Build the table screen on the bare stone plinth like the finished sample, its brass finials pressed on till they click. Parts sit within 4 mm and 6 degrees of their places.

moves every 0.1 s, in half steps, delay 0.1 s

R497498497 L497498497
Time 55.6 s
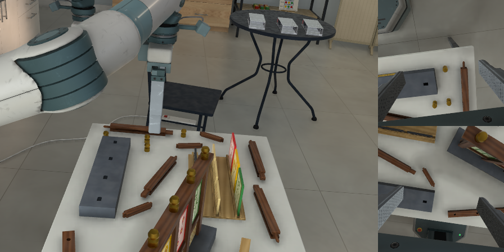C527 R490608476500600500503500400128e458554398 L429629579500600500497500600128e352571615

L500500500
L511508502500496494500
L530520509500492489500e509534508
L557536515498488482500e519558512
L583552520498482476500e529582516
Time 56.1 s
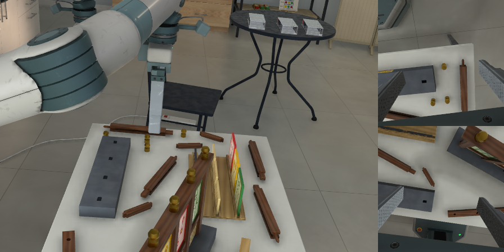C527 R490608476500600500503500400128e458554398 L433631581504600500494501600128e353575615

L608566522497478468500e542600514
L628574518497476462500e550612514
L643576511497478459500
L650574501497478459500e567622502
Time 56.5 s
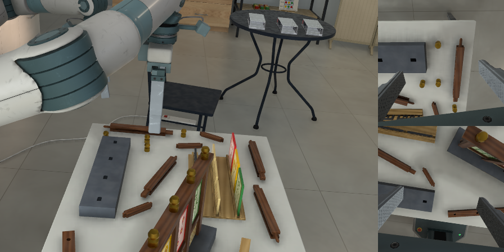C527 R490608477500600500503500400128e458554398 L451642584521598499483505598128e360591617

L650566489497482459500e572616493
L641556481499484463500e573598489
L625542475499488466500
L600528473501492473500
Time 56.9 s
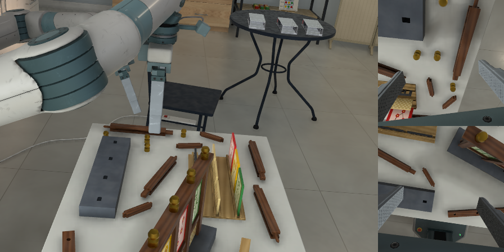C527 R490608476500600500503500400128e458554398 L473653582540592500475511596128e371607616

L570516478499496480500
L539508485
hold
hold
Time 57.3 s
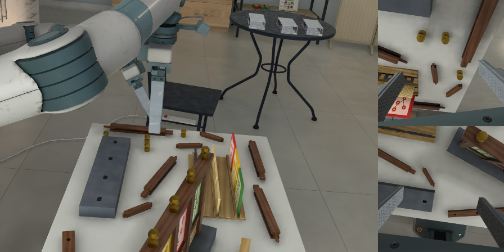C527 R490608476500600500503500400128e458554398 L482655580547588501474513596128e375613615

hold
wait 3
L497494497
L496494496
hold
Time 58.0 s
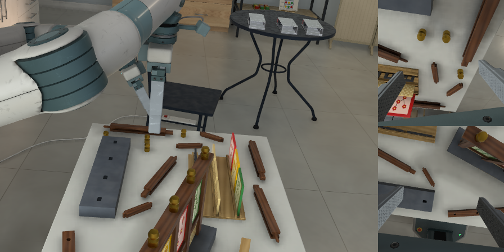C527 R490608476500600500503500400128e458555398 L483655579547588501474513596128e375613615

hold
hold
R474472473 L494482530508508488460
R449450447 L489472561515516478460
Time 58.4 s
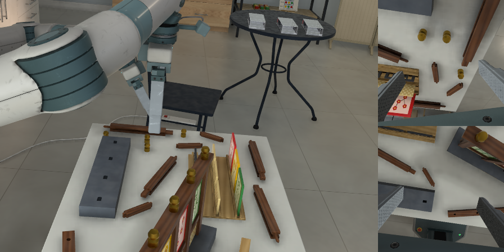C527 R489608476500600500503500400128e458554398 L482655580548588501475513596123e375612615

R429444423 L487486581522526468460
R418456412 L487514578523530464460
R415476407 L490550567521532462461e422378501
R409494401 L495580553519530465500e456426497
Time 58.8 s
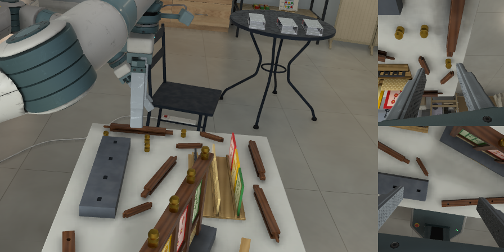C527 R478601464501600500503500400128e456549383 L481656592563578502491505599044e359591617

R405516397 L494584536512524473500e477470498
R405540397 L492562517
R419550414e487516406 L493530504503508491500
R444538442
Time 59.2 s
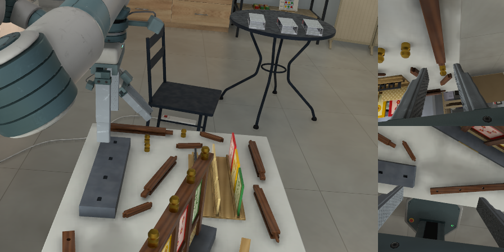C527 R464605449501600500503500400128e453550365 L481667597572570499501500600044e356587617

R471522470
L499500499
hold
hold
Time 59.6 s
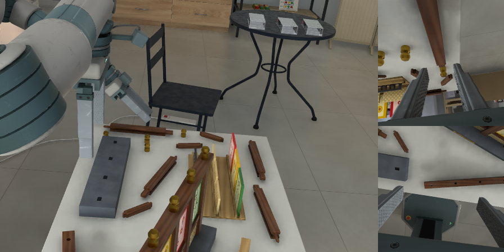C527 R461608446500600500503500400128e452550362 L480667597572569499502500600044e356587617

hold
hold
R497498497
R496496496
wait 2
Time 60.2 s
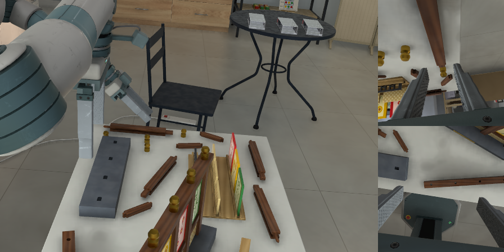C527 R460608446500600500503500400128e452550362 L480667597572569499502500600044e356587617

hold
hold
L500524497
L500550497
L498570496
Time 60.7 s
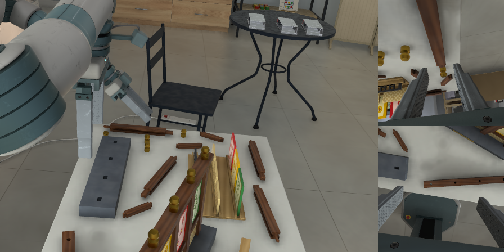C527 R460607445500600500503500400128e452550361 L481668597572569499502500600044e356589617

L499572499
L497550497
L497528497
L497508497
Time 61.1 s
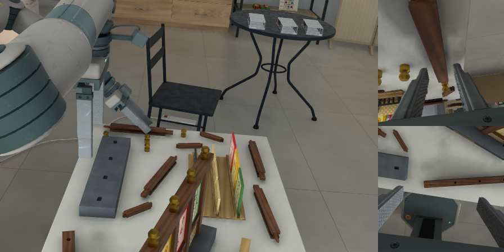C527 R460607446500600500503500400128e452550361 L481679597572569499502500600044e358594618

hold
hold
hold
L499498499500500500460
L497498497500500500460
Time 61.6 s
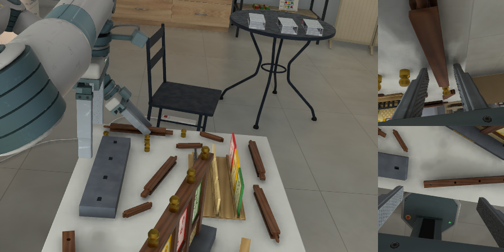C527 R460607445500600500503500400128e452550361 L481680597572569499502500600044e359594618

L497496497500500500460
L497496497500500500479
hold
hold
L498480496501500501500
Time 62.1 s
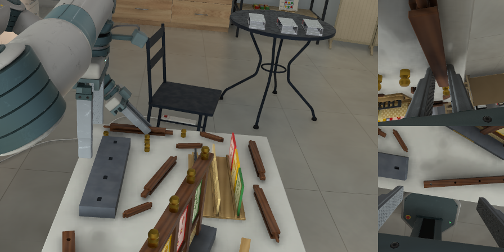C527 R460607445500600500503500400128e452550361 L481680597572570498502500600021e359594618

L497448492
L496418469502498510500
L489402430501498523500
L482408396501498537500
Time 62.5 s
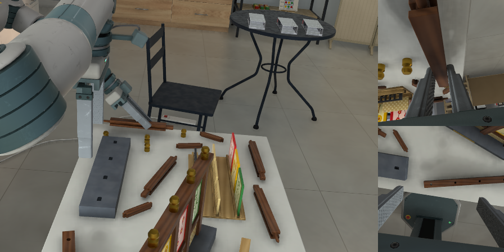C527 R460607445500600500503500400128e452550361 L480670593569572500501500600021e358591618

L475426378499500545500
L472442372500502550500
L469452372499502554500e638640473
L470458371499502557500
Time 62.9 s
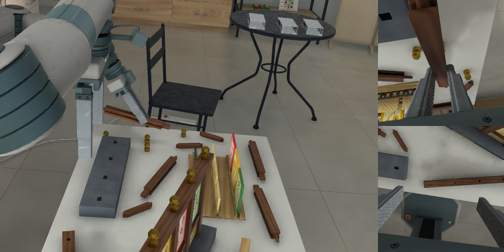C527 R460607445500600500503500400128e452550361 L477661577552585500500500600021e365602617

L468460364501500561500
L467460351501500569500
L464460346501500572500e728534393
L465460355501500569500e696478404
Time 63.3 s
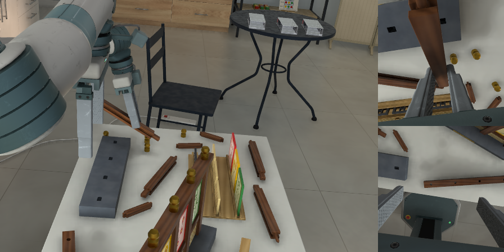C527 R460607446500600500503500400128e452550361 L472656556522598499500501600021e392620609

L469464369504500564500e656436421
L469466378502500559500e632414426
L466468367501500564500e629408415
L464470348501498569500e632416394
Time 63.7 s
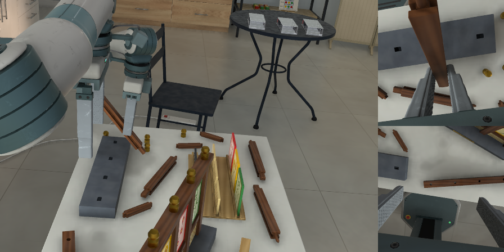C527 R460607445500600500503500400128e452550362 L467650533482598500500500600021e425611592

L463470334501498572500e632420377
Re501502501 L464474327500498571500e621418367
Re500506500 L464482327498498564500e609418363
L469494337499498554500e590424365
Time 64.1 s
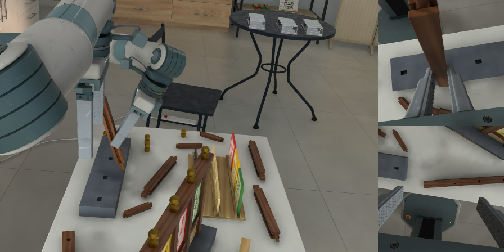C527 R460608445500600500503500400128e452550362 L462647510450587501500499600021e440602578

L474516364500496541500e572452379
L481532397499496527500
L488532440499498516500
hold
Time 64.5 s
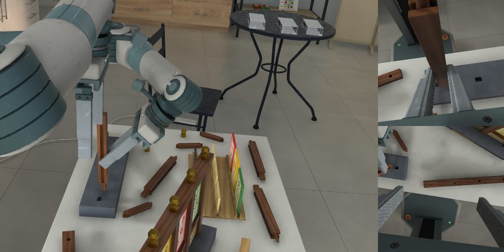C527 R460607445500600500503500400128e452550362 L458650490432573500499499600021e452593559

R497498500
hold
L497500497
hold
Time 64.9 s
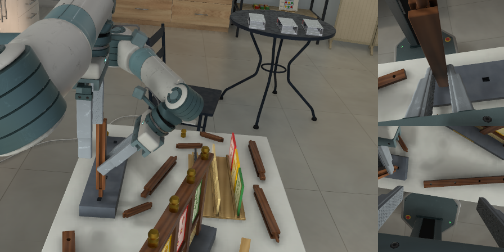C527 R460607445500600500503500400128e452550362 L458651488431572500499499600021e454594556

hold
hold
L499498501
hold
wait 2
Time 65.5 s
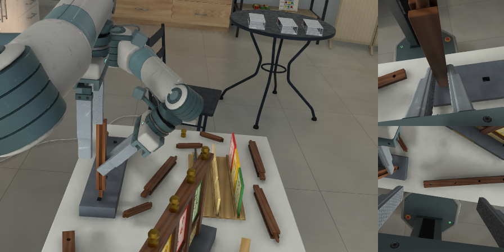C527 R460607445500600500503500400128e452550361 L458651488431572500499500600021e454594556

hold
L496502499
L493504499
L492508500497500500500
L493510499
L494512500
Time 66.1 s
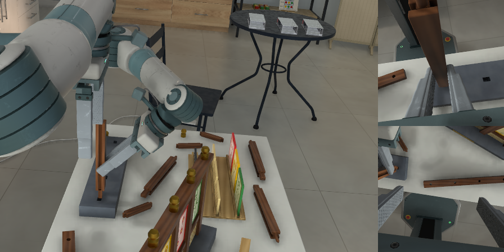C527 R460607445500600500503500400128e452550361 L457653488431572499499500600021e454595556

L497514500500500500500
L497514500
L499514499
L499514499
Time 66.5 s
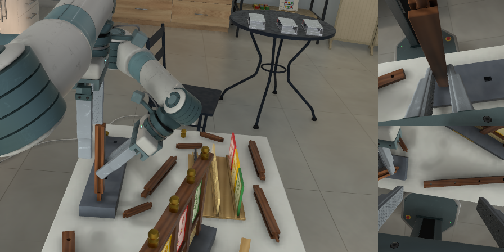C527 R460607445500600500503500400128e452550362 L457655488430572499499500600021e454597556

L499514499
L499514499
L499514499
L499514499
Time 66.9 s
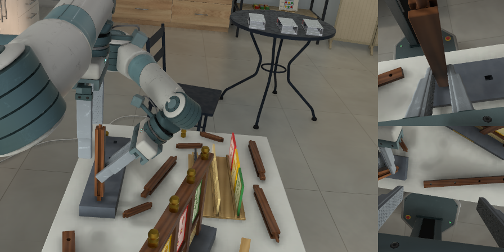C527 R460607445500600500503500400128e452550362 L457657488430572499499500600021e454598556

L499514499
L499512499
hold
hold
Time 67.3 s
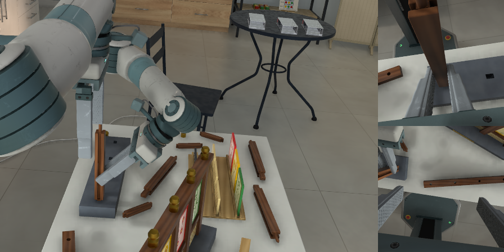C527 R460607445500600500503500400128e452550362 L457659488430572499499500600021e454599556

hold
L499498499500500500517
hold
hold
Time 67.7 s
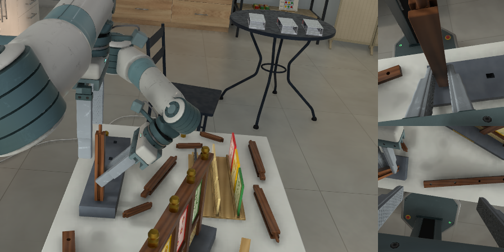C527 R460607445500600500503500400128e452550362 L457660488430572499499500600030e454599556

hold
hold
L511484500
Re503504500 L535460500e509470478
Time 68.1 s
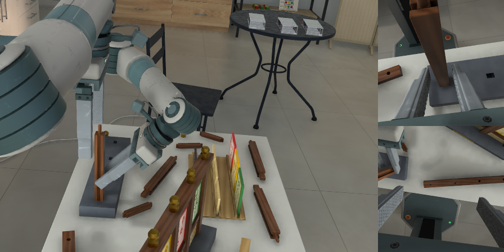C527 R460607445500600500503500400128e452550361 L457660488430572499499500600038e454599556

L551444501500500489500e506432481
L552440500500500470500e498412496
L541448500501500449500e484406520
L530456500502500433500
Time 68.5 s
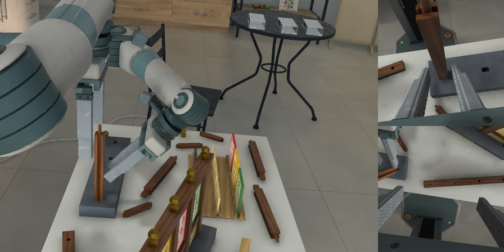C527 R460607445500600500503500400128e452550362 L464654488434575499499500600038e455592554

L517468499499500439500
L508478500500500459500
hold
L501496499
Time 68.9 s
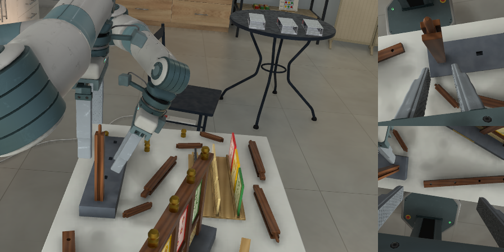C527 R460607445500600500503500400128e452550361 L467648488460592500499500600038e450580560

hold
hold
hold
hold
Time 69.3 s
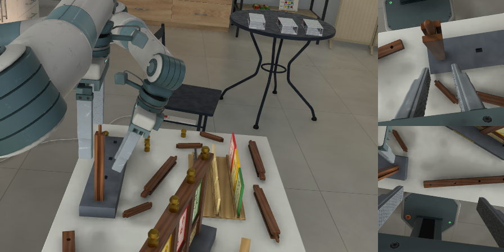C527 R460608445500600500503500400128e452550362 L468648488462593500499500600038e450579561

hold
L497498500
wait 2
B500501499
B500506495
B500516486
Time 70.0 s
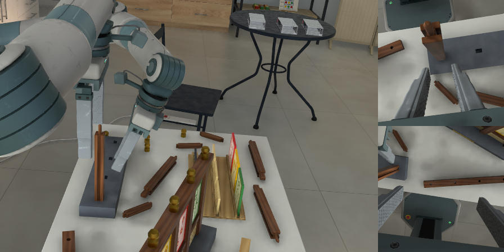C527 R460607445500600500502500400128e451550362 L468648488462593500499500600038e450579561

B501527476
B502538467
B502547460
L499500504 B503555453
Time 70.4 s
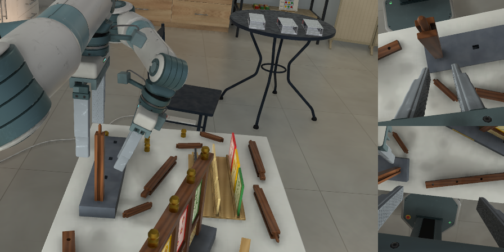C527 R460607447500600500496500400128e446550365 L470647489462593502505500600038e456579564

B504561447
B505566442
B505569440
B505570439
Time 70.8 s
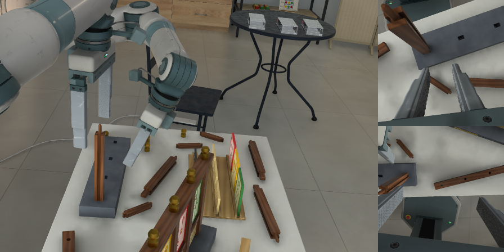C527 R460607455500600500479500402128e431550378 L477648495463593508522500597038e479579572

B504569439
B504567441
B504563445
B504558450
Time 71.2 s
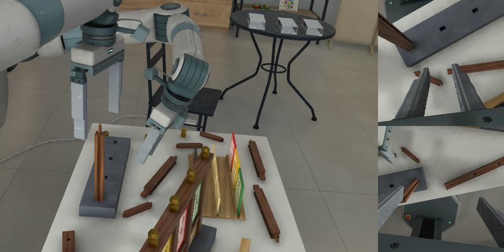C527 R461607464500600500463500407128e419550392 L485648500465593515539500592038e500579574

B503550456
B502541464
B501531473
R494498497501500499500 B500521482
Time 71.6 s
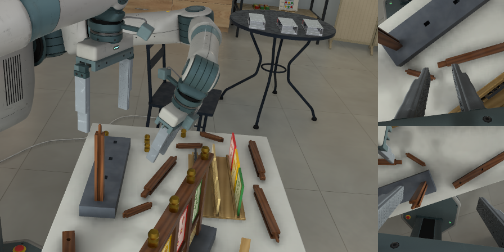C527 R463607469500600500452500412128e413550401 L491648502467593518550500587038e513579574

B500510491
R496498499
hold
hold
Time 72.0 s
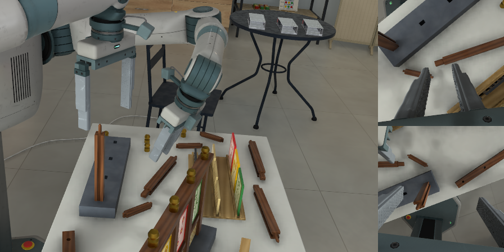C527 R463607470500600500450500413128e412550403 L492648503468593519552500586038e515579574

hold
hold
L529472524496508493506
L561446546490516485500
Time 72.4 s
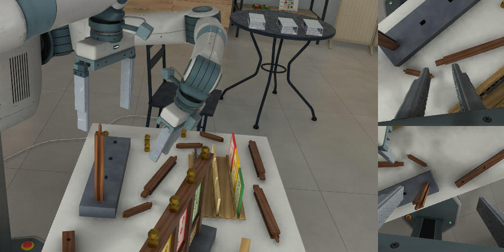C527 R463607470500600500450500413128e412550403 L492648502468593519552500586038e515579575

L596438570484526476500
L613448584479532472500
L626468591475538468500e487492622
L633482592469542466500e482506634
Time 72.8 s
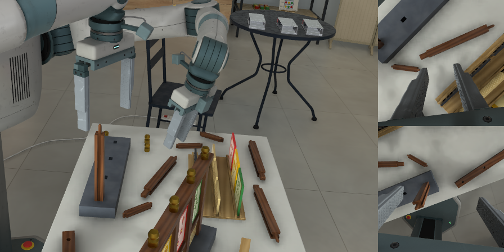C527 R463607470500600500450500413128e412550403 L506640513481597514563501578044e514575590

L633494592465546464500e474520648
L632502590462550464500e466536657
L630510589458552466500e457548657
L627518586455552469500
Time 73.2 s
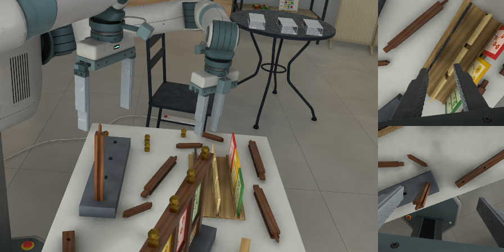C527 R463607470500600500450500413128e412550403 L527639526500600497580502560044e509579614

L626526585452552472500
L623534582451550473500
L617546580453548478500
L613554578453546480500
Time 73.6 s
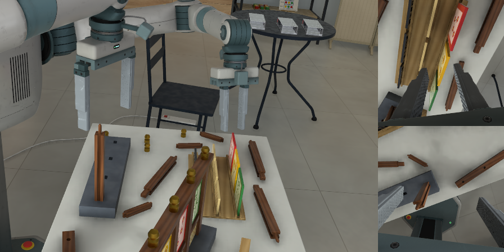C527 R463607470500600500450500413128e412550403 L545643538508596474592502538044e502587632

L604568576456542486500
L596584570459538489500
L577600558464532491500e493556507
L558608543471524492500e507548490
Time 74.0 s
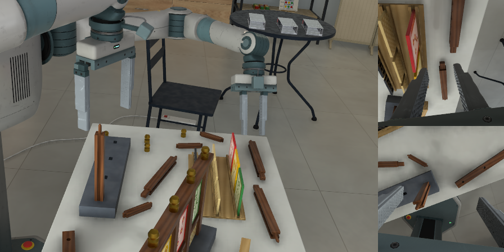C527 R463607470500600500450500413128e412550402 L564655551505585447599502512044e496599643

L533582526e505538489
L516548512e508520488
L504516504497502497500e503512494
hold
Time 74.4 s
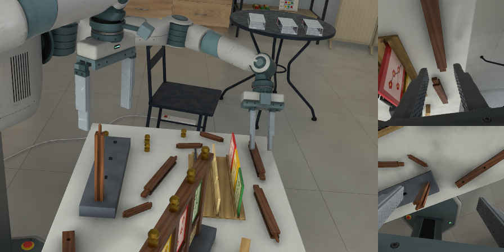C527 R463607470500600500450500413128e412550402 L570667555502579438600501504044e496603642

hold
hold
L497524497501500499500
L496548496
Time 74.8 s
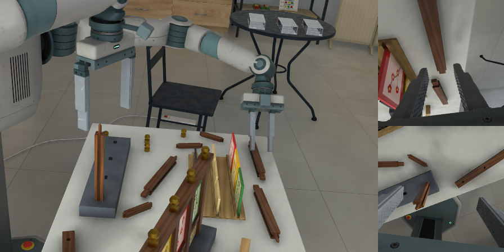C527 R463607470500600500450500413128e412550403 L570668555502579438600500504044e496604642

L494568495
L496568499
L496548499
hold
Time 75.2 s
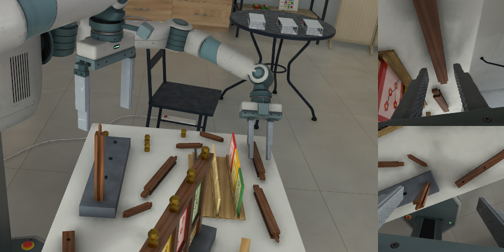C527 R463607470500600500450500413128e412550402 L570678555502579438600500503044e497608640

hold
hold
L499498499
hold
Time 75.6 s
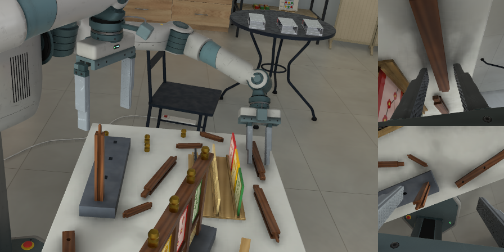C527 R463607470500600500450500413128e412550402 L569680555502579438600500504044e497608640

hold
L497496500500500500460
L497496500500500500460
L497496500500500500460
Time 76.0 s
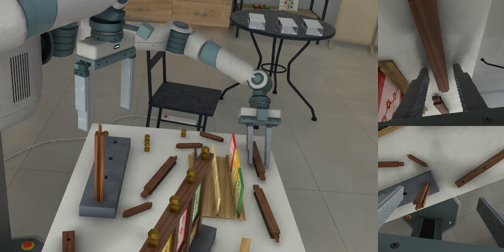C527 R463607470500600500450500413128e412550402 L570680555502579438600500504026e497609640

L497496500500500500490
L497492500501500499490
L496462499503498500490
L493426496506496500500e500464506
L476388491513486501500
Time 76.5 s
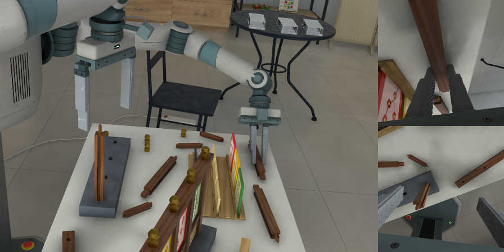C527 R463607470500600500450500413128e412550402 L569679555502579439600500504021e497608641

L457366484524476503500
L433362478536466506500
L413368470544458508500
L394382467549452513500
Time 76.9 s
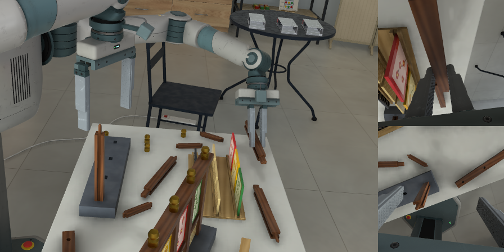C527 R463607470500600500450500413128e412550403 L564661553507585448599500514021e495599644

L381394463553446517500
L368410459556442522500
L360424457556440528500e557422392
L353438455556438533500
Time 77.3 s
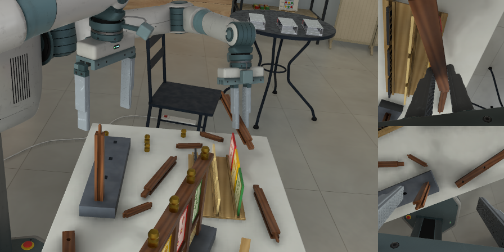C527 R463607470500600500450500413128e412550403 L545643546510597478590501544021e501586634

L346450454554438539500
L341460453551438545500
L338468447547438547500
L335476445543438551500e534474381
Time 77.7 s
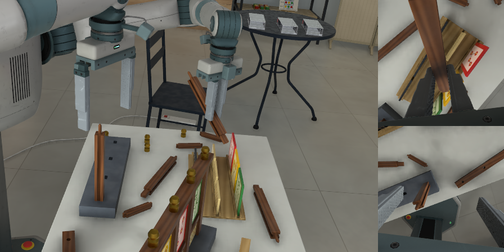C527 R463607470500600500450500413128e412550403 L522635540493600507570501571021e508576615

L331484438539438555500e528486397
L327492434533438558500e523502414
L324500428526438560500e519518433
L323514425520442560500
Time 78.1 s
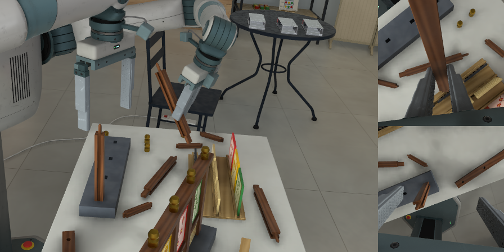C527 R463607470500600500450500413128e412550403 L497633530462591519543500590021e512575601

L326526425516444559500
L335546425510448556500
L349562430507452551500
L379580442503462541500e511586491
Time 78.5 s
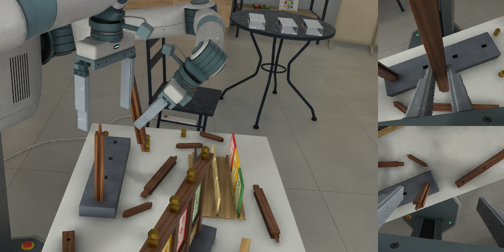C527 R463607470500600500450500413128e412550403 L474637521436576512518499598021e514580597

L412586456500472530500
L445566474499482518500
L471540487
hold
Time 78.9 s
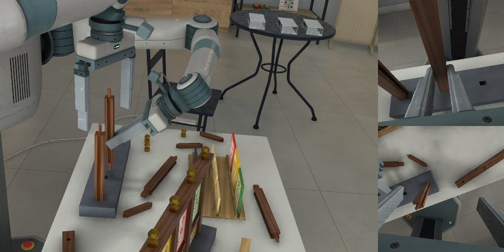C527 R463607470500600500450500413128e412550403 L458649513422563501501499600021e515592596

hold
hold
hold
hold
hold
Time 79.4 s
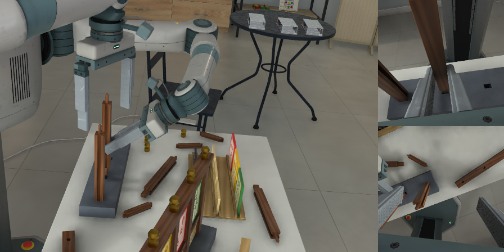C527 R463607470500600500450500413128e412550403 L457651513421562500499500600021e515594596

L497498497
L498498496
hold
hold
hold
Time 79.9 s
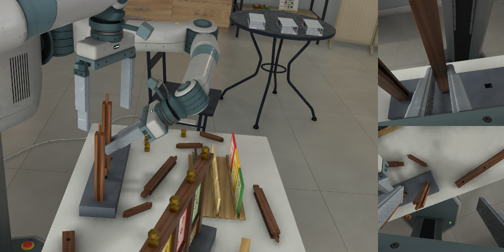C527 R463607470500600500450500413128e412550403 L457651512421561500499500600021e515594596

hold
L497500500
L496504502
L494510503
L494512503497500500500
L496514502
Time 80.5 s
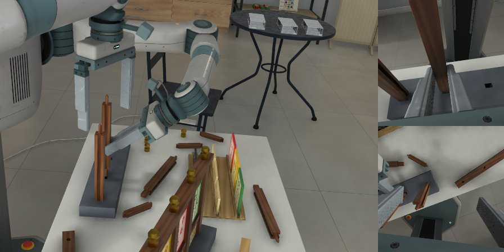C527 R463607470500600500450500413128e412550403 L457652513421562500499500600021e515595596

L497514500
L497514500500500500500
L497514500
L497514500
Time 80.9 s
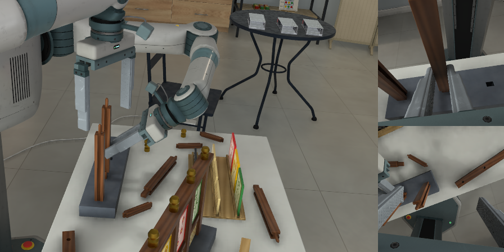C527 R463607470500600500450500413128e412550403 L457655513421561499499500600021e515597596

L499516499
L499516499
L499516499
L499516499
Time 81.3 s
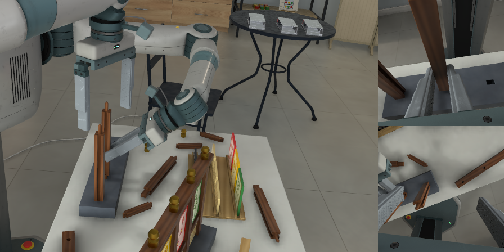C527 R463607470500600500450500413128e412550403 L457657513421561499499500600021e515598596

L497514500
L497512500
L497508500
hold
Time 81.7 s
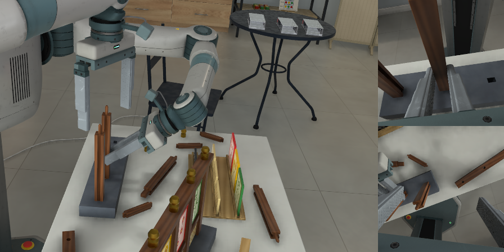C527 R463607470500600500450500413128e412550403 L457660513421561499499500600021e515599596

hold
hold
L499498499500500500523
hold
hold
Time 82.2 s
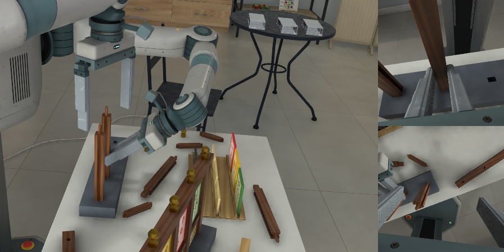C527 R463607470500600500450500413128e412550403 L457660513421561499499500600026e515600596

hold
hold
L518482501
L547460500
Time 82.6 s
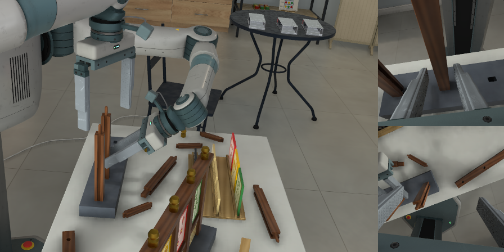C527 R463607470500600500450500413128e412550403 L457660513421561499499500600044e515600596

L568448506500514489500e502456483
L574450514498536476500e504440460
L567464522494558462500e505428436
L562478525490572452500e503432429
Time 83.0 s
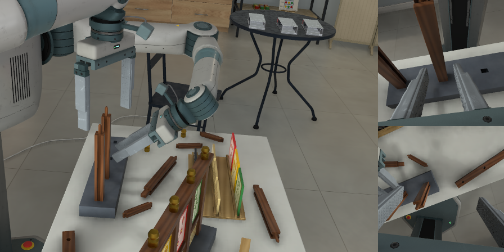C527 R463607470500600500450500413128e412550403 L467654514425566506509501600044e516592592

L557488526486578448500
L555496526481582447500
L553504525474582449500
L550508520469584452500
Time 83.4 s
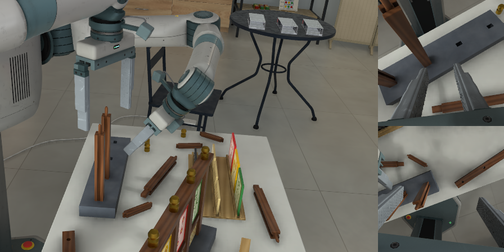C527 R463607470500600500450500413128e412550403 L476652518453584525549501587044e515583585

L547512517463584457500
L546512513459584462500e494488538
L541516509454582468500e492500564
L536518506452582472500
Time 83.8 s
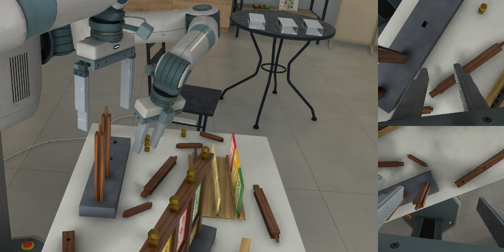C527 R463607470500600500450500413128e412550403 L484654520485597521582501557044e515580590

L530522503448582479500
L526524502447582483500
L520528499446582491500
L515532498443582496500
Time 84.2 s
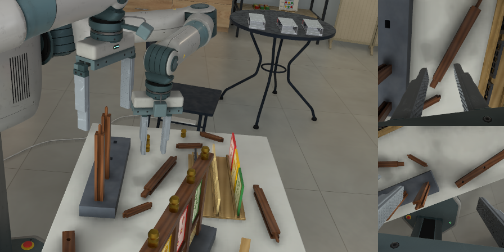C527 R463607470500600500450500413128e412550403 L488657521499600500598501521044e513584602

L510544498446578502500
L507556498452572504500
L504548498463554504500
L501532499
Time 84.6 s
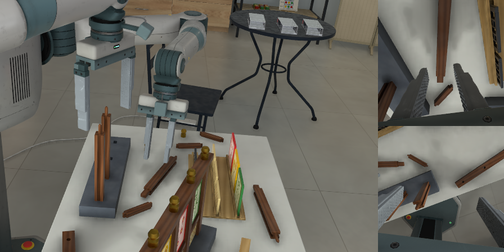C527 R463607470500600500450500413128e412550403 L491665521491595470597501474044e506598626

hold
hold
hold
hold
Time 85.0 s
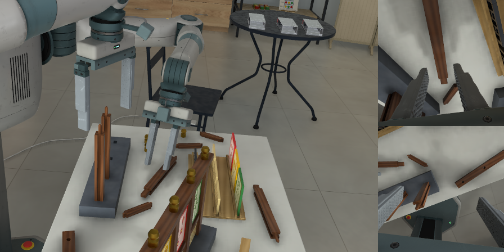C527 R463607470500600500450500413128e412550403 L491668521487593465594500465044e505599629

L497526500e503506491
L499552499500502503500
L497570497
L499570499
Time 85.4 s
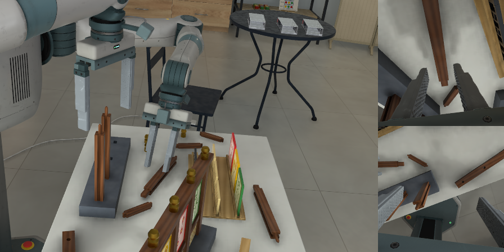C527 R463607470500600500450500413128e412550403 L491671521487593465594500465044e505600628

L496550499500500500500
hold
hold
hold
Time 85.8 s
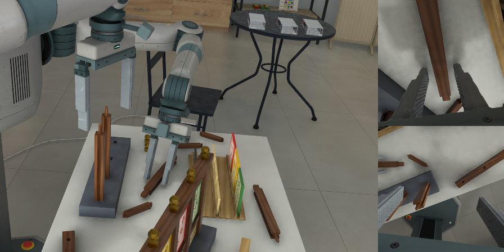C527 R463607470500600500450500413128e412550403 L491680520486593465593501464044e505604628

hold
L497498500500500500460
L499498501500500500460
L497498500500500500460
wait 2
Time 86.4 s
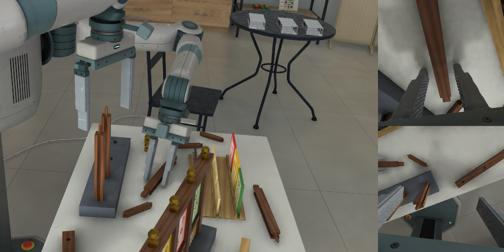C527 R463607470500600500450500413128e412550403 L491681521486593465593501464044e505605628

L497498500501500499464
hold
hold
L497494500
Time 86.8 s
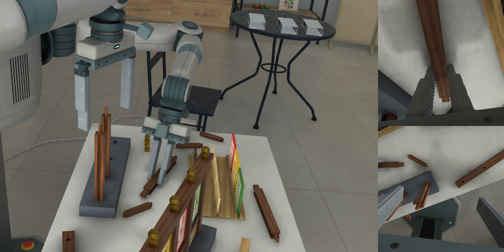C527 R463607470500600500450500413128e412550403 L491681521486593465593500464021e505605628

L497468500501498499500
L499440501506492497500
L495422506518474495500
L489422515535456492500
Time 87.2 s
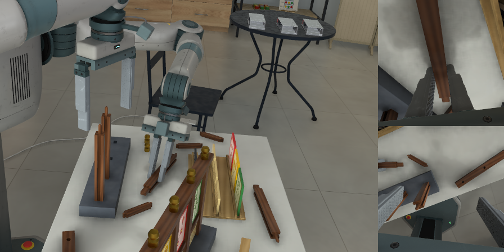C527 R463607470500600500450500413128e412550403 L491677521487593466594500465021e505603628

L484434520546442491500e539430405
L480444525554436493500e543430387
L477452528557434498500e538432380
L473454529555434502500
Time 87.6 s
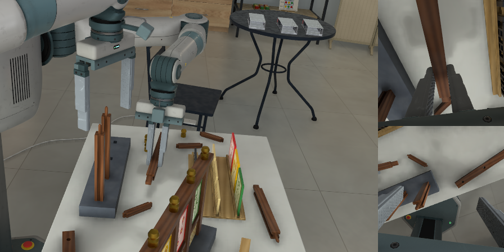C527 R463608470500600500450500413128e412551403 L489667523497599483600501491021e510594617

L468458531555434508500
L464462530556434511500
L460462528553432517500
L458464527552432521500
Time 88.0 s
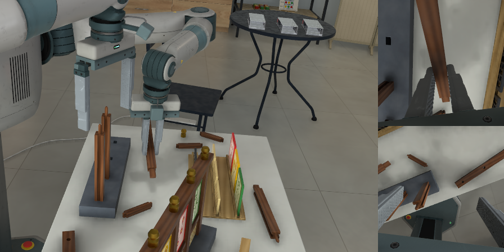C527 R463607470500600500450500413128e412550403 L485660528495599512596501527021e514585600

L454464526549432527500
L453466524548434531500
L450466522544434535500e502506489
L447468519538434538500e500512506
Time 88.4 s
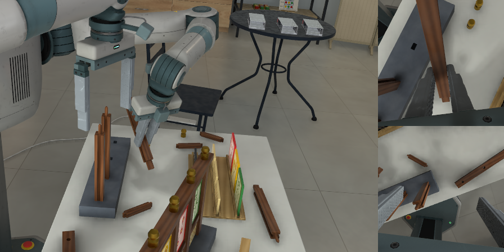C527 R463607470500600500450500413128e412550403 L477655532471589534577500564021e515583591

L445468517534432543500
L442468515531432546500
L441470513526432549500
L440474512522434550500
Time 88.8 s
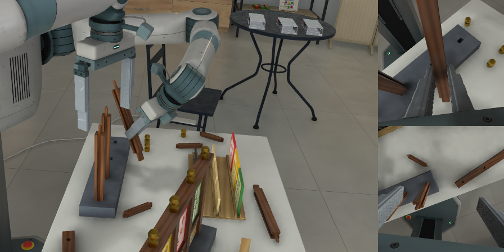C527 R463607470500600500450500413128e412550403 L469650535440573534549500587021e514587598

L437482512517434552500
L437492512514434552500
L445512509509444546500
L459530506504454537500
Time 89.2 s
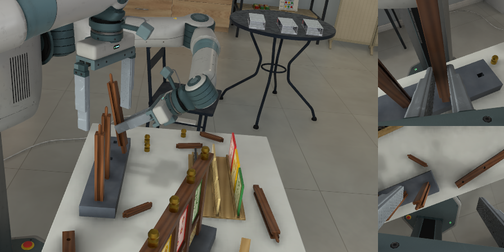C527 R463607470500600500450500413128e412550403 L460648537414550513515500599021e511596613

L475532501501472523500
hold
hold
hold
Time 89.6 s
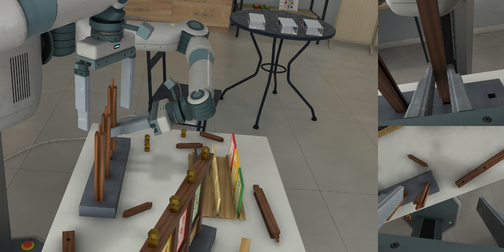C527 R463607470500600500450500413128e412550403 L456652538408538499499500600021e509602619

hold
hold
hold
L496502502501500501500e503496494
L496508502
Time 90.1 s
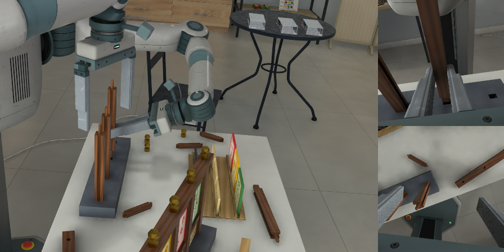C527 R463607470500600500450500413128e412550403 L456652538408538499499500600021e509602619

L496512502
L497514500
L497514500
L497514500
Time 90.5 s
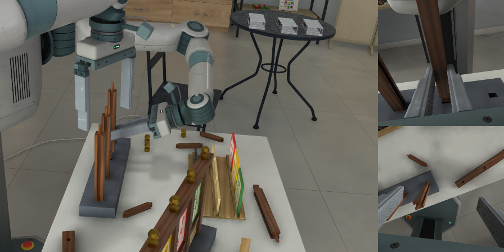C527 R463607470500600500450500413128e412550403 L456655538407537499499499600021e509602619

L497514500
L497514500
L497516500
L497516500
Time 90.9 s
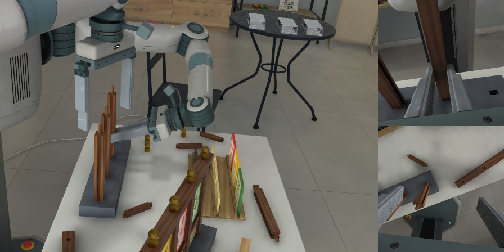C527 R463607470500600500450500413128e412550403 L456657538407537499499500600021e509603618

L497516500
L497514500
L497514500
L497514500
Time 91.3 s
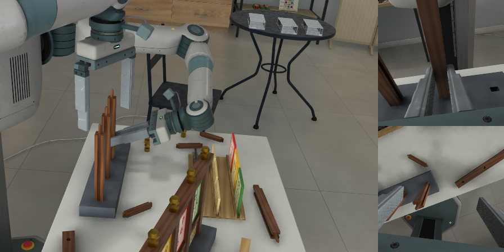C527 R463607470500600500450500413128e412550403 L456659538407537499499500600021e509605618

L497512500
hold
hold
hold
hold
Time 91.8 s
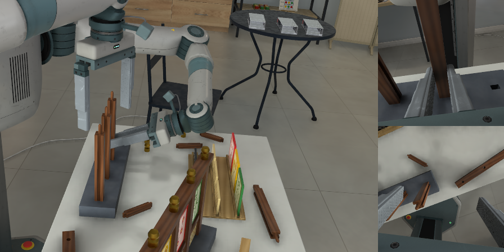C527 R463607470500600500450500413128e412550403 L456661538407537499499500600021e509606617

L499498499
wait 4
L497498500
hold
hold
L497498500500500500523
hold
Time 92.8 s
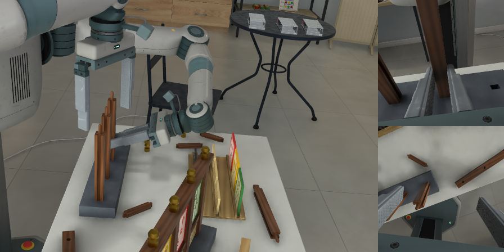C527 R463607470500600500450500413128e412550403 L456661538407537499499500600039e509605617

hold
hold
L506496500
L535484500
L568464498501498499500
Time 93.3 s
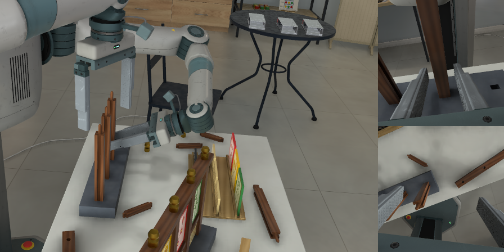C527 R463607470500600500450500413128e412550403 L456661538407537499499499600044e509606617

L589434490501488490500
L597408481502476480500
L605394467503464467500e484420540
L615392456507454460500e483410536
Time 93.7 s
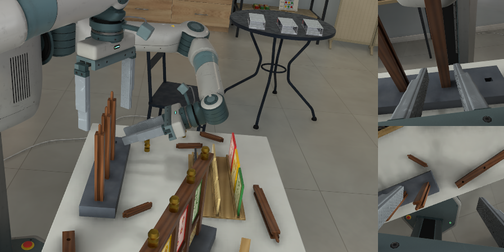C527 R463607470500600500450500413128e412550403 L470651536410543493492499600044e508598621

L630404446513444451500
L644418440517436447500
L655436437524432445500
L662452438528428444500e495416482
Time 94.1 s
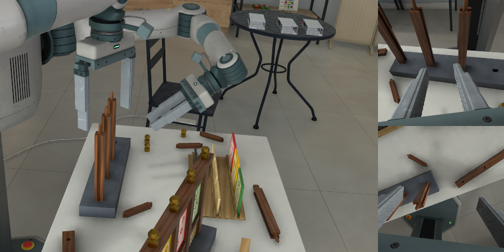C527 R463607470500600500450500413128e412550403 L487638529425562475467498594044e506587625

L665468438535426445500
L665482441541426448500
L665498443546426450500
L664512448552426456500e519420381
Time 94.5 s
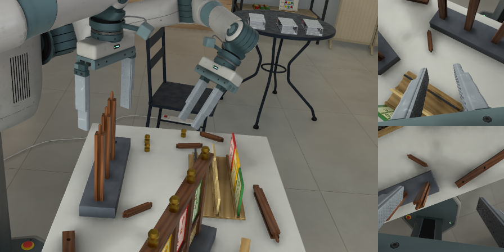C527 R463607470500600500450500413128e412550403 L516632519463586466430498571044e506571617

L661530451555426461500e522428351
L657546452558426467500e524444319
L649568458561428472500e523474297
L637586461560430477500e521508281
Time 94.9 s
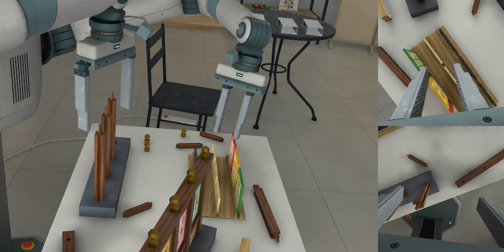C527 R463607470500600500450500413128e412550403 L538635512488598482409497542044e509563601

L618608468557436482500e517548280
L598622474552442488500e510586285
L573636481544452494500
L550638487535462497500e497642342
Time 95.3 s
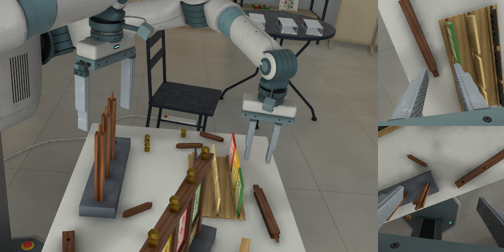C527 R463607470500600500450500413128e412550403 L560652506498599513400498503044e512571561

L525606493524476498500
L507566498
hold
hold
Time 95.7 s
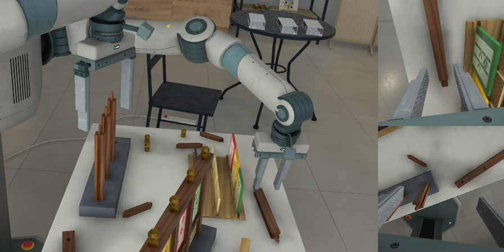C527 R463607470500600500450500413128e412550403 L566667504496597525401499489044e511583549

hold
L497502500
hold
hold
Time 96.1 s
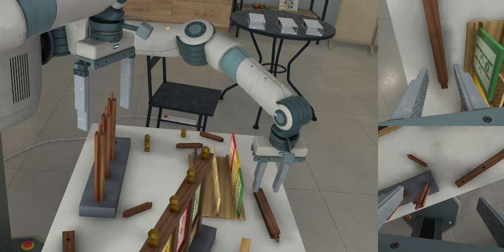C527 R463607470500600500450500413128e412550403 L565669504497597526401500489044e511584549

L497524500
L497550500499502499500
L497570500
L499568501
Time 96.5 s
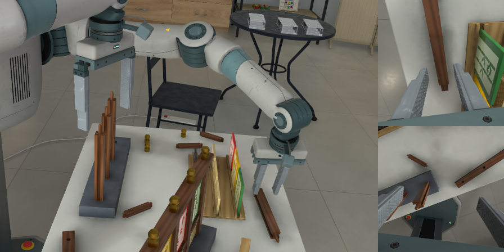C527 R463607470500600500450500413128e412550403 L565672504497597526401500489044e511586548

L499548501
hold
L497508500
hold
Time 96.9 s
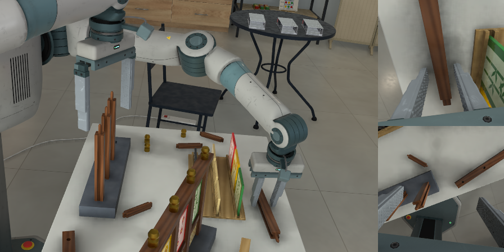C527 R463607470500600500450500413128e412550403 L566681504497597526401500490044e512592548

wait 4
L496496502
L496496504
hold
hold
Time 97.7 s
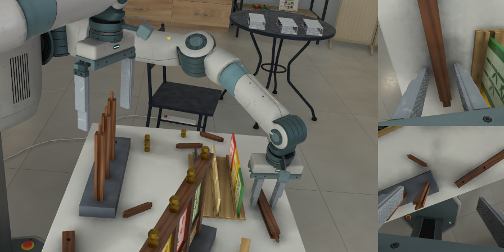C527 R463607470500600500450500413128e412550403 L565681504497597525400500490044e512592548

hold
hold
L497498500500500500460
L497498500500500500460
L497498500500500500467
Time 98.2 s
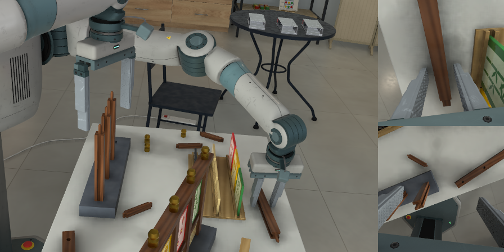C527 R463607470500600500450500413128e412550403 L566681505497597525400500490021e512592549

hold
L496480502
L494448503499502499500
L487406505493508499500e504434537
L476372511484516499500e506404579
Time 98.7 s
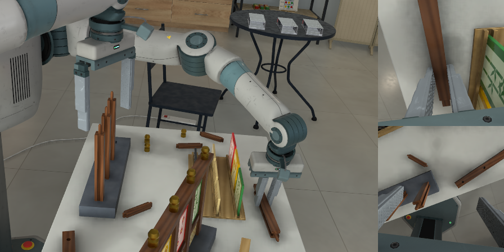C527 R463607470500600500450500413128e412550403 L565678505498597525400500491021e512587551

L458352518473528499500e507386621
L440350526465536503500e500392656
L421354535459544506500e492408679
L404364541454548509500e485436689
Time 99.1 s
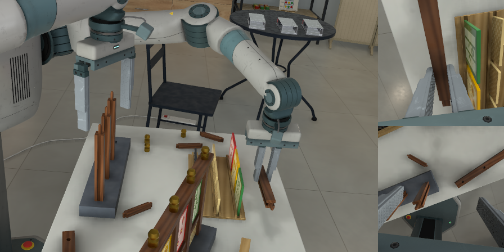C527 R463607470500600500450500413128e412550403 L560656507501599512400501505021e513569573

L388376546451552512500e477462695
L374390552447556516500
L365404557447560522500
L354416563446562526500
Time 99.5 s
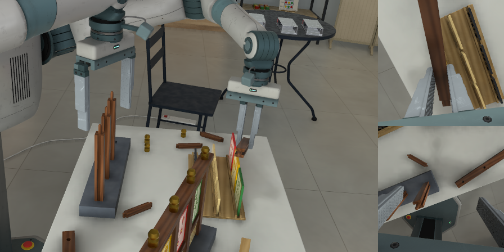C527 R463607470500600500450500413128e412550403 L543637514496599486405500533021e508565604

L348430566447564533500e461554653
L343442572449564537500e461562633
L340456575452564540500e461568615
L336468579456564544500e464570597
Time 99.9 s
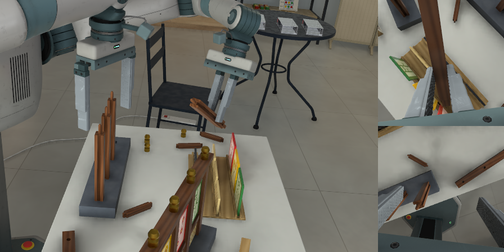C527 R463607470500600500450500413128e412550403 L523628523476591467419500559021e504571623

L334480583459564547500e469568577
L333490588464566551500e474564560
L335504589466564553500e479562546
L338518592474562555500e484562534
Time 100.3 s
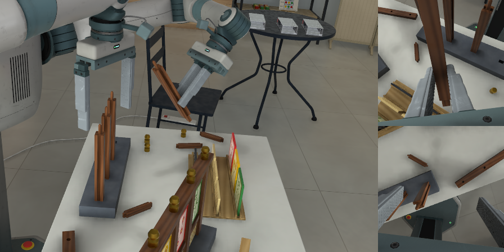C527 R463607470500600500450500413128e412550403 L498624536444574462443500582021e498581638

L343536592478558553500e489562523
L352552589483556553500e495556514
L364574584487550549500
L378594575492546544500
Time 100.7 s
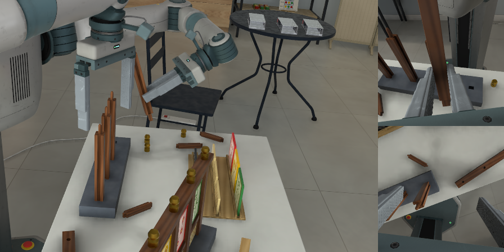C527 R463607470500600500450500413128e412550403 L472630552414547479476500597021e495592644

L400606563494538538500
L427610546498530528500
L453592530499520518500
L475560515
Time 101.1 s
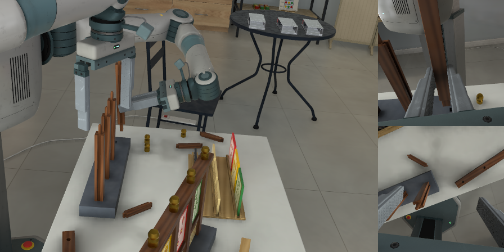C527 R463607470500600500450500413128e412550403 L457647561404528496496500600021e497602640

hold
hold
hold
hold
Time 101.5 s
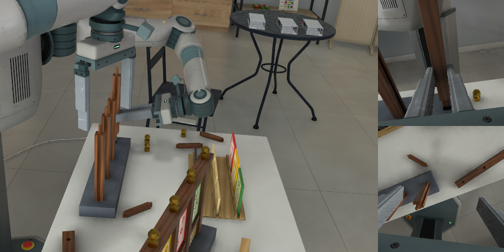C527 R463607470500600500450500413128e412550403 L455652563403525499499500600021e498604639

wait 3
L499498499
hold
hold
L499500499
L499506499
L499510499
L497514500
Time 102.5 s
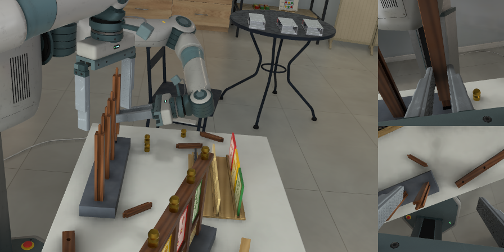C527 R463607470500600500450500413128e412550403 L455653563403525499499500600021e498604639

L497514500
L496512499
L497512497
L499512499
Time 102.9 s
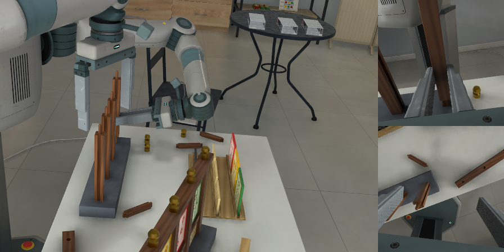C527 R463607470500600500450500413128e412550403 L455655563403525499499500600021e498605639

L499514499499500499500
L497512500
L496512499
L497512497
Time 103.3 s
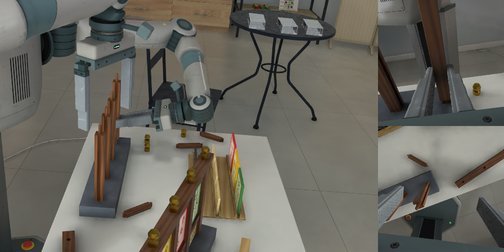C527 R463607470500600500450500413128e412550403 L455657563403525499499500600021e499606638

L497514497
L499514499
L499514499
L499512499e505500491
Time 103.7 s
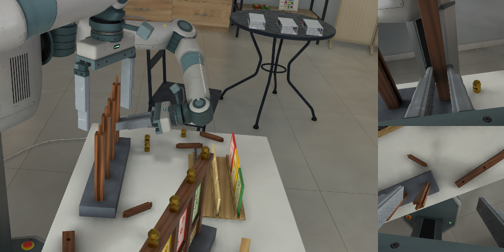C527 R463607470500600500450500413128e412550403 L455660563403526499499500600021e499607637

L497510497
hold
hold
L497498500500500500500
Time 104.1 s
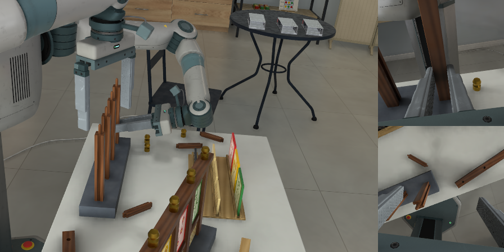C527 R463607470500600500450500413128e412550403 L455661563403525499499500600021e499607637

hold
hold
hold
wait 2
L497498497499500499517
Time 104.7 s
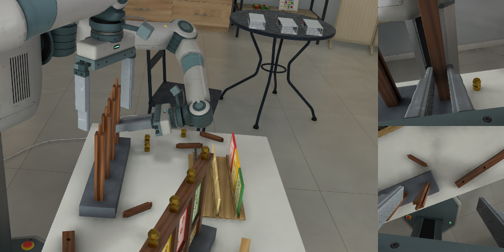C527 R463607470500600500450500413128e412550403 L455661563403525499499500600021e499607637

hold
hold
hold
R503490491 L508496500
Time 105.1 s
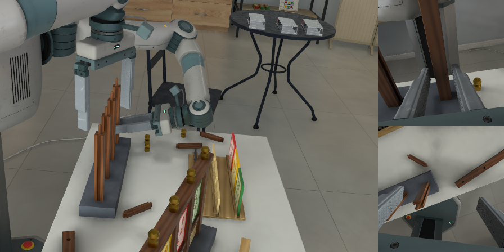C527 R463607470500600500450500413128e412550403 L455661562403526499499501600038e499607637

R519464471 L538488500
R539446446 L572478496500504497500
R560450419 L598468483501516487500
R570478404e503516491 L611464464499530475500
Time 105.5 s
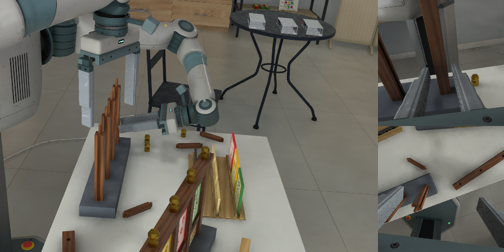C527 R468601464500600500450500413128e411550402 L464659562404527501501501600038e501605634

R573520401 L616464444496546461500
R562546413 L614468431491558451500e567444349
R540544442 L608474426487568444500e558436344
R519526468 L602480426482572443500e547422344
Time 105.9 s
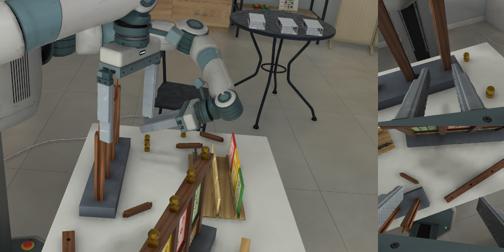C527 R478605451499600501450500413128e412554400 L480654554413545520523501597038e508601620

L598486425475572444500e531400359
L595488425471572446500e515378369
R497500500 L594490423466572449500e503386394
L594490420460572452500e497414421
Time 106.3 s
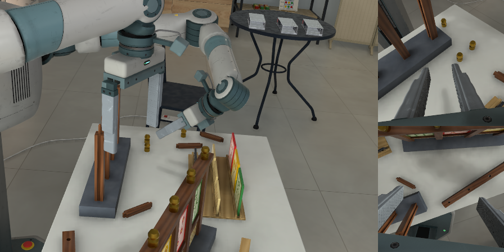C527 R480607449500600500450500413128e412556399 L497652541446573542562501578038e514582594

L595492416456572456500e495444446
L593492412452572461500
L593494406449572466500
L593496398447572472500
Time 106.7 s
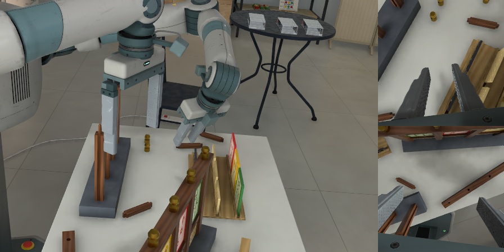C527 R480607449500600500450500413128e412556399 L512652528480591535587501548038e514574587

L595500389444572478500
L597510385444568483500
L591530391450558489500
L576544407459546491500
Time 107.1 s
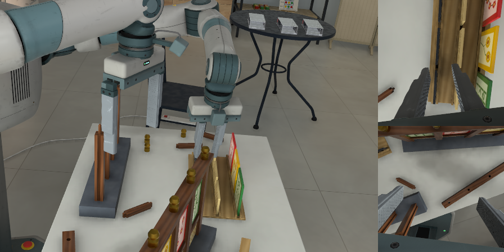C527 R480607449500600500450500413128e412556399 L525652512497599514599501517038e514576587

L549540439474530495500
hold
L508508488
L501502499496500499500
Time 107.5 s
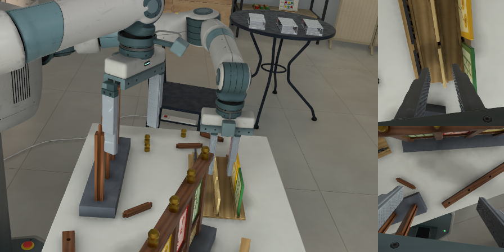C527 R480607449500600500450500413128e412556399 L533658503500600501600500500038e515583585

hold
hold
L497498500
hold
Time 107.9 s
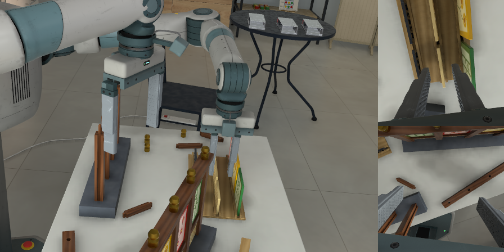C527 R480607449500600500450500413128e412556399 L533658503501600499600499500038e515583586

hold
R497498503
L496498502
hold
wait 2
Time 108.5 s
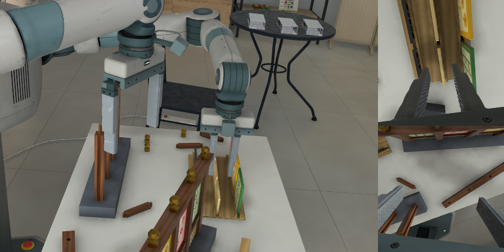C527 R480607449500600500450500413128e412556400 L533658503501600499600499500038e515583586

L499526499501500501492
L499552499
L499574499
L499574499501502501500
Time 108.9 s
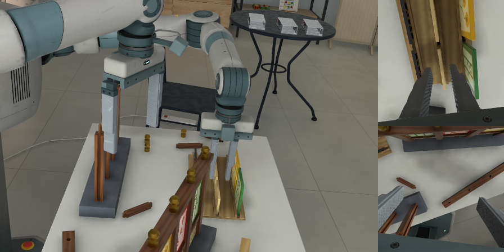C527 R480607449500600500450500413128e412556400 L533663503500600500600500500030e516585586

L497552500
R497498500 L497528500
hold
hold
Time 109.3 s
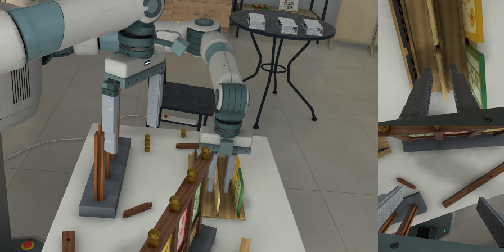C527 R480607449500600500450500413128e412556400 L533671502499600500600501500030e516591585

hold
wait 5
L500498500500500500470
hold
hold
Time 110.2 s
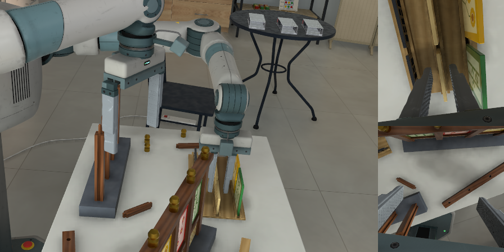C527 R480607449500600500450500413128e412556400 L533671502499600500600501500022e516591585

L497498500
L496480502e500488494
L494448500e497468500
L483408501
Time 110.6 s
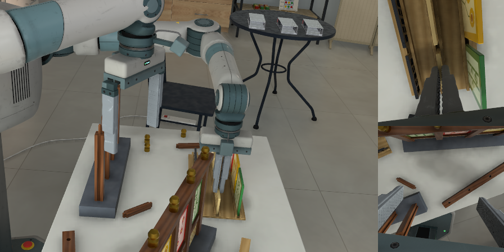C527 R480607449500600500450500413128e412556400 L533670503499600500600501500005e516589585

L462374500
L436358501
L415354500501498499500e486422506
L398360501e485422502
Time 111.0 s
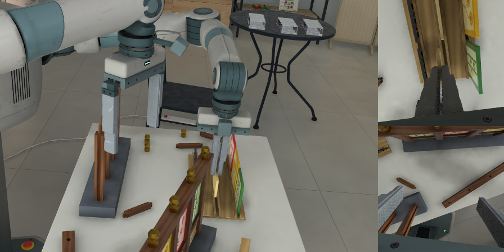C527 R480607449500600500450500413128e412556400 L529655502500600500600500500005e515581586

L387368501e483424501
L377376500e481426494
L371382500e480426489
L363390500e477424484
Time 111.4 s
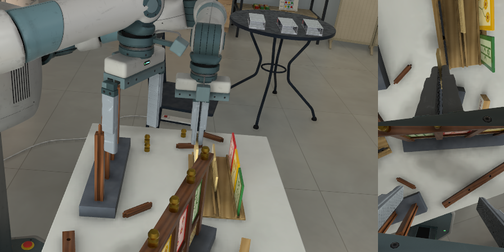C527 R480607449500600500450500413128e412556400 L513634502501600500600499501005e512569588

L358396499
L353404499
L347412500
L343422501
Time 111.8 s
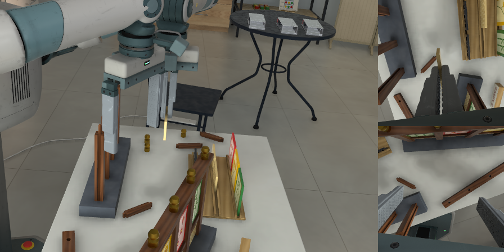C527 R480607449500600500450500413128e412556400 L490616502501600500600499501005e507554584

L337434501e463424455
L349462501
L371498500
L407522500500498503500
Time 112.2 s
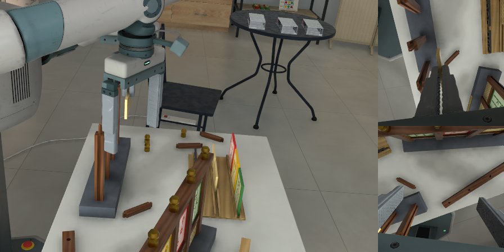C527 R480607449500600500450500413128e412556400 L469607503501600500600499501005e503545579

hold
hold
L489504500
L494500500
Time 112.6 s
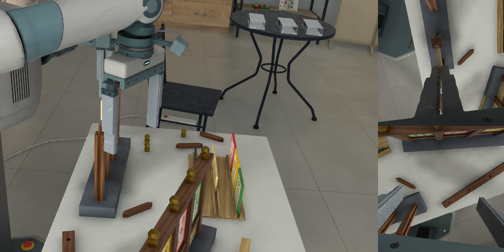C527 R480607449500600500450500413128e412556400 L458610503500600501600500501005e501542574

hold
hold
L497514500
L496528502500502500500
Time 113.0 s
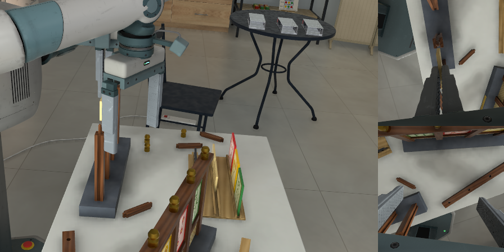C527 R480607449500600500450500413128e412556400 L457610502500600500600500501005e501542574

L496544502
L497554500
L497568500
L497580500e519538485
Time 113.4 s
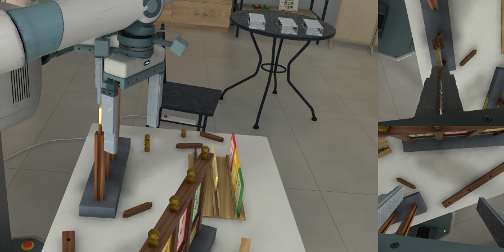C527 R480607449500600500450500413128e412556400 L457615502500600501600500501005e503545573

L497596500
L499608501
L499616501
L499618501
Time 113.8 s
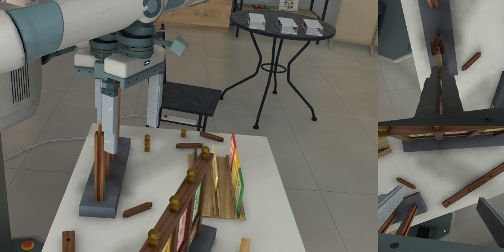C527 R480607449500600500450500413128e412556400 L457629502500600501600500501005e506552570

L499618501499500499500
L497618500
L496612502e520570475
L497604500
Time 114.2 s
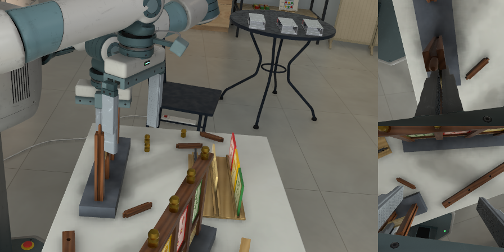C527 R480607449500600500450500413128e412556400 L457648502500600501600500501005e510563565

L499584501
L499564501
L499538501
hold
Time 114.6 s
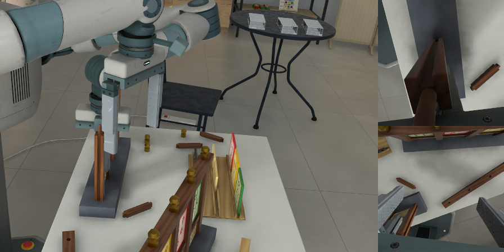C527 R480607449500600500450500413128e412556400 L457664502500600500600500501005e512574561

hold
hold
hold
L500500500
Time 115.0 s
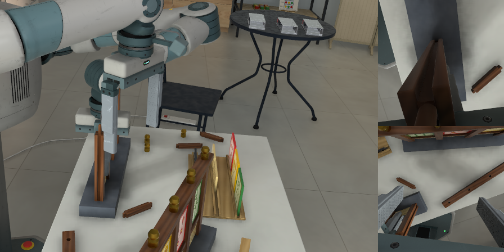C527 R480607449500600500450500413128e412556400 L457665502500600500600500501005e512574561

hold
hold
hold
L499498501
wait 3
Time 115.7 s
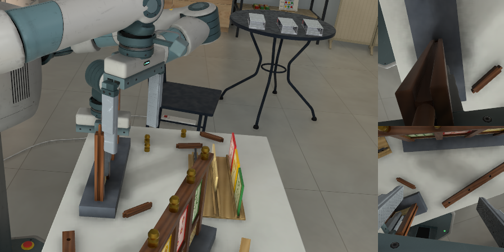C527 R480607449500600500450500413128e412556400 L457665502500600500600500501005e512574562

L499498501500500500517
hold
hold
L497478500
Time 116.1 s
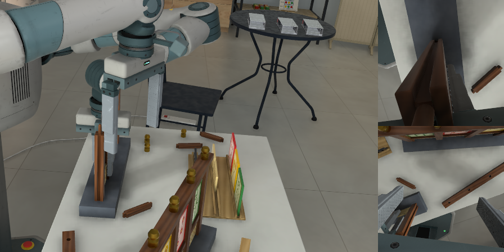C527 R480607449500600500450500413128e412556400 L457665502500600500600500501022e512574562

L497444500
L499410499500500497500
L497386500
L497368500
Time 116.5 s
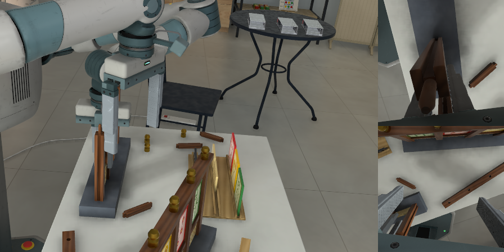C527 R480607449500600500450500413128e412556400 L457656502501600500600499501022e512570563

L496356502500500500500e473412538
L496348502e470412541
L496344502500500503500e467416541
L496370502
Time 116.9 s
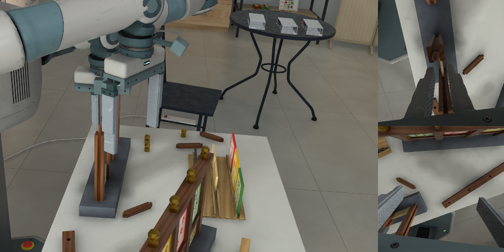C527 R480607449500600500450500413128e412556400 L457634502501600500600499501022e508556568

L496416502
hold
hold
hold
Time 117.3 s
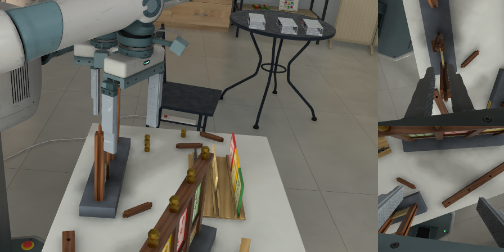C527 R480607449500600500450500413128e412556400 L457621502500600500600500501022e504548572

L499498501
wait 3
L499500501
hold
L499500501
hold
hold
L499498501
R499488501e504492501 L499488501e503492500
R499472501e504476501 L499472501e501476499
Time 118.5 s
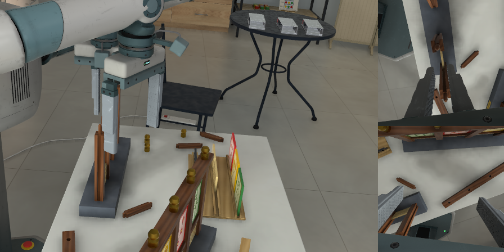C527 R480607449500600500450500413128e412556400 L457621502500600500600500501022e504548572

R499450501e503456503 L499452501e500456500
R496434502e504444504 L497436500e500446500
R496430502e504440504 L497430500e500442500
R497430500e504440504 L497430500e500442500
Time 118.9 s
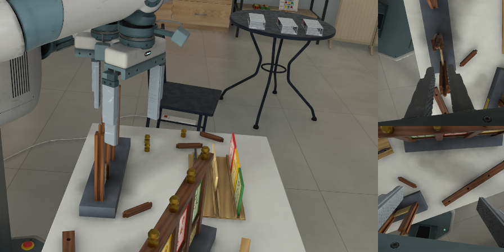C527 R480601449500600500450500413128e412550400 L457615502500600500600500501022e504542572

R499436501e504442504 L499436501e500444500
R499442501e504446501 L499442501e501446499
R499452501e504450498 L499452501e506450497
R497468500 L499468501
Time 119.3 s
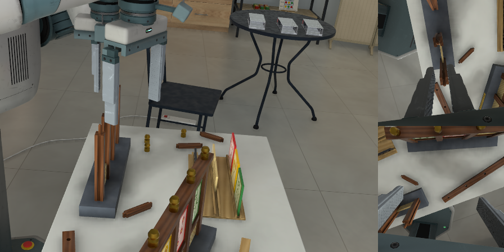C527 R480590449500600500450500413128e412539400 L457604502500600500600500501022e504530573

R497484500
hold
hold
hold
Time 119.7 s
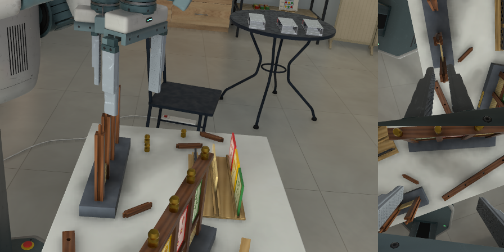C527 R480587449500600500450500413128e412536400 L457601502500600500600500501022e504528572

hold
L496498502
B499500507
B497499519
B495499534
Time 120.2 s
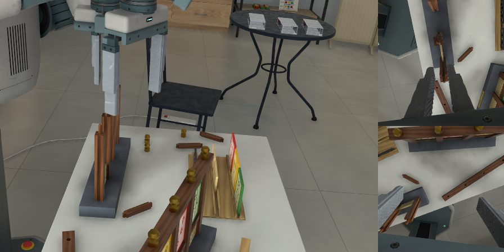C527 R481587450500600501451501413128e415536401 L457601503500600500600500502022e503528576

B494498548
B493498560
B491497569
B490497574
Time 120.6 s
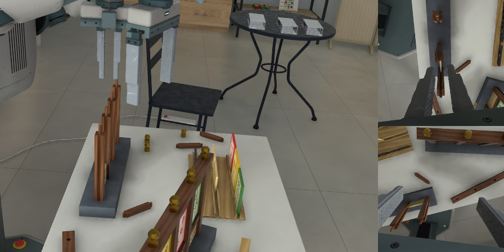C527 R488587466500600501462501408128e428536408 L458601516500600500599500514022e495528591

B490496576
B490497575
B491497571
B492498564
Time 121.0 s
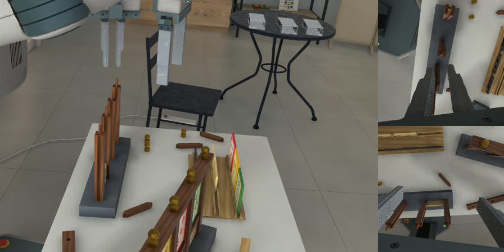C527 R496587495500600500483500402128e450536425 L456601537500600500594500535022e476528619

B493498554
B494498541
B497499526
B499499512
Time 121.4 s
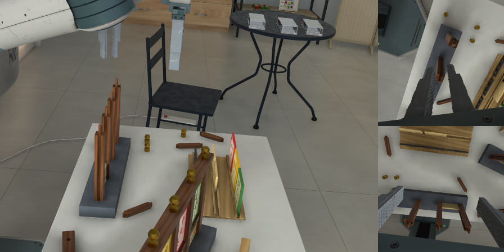C527 R498587519500600500500500400128e465536443 L451601554500600500586500550022e457528638

hold
hold
hold
hold
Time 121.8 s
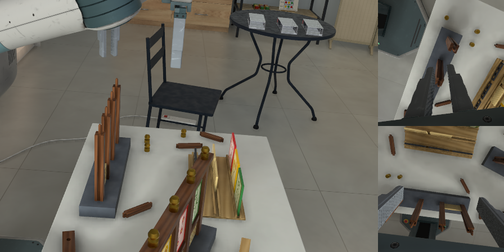C527 R498587520500600500501500400128e465536443 L451601554500600500586500551022e456528638

hold
hold
hold
R513476460 L547494500500504500508
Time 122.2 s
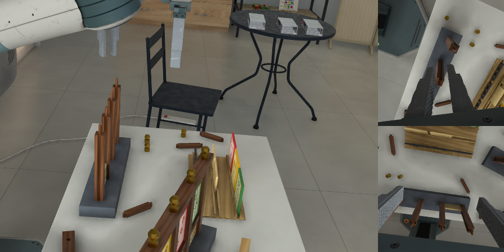C527 R498587520500600500501500400128e465536443 L451601554500600500586500551022e456528638

R527458418e479490455 L595492498500510500500
R543450378e459476432 L637506500500516500500
R550458355e456482424 L656530498500522500500
R554472345e459494424 L660554499501524499500
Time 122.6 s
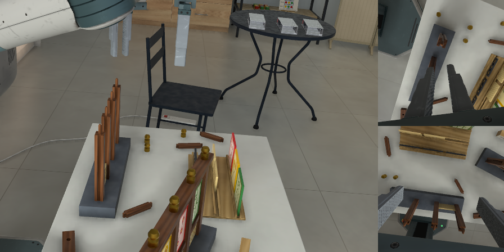C527 R501583511500600500501500400128e462535438 L462601554500600500588501548022e458531639

R554482343e458492428 L660570502501528499500
R554492343e461498433 L657580502500530497500
R553498344e465506440 L653588503500530497500
R553506344 L647596503500532497500
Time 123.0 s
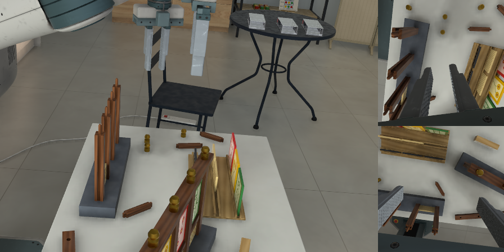C527 R510579487500600501501501400128e455533425 L487610554498600500594501535030e465543635

R553516344 L643602502500532497500e539580452
R553534350 L637610502500530497500e536582449
R548546361 L633618501500530497500e535584442
R532540401 L623626503498528496500e533592441
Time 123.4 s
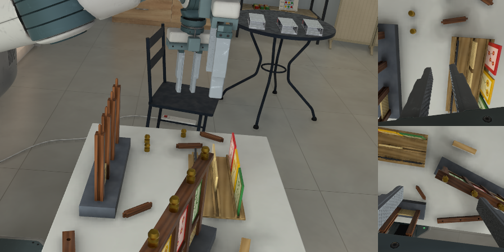C527 R519581462500600501501501400128e451537416 L509625554498600500598502519030e471555629

R517522444 L612634503498526496500e529594440
L591642503498522496500e524596443
L568646503501516496500e518596446
L543634504501510496500e511588459
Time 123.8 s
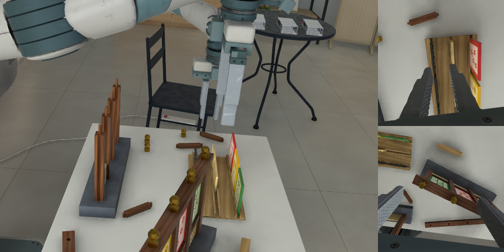C527 R523587449500600501501501400128e449541412 L528645553498600500600502505030e475568620

L521616501e506572470
L507596501
L500576500
L499550501
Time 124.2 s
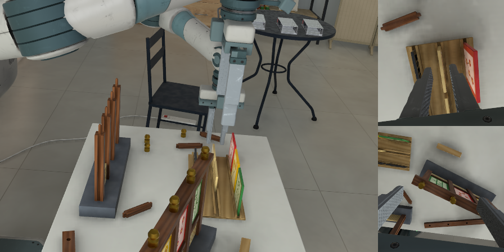C527 R524587449500600501501501400128e449541412 L533666554499600500600501500030e477582615

hold
L499510501
R497498503
hold
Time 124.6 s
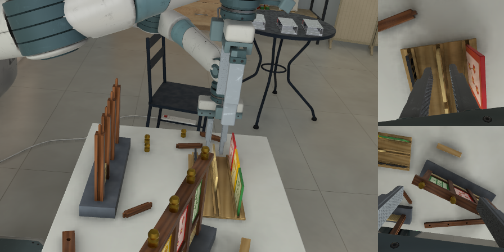C527 R523587449500600500501500400128e449541412 L533671554500600500600500500030e476584614

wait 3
R499498504 L497498503
R497496506 L497496503
hold
R497496506
L497498503
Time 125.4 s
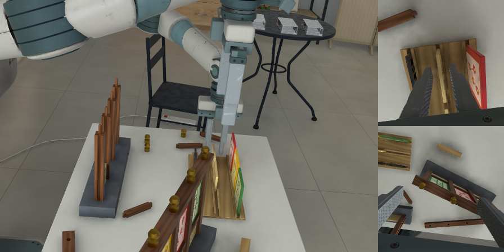C527 R524587450500600500501500400128e449541413 L533671554500600500600500500030e476584615

hold
hold
hold
L497498500
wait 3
L499498501499502499470
hold
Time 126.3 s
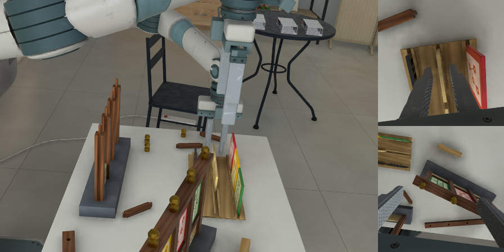C527 R524587450500600500501500400128e449541413 L533671554500600500600500500030e476584615

hold
L497498503500500500500
L497492503
L494464503
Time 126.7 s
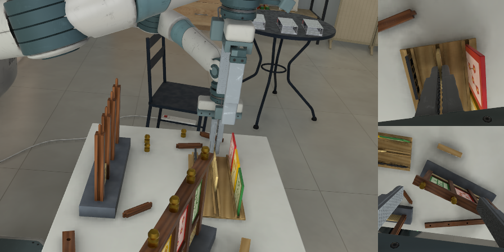C527 R524587450500600500501500400128e449541413 L533671554500600500600500500005e476584615

L490426502
Re509502508 L472388501e498436523
L449364502e493418534
L425354501e487410543
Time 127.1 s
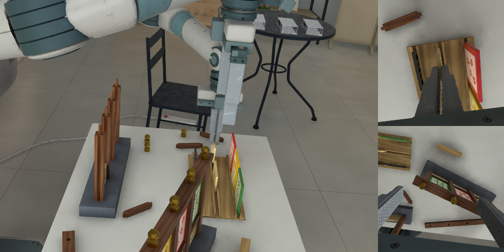C527 R524587450500600500501500400128e449541413 L532661554501600500600499500005e476579617

L407356503e482410549
L391364502
L380370503
L373378501
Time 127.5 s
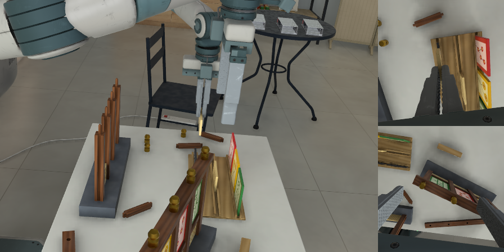C527 R524587450500600501501501400128e450541413 L516636554501600500600499500005e472562628

L364386502e470430543
L359394502e469430539
L354400501e469430534
L349406501e468434528
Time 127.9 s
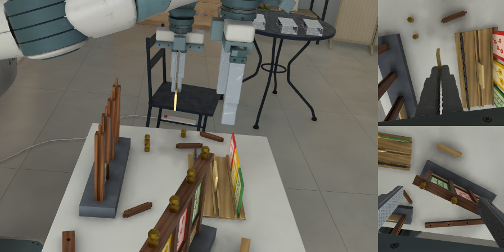C527 R524587450500600501501501400128e450541413 L495619554501600500600499500005e467550635

L344416500e470436524
L339428500e469440518
L340444501e473446511
L359480502e483468506
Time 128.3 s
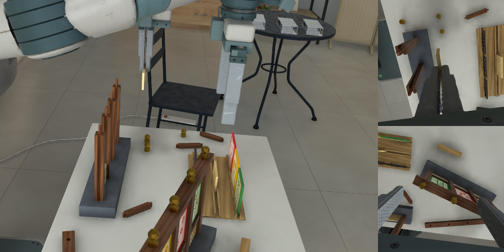C527 R524587450500600501501501400128e450541413 L474608553502600500600498500005e463542638

L387512501e496488502
L427524502
L460518501
L483508501
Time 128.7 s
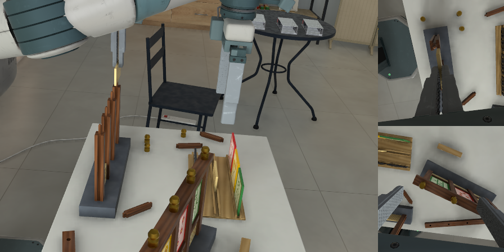C527 R524587450500600500501500400128e450541413 L457609554501600500600499500005e461537638

L492502500499498501500
hold
hold
hold
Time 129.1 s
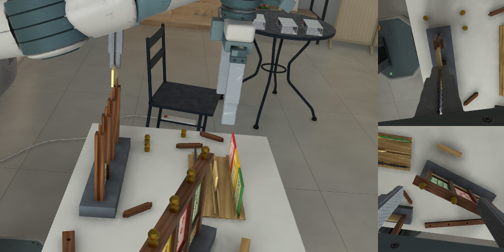C527 R524587450500600500501500400128e450541413 L456609554500600500600500501005e461538638

L500512497
L500524494501500501500
L498540493
L498552496
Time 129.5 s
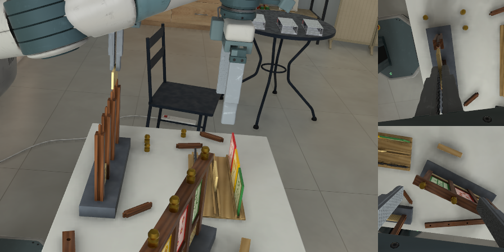C527 R524587450500600500501500400128e450541413 L457612553499600500600501501005e463539637

L499566499
L497578503
L497594503
L496608502499500499500e522568494
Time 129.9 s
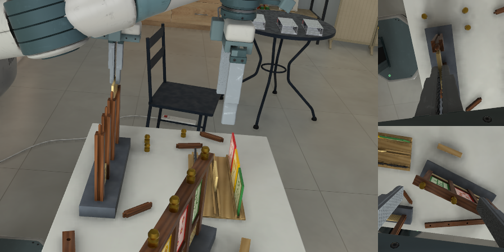C527 R524587450500600500501500400128e450541413 L457624553499600501600501501005e466547636

L497618500e524576492
L497620500e522578491
L499622501
L497622503
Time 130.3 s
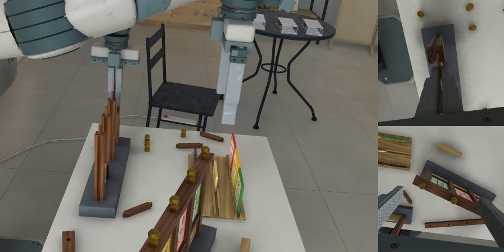C527 R524587450500600500501500400128e450541413 L457640552499600500600501501005e469555635

L497618503
L496608502
L497588500
L496566502
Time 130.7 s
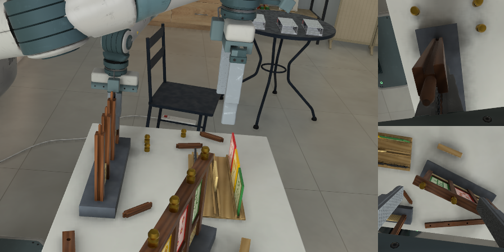C527 R524587450500600500501500400128e450541413 L456660552499600500600501501005e472572633

L499538501
hold
hold
L499504501
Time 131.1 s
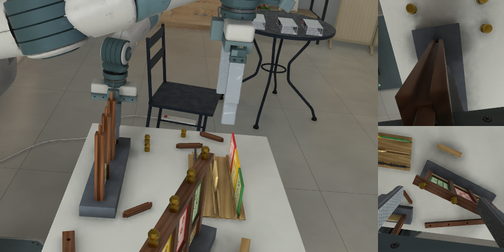C527 R523586450500600500501500400128e450541413 L456665553500600500600500501005e472575633

hold
hold
L499500501
hold
hold
hold
L499498501
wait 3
L499498501500500500525
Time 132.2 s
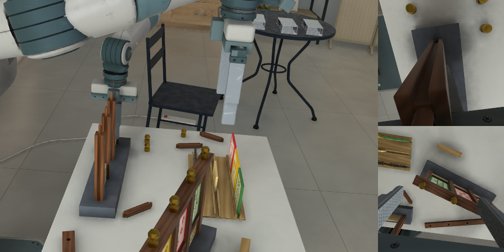C527 R524587450500600500501500400128e450541413 L457665553500600500600500501005e472575633

hold
hold
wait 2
L496476502
L496440502
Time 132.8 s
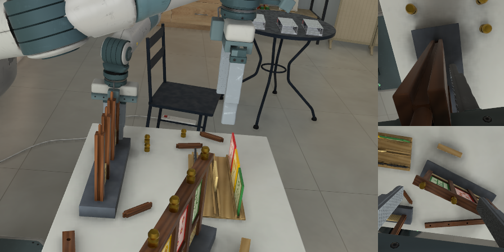C527 R524587450500600500501500400128e450541413 L457665553499600500600501501030e472575633

L511410497
L534396490
L570408478
L608430467
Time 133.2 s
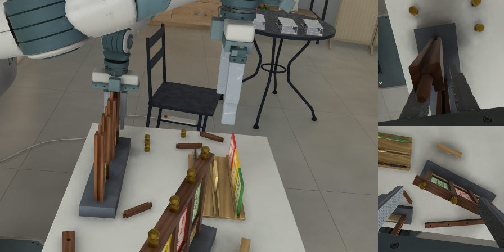C527 R524587450500600500501500400128e450541413 L458654552500600500600500501030e471567633

L637456456e510478463
L654476452
L660490449
L662500449
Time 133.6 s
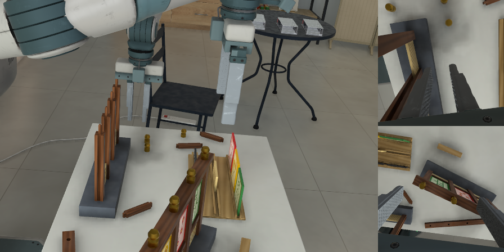C527 R524587450500600500501500400128e450541413 L477645546499600500600501501030e472562629

L662508449e524526416
L664516451e524530404
L663524452498502496500e522538397
L660534452e519546386
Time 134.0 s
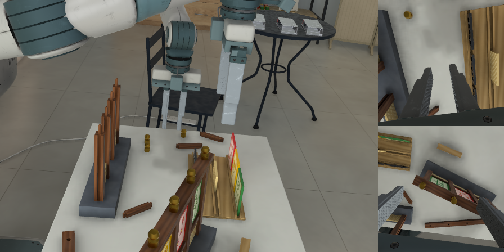C527 R524587450500600500501500400128e450541413 L502646537498600500600502501030e476565617

L647552457e514558382
Re507502507 L629572462e509570377
L594588473e505572395
L555594485
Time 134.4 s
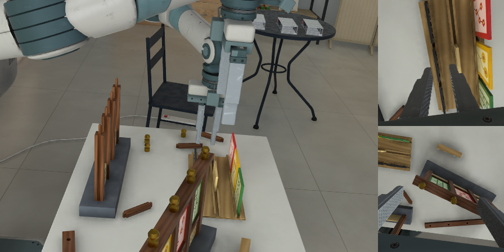C527 R524587450500600500501500400128e450540413 L526652530498600500600502500030e478573599

L524590495
L507582501
L500562503
L497538503
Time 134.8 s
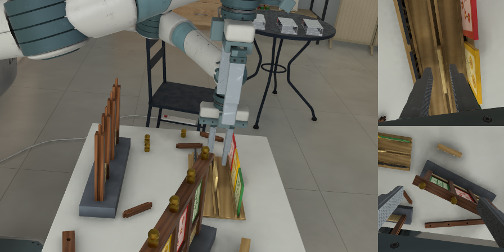C527 R524587450500600500501500400128e450540413 L533667528499600500600501500030e478582591

hold
hold
hold
hold
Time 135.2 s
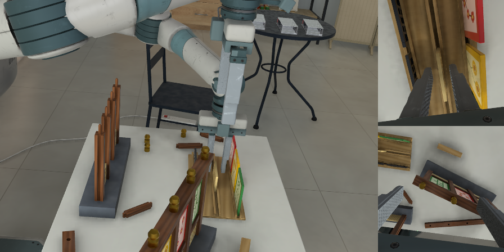C527 R524587450500600501501501400128e450540413 L533672528500600500600500500030e478585591

L497498503500500500470
hold
hold
L497498500
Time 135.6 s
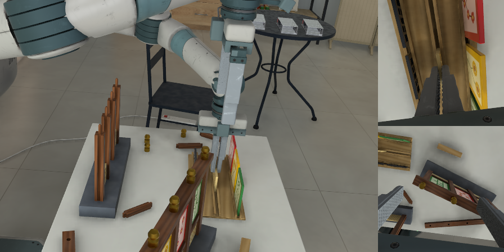C527 R524587450500600500501500400128e450540413 L533672528500600500600500500005e478586591

L497490500
L494460500
L489424500
Re506504505 L470386502e504430525
L448362503e501414540
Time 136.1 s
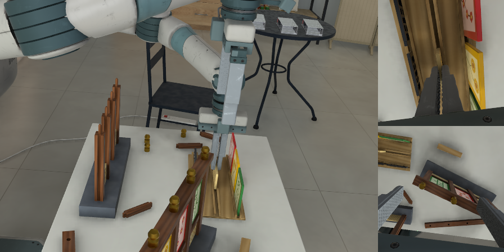C527 R524587450500600501501501400128e450540413 L533667527500600500600500500005e478583591

L424354503e499402545
L405356502
L390364501
L380370500500498503500
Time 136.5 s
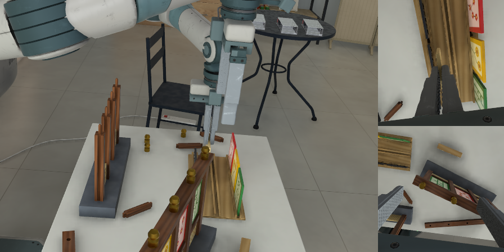C527 R524587450500600501501501400128e450541413 L524646527501600500600499500005e478568600

L371378500
L366386500e480422539
L359394502e478424532
L354400501e477424525
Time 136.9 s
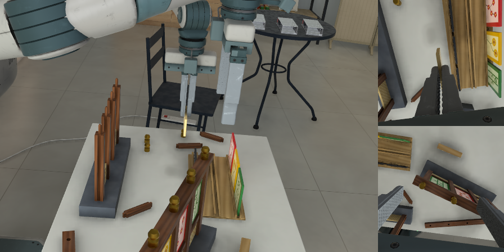C527 R524587450500600501501501400128e450541413 L503625527501600500600499501005e474552609

L349408501e477430519
L344416500e476432514
L340428501
L340446501
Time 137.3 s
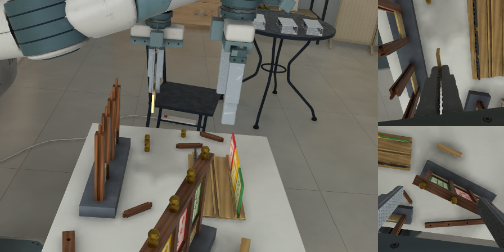C527 R524587450500600501501501400128e450541413 L480611527501600500600499501005e470540612

L361482502
L391514502
L432524502
L463518501
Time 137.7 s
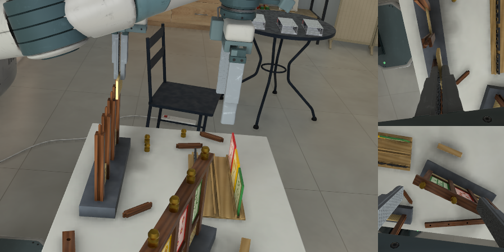C527 R523587450500600501501501400128e450541413 L460608527501600500600499501005e469536611

hold
hold
hold
hold
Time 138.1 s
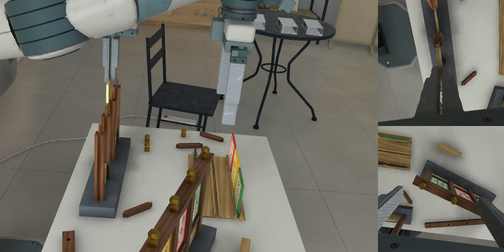C527 R524587450500600500501500400128e450541413 L457610527500600500600500501005e469537611

hold
L499500501
L497512503500498500500
L499526504
L497542506e508522500
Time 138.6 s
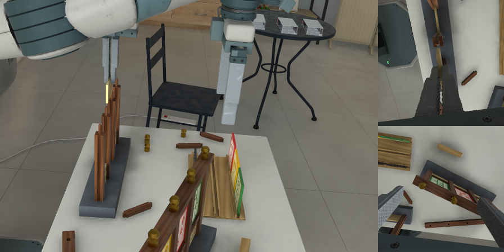C527 R524587450500600500501500400128e450541413 L457610527499600500600501501005e469537611

L499554504
L497566503
L497578503499500499500
L497596503
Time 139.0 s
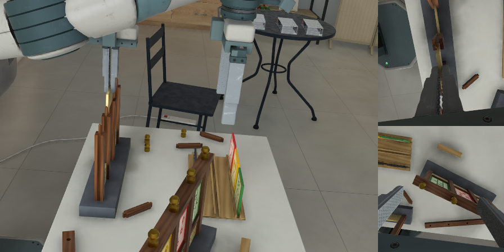C527 R524587450500600500501500400128e450541413 L457618527499600500600501502005e471541610

L499608501
L499616501
L499620501e519576485
L496620502
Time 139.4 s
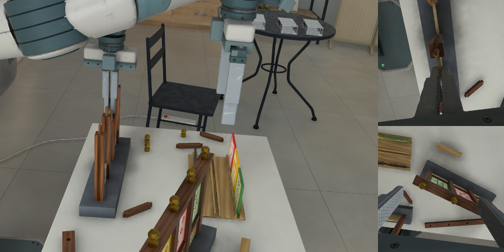C527 R524587450500600500501500400128e450541413 L457634527500600500600500502005e474551609

L496620502
L497614503
L497606503
L499586501
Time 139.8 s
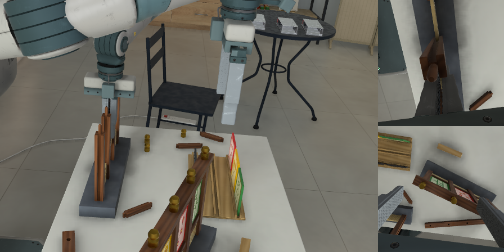C527 R524587450500600500501500400128e450541413 L457655527500600500600500501005e477566607

L497564503
L497538500
hold
hold
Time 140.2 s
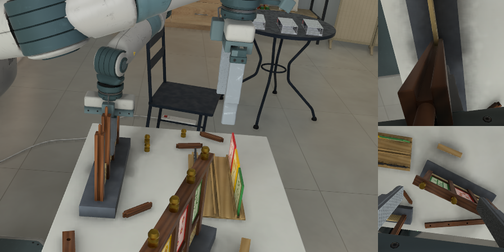C527 R524587450500600500501500400128e450541413 L457665527500600500600500501005e478572606

hold
hold
L499498501
hold
hold
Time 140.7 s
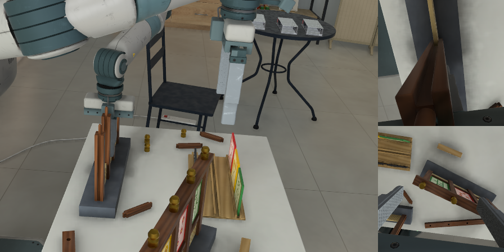C527 R524587450500600501501501400128e450541413 L457665527500600500600500501005e478572606

hold
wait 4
L499498501500500500535
hold
hold
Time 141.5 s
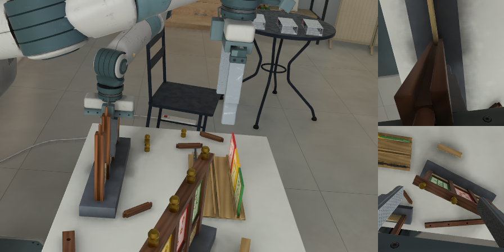C527 R524587450500600500501500400128e450541413 L457665527500600500600500501025e478572606

hold
hold
L497474503
L497438503
L511402497500502497500
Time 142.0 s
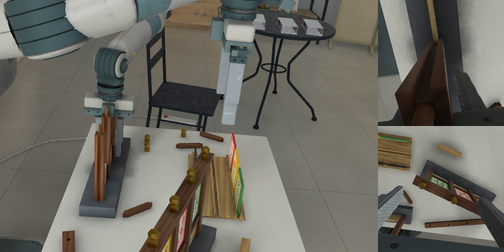C527 R524587450500600500501500400128e450541413 L457664527500600500600500501040e478572606

L531384485500510497500
L563382479500520500500
L598388477500534500500
L627400490500546500500
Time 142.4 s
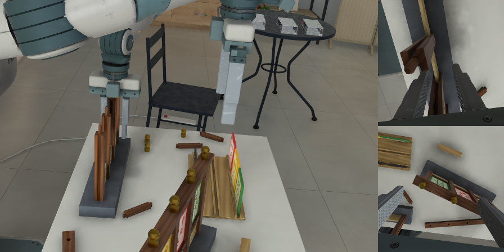C527 R523587450500600501501501400128e450541413 L465645525500600500600500493040e476560607

L645414509500556500500e492472520
L651434537500562500500e494488530
L655454563500568500500e494504544
L649478584499572499500e495520555
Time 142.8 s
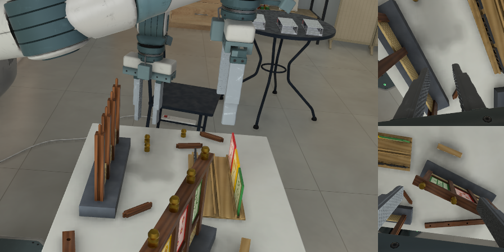C527 R524587450500600500501500400128e450541413 L488633527499600500593501463040e475556611

L641500604500576497500
L627524619500576497500
L612546629500576497500
L592568636500574497500e490560573
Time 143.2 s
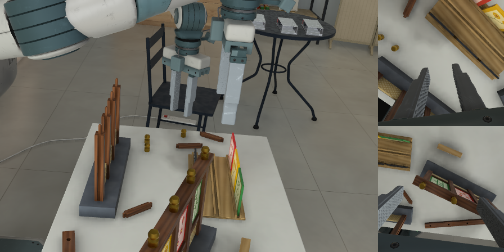C527 R524587450500600500501500400128e450541413 L509635544499600499571500429040e474562622

L571586638501572499500e484560576
L547602634501568499500
L524616629501564499500
L504626619500554497500
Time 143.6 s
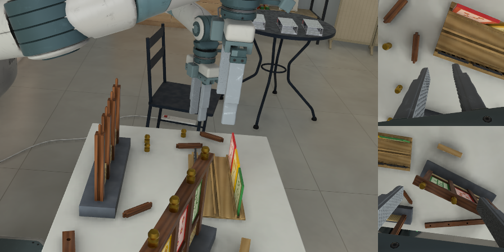C527 R524587450500600500501500400128e450541413 L519647562499600500544500410040e472569631

L489634602500544497500e471574569
L484610576500530497500
L486570544501518499500
hold
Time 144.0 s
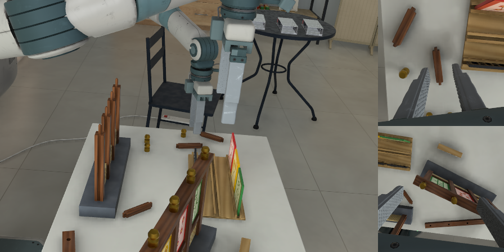C527 R524586450500600500501500400128e450541413 L518668578500600500521500402040e467581644

hold
hold
hold
L499504501
L499526499
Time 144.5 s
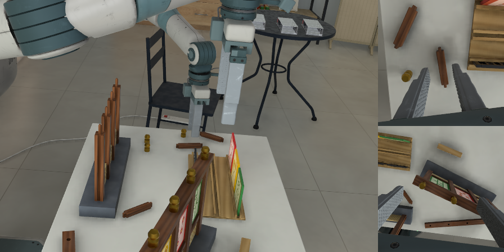C527 R524587450500600500501500400128e450541413 L517669579500600500519500402040e467582644

L500550497
L500568497
L500568497
L499550499
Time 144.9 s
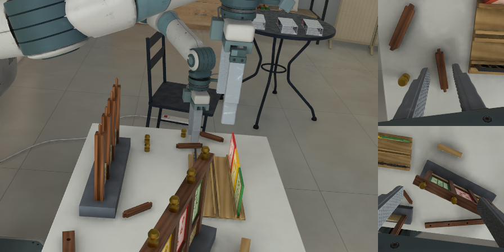C527 R524587450500600500501500400128e450541413 L518675578500600500520500402040e467585643

L497528500
L499510501499500499500
hold
L499498501
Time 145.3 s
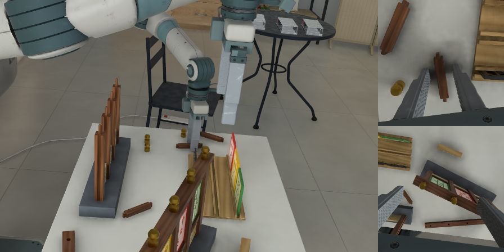C527 R524587450500600500501500400128e450541413 L518682578500600500520500402040e467589642

hold
L497498500500500500460
hold
hold
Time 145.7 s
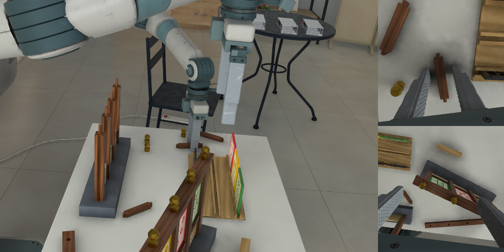C527 R524587450500600500501500400128e450541413 L518682578500600500520500402015e467590643

hold
L497492500
L497462500500498500500
L493426496500494500500e503460503
L477386484500482500500e502438507
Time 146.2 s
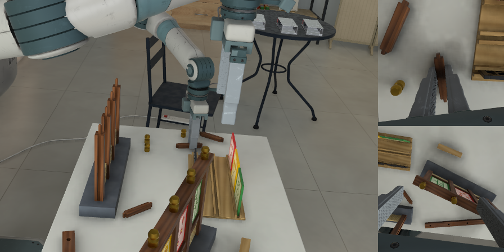C527 R524587450500600500501500400128e450541413 L518681578500600500520500402015e467589643

L459362470500468500500e502422507
Re507504507 L440352452499452501500e503418500
L426354442499442501500e504416490
L414362431500434503500
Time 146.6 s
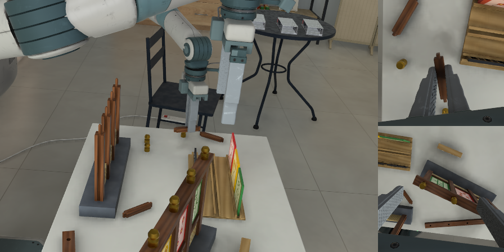C527 R524587450500600500501500400128e450541413 L513662574501600500533499406015e467578645

L405370425500428503500
L398376419500422503500
L392384416500418503500
L389390410500418503500e511418442
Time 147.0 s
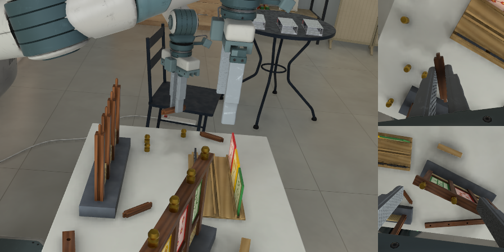C527 R524587450500600500501500400128e450541413 L498639561501600500569499428015e468562640

L386398408500418503500
L382404404500422503500
L376414401501424501500
L373426398501432501500
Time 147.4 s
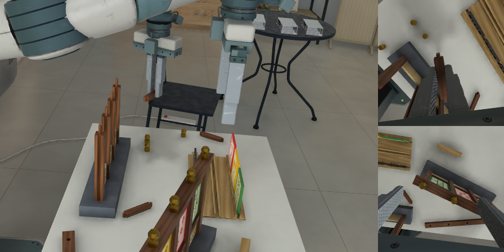C527 R524587450500600500501500400128e450541413 L483625549500600500591500459015e469552633

L373442398499438501500e504428397
L388478412499452501500e504450405
L410510429499466501500
L442524457499480501500
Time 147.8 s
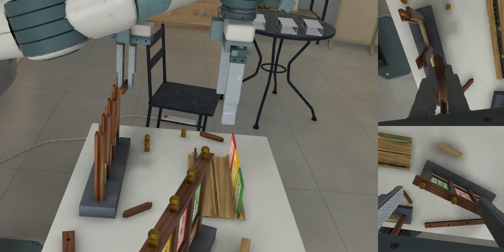C527 R524587450500600500501500400128e450541413 L464615533501600500600500492015e469540617

hold
hold
hold
hold
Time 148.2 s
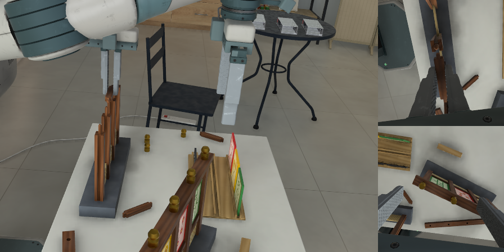C527 R524587450500600501501501400128e450541413 L457618528500600500600500501015e470539611

hold
hold
hold
L497512503
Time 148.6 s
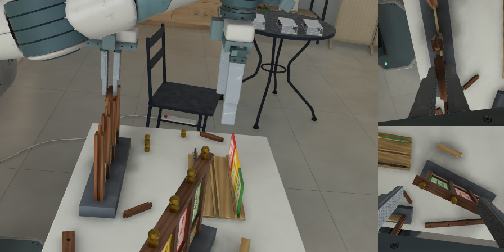C527 R524587450500600501501501400128e450541413 L457618527500600500600500501015e470539610

L494526503
L494540503
L496550502
L499560501
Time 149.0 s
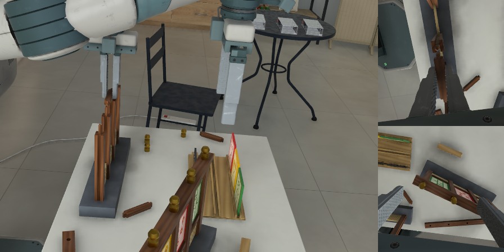C527 R524587450500600500501500400128e450541413 L457622528500600500600500501015e471542610

L499572501
L497586503e518556489
L497600503e518562484
L496610502
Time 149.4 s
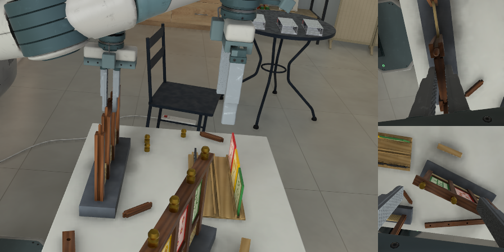C527 R524587450500600500501500400128e450541413 L457634528500600500600500501015e474550608

L497614503
L497610503
L497602503
L497582500
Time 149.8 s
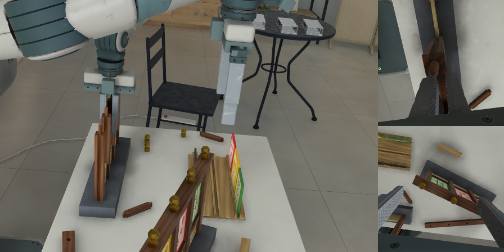C527 R524587450500600500501500400128e450541413 L457652528499600500600501501015e477562606

L497560500
L499536501
hold
hold
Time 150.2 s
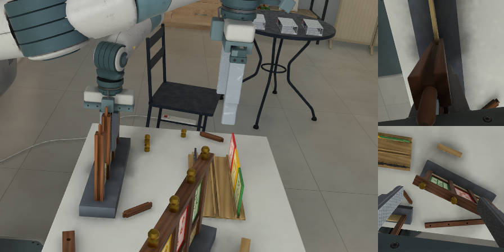C527 R524587450500600500501500400128e450541413 L457661528500600500600500501015e477567605

L497504503500500500500
hold
hold
L499498501
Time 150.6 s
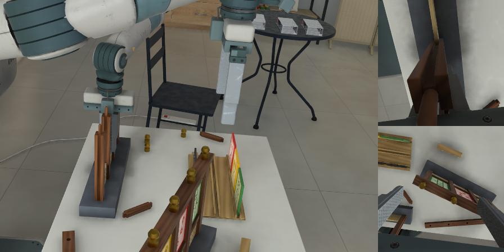C527 R524587450500600500501500400128e450541413 L457661528500600500600500501015e477567605

hold
hold
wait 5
L499498501500500500525
hold
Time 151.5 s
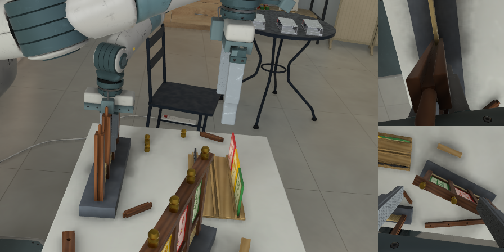C527 R524587450500600500501500400128e450541413 L457661528500600500600500501017e477567605

hold
hold
L497490503
L497460503
L497422500
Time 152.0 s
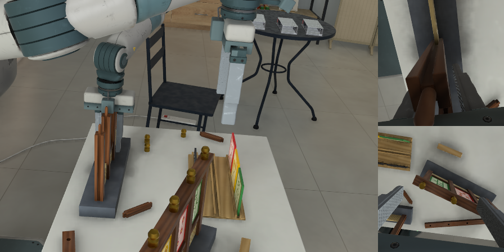C527 R524587450500600500501500400128e450541413 L457660528500600500600500501040e477566605

L500384497500506500500
L503362491500512500500
L508348486500520500500
L515342478500526500500e477408498
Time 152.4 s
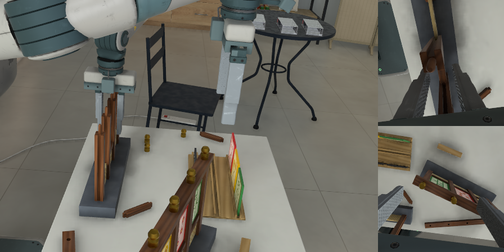C527 R524587450500600500501500400128e450541413 L457644527500600500600500498040e476558607

L522340468500530500500e477414487
L530344457500534500500e478422474
L540356439500536500500e483440454
L553380423500540500500e489460432
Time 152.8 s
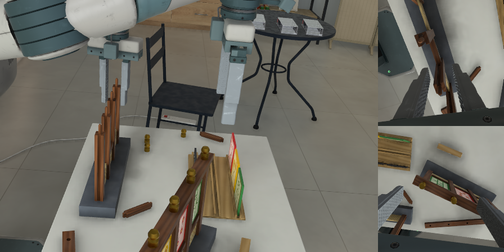C527 R524587450500600500501500400128e450541413 L461619521500600500598500482040e472543605

L565430404500540500500e500494409
L571486394500542500500e508526398
L570548399499542499500e516560398
L564594412499542499500e520584409
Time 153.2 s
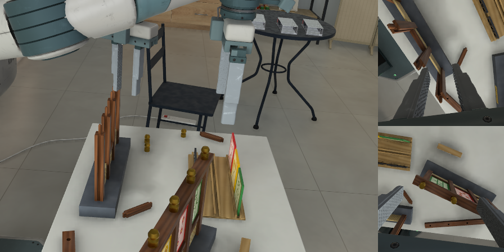C527 R524587450500600500501500400128e450541413 L471609507499600501592501461040e471539593

L551628430499542499500e520598426
L541648445499542499500e518604440
L531658458499540499500
L523662467497538497500
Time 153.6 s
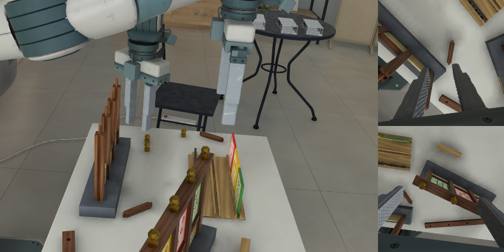C527 R524587450500600500501500400128e450541413 L480630494499600501579502439040e474556578

L516666474497534497500
L513666480497530497500e505606469
L508662486499526499500
L505646491500520497500
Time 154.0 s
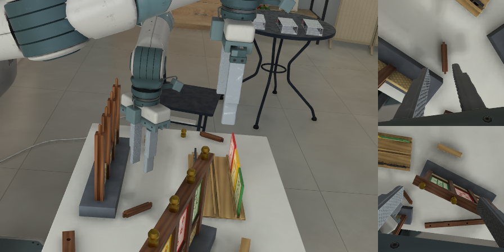C527 R524587450500600500501500400128e450541413 L483656490499600500567501426040e476573574

L501602496
L499556499499506499500
hold
hold
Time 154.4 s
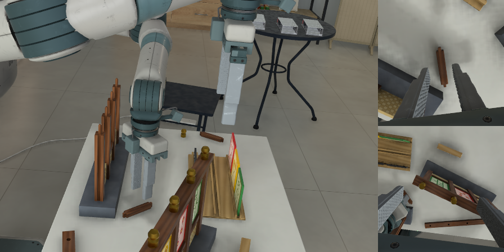C527 R524587450500600501501501400128e450541413 L483669489499600500563500422040e475581572

hold
hold
L500524500
L501550499
L500570500501502499500
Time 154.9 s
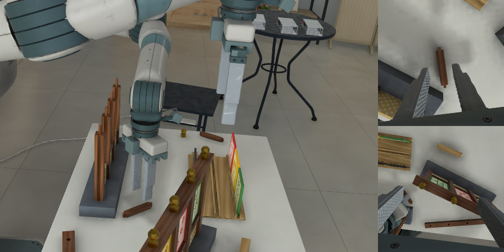C527 R524587450500600500501500400128e450541413 L483671489500600500563500422040e475583572

L499570501
L499550501
hold
hold
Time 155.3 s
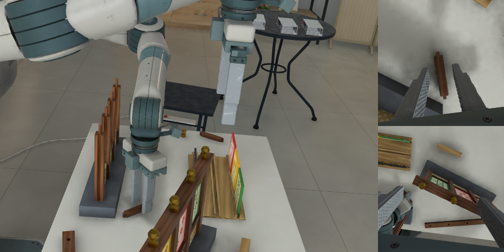C527 R524587450500600500501500400128e450541413 L484681489500600501562501422040e474589570

hold
hold
L499498501499500499460
hold
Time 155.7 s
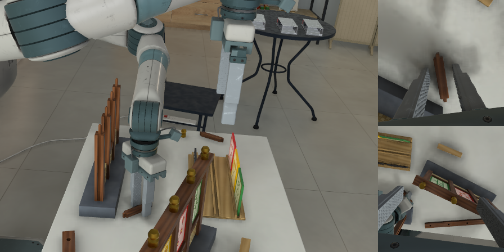C527 R524587450500600500501500400128e450541413 L484682489500600501562500422028e474590570

hold
hold
L497492503
L497466503500498500500e501478501
L494432503500494500500e504456504
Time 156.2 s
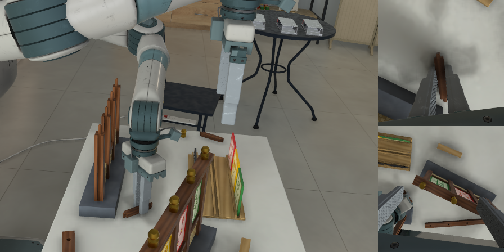C527 R524587450500600500501500400128e450541413 L484682489501600500562500422015e474590570

L489392506500484500500e507430510
Re506502505 L481364512500470500500e508414518
L471346517500454503500e505402524
L464340521500444503500
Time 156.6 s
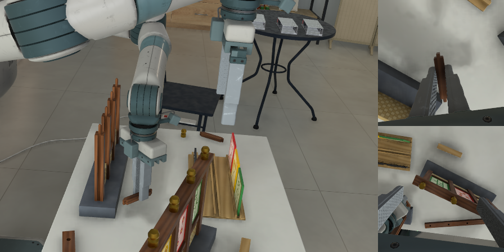C527 R524587450500600501501501400128e450542413 L483669490501600500568499426015e475580572

L453342524500436503500
L446344529501430501500
L437346532501428501500
L432350535501428501500e486394533
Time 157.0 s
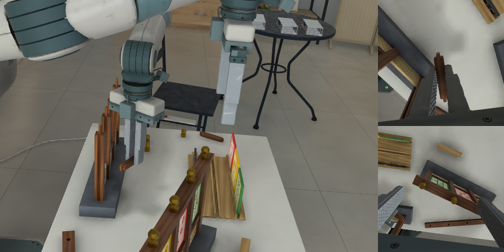C527 R524587450500600500501500400128e450541413 L477644493500600500588499452015e476564577

L422356539501434501500e481394535
L415372544499440501500e479400535
L419420542501454501500
L430470536501468501500
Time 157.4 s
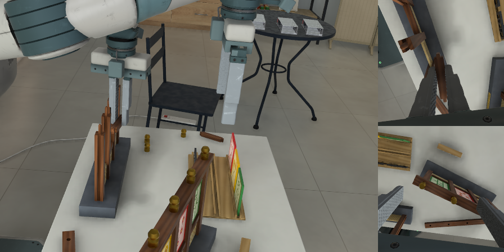C527 R524587450500600500501500400128e450541413 L466622498501600500599499487015e473547583

L453502524501482501500
hold
L489504506
hold
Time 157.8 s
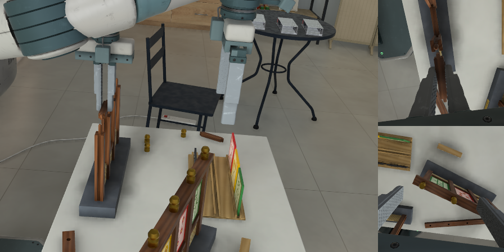C527 R524587450500600501501501400128e450541413 L457618503500600500600500501015e472542586

hold
hold
L497512500
L497526500499500501500
L497542500
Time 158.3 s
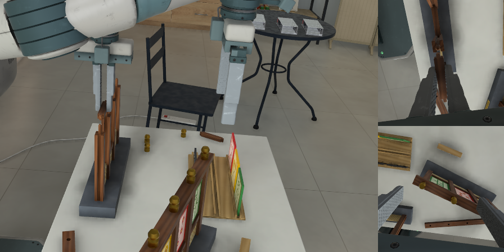C527 R524587450500600500501500400128e450541413 L457619503500600500600500501015e472543585

L497552500
L496564502
L497572500e511544491
L497588500e511550488
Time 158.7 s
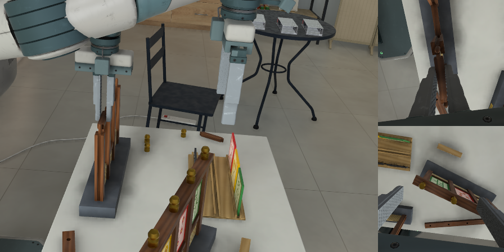C527 R524587450500600500501500400128e450541413 L457626502499600500600501501015e473547585

L499600501
L497610503
L497612503
L497606503
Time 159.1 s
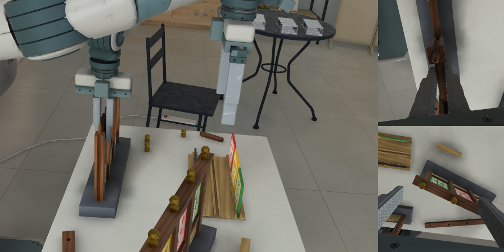C527 R524587450500600501501501400128e450541413 L457644502499600500600501501015e476559583

L496596502
L497578500
L499558501
L499536501
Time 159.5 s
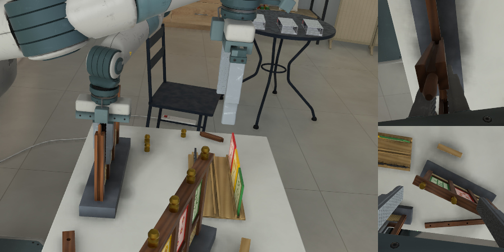C527 R524587450500600500501500400128e450541413 L457657502499600500600501501015e477566582

hold
hold
hold
hold
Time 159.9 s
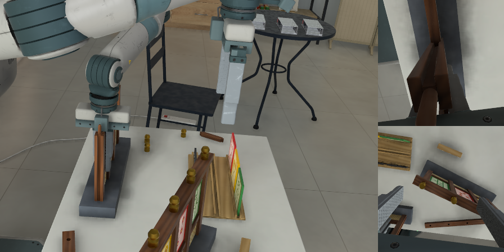C527 R523587450500600500501500400128e450541413 L457661502500600500600500501015e477569581

L499498501
hold
hold
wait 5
L499498501500500500525
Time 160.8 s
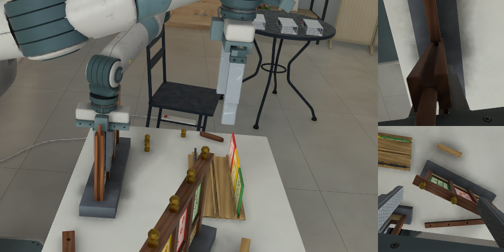C527 R524587450500600500501500400128e450541413 L457661502499600500600501501015e477569581

hold
hold
hold
hold
L496476502
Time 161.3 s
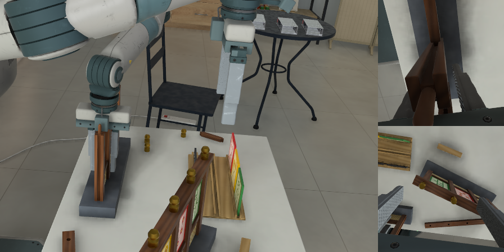C527 R524587450500600500501500400128e450541413 L457661502499600500600501501040e477569581

L496442502
L517412499499496499500
L552398500499490499500
L589400507500484500500
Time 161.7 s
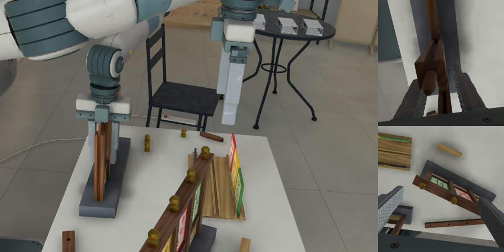C527 R524587450500600501501501400128e450541413 L459651502500600500600500503040e476563583

L617408522500478500500e497456544
L630422545500474500500e498464555
L635434563500470500500e498472567
L633448580500466500500e498484575
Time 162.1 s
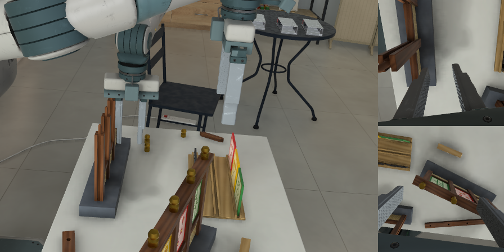C527 R524587450500600501501501400128e450541413 L476639505499600500599501513040e476558588

L629458593500464500500e498490575
L625468606500462500500
L621480613500460500500
L614490621501458499500
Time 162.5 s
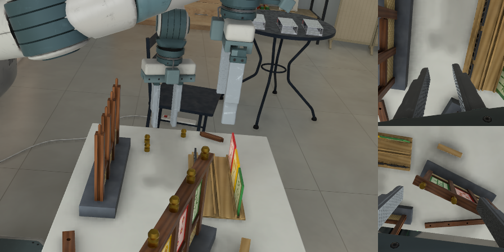C527 R524587450500600500501500400128e450541413 L496633519499600499595501532040e476555600

L609500626501458499500
L604508632501458499500e491514574
L598516635501458499500e490518573
L590524638501456499500e488522571
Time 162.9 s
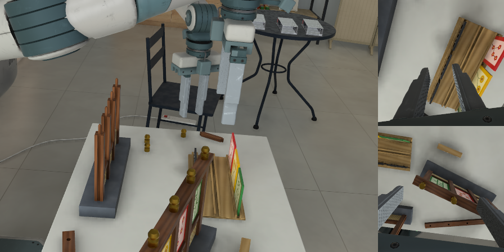C527 R524587450500600500501500400128e450541413 L514633538499600500585501553040e475557613

L584532641501458499500e488528568
L574544643501458499500e488532565
L566554644501460499500
L554566644501462499500
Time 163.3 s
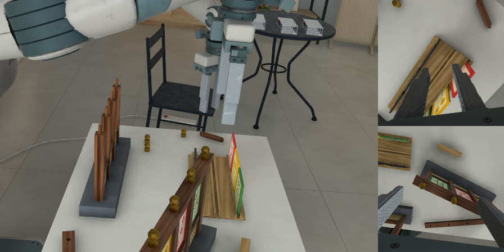C527 R524587450500600501501501400128e450541413 L527638560499600500571501571040e473560624

L543576641501464499500
L526588639500466500500e481556567
L512600631499468499500e477554569
L496610619501472499500
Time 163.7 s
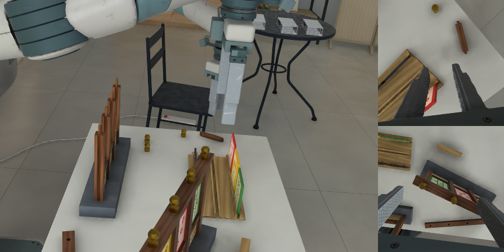C527 R524587450500600500501500400128e450541413 L534653584499600499554501584040e470569638

L484616600501478499500
L481598570501486499500
L486562542
hold
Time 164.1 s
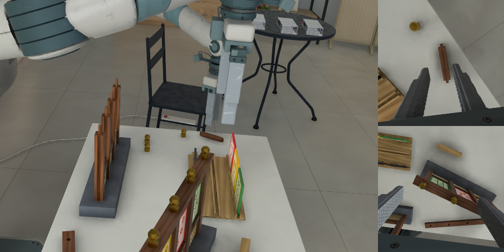C527 R524587450500600500501500400128e450541413 L532669597499600500545501589040e466577646

L495508506500498500500
hold
hold
L499502501
L500522500
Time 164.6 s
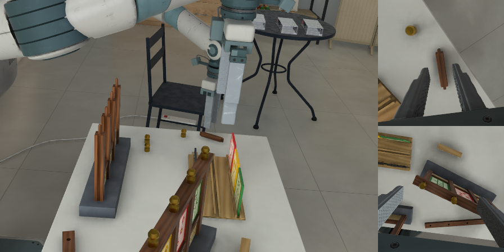C527 R524587450500600500501500400128e450541413 L532670598499600500544501590040e466578646

L501546499
L501562499
L499566499501500499500
L500546500
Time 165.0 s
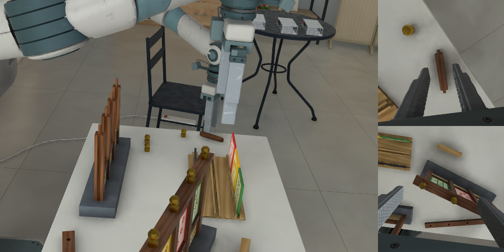C527 R524587450500600500501500400128e450541413 L532677598499600500544501590040e467583645

L497526500
hold
hold
hold
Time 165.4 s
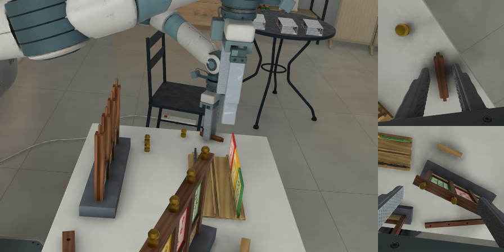C527 R524587450500600500501500400128e450541413 L533682598500600500544500590040e467585644

hold
hold
L499498501499500499460
Le503496494
hold
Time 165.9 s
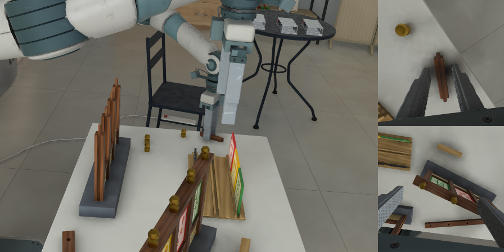C527 R524587450500600500501500400128e450541413 L533682598500600500544500590022e467585644

L497498500500500500500
L497492500
L496466499
L491430497500502500500
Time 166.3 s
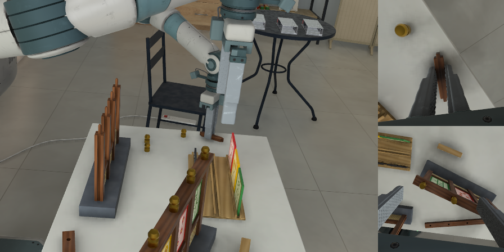C527 R524587450500600500501500400128e450540412 L533682598500600500544500590015e467584644

L476392488500512500500
L455368475500522500500e487428523
L434362463500532500500e484420526
L418364453500538503500e481420523
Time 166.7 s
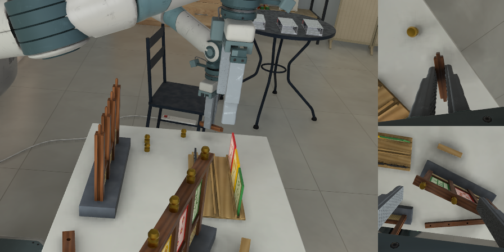C527 R524587450500600500501500400128e450541413 L529666595501600500550500587015e464574649

L405370447500546503500e481424520
L396378441500550503500e481434518
L389386437500554503500e483434509
L385392433499556501500
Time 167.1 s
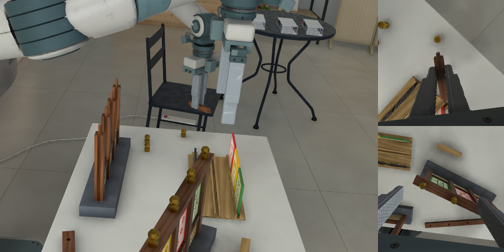C527 R524587450500600500501500400128e450541413 L517648588501600500567500575015e462564652

L379398431500558503500
L376404428501560501500
L373410425501558501500
L370416425499558501500e501446473
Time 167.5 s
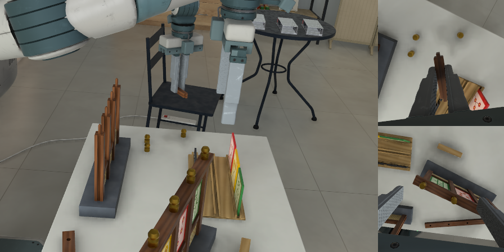C527 R524587450500600500501500400128e450541413 L497630576501600500588499548015e459552652

L367422422499554501500
L363430421499552501500
L360442418500548503500
L361458420500542503500
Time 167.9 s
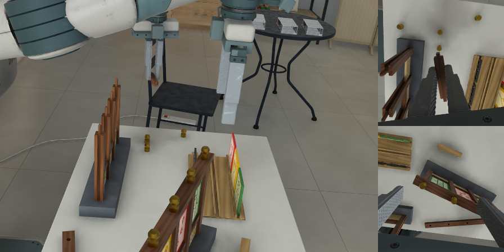C527 R524587450500600500501500400128e450541413 L480620566501600500597499524015e459546649

L379488431500534503500e522472436
L403516445500524503500
L438526467
L467518483
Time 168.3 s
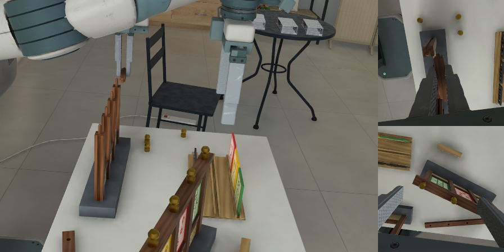C527 R524587450500600501501501400128e450541413 L459617554500600500600500503015e463540637

hold
hold
hold
hold
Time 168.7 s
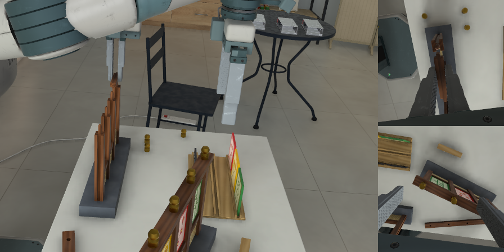C527 R524587450500600500501500400128e450541413 L457618553500600500600500502015e463540636

hold
hold
L497500500
hold
L497500500
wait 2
L499512501499502499500
L499526501
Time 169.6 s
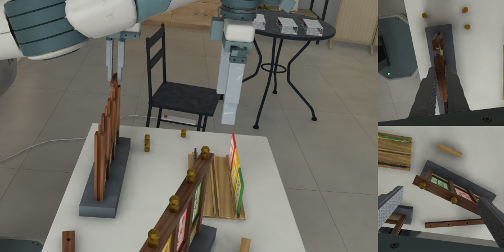C527 R524587450500600500501500400128e450541413 L456619552500600500600500502015e463540636

L497542503
L497550503
L497562503501500499500
L499572501
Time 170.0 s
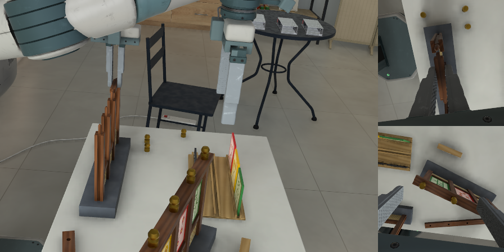C527 R524587450500600500501500400128e450541413 L457625552500600499600500501015e465546636

L499588501
L499600501e522566491
L499610501e522576491
L499612501e520576491
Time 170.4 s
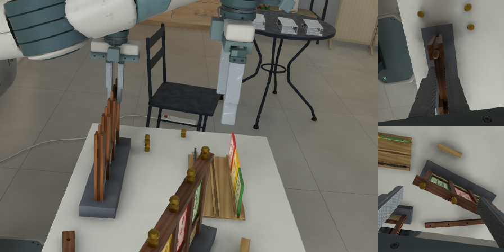C527 R524587450500600500501500400128e450541413 L457639552500600500600500501015e469555634

L496608502
L496600502
L497580500
L497560500
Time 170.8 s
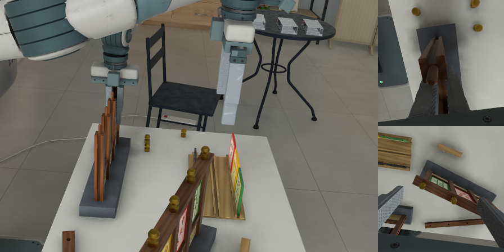C527 R524587450500600500501500400128e450541413 L457656552500600500600500501015e471566632

L499536501
hold
hold
hold
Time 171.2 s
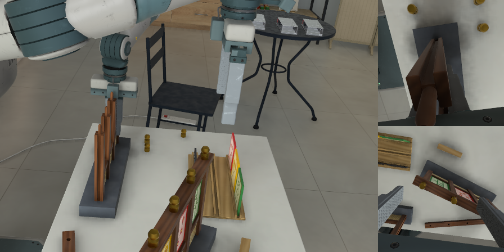C527 R523586450500600500501500400128e450541413 L457661552501600500600499501015e472570632

hold
L499500501
hold
hold
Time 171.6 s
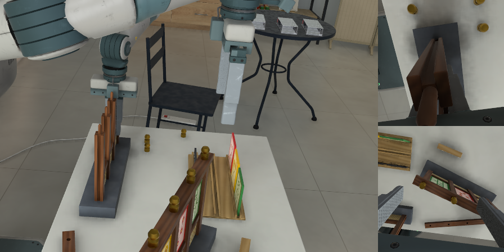C527 R524587450500600500501500400128e450541413 L457661552501600500600499501015e472570632

hold
L499498501
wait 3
L499498501500500500517
hold
hold
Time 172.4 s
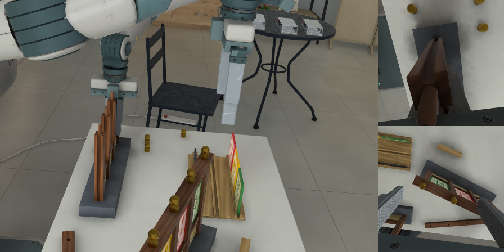C527 R524587450500600500501500400128e450541413 L457661552500600500600500501029e472569632

L497474500
L497438500499500499500
L527410501
L568404501
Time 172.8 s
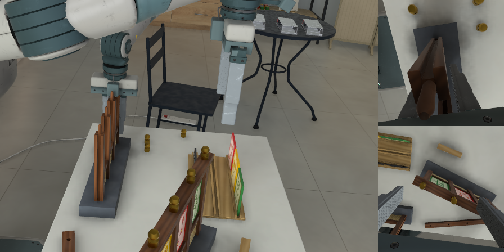C527 R524587450500600500501500400128e450541413 L457656552501600500600499501032e471565633

L615418500
L647436501
L666454501e498484496
L673466500
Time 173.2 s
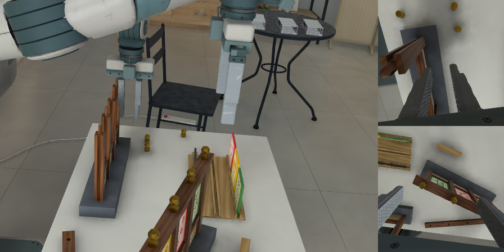C527 R524587450500600500501500400128e450541413 L474644552500600500600500501032e469559635

L675476500
L675484500
L677492501500502497500e525522438
L677498501e526526428
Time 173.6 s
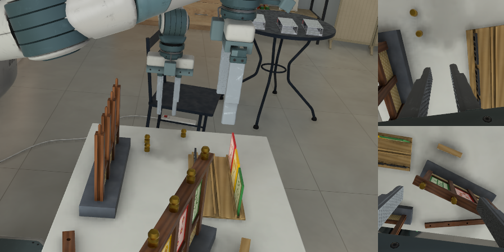C527 R524587450500600500501500400128e450541413 L498640551500600500600500501032e471560631

L677504501e529530410
L674512501500500497500e530538394
L661526500
L644548501
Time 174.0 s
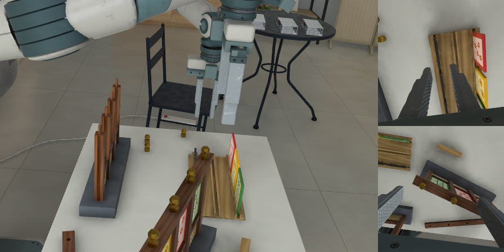C527 R524587450500600500501500400128e450541413 L526641551499600499600501500032e475563619

L612568500
L569586502
L533592500
L510590501
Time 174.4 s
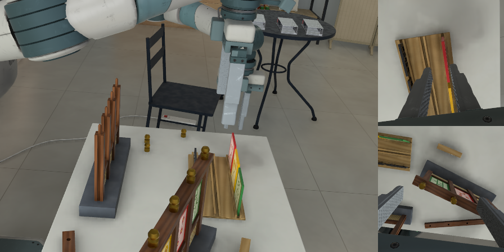C527 R524587450500600500501500400128e450541413 L546649551499600499600501500032e478573603

L501572501e502542477
L497546503e502524483
Le501512487
hold
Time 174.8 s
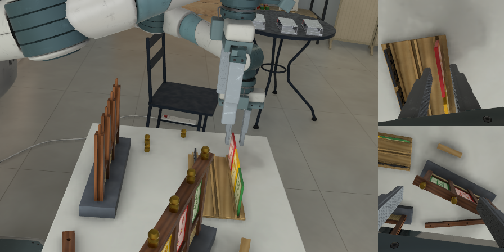C527 R524587450500600500501500400128e450541413 L547662551500600500600500500032e478580600

hold
hold
hold
L499498501500500500468
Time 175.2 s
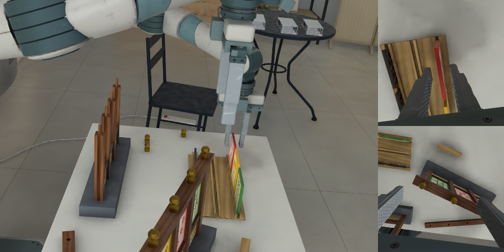C527 R524587450500600500501500400128e450541413 L547663551500600500600500500032e478580600

hold
hold
hold
L496482502
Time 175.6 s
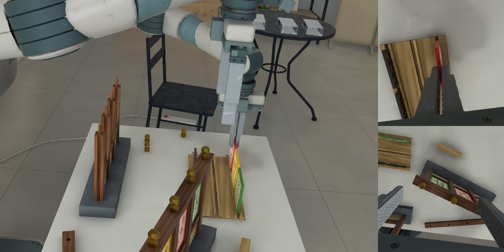C527 R524587450500600500501500400128e450541413 L547663551500600500600500500005e478580600

L494450500
L481410496
L459378491
L431362483e490416546
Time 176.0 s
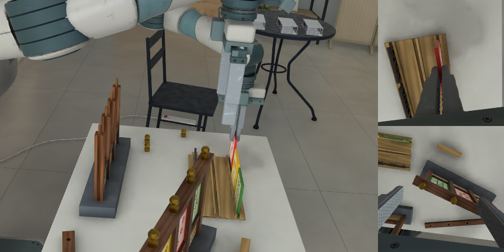C527 R524587450500600500501501400128e450541413 L546655550500600500600500500005e478577601

L409360478e487410549
L392366473e484410543
L379376469e480414542
L370384466e479418535
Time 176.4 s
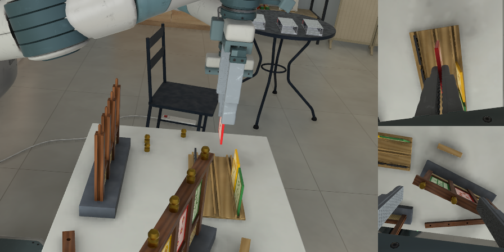C527 R524587450500600501501501400128e450541413 L531632546501600500600499500005e475559612

L363392465
L359398464
L356404461
L351410460e477434504
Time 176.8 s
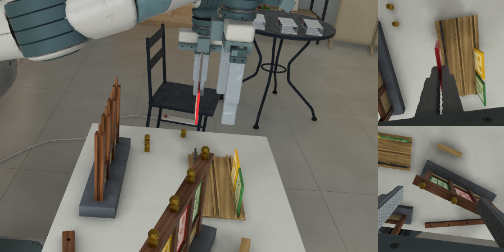C527 R524587450500600501501501400128e450541413 L510615540502600500600498500005e472547617

L349416460e477432495
L344422459e476432491
L342428459e477436484
L339438456e478440477
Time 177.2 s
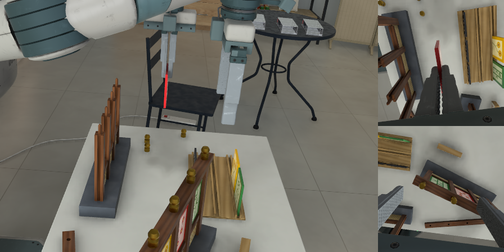C527 R524587450500600501501501400128e450541413 L487603533502600500600498500005e467536617

L337450455e479442467
L346472457e483454462
L369504465e493474463
L403524475e502494469
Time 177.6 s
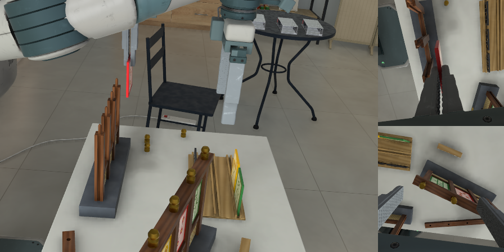C527 R523587450500600501501501400128e450541413 L464597527502600500600498500005e464527612

L442524486499498504500e505504480
hold
hold
hold
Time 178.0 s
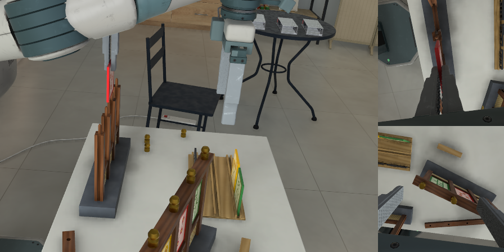C527 R524587450500600500501500400128e450541413 L457601525500600500600500501005e464527609

L496500502
hold
hold
L499514501
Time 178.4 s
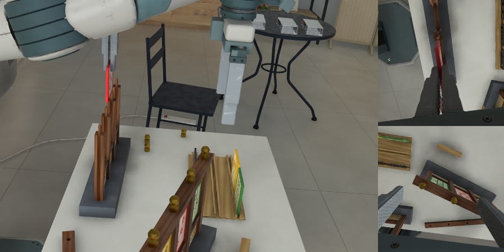C527 R524587450500600500501501400128e450541413 L457601525500600499600500501005e465527609

L499528501
L499546501
L497558500501500499500
L499574501
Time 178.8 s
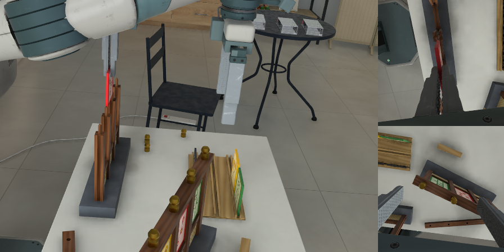C527 R524587450500600500501500400128e450541413 L457607525500600500600500501005e466531609

L497588503e524546489
L497604503e527558489
L497614503e528566488
L497620503e529574486
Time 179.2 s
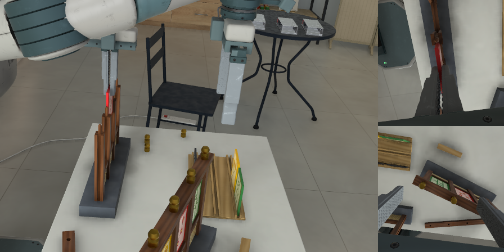C527 R524587450500600500501500400128e450541413 L457620525500600500600500501005e469536607

L497614503e526572486
L497594503e521560489
L496570502e515546492
L499540501e508526494
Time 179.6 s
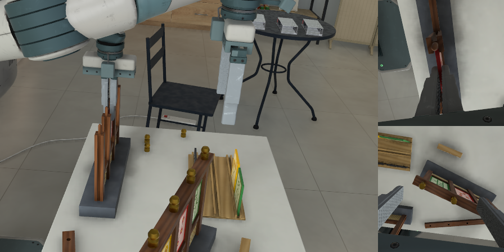C527 R524587450500600500501500400128e450541413 L457637525500600500600500501005e473546605

hold
L499506501
hold
hold
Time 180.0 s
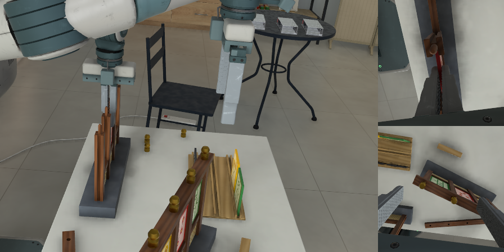C527 R523587450500600500501500400128e450541413 L457640525500600500600500501005e474549604

hold
L499498501
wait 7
R497498503500500500460 L497498503500500500517
R497498503500500500460
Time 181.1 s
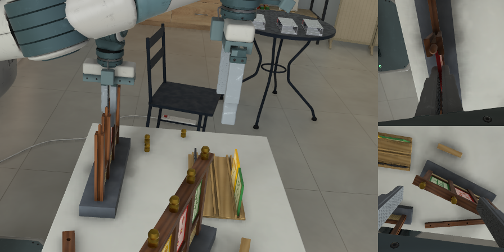C527 R524587450500600500501500400128e450541413 L457640525500600500600500501005e474549604

R497498503500500500460
R497498503499500499460
R497498503499500499460
R496498502499500499480
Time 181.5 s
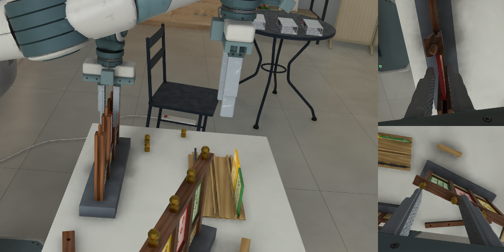C527 R524587450500600500501500400040e450541413 L457640525500600500600500501022e474549604

R496496502500500500500
hold
R502496513500504500500 L499490501
R513494553500516500500 L499458504
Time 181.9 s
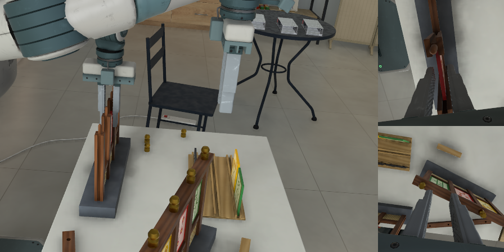C527 R523587450500600500501500400030e450541413 L457640525500600500600500501022e474549604

R527498600500532500500 L498420511
R539516637500548500500 L498386534
R543540653500562500500 L496372562
R543564656499572499500e567514610 L497372591e454430602
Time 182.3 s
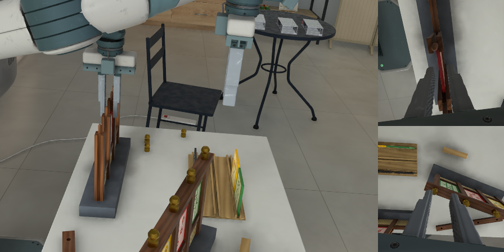C527 R527587461500600500488500401030e455540421 L457631526500600500600500501022e472543607

R542578651499580499500e563520611 L497382612
R542588646499586499500e559528613 L494398629
R540596642501590499500e558536614 L493414642
R539604637501592499500 L495428652
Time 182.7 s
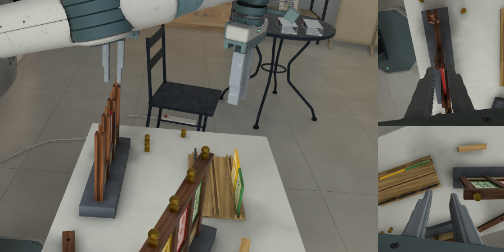C527 R535600487500600499444499417030e467543442 L457610544500600500600500501022e461532631

R537610633501592499500 L495442657
R535618626500590497500 L496454660
R534624619500588497500 L496464663e409530650
R531632608500582497500 L496476666e402540646
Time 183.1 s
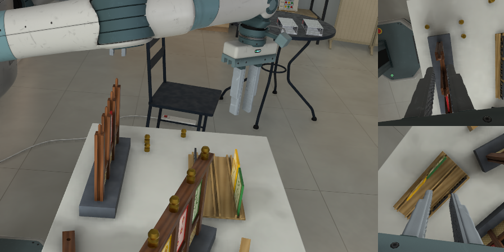C527 R541615505499600499414499448030e473549455 L457602565500600499600500501022e452533650

R526640595501574499500 L496488666e394550639
R521646577501560499500 L496502666
R515642558501546499500 L494518662
R508602535501528499500 L497544653
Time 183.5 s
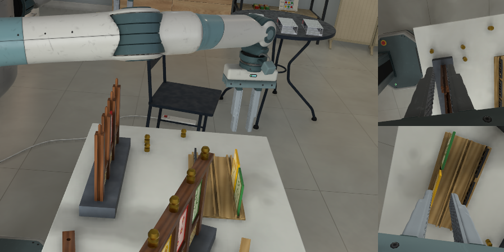C527 R546639523499600499400499491030e478565474 L457599594500600499600500501022e431543678

L496560633
L495552591
L495532550
R497500494
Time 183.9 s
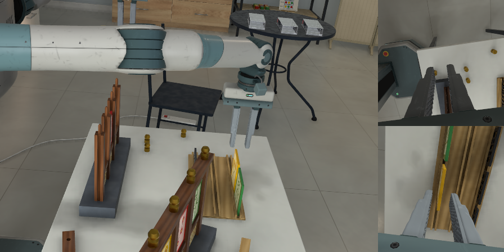C527 R547649526500600500400500499030e479570476 L456607614500600499600500501022e419554689

hold
hold
hold
hold
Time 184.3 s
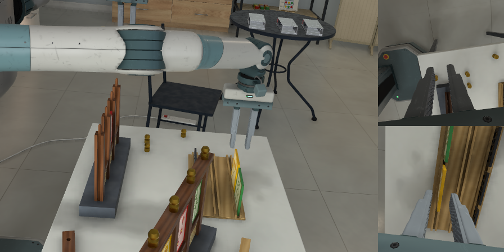C527 R547649526500600500400500499030e479570476 L457608615500600500600500501022e419555690

hold
R496498496 L498496496
R496498493 L498496493
hold
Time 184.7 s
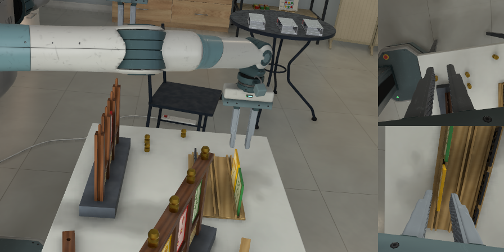C527 R547649526500600500400500499030e479570476 L456608615500600500600500501022e419554689

hold
hold
hold
R497526500
R499554499500502500500
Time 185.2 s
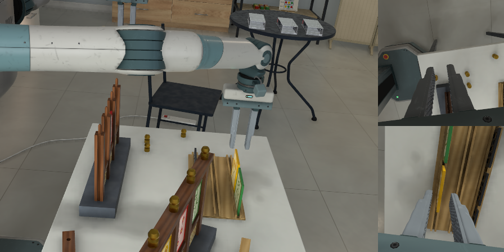C527 R547649525500600500400500499030e479570475 L457608615500600500600500501022e419554689

R497574497
R497574497
R497552497
hold
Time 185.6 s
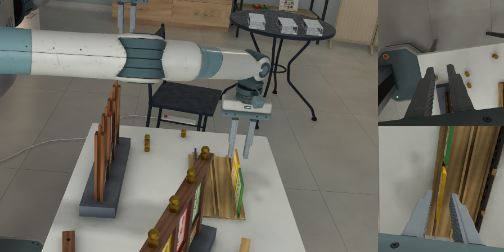C527 R547659526499600500400499500030e479575477 L457608615500600500600500501022e419554689

hold
hold
hold
hold
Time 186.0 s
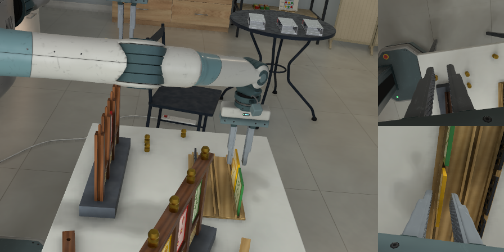C527 R547663526500600500400500500030e479577477 L457608615500600500600500501022e419554689

hold
hold
R498498496
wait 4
R496498499501500499470
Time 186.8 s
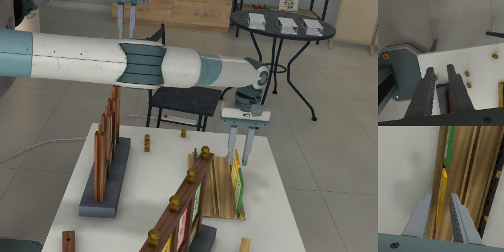C527 R547663525500600500400500500030e479578477 L457608615500600500600500501022e419554689

hold
hold
R499498499
R497480497
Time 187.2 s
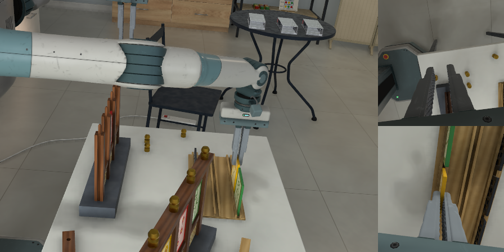C527 R547663525500600500400500500005e479577476 L457608615500600500600500501022e419554689

R494446497
R479408494
R456376486
R430362478e485396426
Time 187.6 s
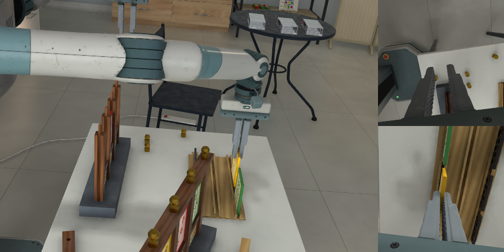C527 R546655525500600500400500500005e479574474 L457608615500600500600500501022e419554689

R407360471
R390368466499498501500
R377376465
R370384461
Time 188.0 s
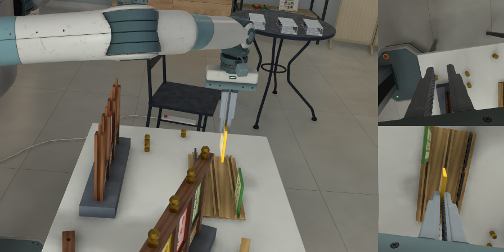C527 R533634521501600500400501500005e475557460 L456608615500600500600500501022e419554689

R363392459
R358400458
R354406457e443428414
R351412454e439432419
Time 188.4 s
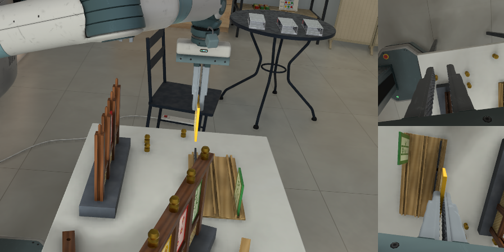C527 R509615515501600500400501499005e466540441 L457608615500600500600500501022e419554689

R348416454e436436421
R346422454e434444424
R343430454e432450426
R340440452e431456427
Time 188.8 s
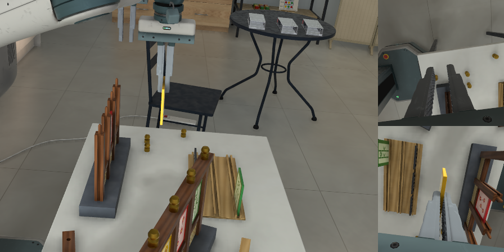C527 R489604509501600500400501499005e458532432 L456608615500600500600500501022e419554689

R336452450e431462430
R348476454e440476438
R373508460e456490451
R408524472500498503500e476504467
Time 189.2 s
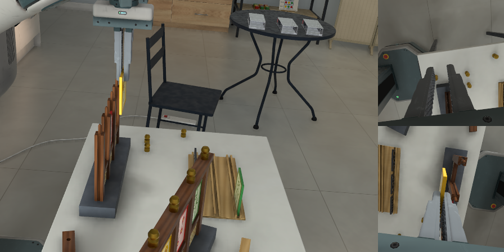C527 R463598501501600500400501499005e445525419 L456608614500600500600500501022e419554689

R447524483
hold
hold
hold
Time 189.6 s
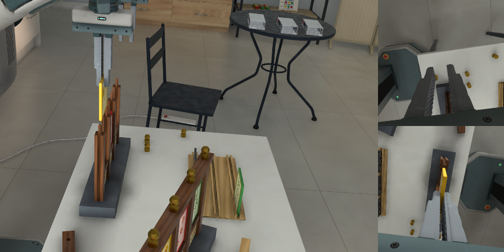C527 R457601500500600500400500498005e443526416 L457608615500600500600500501022e419554689

hold
R499514499500502500500
R500530500
R500548500
R500558500
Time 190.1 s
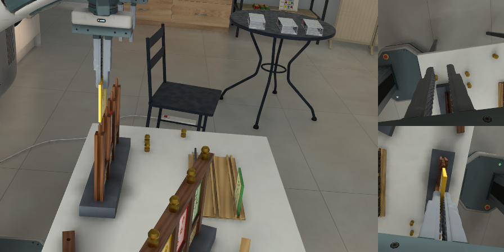C527 R457603500500600500400500499005e444527416 L456608615500600500600500501022e419554689

R499574499
R499590499e530544506
R499606499e536552509
R499614499e539558511
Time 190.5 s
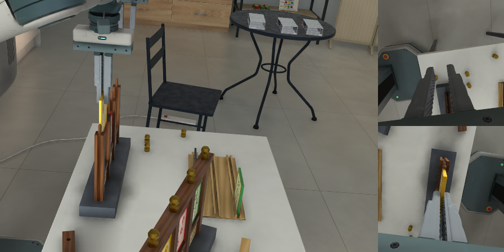C527 R457614500500600500400500499005e448532417 L457608615500600500600500501022e419554689

R497614497e538564509
R496608499e537564510
R496590499
R496566499
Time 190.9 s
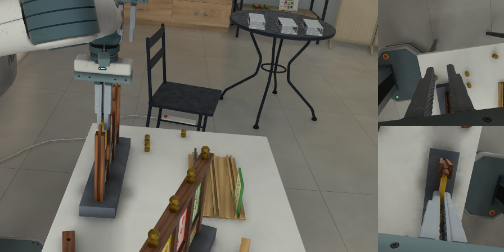C527 R457634500500600500400500499005e455543419 L457608615500600500600500501022e419554689

R499540499
hold
R499506499
hold
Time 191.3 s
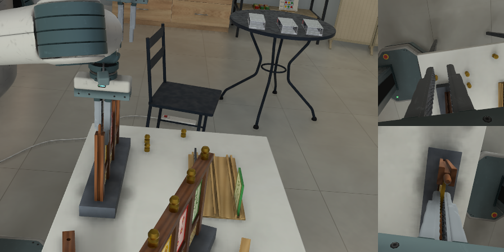C527 R457640500500600500400500499005e457547419 L457608615500600500600500501022e419554689

hold
L499498499
R499498499
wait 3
R499500499500500500525
hold
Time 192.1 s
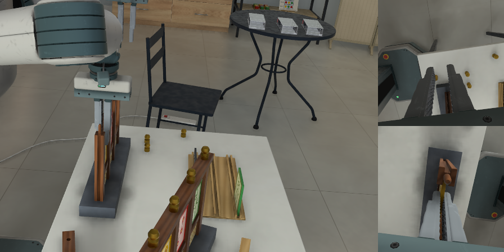C527 R457640500500600500400500499005e457547419 L457608615500600500600500501022e419554689

hold
hold
R499496499
R504470498
R514436500
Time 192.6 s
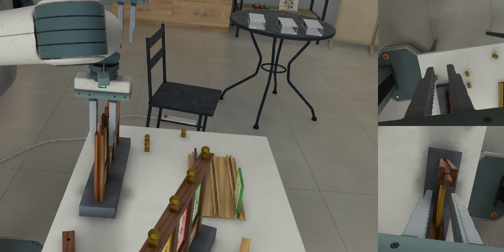C527 R457640500500600500400500499030e457547419 L456608615500600500600500501022e419554689

R554424498
R600432501e492476503
R640458499e507496512
R664478500e522510526
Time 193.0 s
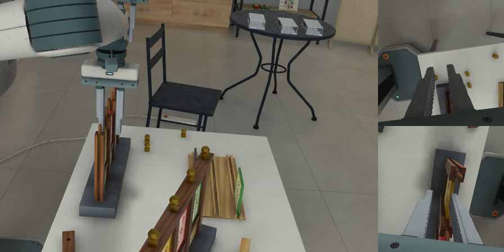C527 R466630500500600500400500499030e454542419 L456608615500600500600500501022e419554689

R673496500e534524537
R674506498e541530547
R673516500e546536556
R673522500e549540565
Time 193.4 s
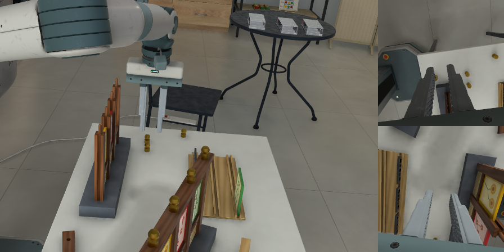C527 R490629500499600500400499499030e458545423 L457608615500600500600500501022e419554689

R673530500e553548575
R673536500e555554584
R668546499500502497500e556562593
R664556500e556568607
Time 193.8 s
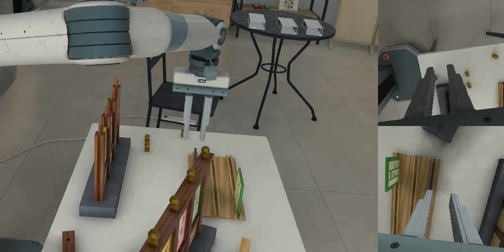C527 R517633500499600500400499499030e466551433 L457608615500600500600500501022e419554689

R647574501
R626592500
R586604498
R548608498
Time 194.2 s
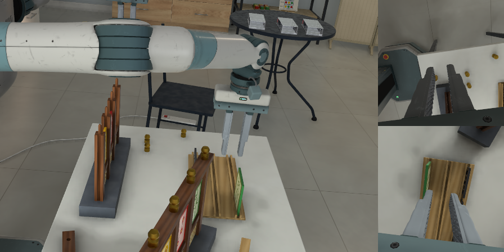C527 R541643500498600500400498500030e474562449 L457608615500600500600500501022e419554689

R518600498
R504588498
R500560497
R499534499
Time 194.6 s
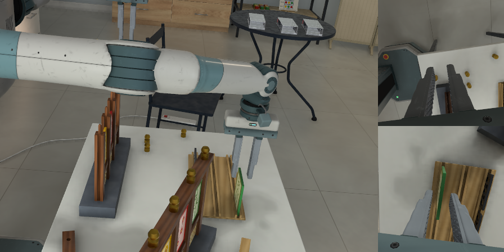C527 R547659500499600500400499500030e477573455 L456608615500600500600500501022e419554689

hold
hold
hold
hold
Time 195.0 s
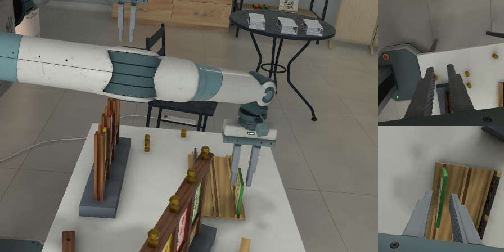C527 R547663500500600500400500500030e477576456 L456608615500600500600500501022e419554689

R497498497500500500470
hold
hold
hold
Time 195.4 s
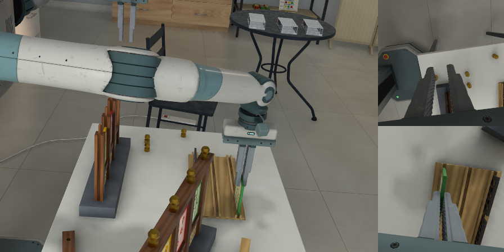C527 R547663500500600500400500500005e477576456 L457608615500600500600500501022e419554689

R497486500
R494456500
R486420506
R465388517
R441372527
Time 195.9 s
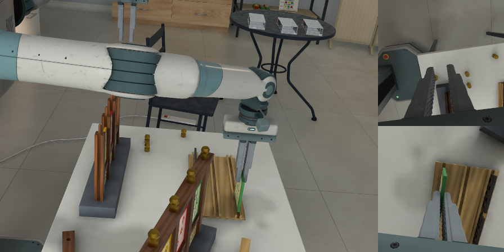C527 R547656501500600500400500500005e476570454 L457608615500600500600500501022e419554689

R419368540e481408471
R404374547e478408474
R391382555
R385390559
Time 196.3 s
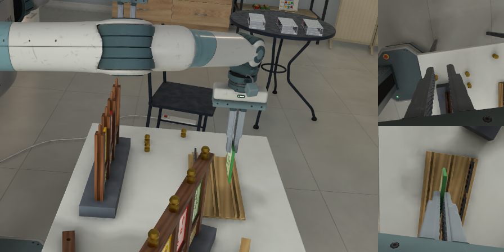C527 R535637507501600500400501500005e473555448 L456608615500600500600500501022e419554689

R379398562
R373404562
R372410564501498501500
R368414565e476430511
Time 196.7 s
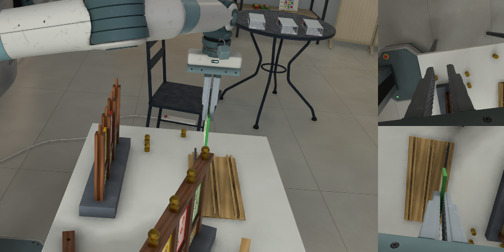C527 R517621517501600500400501500005e469543446 L456608615500600500600500501022e419554689

R366420567
R364424570
R362430571
R359436571
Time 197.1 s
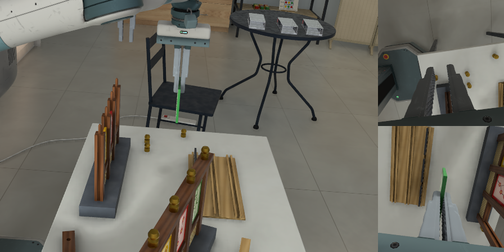C527 R497609528501600500400501499005e465532449 L456608615500600500600500501022e419554689

R357440574e479436552
R354448574e478436559
R353458576e478440567
R361478573e483452569
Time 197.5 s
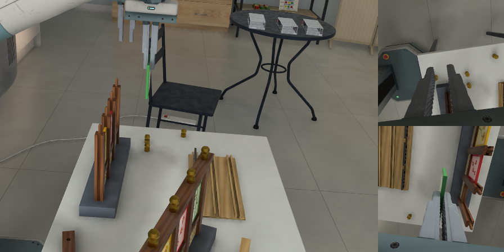C527 R478600538501600500400501499005e462524455 L457608615500600500600500501022e419554689

R385508559
R414526543
R448526523
hold
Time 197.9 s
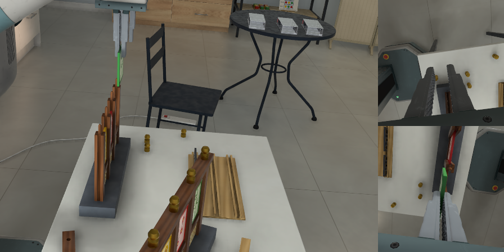C527 R458600549501600500400501499005e460518466 L456608615500600500600500501022e419554689

hold
hold
hold
hold
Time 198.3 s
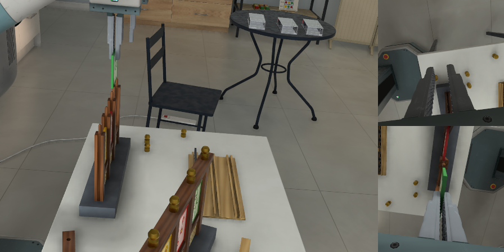C527 R456601550500600500400500499005e460518466 L456608615500600500600500501022e419554689

R499500499
hold
R499502499
R499500499
R499500499
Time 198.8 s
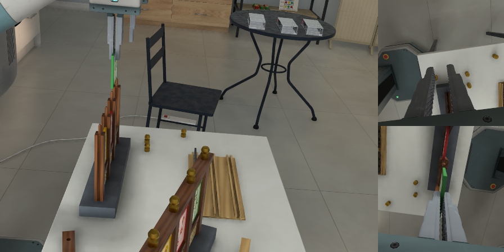C527 R456602550500600500400500499005e460518466 L456608615500600500600500501022e419554689

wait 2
R500514497
R500530497
R500548497
R499558499
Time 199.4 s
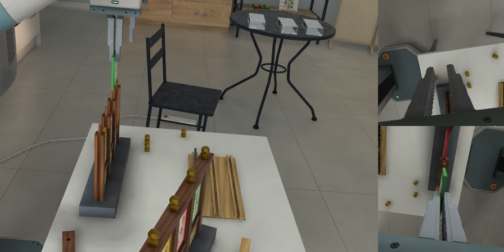C527 R457605550500600500400500499005e461520467 L456608615500600500600500501022e419554689

R499574499
R497590497e526542519
R497606497e529550522
R497614497
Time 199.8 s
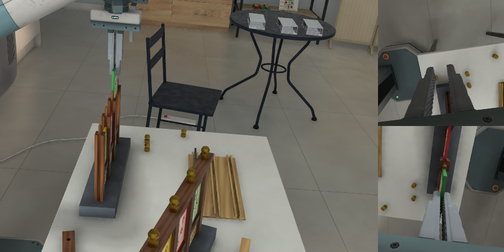C527 R457615550500600500400500499005e464524468 L456608615500600500600500501022e419554689

R497614497
R497608497
R497588497
R497566497
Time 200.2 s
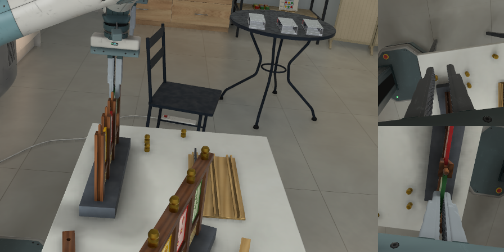C527 R457634550500600500400500499005e470535473 L457608615500600500600500501022e419554689

R499538499
R497518497
hold
hold
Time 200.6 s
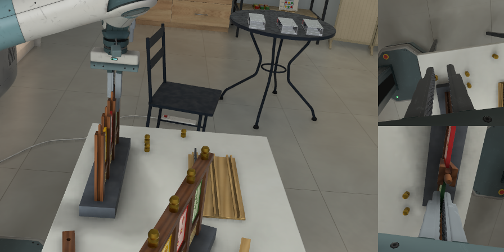C527 R457641550500600500400500499005e471538474 L456608615500600500600500501022e419554689

hold
hold
hold
R499498499
hold
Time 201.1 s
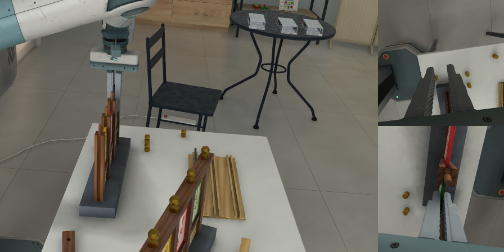C527 R457641550500600500400500499005e471538474 L456608615500600500600500501022e419554689

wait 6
R499498499500500500525
hold
hold
hold
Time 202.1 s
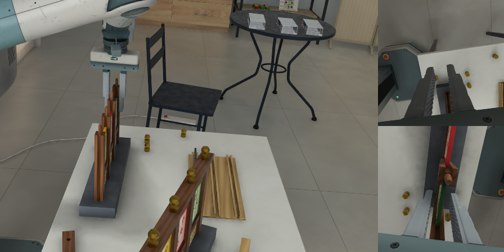C527 R457641550500600500400500499030e471538474 L456608615500600500600500501022e419554689

R497490497
R501462496
R514430491
R547412479
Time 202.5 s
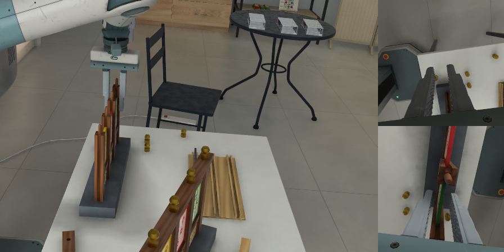C527 R457639550500600500400500499030e471537473 L457608615500600500600500501022e419554689

R584414466
R616438452
R637468444e501520438
R647500440e507534449
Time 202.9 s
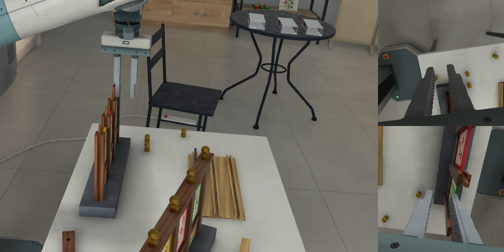C527 R467627546500600500400500499030e469534465 L456608615500600500600500501022e419554689

R648524441
R645546441
R640562444
R630584446
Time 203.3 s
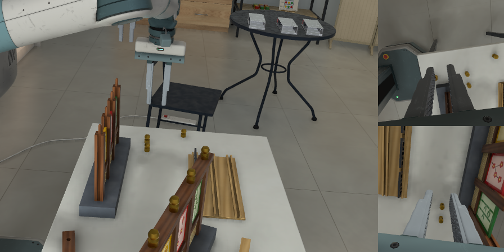C527 R490628537499600500400499499030e470540457 L457608615500600500600500501022e419554689

R620600451
R606618457
R589630463e525594515
R567640472e522594520
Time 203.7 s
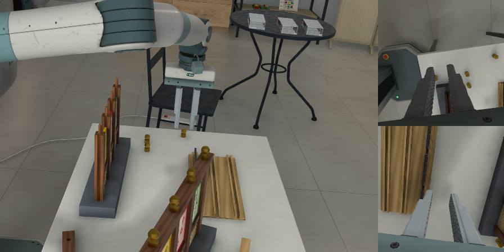C527 R512645529499600500400499499030e475557456 L457608615500600500600500501022e419554689

R546642480
R525630488
R511612494
R503592497
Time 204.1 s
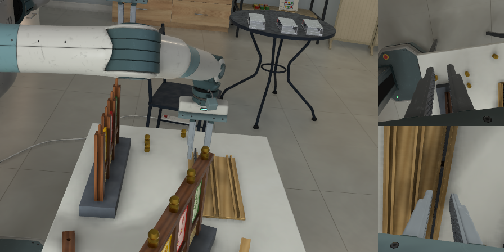C527 R519666526499600500400499499030e477570458 L457608615500600500600500501022e419554689

R499574499
R499548499
R499524499
hold
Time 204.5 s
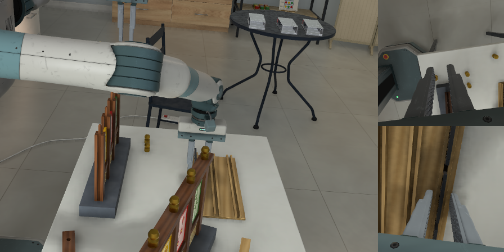C527 R520677526500600500400500499030e478576460 L456608615500600500600500501022e419554689

hold
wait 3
R499496499
hold
hold
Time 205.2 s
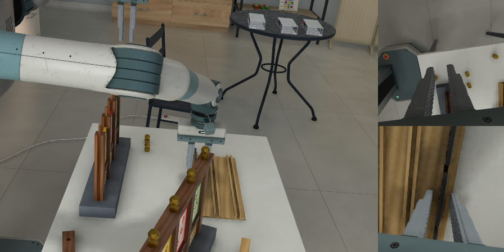C527 R520678526500600500400500499030e478576460 L457608615500600500600500501022e419554689

hold
R497498497500500500470
hold
hold
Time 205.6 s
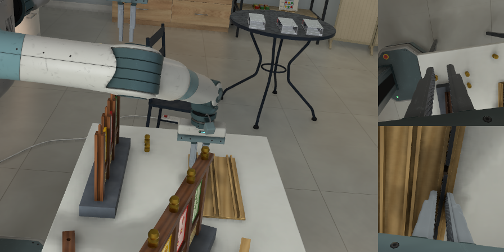C527 R520678526500600500400500499005e478576460 L456608615500600500600500501022e419554689

R499498499
hold
R497478500
R496448499
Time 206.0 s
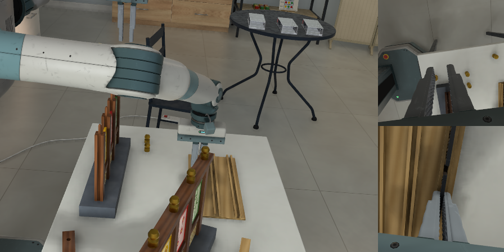C527 R520678526500600500400500499005e478576460 L457608615500600500600500501022e419554689

R486408503
R469378510e491420489
R450362516
R434358523
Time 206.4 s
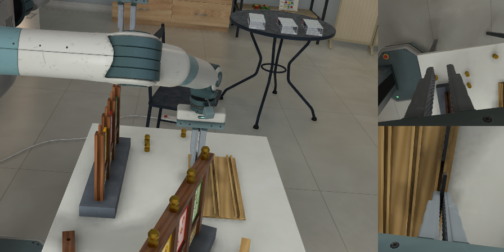C527 R517665527500600500400500499005e477569458 L457608615500600500600500501022e419554689

R419362528
R409368533
R399376535
R394382538e476414508
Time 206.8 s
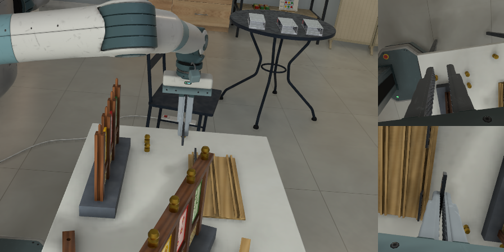C527 R506643531501600500400501499005e474553456 L456608615500600500600500501022e419554689

R387388539
R381394542
R376402545
R371408547
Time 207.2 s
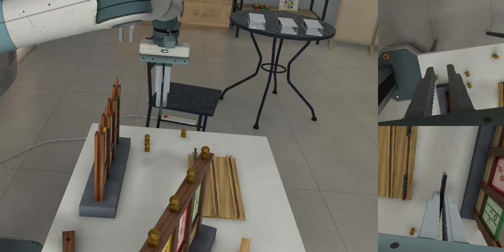C527 R486624539501600500400501499005e469537458 L456608615500600500600500501022e419554689

R366420550e473430541
R360432550e472432548
R373462545e478448550
R394498538
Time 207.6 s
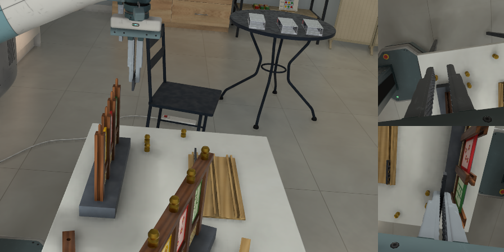C527 R466613547501600500400501499005e464525465 L456608615500600500600500501022e419554689

R429520524
R459522511
hold
hold
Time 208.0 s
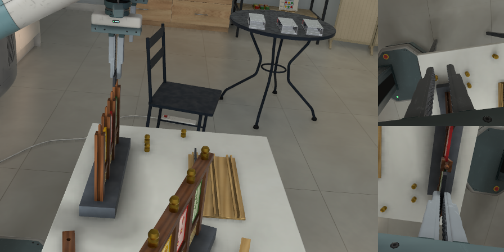C527 R457616550500600500400500499005e464524469 L457608615500600500600500501022e419554689

hold
hold
R499500499
R497512497
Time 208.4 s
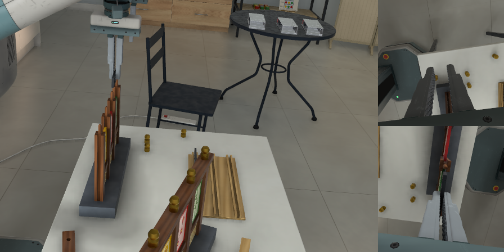C527 R457616550500600500400500499005e464524469 L456608615500600500600500501022e419554689

R497526497
R496540496
R497550497
R497556497
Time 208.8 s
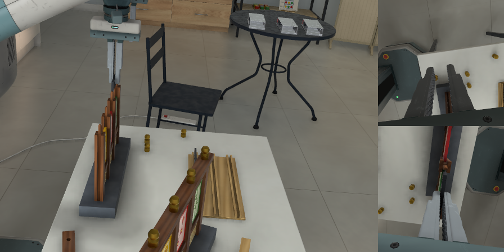C527 R457620550500600500400500499005e465526470 L456608615500600500600500501022e419554689

R497558497
R499554499
R497546497e513524512
R497532497e509516508
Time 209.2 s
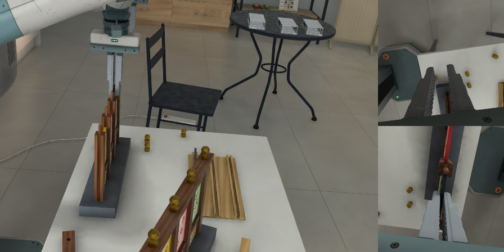C527 R457629550500600500400500499005e468531471 L457608615500600500600500501022e419554689

hold
hold
hold
hold
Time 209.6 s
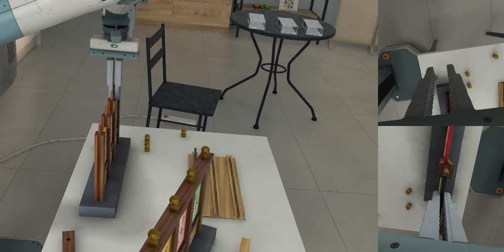C527 R456632550500600500400500499005e469532472 L456608615500600500600500501022e419554689

hold
R499498499
hold
hold
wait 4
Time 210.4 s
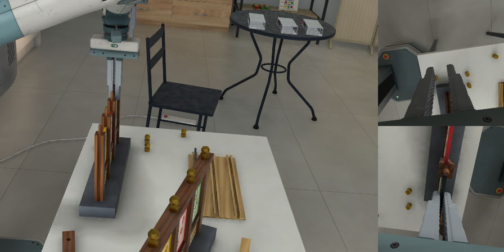C527 R457632550500600500400500499005e468532473 L456608615500600500600500501022e419554689

hold
R499498499500500500524
hold
hold
hold
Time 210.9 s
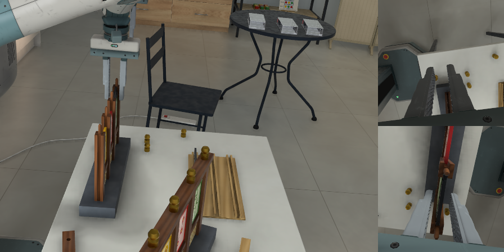C527 R457632550500600500400500499029e469532473 L456608615500600500600500501022e419554689

R500490497
R504458498
R521432498
R565438501
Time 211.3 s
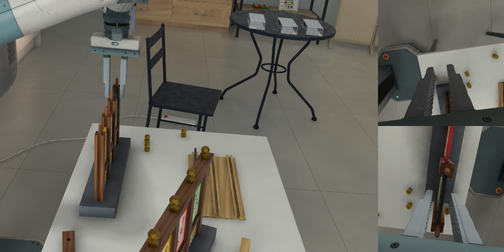C527 R458627550500600500400500499029e468530471 L457608615500600500600500501022e419554689

R609468501
R643508499e521546492
R658540500500502500500
R658562497
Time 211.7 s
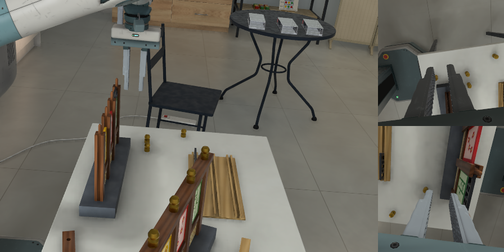C527 R473624551499600500400499499029e468533469 L456608615500600500600500501022e419554689

R653578500
R646590499
R640600499
R630614498
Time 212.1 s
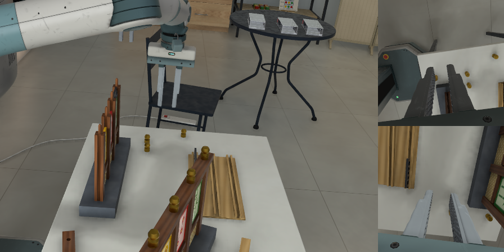C527 R500638551498600500400498500029e475549473 L456608615500600500600500501022e419554689

R619624499e523606546
R595636498e519606547
R572640499
R542630499
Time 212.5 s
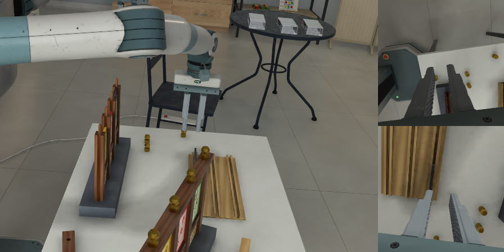C527 R515655551498600499400498500029e478561478 L457608615500600500600500501022e419554689

R520612499
R506592500
R499574499
R497548500
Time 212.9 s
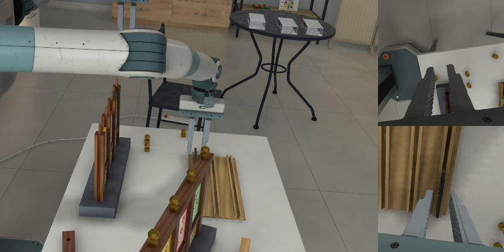C527 R519673551499600499400499500029e479574482 L457608615500600500600500501022e419554689

hold
R499508499
hold
hold
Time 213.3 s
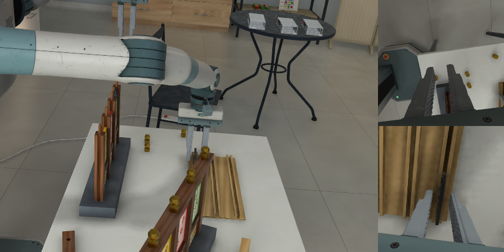C527 R519677551500600500400500500029e479578483 L456608615500600500600500501022e419554689

hold
R499498499500500500471
hold
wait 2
R497490497
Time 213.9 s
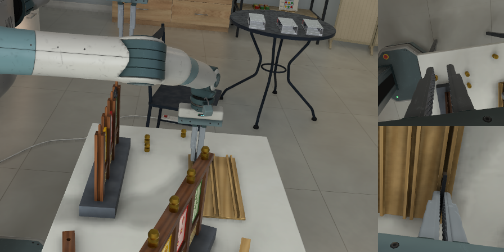C527 R519678551500600499400500500005e479578483 L457608615500600500600500501022e419554689

R497464497
R491430495
R477392489
R461368483
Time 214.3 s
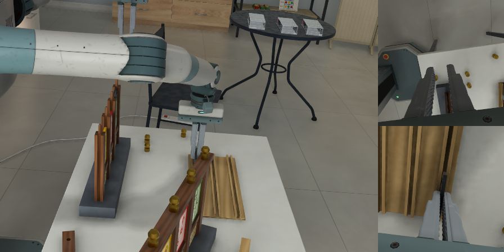C527 R519672551500600500400500500005e479573481 L457608615500600500600500501022e419554689

R441358475e488396448
R427360467e482392440
R414364460e477394434
R404370459e472400433
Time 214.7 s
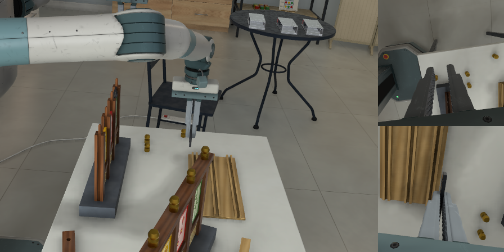C527 R512653548501600500400501500005e477560474 L456608615500600500600500501022e419554689

R397378455e468406432
R389384451e464412430
R384392449e459416432
R379398447
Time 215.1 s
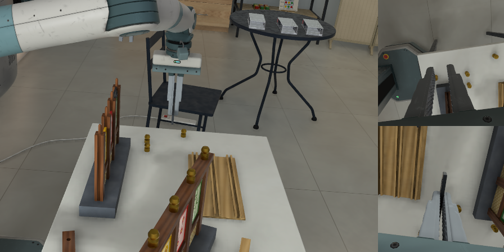C527 R497634542501600500400501500005e472544463 L456608615500600500600500501022e419554689

R375404446
R369412444
R364426441e450436434
R364446441e451446438
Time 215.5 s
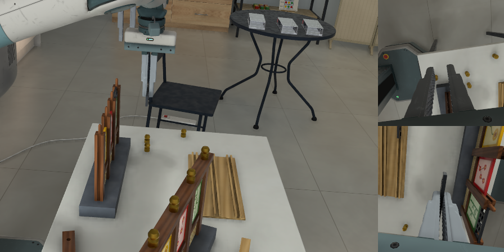C527 R476617533501600500400501500005e463529450 L456608615500600500600500501022e419554689

R382482450e466466454
R408514461
R444524475500500503500
hold
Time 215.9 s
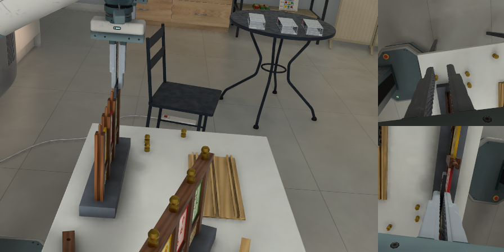C527 R460614526501600500400501500005e458524444 L456608615500600500600500501022e419554689

hold
hold
hold
hold
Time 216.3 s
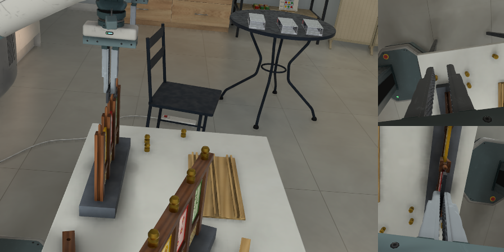C527 R457616525500600500400500500005e458525443 L457608615500600500600500501022e419554689

R499500499
R499512499499498499500
R499526499
R496542499
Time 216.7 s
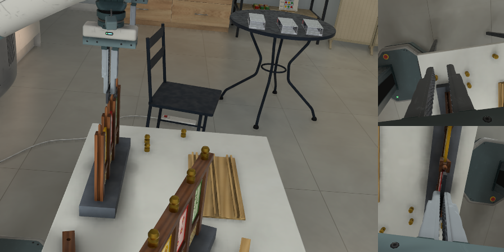C527 R457617525500600500400500499005e459525443 L456608615500600500600500501022e419554689

R496550499
R497554497
R497556497
R497552497e519528509
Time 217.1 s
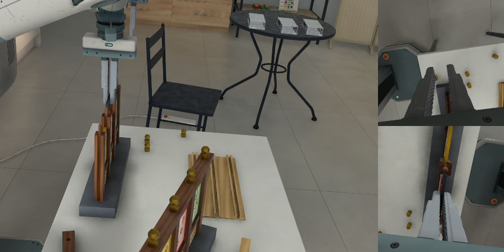C527 R457626525500600499400500499005e462530446 L457608615500600500600500501022e419554689

R499544499e516524509
R499530499e510516507
hold
hold
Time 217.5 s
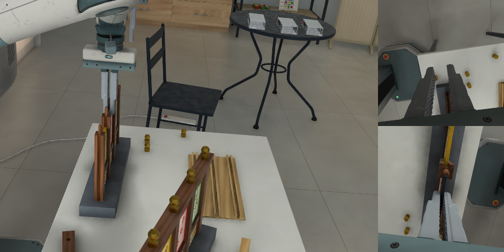C527 R457631525500600499400500499005e464533447 L456608615500600500600500501022e419554689

hold
hold
R499498499
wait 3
R497500497500500500524
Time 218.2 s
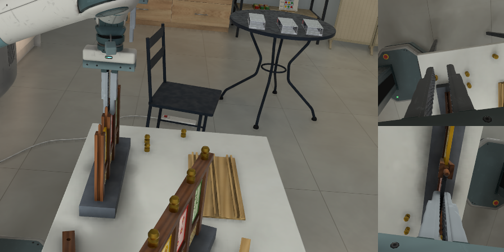C527 R457631525500600499400500499005e464533447 L457608615500600500600500501022e419554689

hold
hold
R499498499
R499496499
R500472497
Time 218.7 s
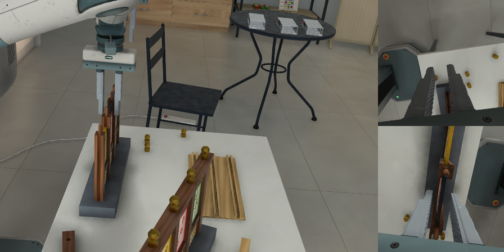C527 R457632525500600499400500499029e464533447 L456608615500600500600500501022e419554689

R505442494
R539434482
R578450466e483500451
R613486452e494528445
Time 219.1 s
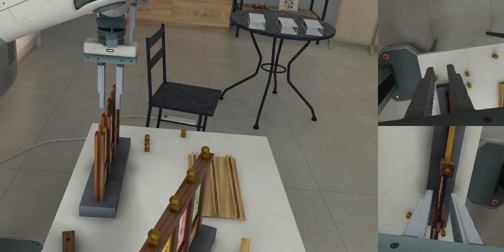C527 R460624524500600499400500499029e461530443 L456608615500600500600500501022e419554689

R634516445e504546452
R638540443e513560460
R635554443501500499500e516564468
R631564445e519568477
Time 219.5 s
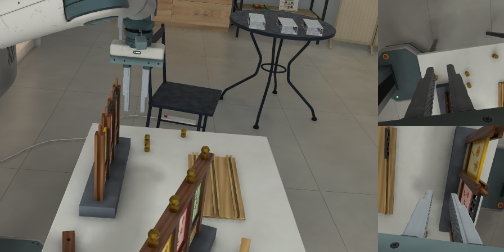C527 R477625517499600500400499499029e462535437 L457608615500600500600500501022e419554689

R627574446e521570487
R624584449e525576496
R620594451e527578503
R612602454e529582510
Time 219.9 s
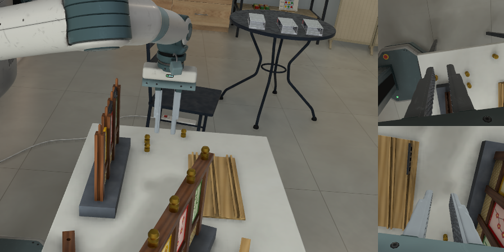C527 R500638508499600500400499499029e466549434 L456608615500600500600500501022e419554689

R603612457500502497500e529586516
R585622465e528588520
R567628472e526588525
R540622483e521578522
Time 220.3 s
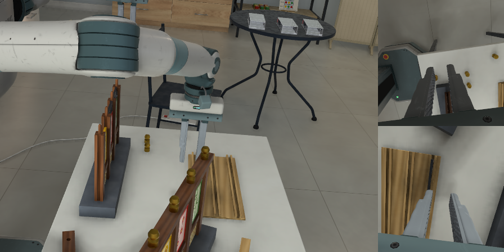C527 R516655502499600500400499500029e470562436 L457608615500600500600500501022e419554689

R522612491
R507594498
R501580499
R497556500
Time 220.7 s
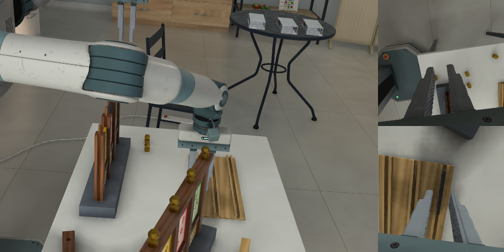C527 R520672500500600500400500500029e472572439 L457608615500600500600500501022e419554689

hold
hold
hold
hold
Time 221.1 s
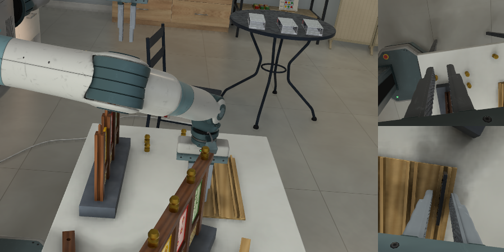C527 R520678500500600500400500500029e472574439 L457608615500600500600500501022e419554689

R499498499500500500471
hold
hold
hold
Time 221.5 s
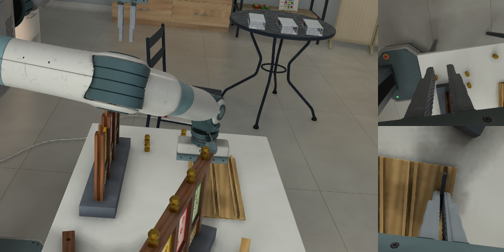C527 R520678500500600500400500500005e472574439 L456608615500600500600500501022e419554689

R499496499
R496470499
R493434499
R477392498
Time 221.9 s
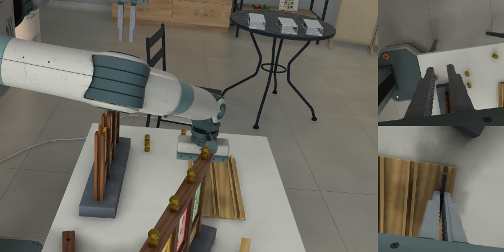C527 R520675500500600500400500500005e472572438 L457608615500600500600500501022e419554689

R459362497e478418468
R436348498e470404464
R418346497e462398459
R401352498
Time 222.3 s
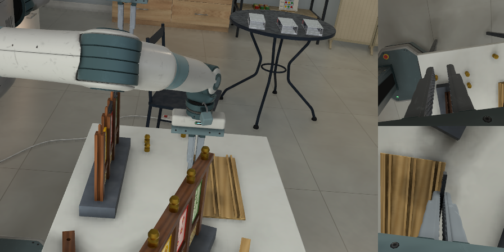C527 R514656500501600500400501500005e469562434 L456608615500600500600500501022e419554689

R391360497500498503500
R381368496
R373374496e446420458
R364382496e443422461
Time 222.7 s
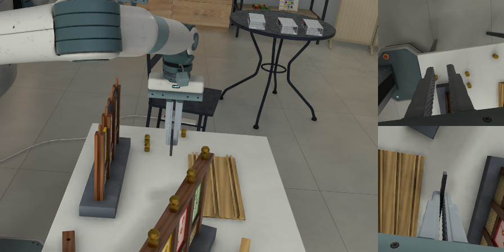C527 R495632500501600500400501499005e459544425 L456608615500600500600500501022e419554689

R357390495e442424465
R348402495e442430468
R343416495e445438471
R357454498e460458479
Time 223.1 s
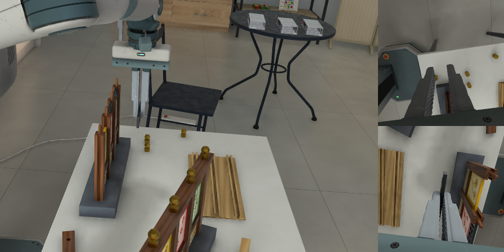C527 R473616500501600500400501499005e450532419 L456608615500600500600500501022e419554689

R380496497e478480488
R419518496
R455520499
R480510498
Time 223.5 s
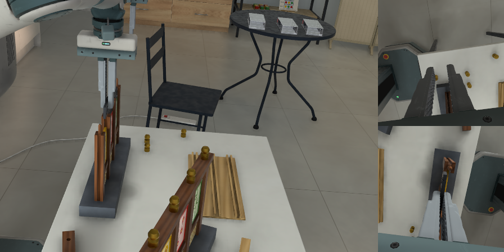C527 R458615500500600500400500499005e447529418 L456608615500600500600500501022e419554689

hold
hold
hold
hold
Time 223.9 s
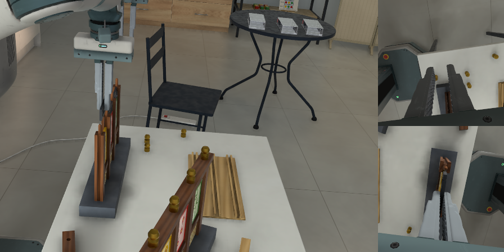C527 R457616500500600500400500499005e447529417 L457608615500600500600500501022e419554689

hold
R499512501
R497526503
R497542503
R497550500
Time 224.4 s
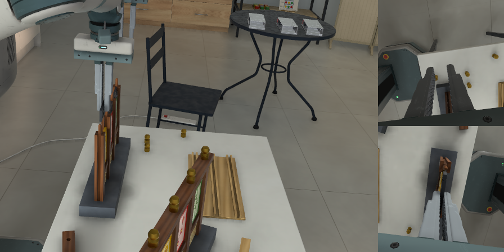C527 R457618500500600500400500499005e447530418 L456608615500600500600500501022e419554689

R499556499
R497558497e521528506
R499554499
R499546499
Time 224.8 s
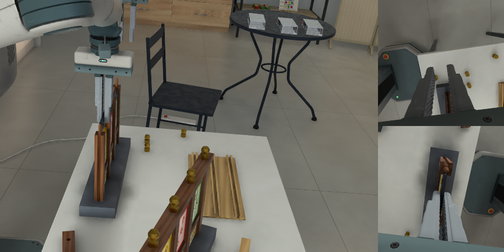C527 R457626500499600500400499499005e451535419 L457608615500600500600500501022e419554689

R499530499
hold
hold
R496504499
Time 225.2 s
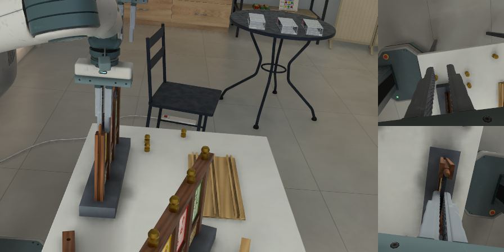C527 R457632500500600500400500499005e453537420 L456608615500600500600500501022e419554689

hold
hold
R499500499
hold
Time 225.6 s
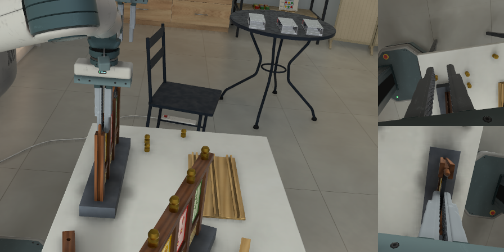C527 R457632500500600500400500499005e453537420 L456608615500600500600500501022e419554689

hold
hold
R499498499
hold
hold
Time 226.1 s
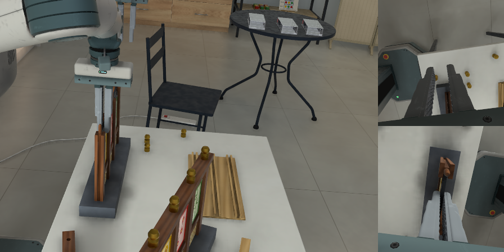C527 R457632500500600500400500499005e453537420 L456608615500600500600500501022e419554689

hold
R499500499500500500540
R499500499500500500540
R499500499500500500540
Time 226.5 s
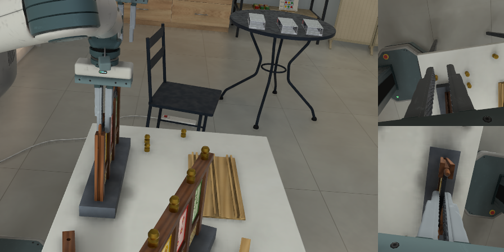C527 R457632500500600500400500499038e453537420 L456608615500600500600500501022e419554689

R496498499500500500512
hold
hold
R499498499
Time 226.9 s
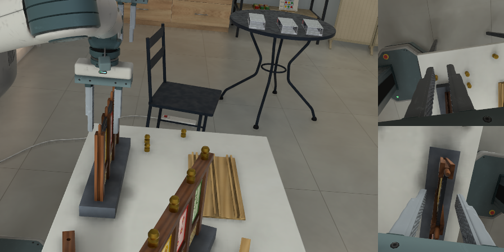C527 R457632500499600500400499499050e453537420 L456608615500600500600500501022e419554689

R498474496
R500438489
R499412458501498499500
R497410412501496499500e411482408
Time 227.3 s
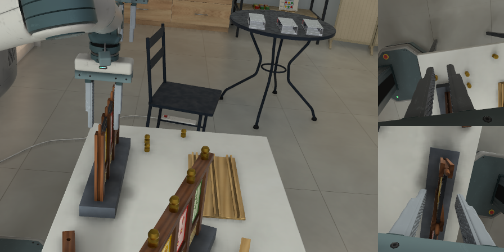C527 R457625499500600500400500499050e450534417 L457608615500600500600500501022e419554689

R497434369500492500500e390512375
R497466339500490500500e376544360
R497496327500490500500e372572361
R494520325499488499500e370592370
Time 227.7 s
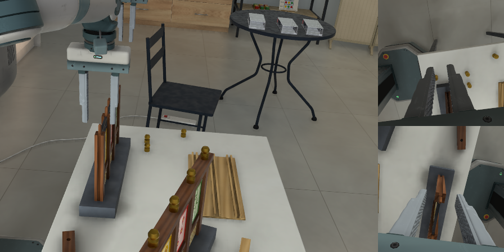C527 R457617481500600501400500495050e436536402 L456608615500600500600500501022e419554689

R491540328497488500500e370602384
R487558332497488500500e369610400
R486574339497488500500e371612415
R486588345497488500500e377612432
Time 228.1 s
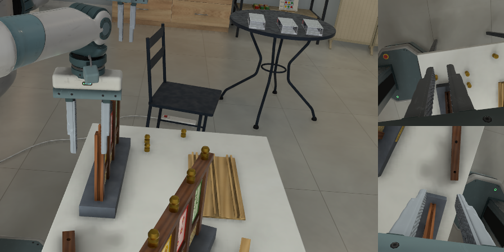C527 R456624451500600501401500488050e410555379 L456608614500600500600500501022e419554689

R487602353497486500500e386606449
R488616363497488500500e394594461
R492630377497488500500
R494642393497490500500
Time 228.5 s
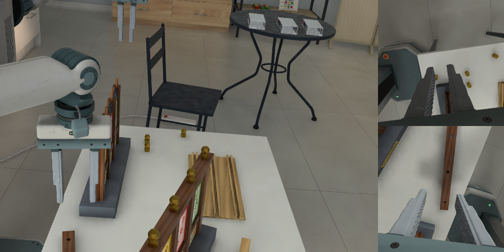C527 R455639432500600501402500482050e396568373 L456608614500600500600500501022e419554689

R494652412497490500500
R495656435496492499500
R494628456
R496582477
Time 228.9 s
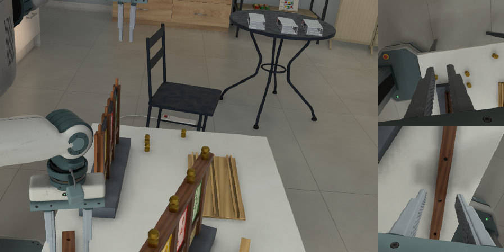C527 R454662419499600501403499477050e386577370 L456608614500600500600500501022e419554689

R498538490499498499500
hold
hold
hold
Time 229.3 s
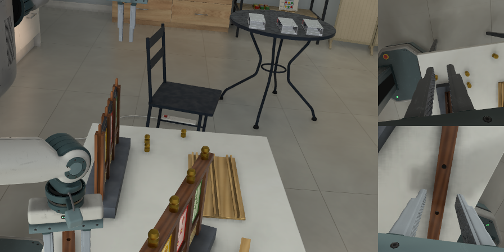C527 R454669416500600500403500476050e386579370 L456608614500600500600500501022e419554689

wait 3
R497498503
hold
hold
R499498501
hold
hold
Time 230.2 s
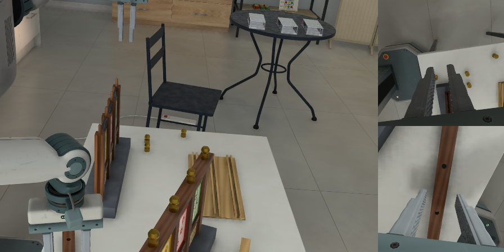C527 R454669417500600500403500476050e387579370 L456608614500600500600500501022e419554689

R500524500
R501550499
R501568499
R500568500e526514505 Le501498499
R499550501
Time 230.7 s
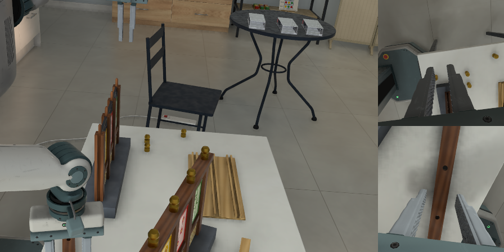C527 R454675417500600500403500476050e389579371 L456608614500600500600500501022e419554689

hold
hold
hold
hold
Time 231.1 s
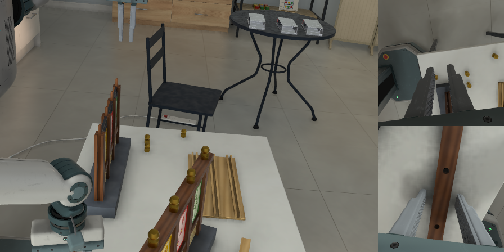C527 R455682417500600500403500476050e391580371 L456608614500600500600500501022e419554689

hold
R497498500500500500460
R497498500500500500460
R497498500500500500460
R499498501500500500490
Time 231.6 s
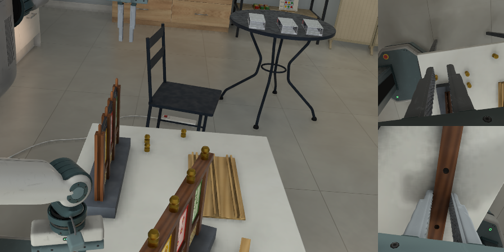C527 R454682417500600500403500476027e391581371 L456608614500600500600500501022e419554689

R499480501500500500490
R497446503500500500490
R499404510
R499368518500502500500
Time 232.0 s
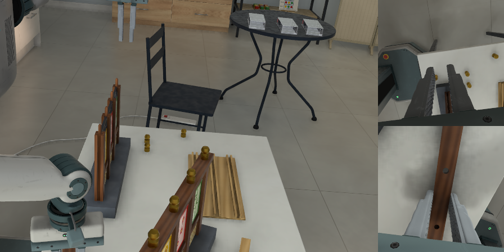C527 R454676417500600500403500476027e389580371 L457608614500600500600500501022e419554689

R498346531500504500500
R499336540500506500500
R498336552500506500500
R498338564500506500500
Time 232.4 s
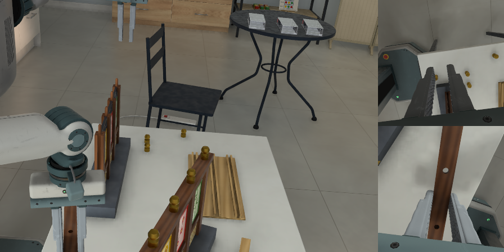C527 R455655421500600500402500478027e387578370 L456608614500600500600500501022e419554689

R498342575500506500500e560448515
R499348586500508500500e574434520
R499356598500508500500e587418530
R498366610500508503500e599410538
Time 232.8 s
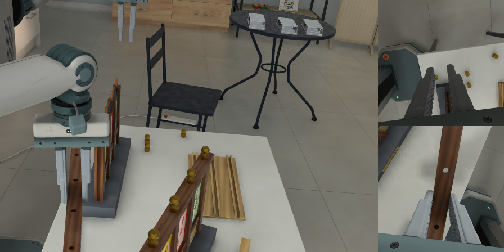C527 R455631433501600500402501482027e393572372 L457608614500600500600500501022e419554689

R498376622501508501500
R499386633501510501500
R498400643500510500500
R500414653500510500500e621390591
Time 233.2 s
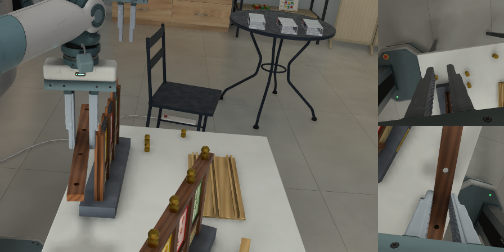C527 R455610454501600500401501488027e413554381 L457608614500600500600500501022e419554689

R498430660501508501500e620394603
R501444666501508501500e616396616
R500462670503508500500e613408628
R502478674503508500500e611416639
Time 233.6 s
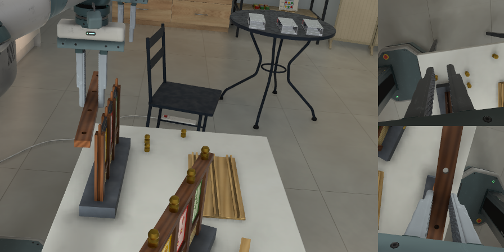C527 R456600478500600499400500492027e431537398 L457608614500600500600500501022e419554689

R502496674503508500500e607432649
R502514674503508500500e604446658
R501538668e599466661
R501562660503506500500
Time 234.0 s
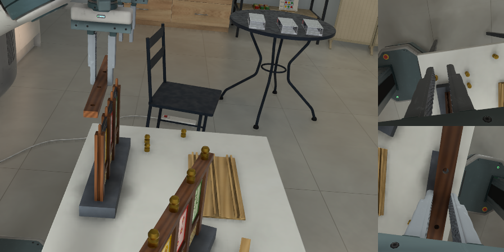C527 R456601505500600499400500497027e448526421 L457608615500600500600500501022e419554689

R499582636
R499596603503504500500
R498586567
R498560534
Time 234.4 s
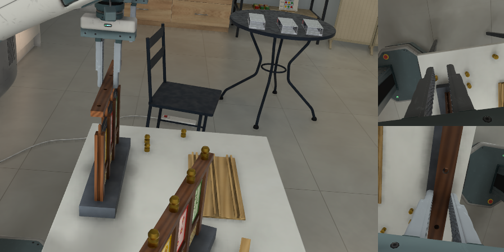C527 R457612522500600499400500499027e458527438 L457608615500600500600500501022e419554689

hold
hold
hold
hold
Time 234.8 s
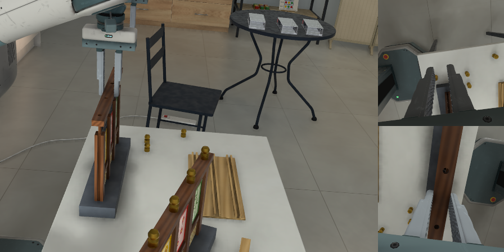C527 R457618525500600500400500499027e462531443 L456608614500600500600500501022e419554689

hold
hold
hold
R498498496
hold
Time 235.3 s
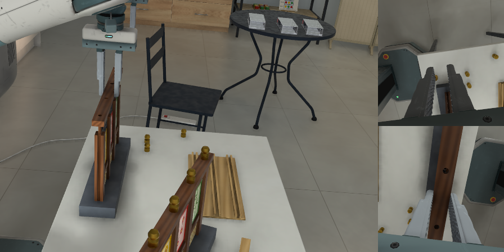C527 R457618525500600500400500499027e462531443 L457608615500600500600500501022e419554689

R498498496
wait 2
R497502497
R498506496
R498510496
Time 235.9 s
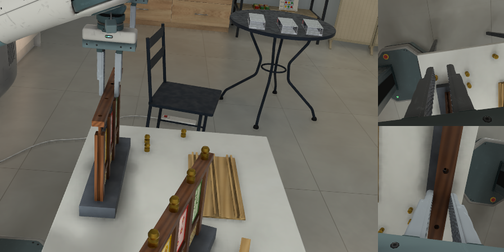C527 R457618525500600500400500499027e462531442 L456608615500600500600500501022e419554689

R498512496
R499514499
R499514499
R499514499e504504504
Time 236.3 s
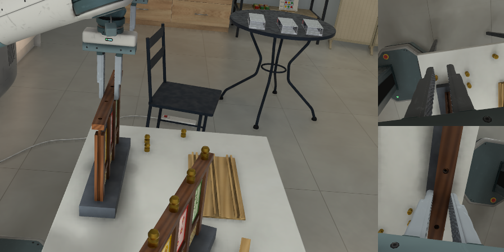C527 R457620525500600500400500499027e462532442 L457608615500600500600500501022e419554689

R497514497
R497514497
R497514497
R499514499
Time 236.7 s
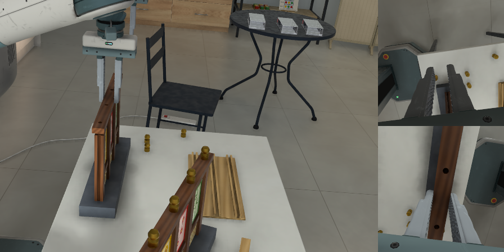C527 R457623525500600500400500499027e463533443 L456608615500600500600500501022e419554689

R499514499
R497514497
R497514497
R497512497
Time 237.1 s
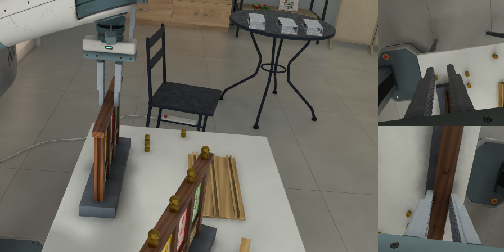C527 R457626525500600500400500499027e464535443 L457608615500600500600500501022e419554689

hold
hold
hold
R499498499
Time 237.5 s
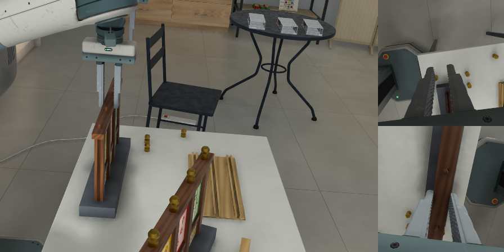C527 R457626525500600500400500499027e464535444 L456608615500600500600500501022e419554689

hold
hold
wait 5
R497498497500500500517
hold
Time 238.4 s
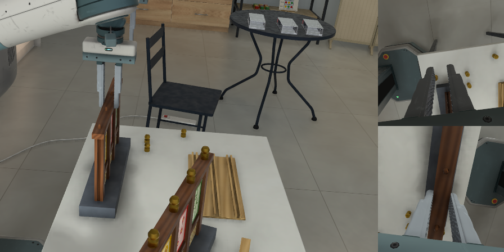C527 R457626525500600500400500499027e464535444 L456608615500600500600500501022e419554689

hold
hold
R499498499
R499474499
R500440500501502499500
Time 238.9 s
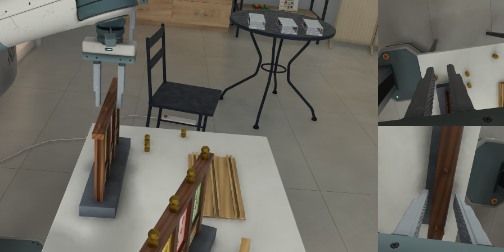C527 R457626525500600500400500499044e464535444 L456608615500600500600500501022e419554689

R514416524501512499500
R532412557500524500500
R550444590500538500500e507464589
R563488614500548500500e522484617
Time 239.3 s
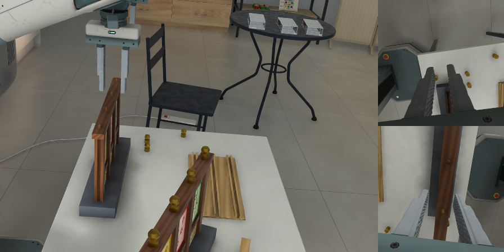C527 R460615529500600500400500506044e462530445 L456608614500600500600500501022e419554689

R566534619500556500500
R565570615500562500500
R559596604501566499500
R553616590501568499500
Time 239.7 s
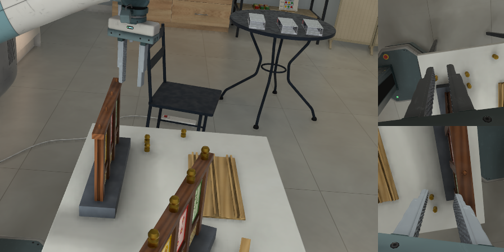C527 R471621550499600499408499539044e468531468 L457608615500600500600500501022e419554689

R545628578503568497500
R539638567500568497500e527572594
R530646556500564497500e524578588
R526652546501560499500e522586578
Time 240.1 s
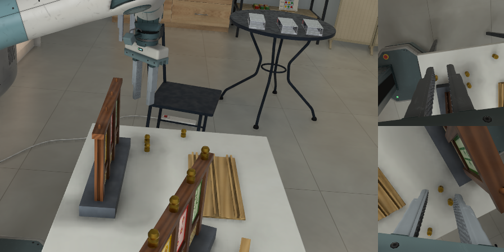C527 R478641561499600499428500570044e472541483 L457608615500600500600500501022e419554689

R518654533501550499500
R514652524503540497500
R507618512503528497500
R503572506
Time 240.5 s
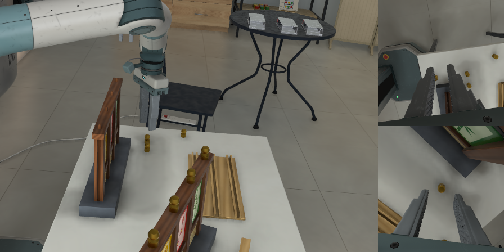C527 R481662566499600499446500584044e475552491 L457608615500600500600500501022e419554689

hold
hold
R497502497
hold
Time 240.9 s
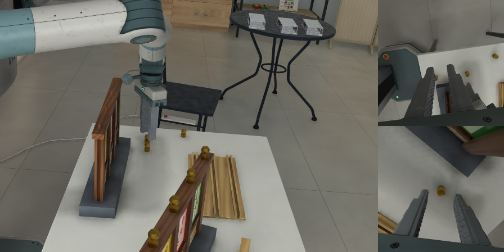C527 R481669567500600500450500586044e476557493 L456608615500600500600500501022e419554689

hold
R499518499
R499544499497498500500
R499564499
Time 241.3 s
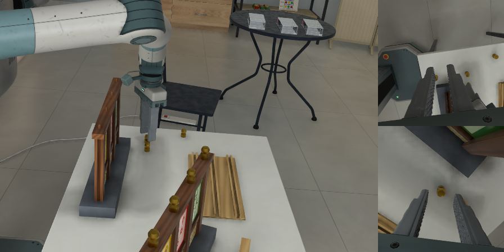C527 R481671567500600500450500586044e476559494 L456608615500600500600500501022e419554689

R499572499
R499556499500500500500
R499534499
hold
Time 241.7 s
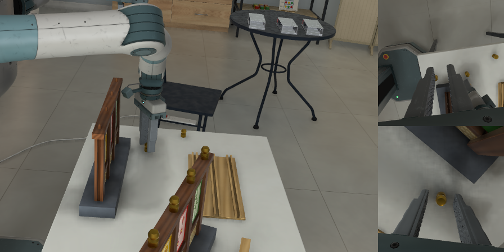C527 R481681567500600499449501586044e477566496 L457608615500600500600500501022e419554689

hold
hold
R499498499500500500460
R499498499500500500460
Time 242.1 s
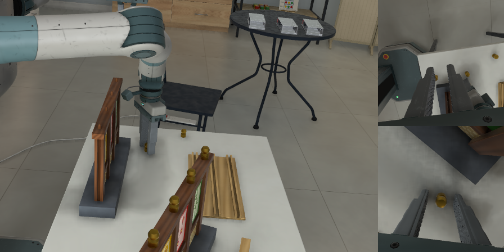C527 R481681567500600499449500586044e477566496 L456608615500600500600500501022e419554689

R497498497500500500464
hold
hold
R499474499
R497440497
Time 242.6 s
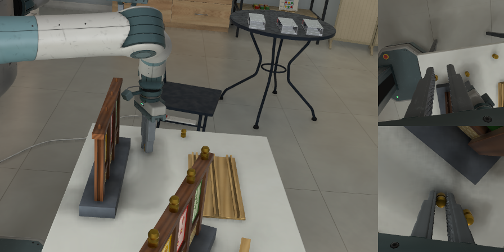C527 R481681567500600499449501586017e477566496 L456608615500600500600500501022e419554689

R496396496
R491364489e488408469
R485342484e482392461
R479334478e477390454
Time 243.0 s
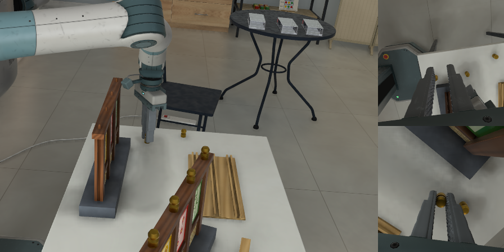C527 R481669566500600499449500586017e476558493 L457608615500600500600500501022e419554689

R475332471e474394449
R469334466e470398442
R463338457e464398436
R456342448
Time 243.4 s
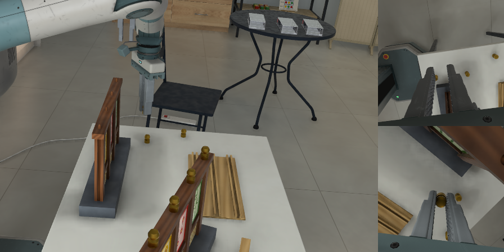C527 R477641562500600500449500586017e470536483 L456608615500600500600500501022e419554689

R447350437
R438358426
R425386411
R414418395
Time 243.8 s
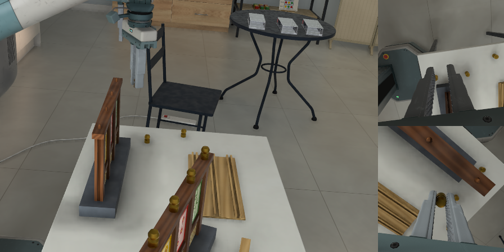C527 R471620554500600500449500586017e465524474 L456608615500600500600500501022e419554689

R420474404500500503500
R437530424e490498441
R460552455
R479544478
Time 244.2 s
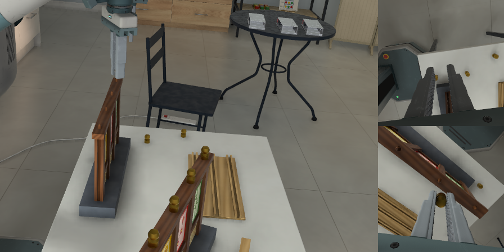C527 R459612540500600500449500586017e459517459 L456608614500600500600500501022e419554689

hold
hold
hold
hold
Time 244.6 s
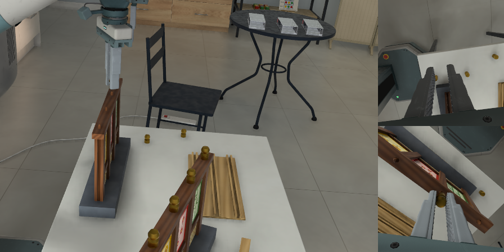C527 R457618538499600500449500586017e459519459 L457608615500600500600500501022e419554689

hold
R499502499
R499506499501500499500
R499510499
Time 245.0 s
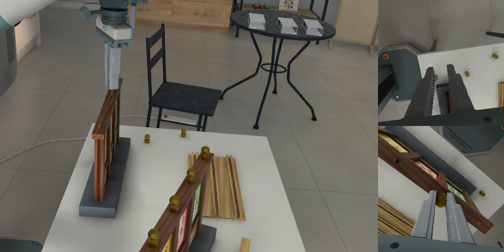C527 R457618537499600500449500586017e459519458 L457608615500600500600500501022e419554689

R497512497
R499512499
R499512499
R499512499
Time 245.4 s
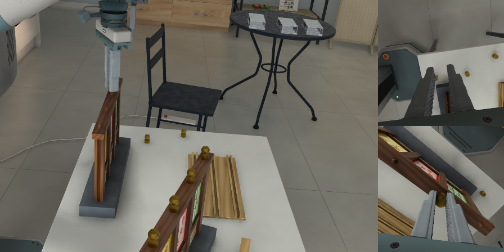C527 R457620537500600500449500586017e460520459 L456608615500600500600500501022e419554689

R499514499
R497514497
R497512497
R497512497
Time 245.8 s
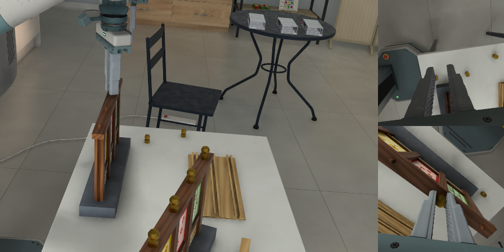C527 R457622537500600500449500586017e461521459 L456608615500600500600500501022e419554689

R497514497
R497518497
R499522499
R498522496
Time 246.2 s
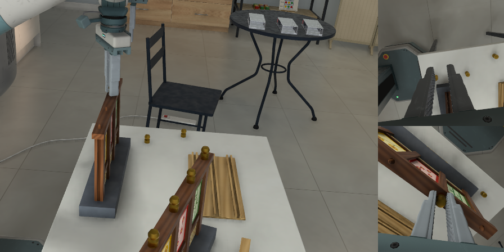C527 R457622538500600500449500586017e461521459 L456608615500600500600500501022e419554689

hold
hold
hold
R499498499500500500500
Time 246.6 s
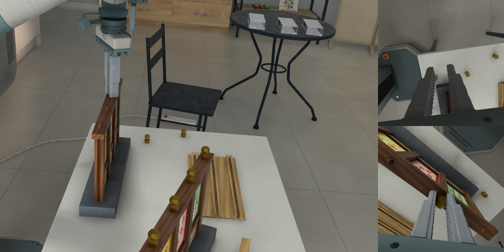C527 R457623538500600500449500586017e462522460 L456608615500600500600500501022e419554689

hold
hold
hold
hold
R497500497501500499525
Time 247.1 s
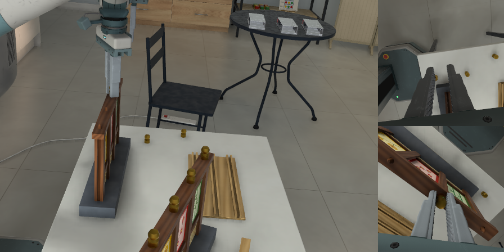C527 R457623538500600500449500586017e461522460 L457608615500600500600500501022e419554689

hold
R498500496500500500500
hold
hold
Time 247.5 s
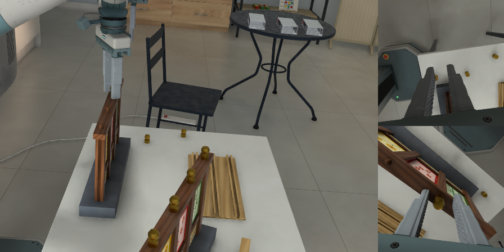C527 R457623538500600500449500586042e461522460 L456608615500600500600500501022e419554689

R499474499
R500438503
R514414526501494499500
R532412563501488499500
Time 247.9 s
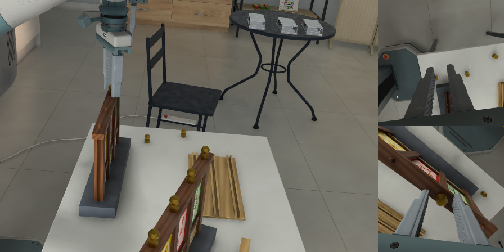C527 R457619538500600500449500586042e459519459 L457608615500600500600500501022e419554689

R550448596500480500500
R562494618500476500500
R564542622500472500500e542556622
R561578617500470500500e544572620
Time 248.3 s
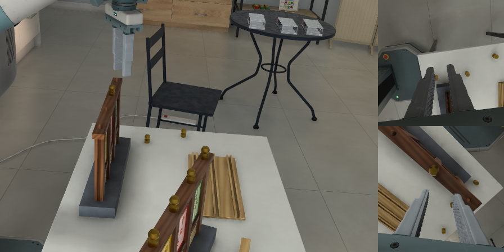C527 R463610550500600500442500582042e461520468 L456608615500600500600500501022e419554689

R554602603501468499500
R547620590501466499500
R541634579501466499500
R535644568500466497500
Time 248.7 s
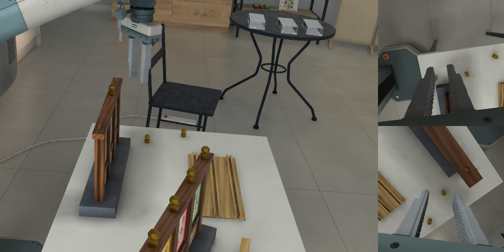C527 R474626569499600500428499569042e470536489 L456608615500600500600500501022e419554689

R530652556501468496500
R524656544501470496500
R518658533503474497500
R512654522501478499500
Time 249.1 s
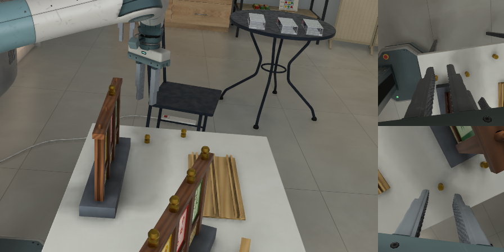C527 R479650578500600499417500556042e474553500 L457608615500600500600500501022e419554689

R506622514
R502574507501492499500
R499532501
hold
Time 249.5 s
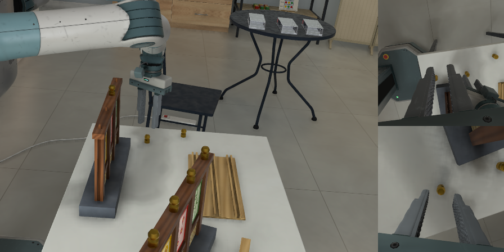C527 R480668581500600500413500549042e475564504 L457608615500600500600500501022e419554689

hold
hold
R499526499e500520508
R500554500e499534516
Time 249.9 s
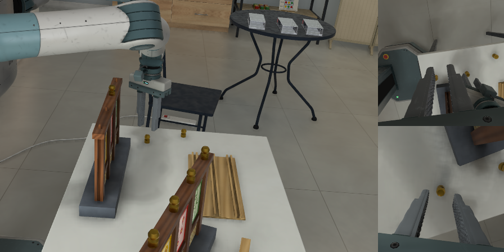C527 R480668580500600500413500549042e475564503 L456608615500600500600500501022e419554689

R500572500
R499572499
R499550499
hold
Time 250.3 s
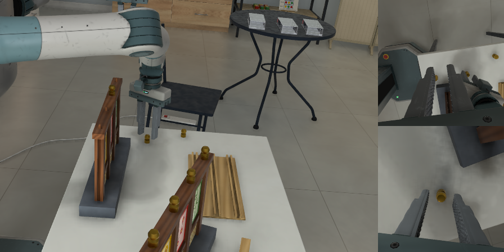C527 R480678581500600500413500549042e475570506 L457608615500600500600500501022e419554689

hold
hold
hold
R499500499500500500460
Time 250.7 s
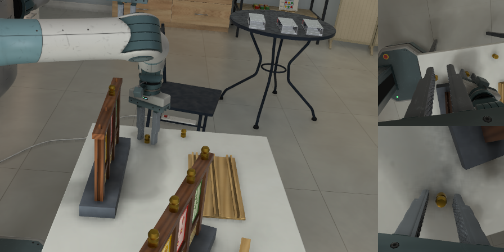C527 R480681581500600500413500549042e475572506 L456608615500600500600500501022e419554689

R499498499500500500460
R499498499500500500460
hold
R499492499
R497466497
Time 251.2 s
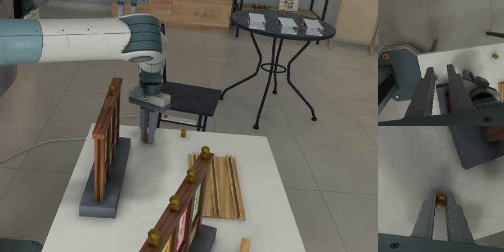C527 R480681581500600500413500549017e475572506 L457608615500600500600500501022e419554689

R497430494
R494390486
R492362476
R486346465
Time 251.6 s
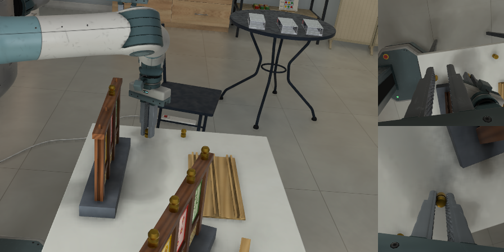C527 R480674580501600500413500549017e475567504 L457608615500600500600500501022e419554689

R483342451
R477344440500500503500
R474350429e483398419
R470356418
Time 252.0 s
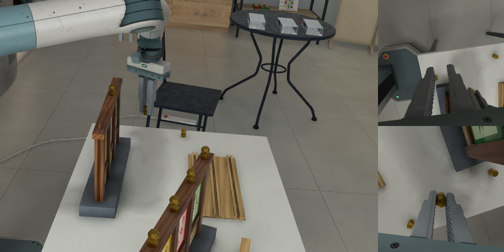C527 R478647573501600501413500549017e473546491 L456608615500600500600500501022e419554689

R467364406
R464372395
R459382385
R456394374
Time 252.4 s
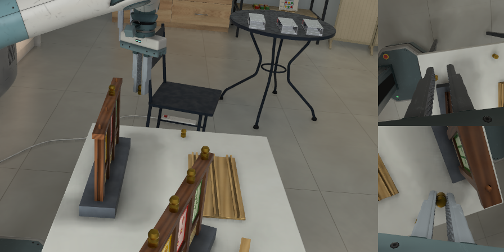C527 R473626559500600501413500549017e469532474 L456608615500600500600500501022e419554689

R453406366
R450424357e450454360
R448440353e446466356
R447468346e445484353
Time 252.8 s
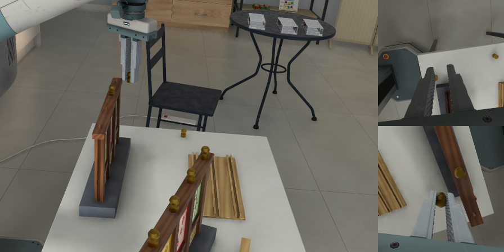C527 R467613541500600501413500549017e463525458 L456608615500600500600500501022e419554689

R447496349e448506356
R456534374e466526384
R467560409
R480556448
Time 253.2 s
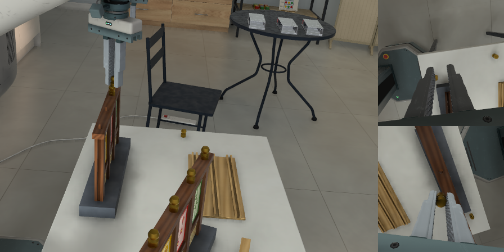C527 R459611517500600501413500549017e454525433 L456608614500600500600500501022e419554689

R488536475
hold
hold
hold
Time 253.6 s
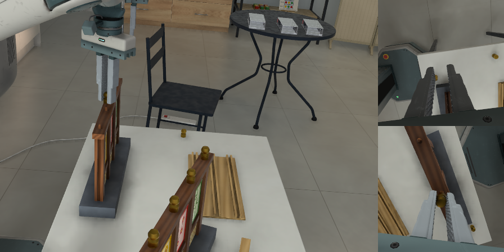C527 R457617513499600500413499549017e455528430 L457608615500600500600500501022e419554689

hold
hold
R499504499
R499508499
R497512497
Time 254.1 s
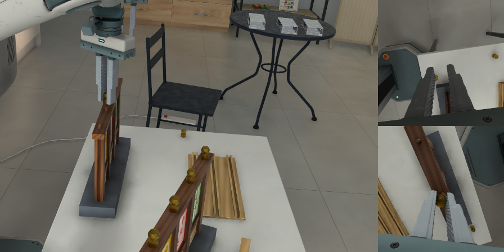C527 R457618513499600500413499549017e455528430 L457608615500600500600500501022e419554689

R497512497501500499500
R497512497
R497512497
R499512499
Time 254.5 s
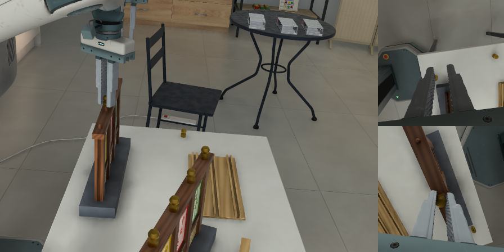C527 R457620512500600501413500549017e455529430 L457608615500600500600500501022e419554689

R499512499
R499512499
R497514497
R497514497
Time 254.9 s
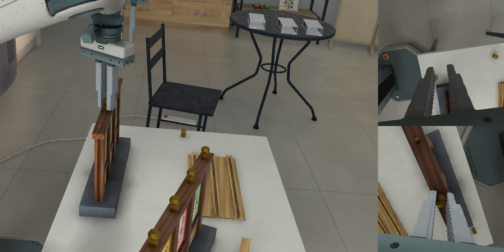C527 R457622512500600501413500549017e456530430 L456608615500600500600500501022e419554689

R497514497
R497518497
R499522499
R499522499
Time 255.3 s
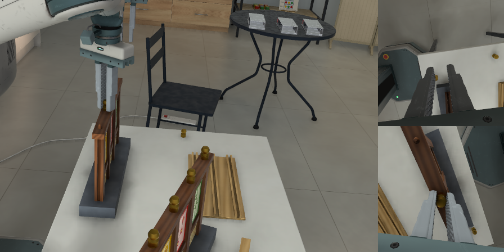C527 R457622513500600501413500549017e457531431 L456608615500600500600500501022e419554689

hold
R498498496500500500500
hold
hold
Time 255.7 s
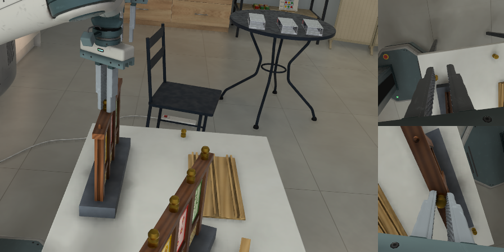C527 R457623513500600501413500549016e457532430 L456608615500600500600500501022e419554689

hold
hold
hold
R497496497497500500518 L497498497500500500520
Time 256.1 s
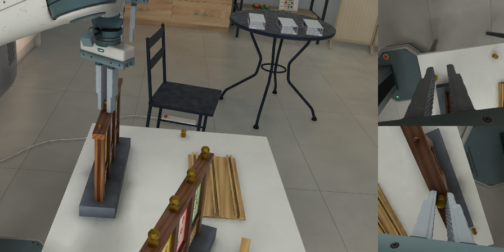C527 R457623513500600501413500549016e457532430 L456608615500600500600500501022e419554689

hold
hold
R499498499500500500500
R498486496 L495504485499502499500
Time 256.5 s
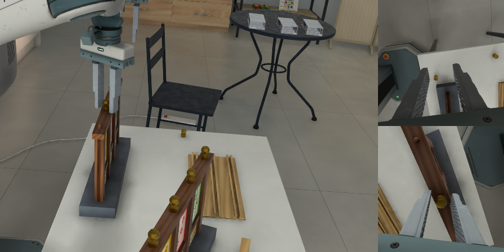C527 R457623513500600500413500549034e457531431 L456608615500600500600500501042e419554689

R498452490 L491516451494510500500
R499428466 L493538417489518500500
R497426421 L502572398485528502500
R499446376e417508375 L511604395479534502500e570544467
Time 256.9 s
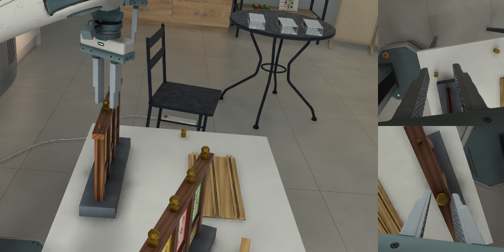C527 R457616510500600500413500549034e452528425 L456612607500600497600500495042e425555686

R498472344e403534352 L514628400477538504500e564564472
R499492332e393552348 L507640408475542504500e554578477
R497506327e388572354 L494648418473542505500e545590479
R497514327497500500500e382580365 L476650429475542507500e536596485
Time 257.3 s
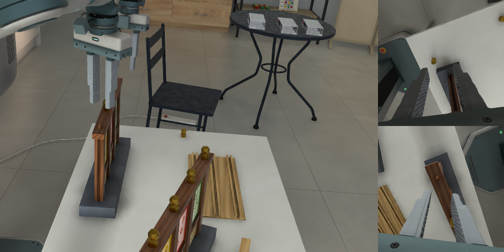C527 R457611487500600501413500549034e435535402 L458631592495599486597501475042e435565682

R497522327e378588378 L453648439478536506500e525596488
R498528329e377592391 L436644451480532506500e518594492
R498536329e377596407 L431642463485526505500
R499542332 L441624475489518503500
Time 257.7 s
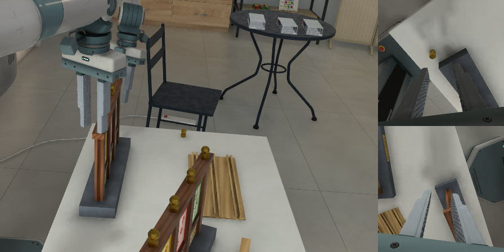C527 R457614464500600501413500549034e420545387 L453651583488597477591501458042e438576680

R499552334 L461584486493510502500
R499564340
R498580350 L491514497
R496584373 L497504500
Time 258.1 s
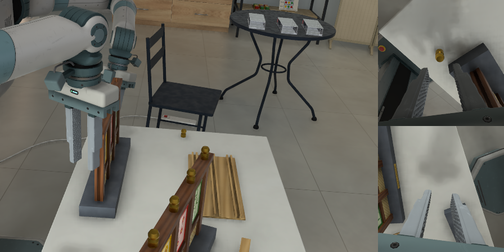C527 R457623436500600501413499549034e396565373 L445667580485595473587500451042e438587680

R497562415
hold
hold
R500502497497500500500
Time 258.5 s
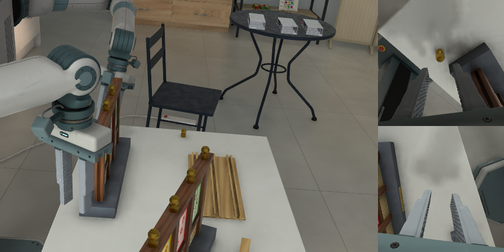C527 R457632422500600501413500549034e389572371 L445668580485595473587500451042e438587679

hold
hold
hold
hold
R499496504 L500500503
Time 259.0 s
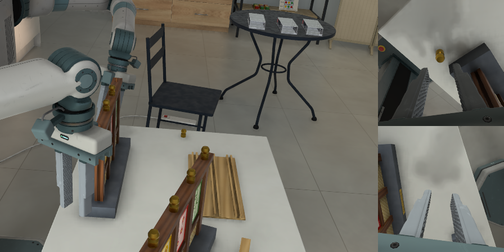C527 R457632422500600500413500549034e389571371 L446668580485595473587500451042e438587679

R497496506 L499500504
hold
hold
hold
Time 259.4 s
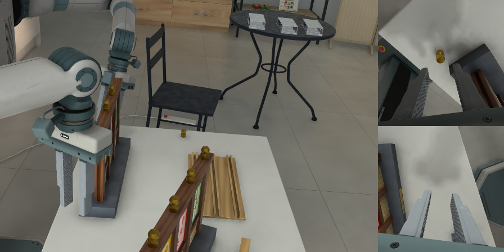C527 R457632422500600500413500549034e390571371 L446668580485595473587500451042e438587680

R499498501 L500526500500502500500
L500552500
L500570500
L499570501
L499550501
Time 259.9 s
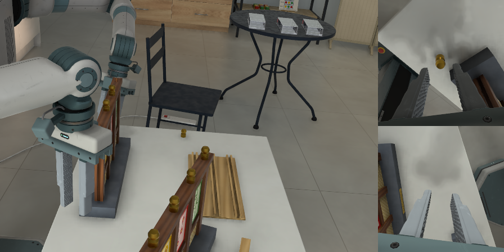C527 R457632422500600500413500549034e390571371 L446675580484595473587500450042e439592679

hold
hold
hold
hold
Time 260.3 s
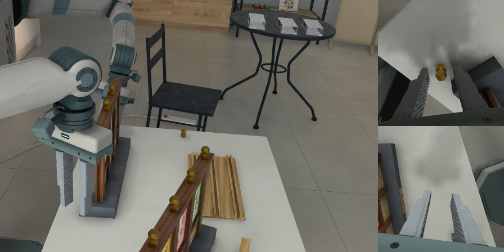C527 R457632422500600500413500549034e390571371 L446680580484595473587500450042e438594678

L497500500500500500460
L497500500500500500460
L497500500500500500463
L499498501
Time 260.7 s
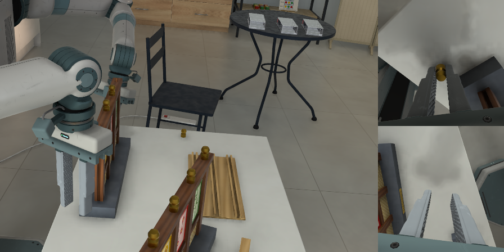C527 R457632422500600500413500549034e390571371 L446680580484595473587500450017e438594678

L499494501
L499466501
L499430501499504499500
L503388500499514499500e506430505
L504360498500524500500
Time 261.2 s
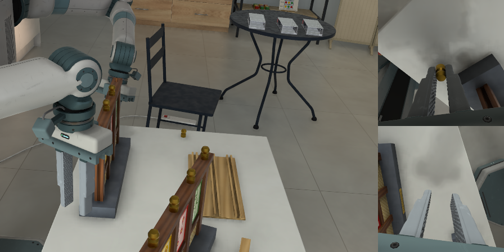C527 R457632422500600500413500549034e390571371 L446677580485595473587500450016e438592679

L507342496500536500500
L508336494501544501500
L504334493500550500500
L501332490499554501500e531406464
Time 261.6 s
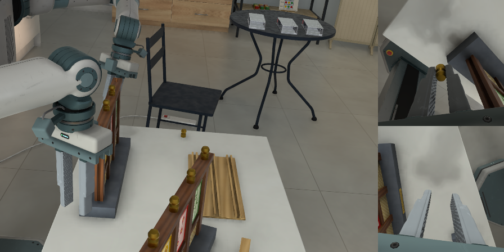C527 R457632422500600500413500549034e390571371 L447654580481595476578499437016e441579678

L495332487499560501500e533406459
L495332485500562500500e536406449
L498334482500562500500e539408438
L505336474501562501500e544412429
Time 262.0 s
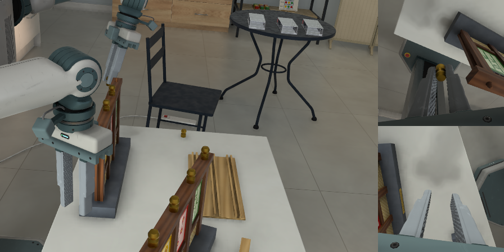C527 R457632422500600500413500549034e390571371 L448628578475595483555499417016e445564672

L517346458501560501500e554416410
L528368444499558501500e559426396
L536442432500552500500e569470394
L539522432500546500500e570516404
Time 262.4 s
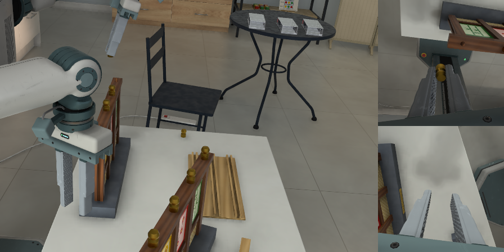C527 R457632422500600500413500549034e390571371 L450604573471595492526500403016e453550660

L529586448500536500500e561552429
L519606468500524500500e544562456
L507580487499514499500
L500546497
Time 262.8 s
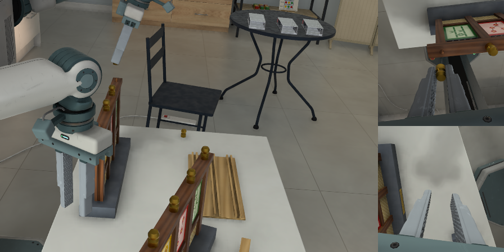C527 R458632422500600500413500549034e390571371 L456613563469595500503500400016e463556647

hold
hold
hold
hold
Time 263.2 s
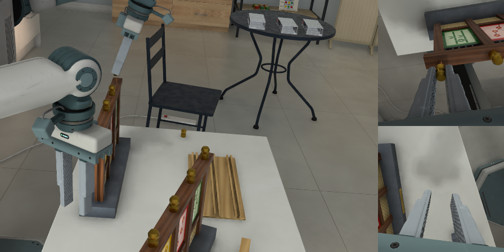C527 R457632422500600500413500549034e390571371 L456616563470595500501500400016e463557647

hold
hold
L497498503
L496498504
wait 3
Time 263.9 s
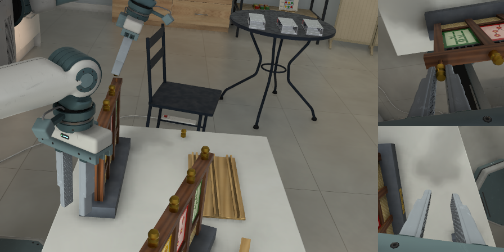C527 R457632422500600500413500549034e390571371 L456617563469595500501500400016e463557647

hold
L499500501
L499506501
L500510500
L499512501
L499512501
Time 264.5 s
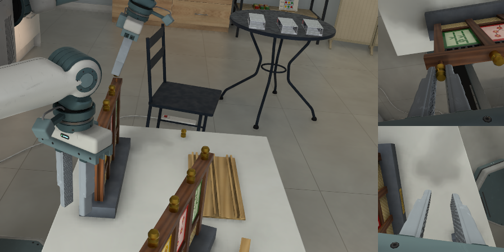C527 R457632422500600500413500549034e390571371 L456617563469595500501500400016e463558647

L497514503
L497514503
L499514501
L499512501
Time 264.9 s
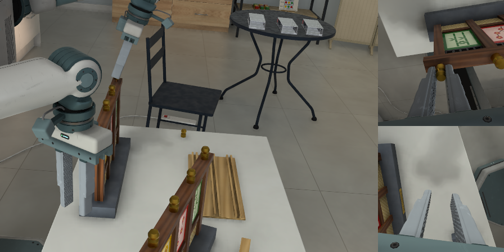C527 R457632422500600500413500549034e390571371 L456620563469595500501500400016e464560647

L499512501
L497512500
L497514503
L497518503
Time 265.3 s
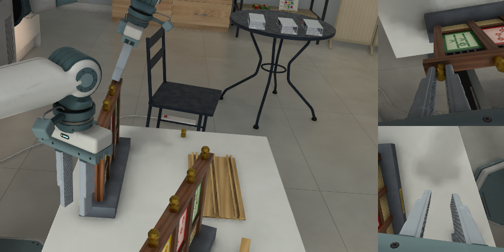C527 R457632422500600500413500549034e390571371 L456621563469595500501500400016e464561647

L497522503
L497524503
L500498503
hold
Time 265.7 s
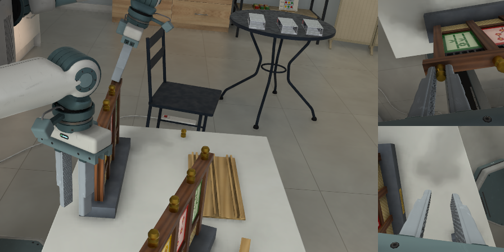C527 R457632422500600500413500549034e390571371 L456622563469595499501500400017e464561647

hold
L497496503
hold
L496496502
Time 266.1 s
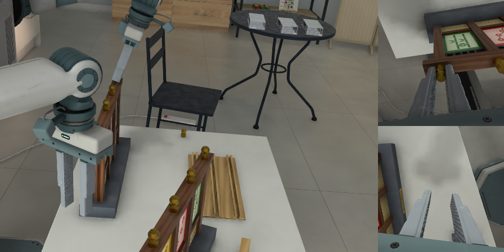C527 R457632422500600500413500549034e390571371 L456622563469595499501500400016e464561647

hold
hold
L499496501500500500526
hold
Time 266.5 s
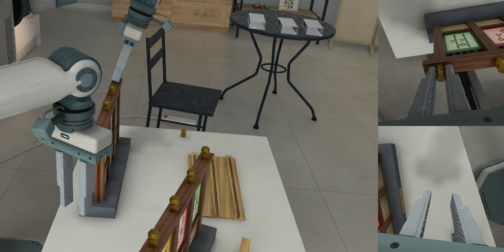C527 R457632422500600500413500549034e390571371 L456622563469595500501500400022e464561647

L497498503
hold
L497496503
L502468504
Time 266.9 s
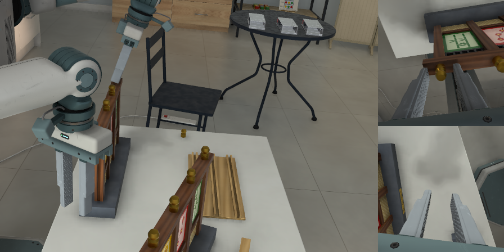C527 R457632422500600500413500549034e390571371 L456621563469595500501500400042e464561647

L509438508
L541440530500500497500
L578468554500500492500e481490529
L607512573500500489500e479512540
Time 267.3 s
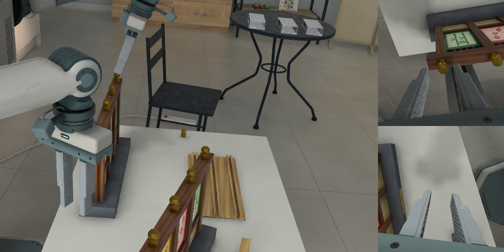C527 R457632422500600500413500549034e390571371 L461614566471596500501500400042e462558649

L622546581500500486500
L622574581499500483500
L619588578502500480500
L613600575502500477500
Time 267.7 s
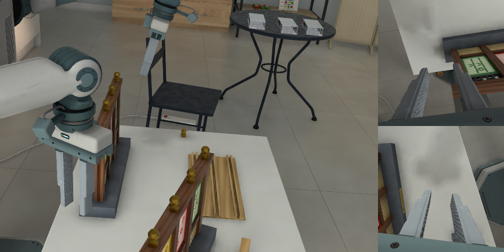C527 R457632422500600500413500549034e390571371 L477621576477597499501499400042e460561654

L607608573502500477500e487556529
L603616569502500477500e488556524
L597622566501500479500e491560519
L590630559501500479500e493564516
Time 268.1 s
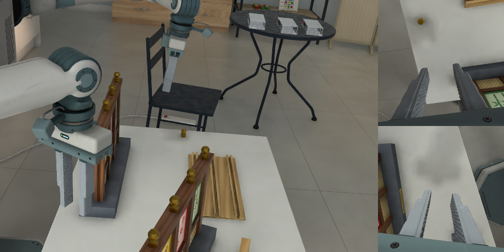C527 R457632422500600500413500549034e390571371 L496639588488599500501500400042e457572660

L580636552499500480500
L564642543501500482500
L548640534
L529606522501500490500
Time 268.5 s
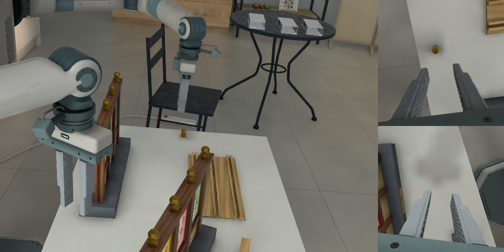C527 R457632422500600500413500549034e390571371 L508661595497600500501500400042e456583661

L515564511
hold
hold
hold
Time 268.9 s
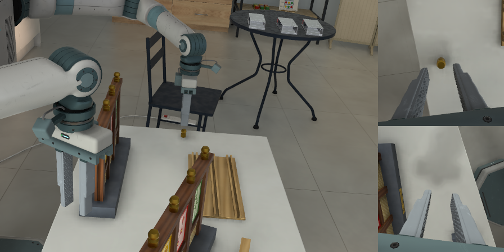C527 R457632422500600500413500549034e390571371 L510669596499600500501500400042e456587661

hold
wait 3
L499498499
hold
hold
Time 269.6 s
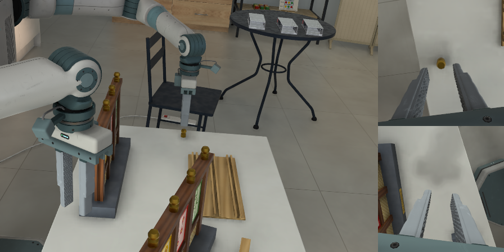C527 R457632422500600500413500549034e390571371 L510669596499600500501500400042e456587661

hold
hold
L500524503
L503550503500502497500
L503570503e503530491
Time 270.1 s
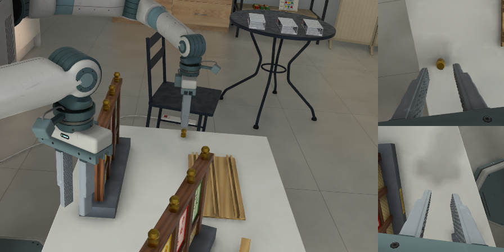C527 R457632422500600500413500549034e390571371 L510672596499600500501500400042e456589660

L501570501e505534486
L499550501e504524490
L499528501500500500500
hold
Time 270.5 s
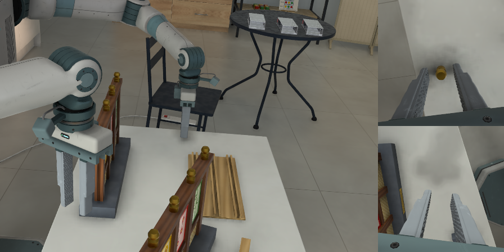C527 R457632422500600500413500549034e390571371 L510681596500600500501500400042e457593659

hold
hold
L497498500500500500460
L497498500500500500460
L497498500500500500463
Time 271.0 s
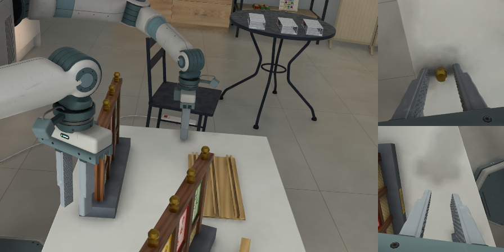C527 R457632422500600500413500549034e390571371 L510681596500600500501500400022e457593659

hold
L499492501
L497464500
L494430495499502499500
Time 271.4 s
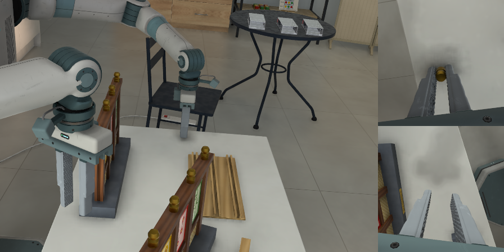C527 R457632422500600500413500549034e390571371 L510680596500600500501500400017e457593659

L483396471499508499500
L471376446500516500500
L458370419500524500500e526432472
L450374404501528501500
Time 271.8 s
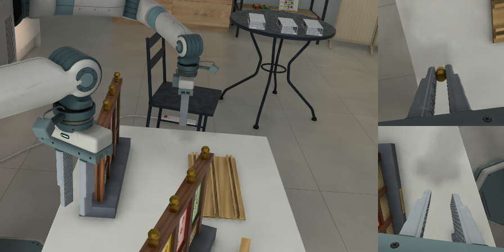C527 R457632422500600500413500549034e390571371 L507663589501600500494500400017e458585659

L444384390501532501500
L439392383500536503500
L436400378499540501500
L435406373499542501500
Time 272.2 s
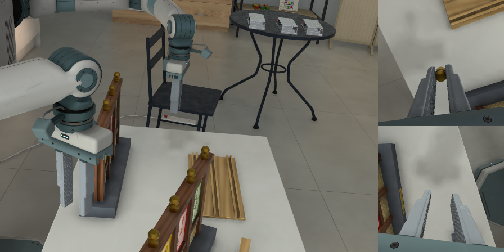C527 R457632422500600500413500549034e390572371 L500648574500600500478500402017e462577652

L432410371500542500500e544446407
L432416368500544500500e543446395
L430420367500544500500e540446387
L430426364499544501500
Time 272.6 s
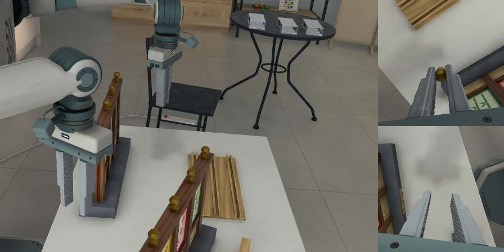C527 R457632422500600500413500549034e390571371 L488633551501600500454501411017e471566634

L429430362499544501500
L429432359499544501500
L427438358500542500500
L427440358500542500500e512456355
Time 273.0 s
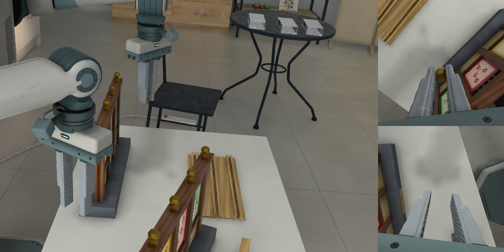C527 R457632422500600500413500549034e390571371 L478622529500600500434500425017e475560614

L426448357500538500500
L424452355497536500500
L424462353497532500500
L426474357497530500500
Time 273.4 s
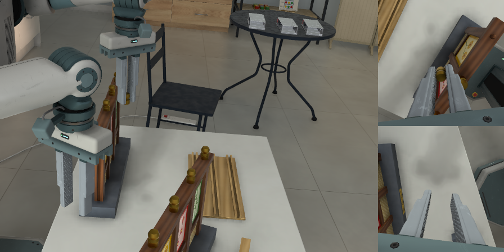C527 R457632422500600500413500549034e390571371 L466615506500600500421500439017e475554590

L435500376499524499500e481496368
L449524403499516499500e484508397
L467528442499510499500
hold
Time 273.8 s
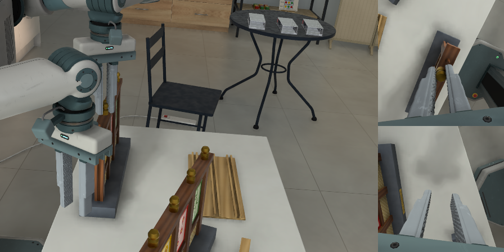C527 R457632422500600500413500549034e390571371 L458615490500600501415501448017e473553575

hold
L497500500
hold
hold
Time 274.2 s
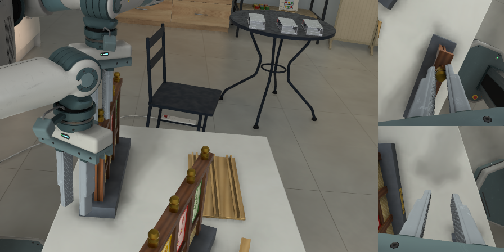C527 R457632422500600500413500549034e390571371 L457617488500600500414500449017e473554571

hold
L499502501
L499508501
L497512500
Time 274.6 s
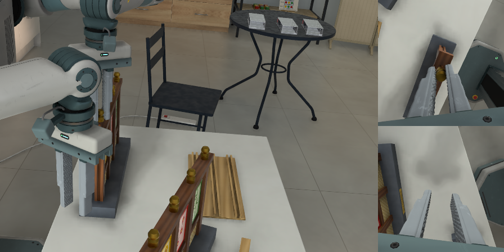C527 R457632422500600500413500549034e390571371 L457618488500600500414500449017e473555571

L497514500
L497512500
L497512503
L497512503
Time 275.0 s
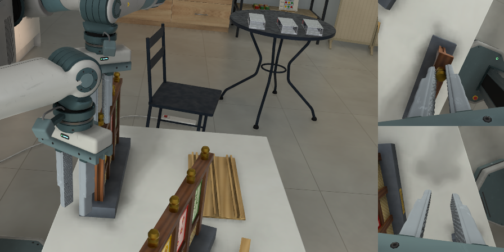C527 R457632422500600500413500549034e390571371 L457620487500600500414500449017e473556571

L497514503
L497514503500500503500
L499514501
L499512501
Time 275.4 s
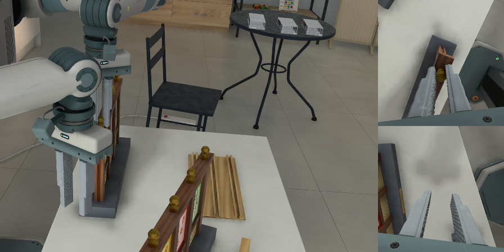C527 R457632422500600500413500549034e390571371 L457622487500600500414500449017e473557571

L499516501500500500500
L499520501
L499522501
L499524501
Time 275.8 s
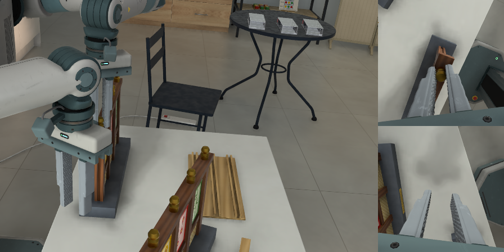C527 R457632422500600500413500549034e390571371 L457622487500600500414500449017e473558571

hold
L499496501
hold
hold
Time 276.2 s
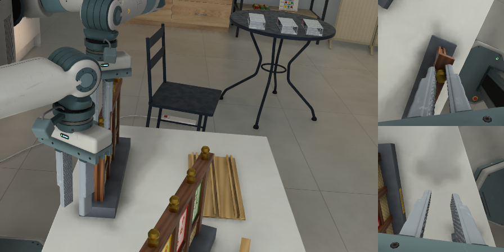C527 R457632422500600500413500549034e390571371 L457623487500600500414500449017e473559571

hold
hold
hold
hold
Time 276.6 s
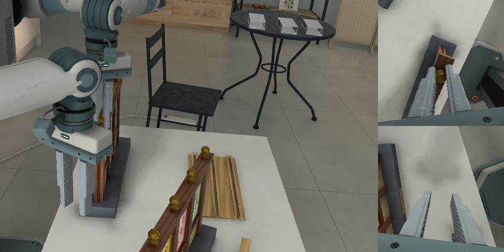C527 R457632422500600500413500549034e390571371 L457623487500600500414500449017e473559571

hold
L497496503500500500533
hold
hold
hold
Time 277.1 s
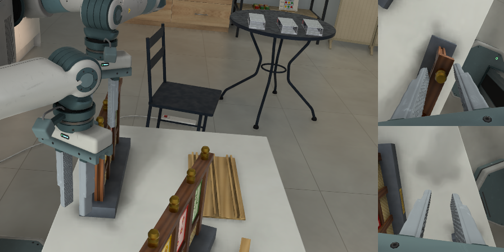C527 R457632422500600500413500549034e390571371 L457623487500600500414500449050e473558571

L497482503
L497444506
L494412527
L488402568
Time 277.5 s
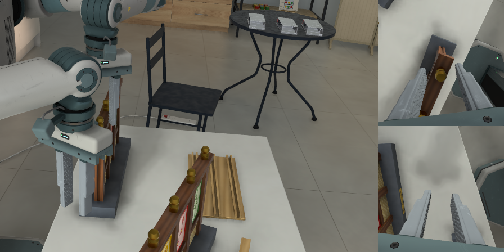C527 R457632422500600500413500549034e390571371 L457619488500600500414500449050e473555572

L484416611e505450597
L479440642
L481462638
L483480597
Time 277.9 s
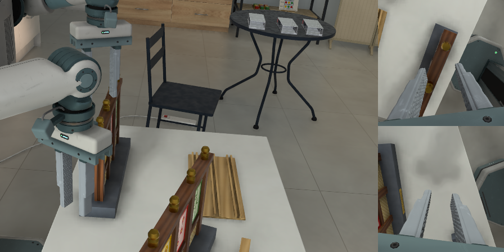C527 R457632422500600500413500549034e390571371 L456607500500600500414500449050e473549583

hold
hold
L496500504
hold
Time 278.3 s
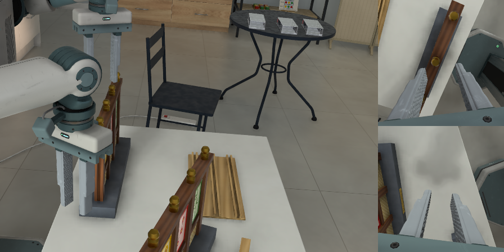C527 R457632422500600500413500549034e390571371 L454605512500600500414500449050e474548594

hold
hold
hold
L497498503
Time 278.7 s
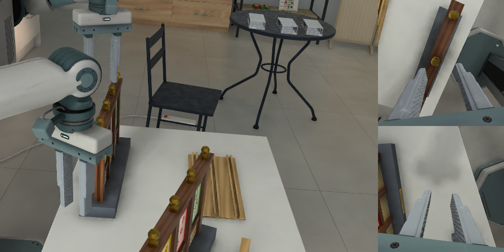C527 R457632422500600500413500549034e390571371 L454605512500600500414500449050e474548594

hold
hold
hold
hold
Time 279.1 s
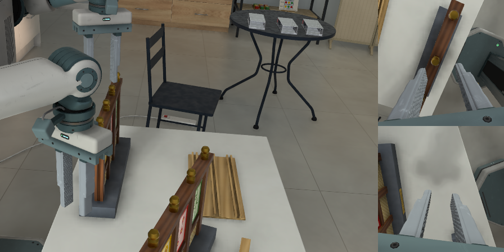C527 R457632422500600500413500549034e390571371 L454605512499600500414500449050e474548594

L497500503
hold
hold
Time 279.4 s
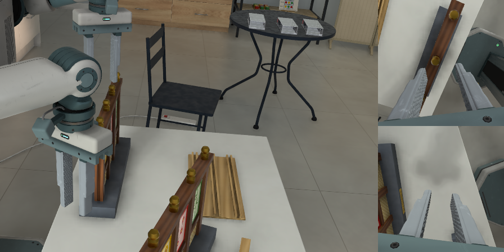C527 R457632422500600500413500549034e390571371 L454605512500600500414500449050e474548594

L497498503
done
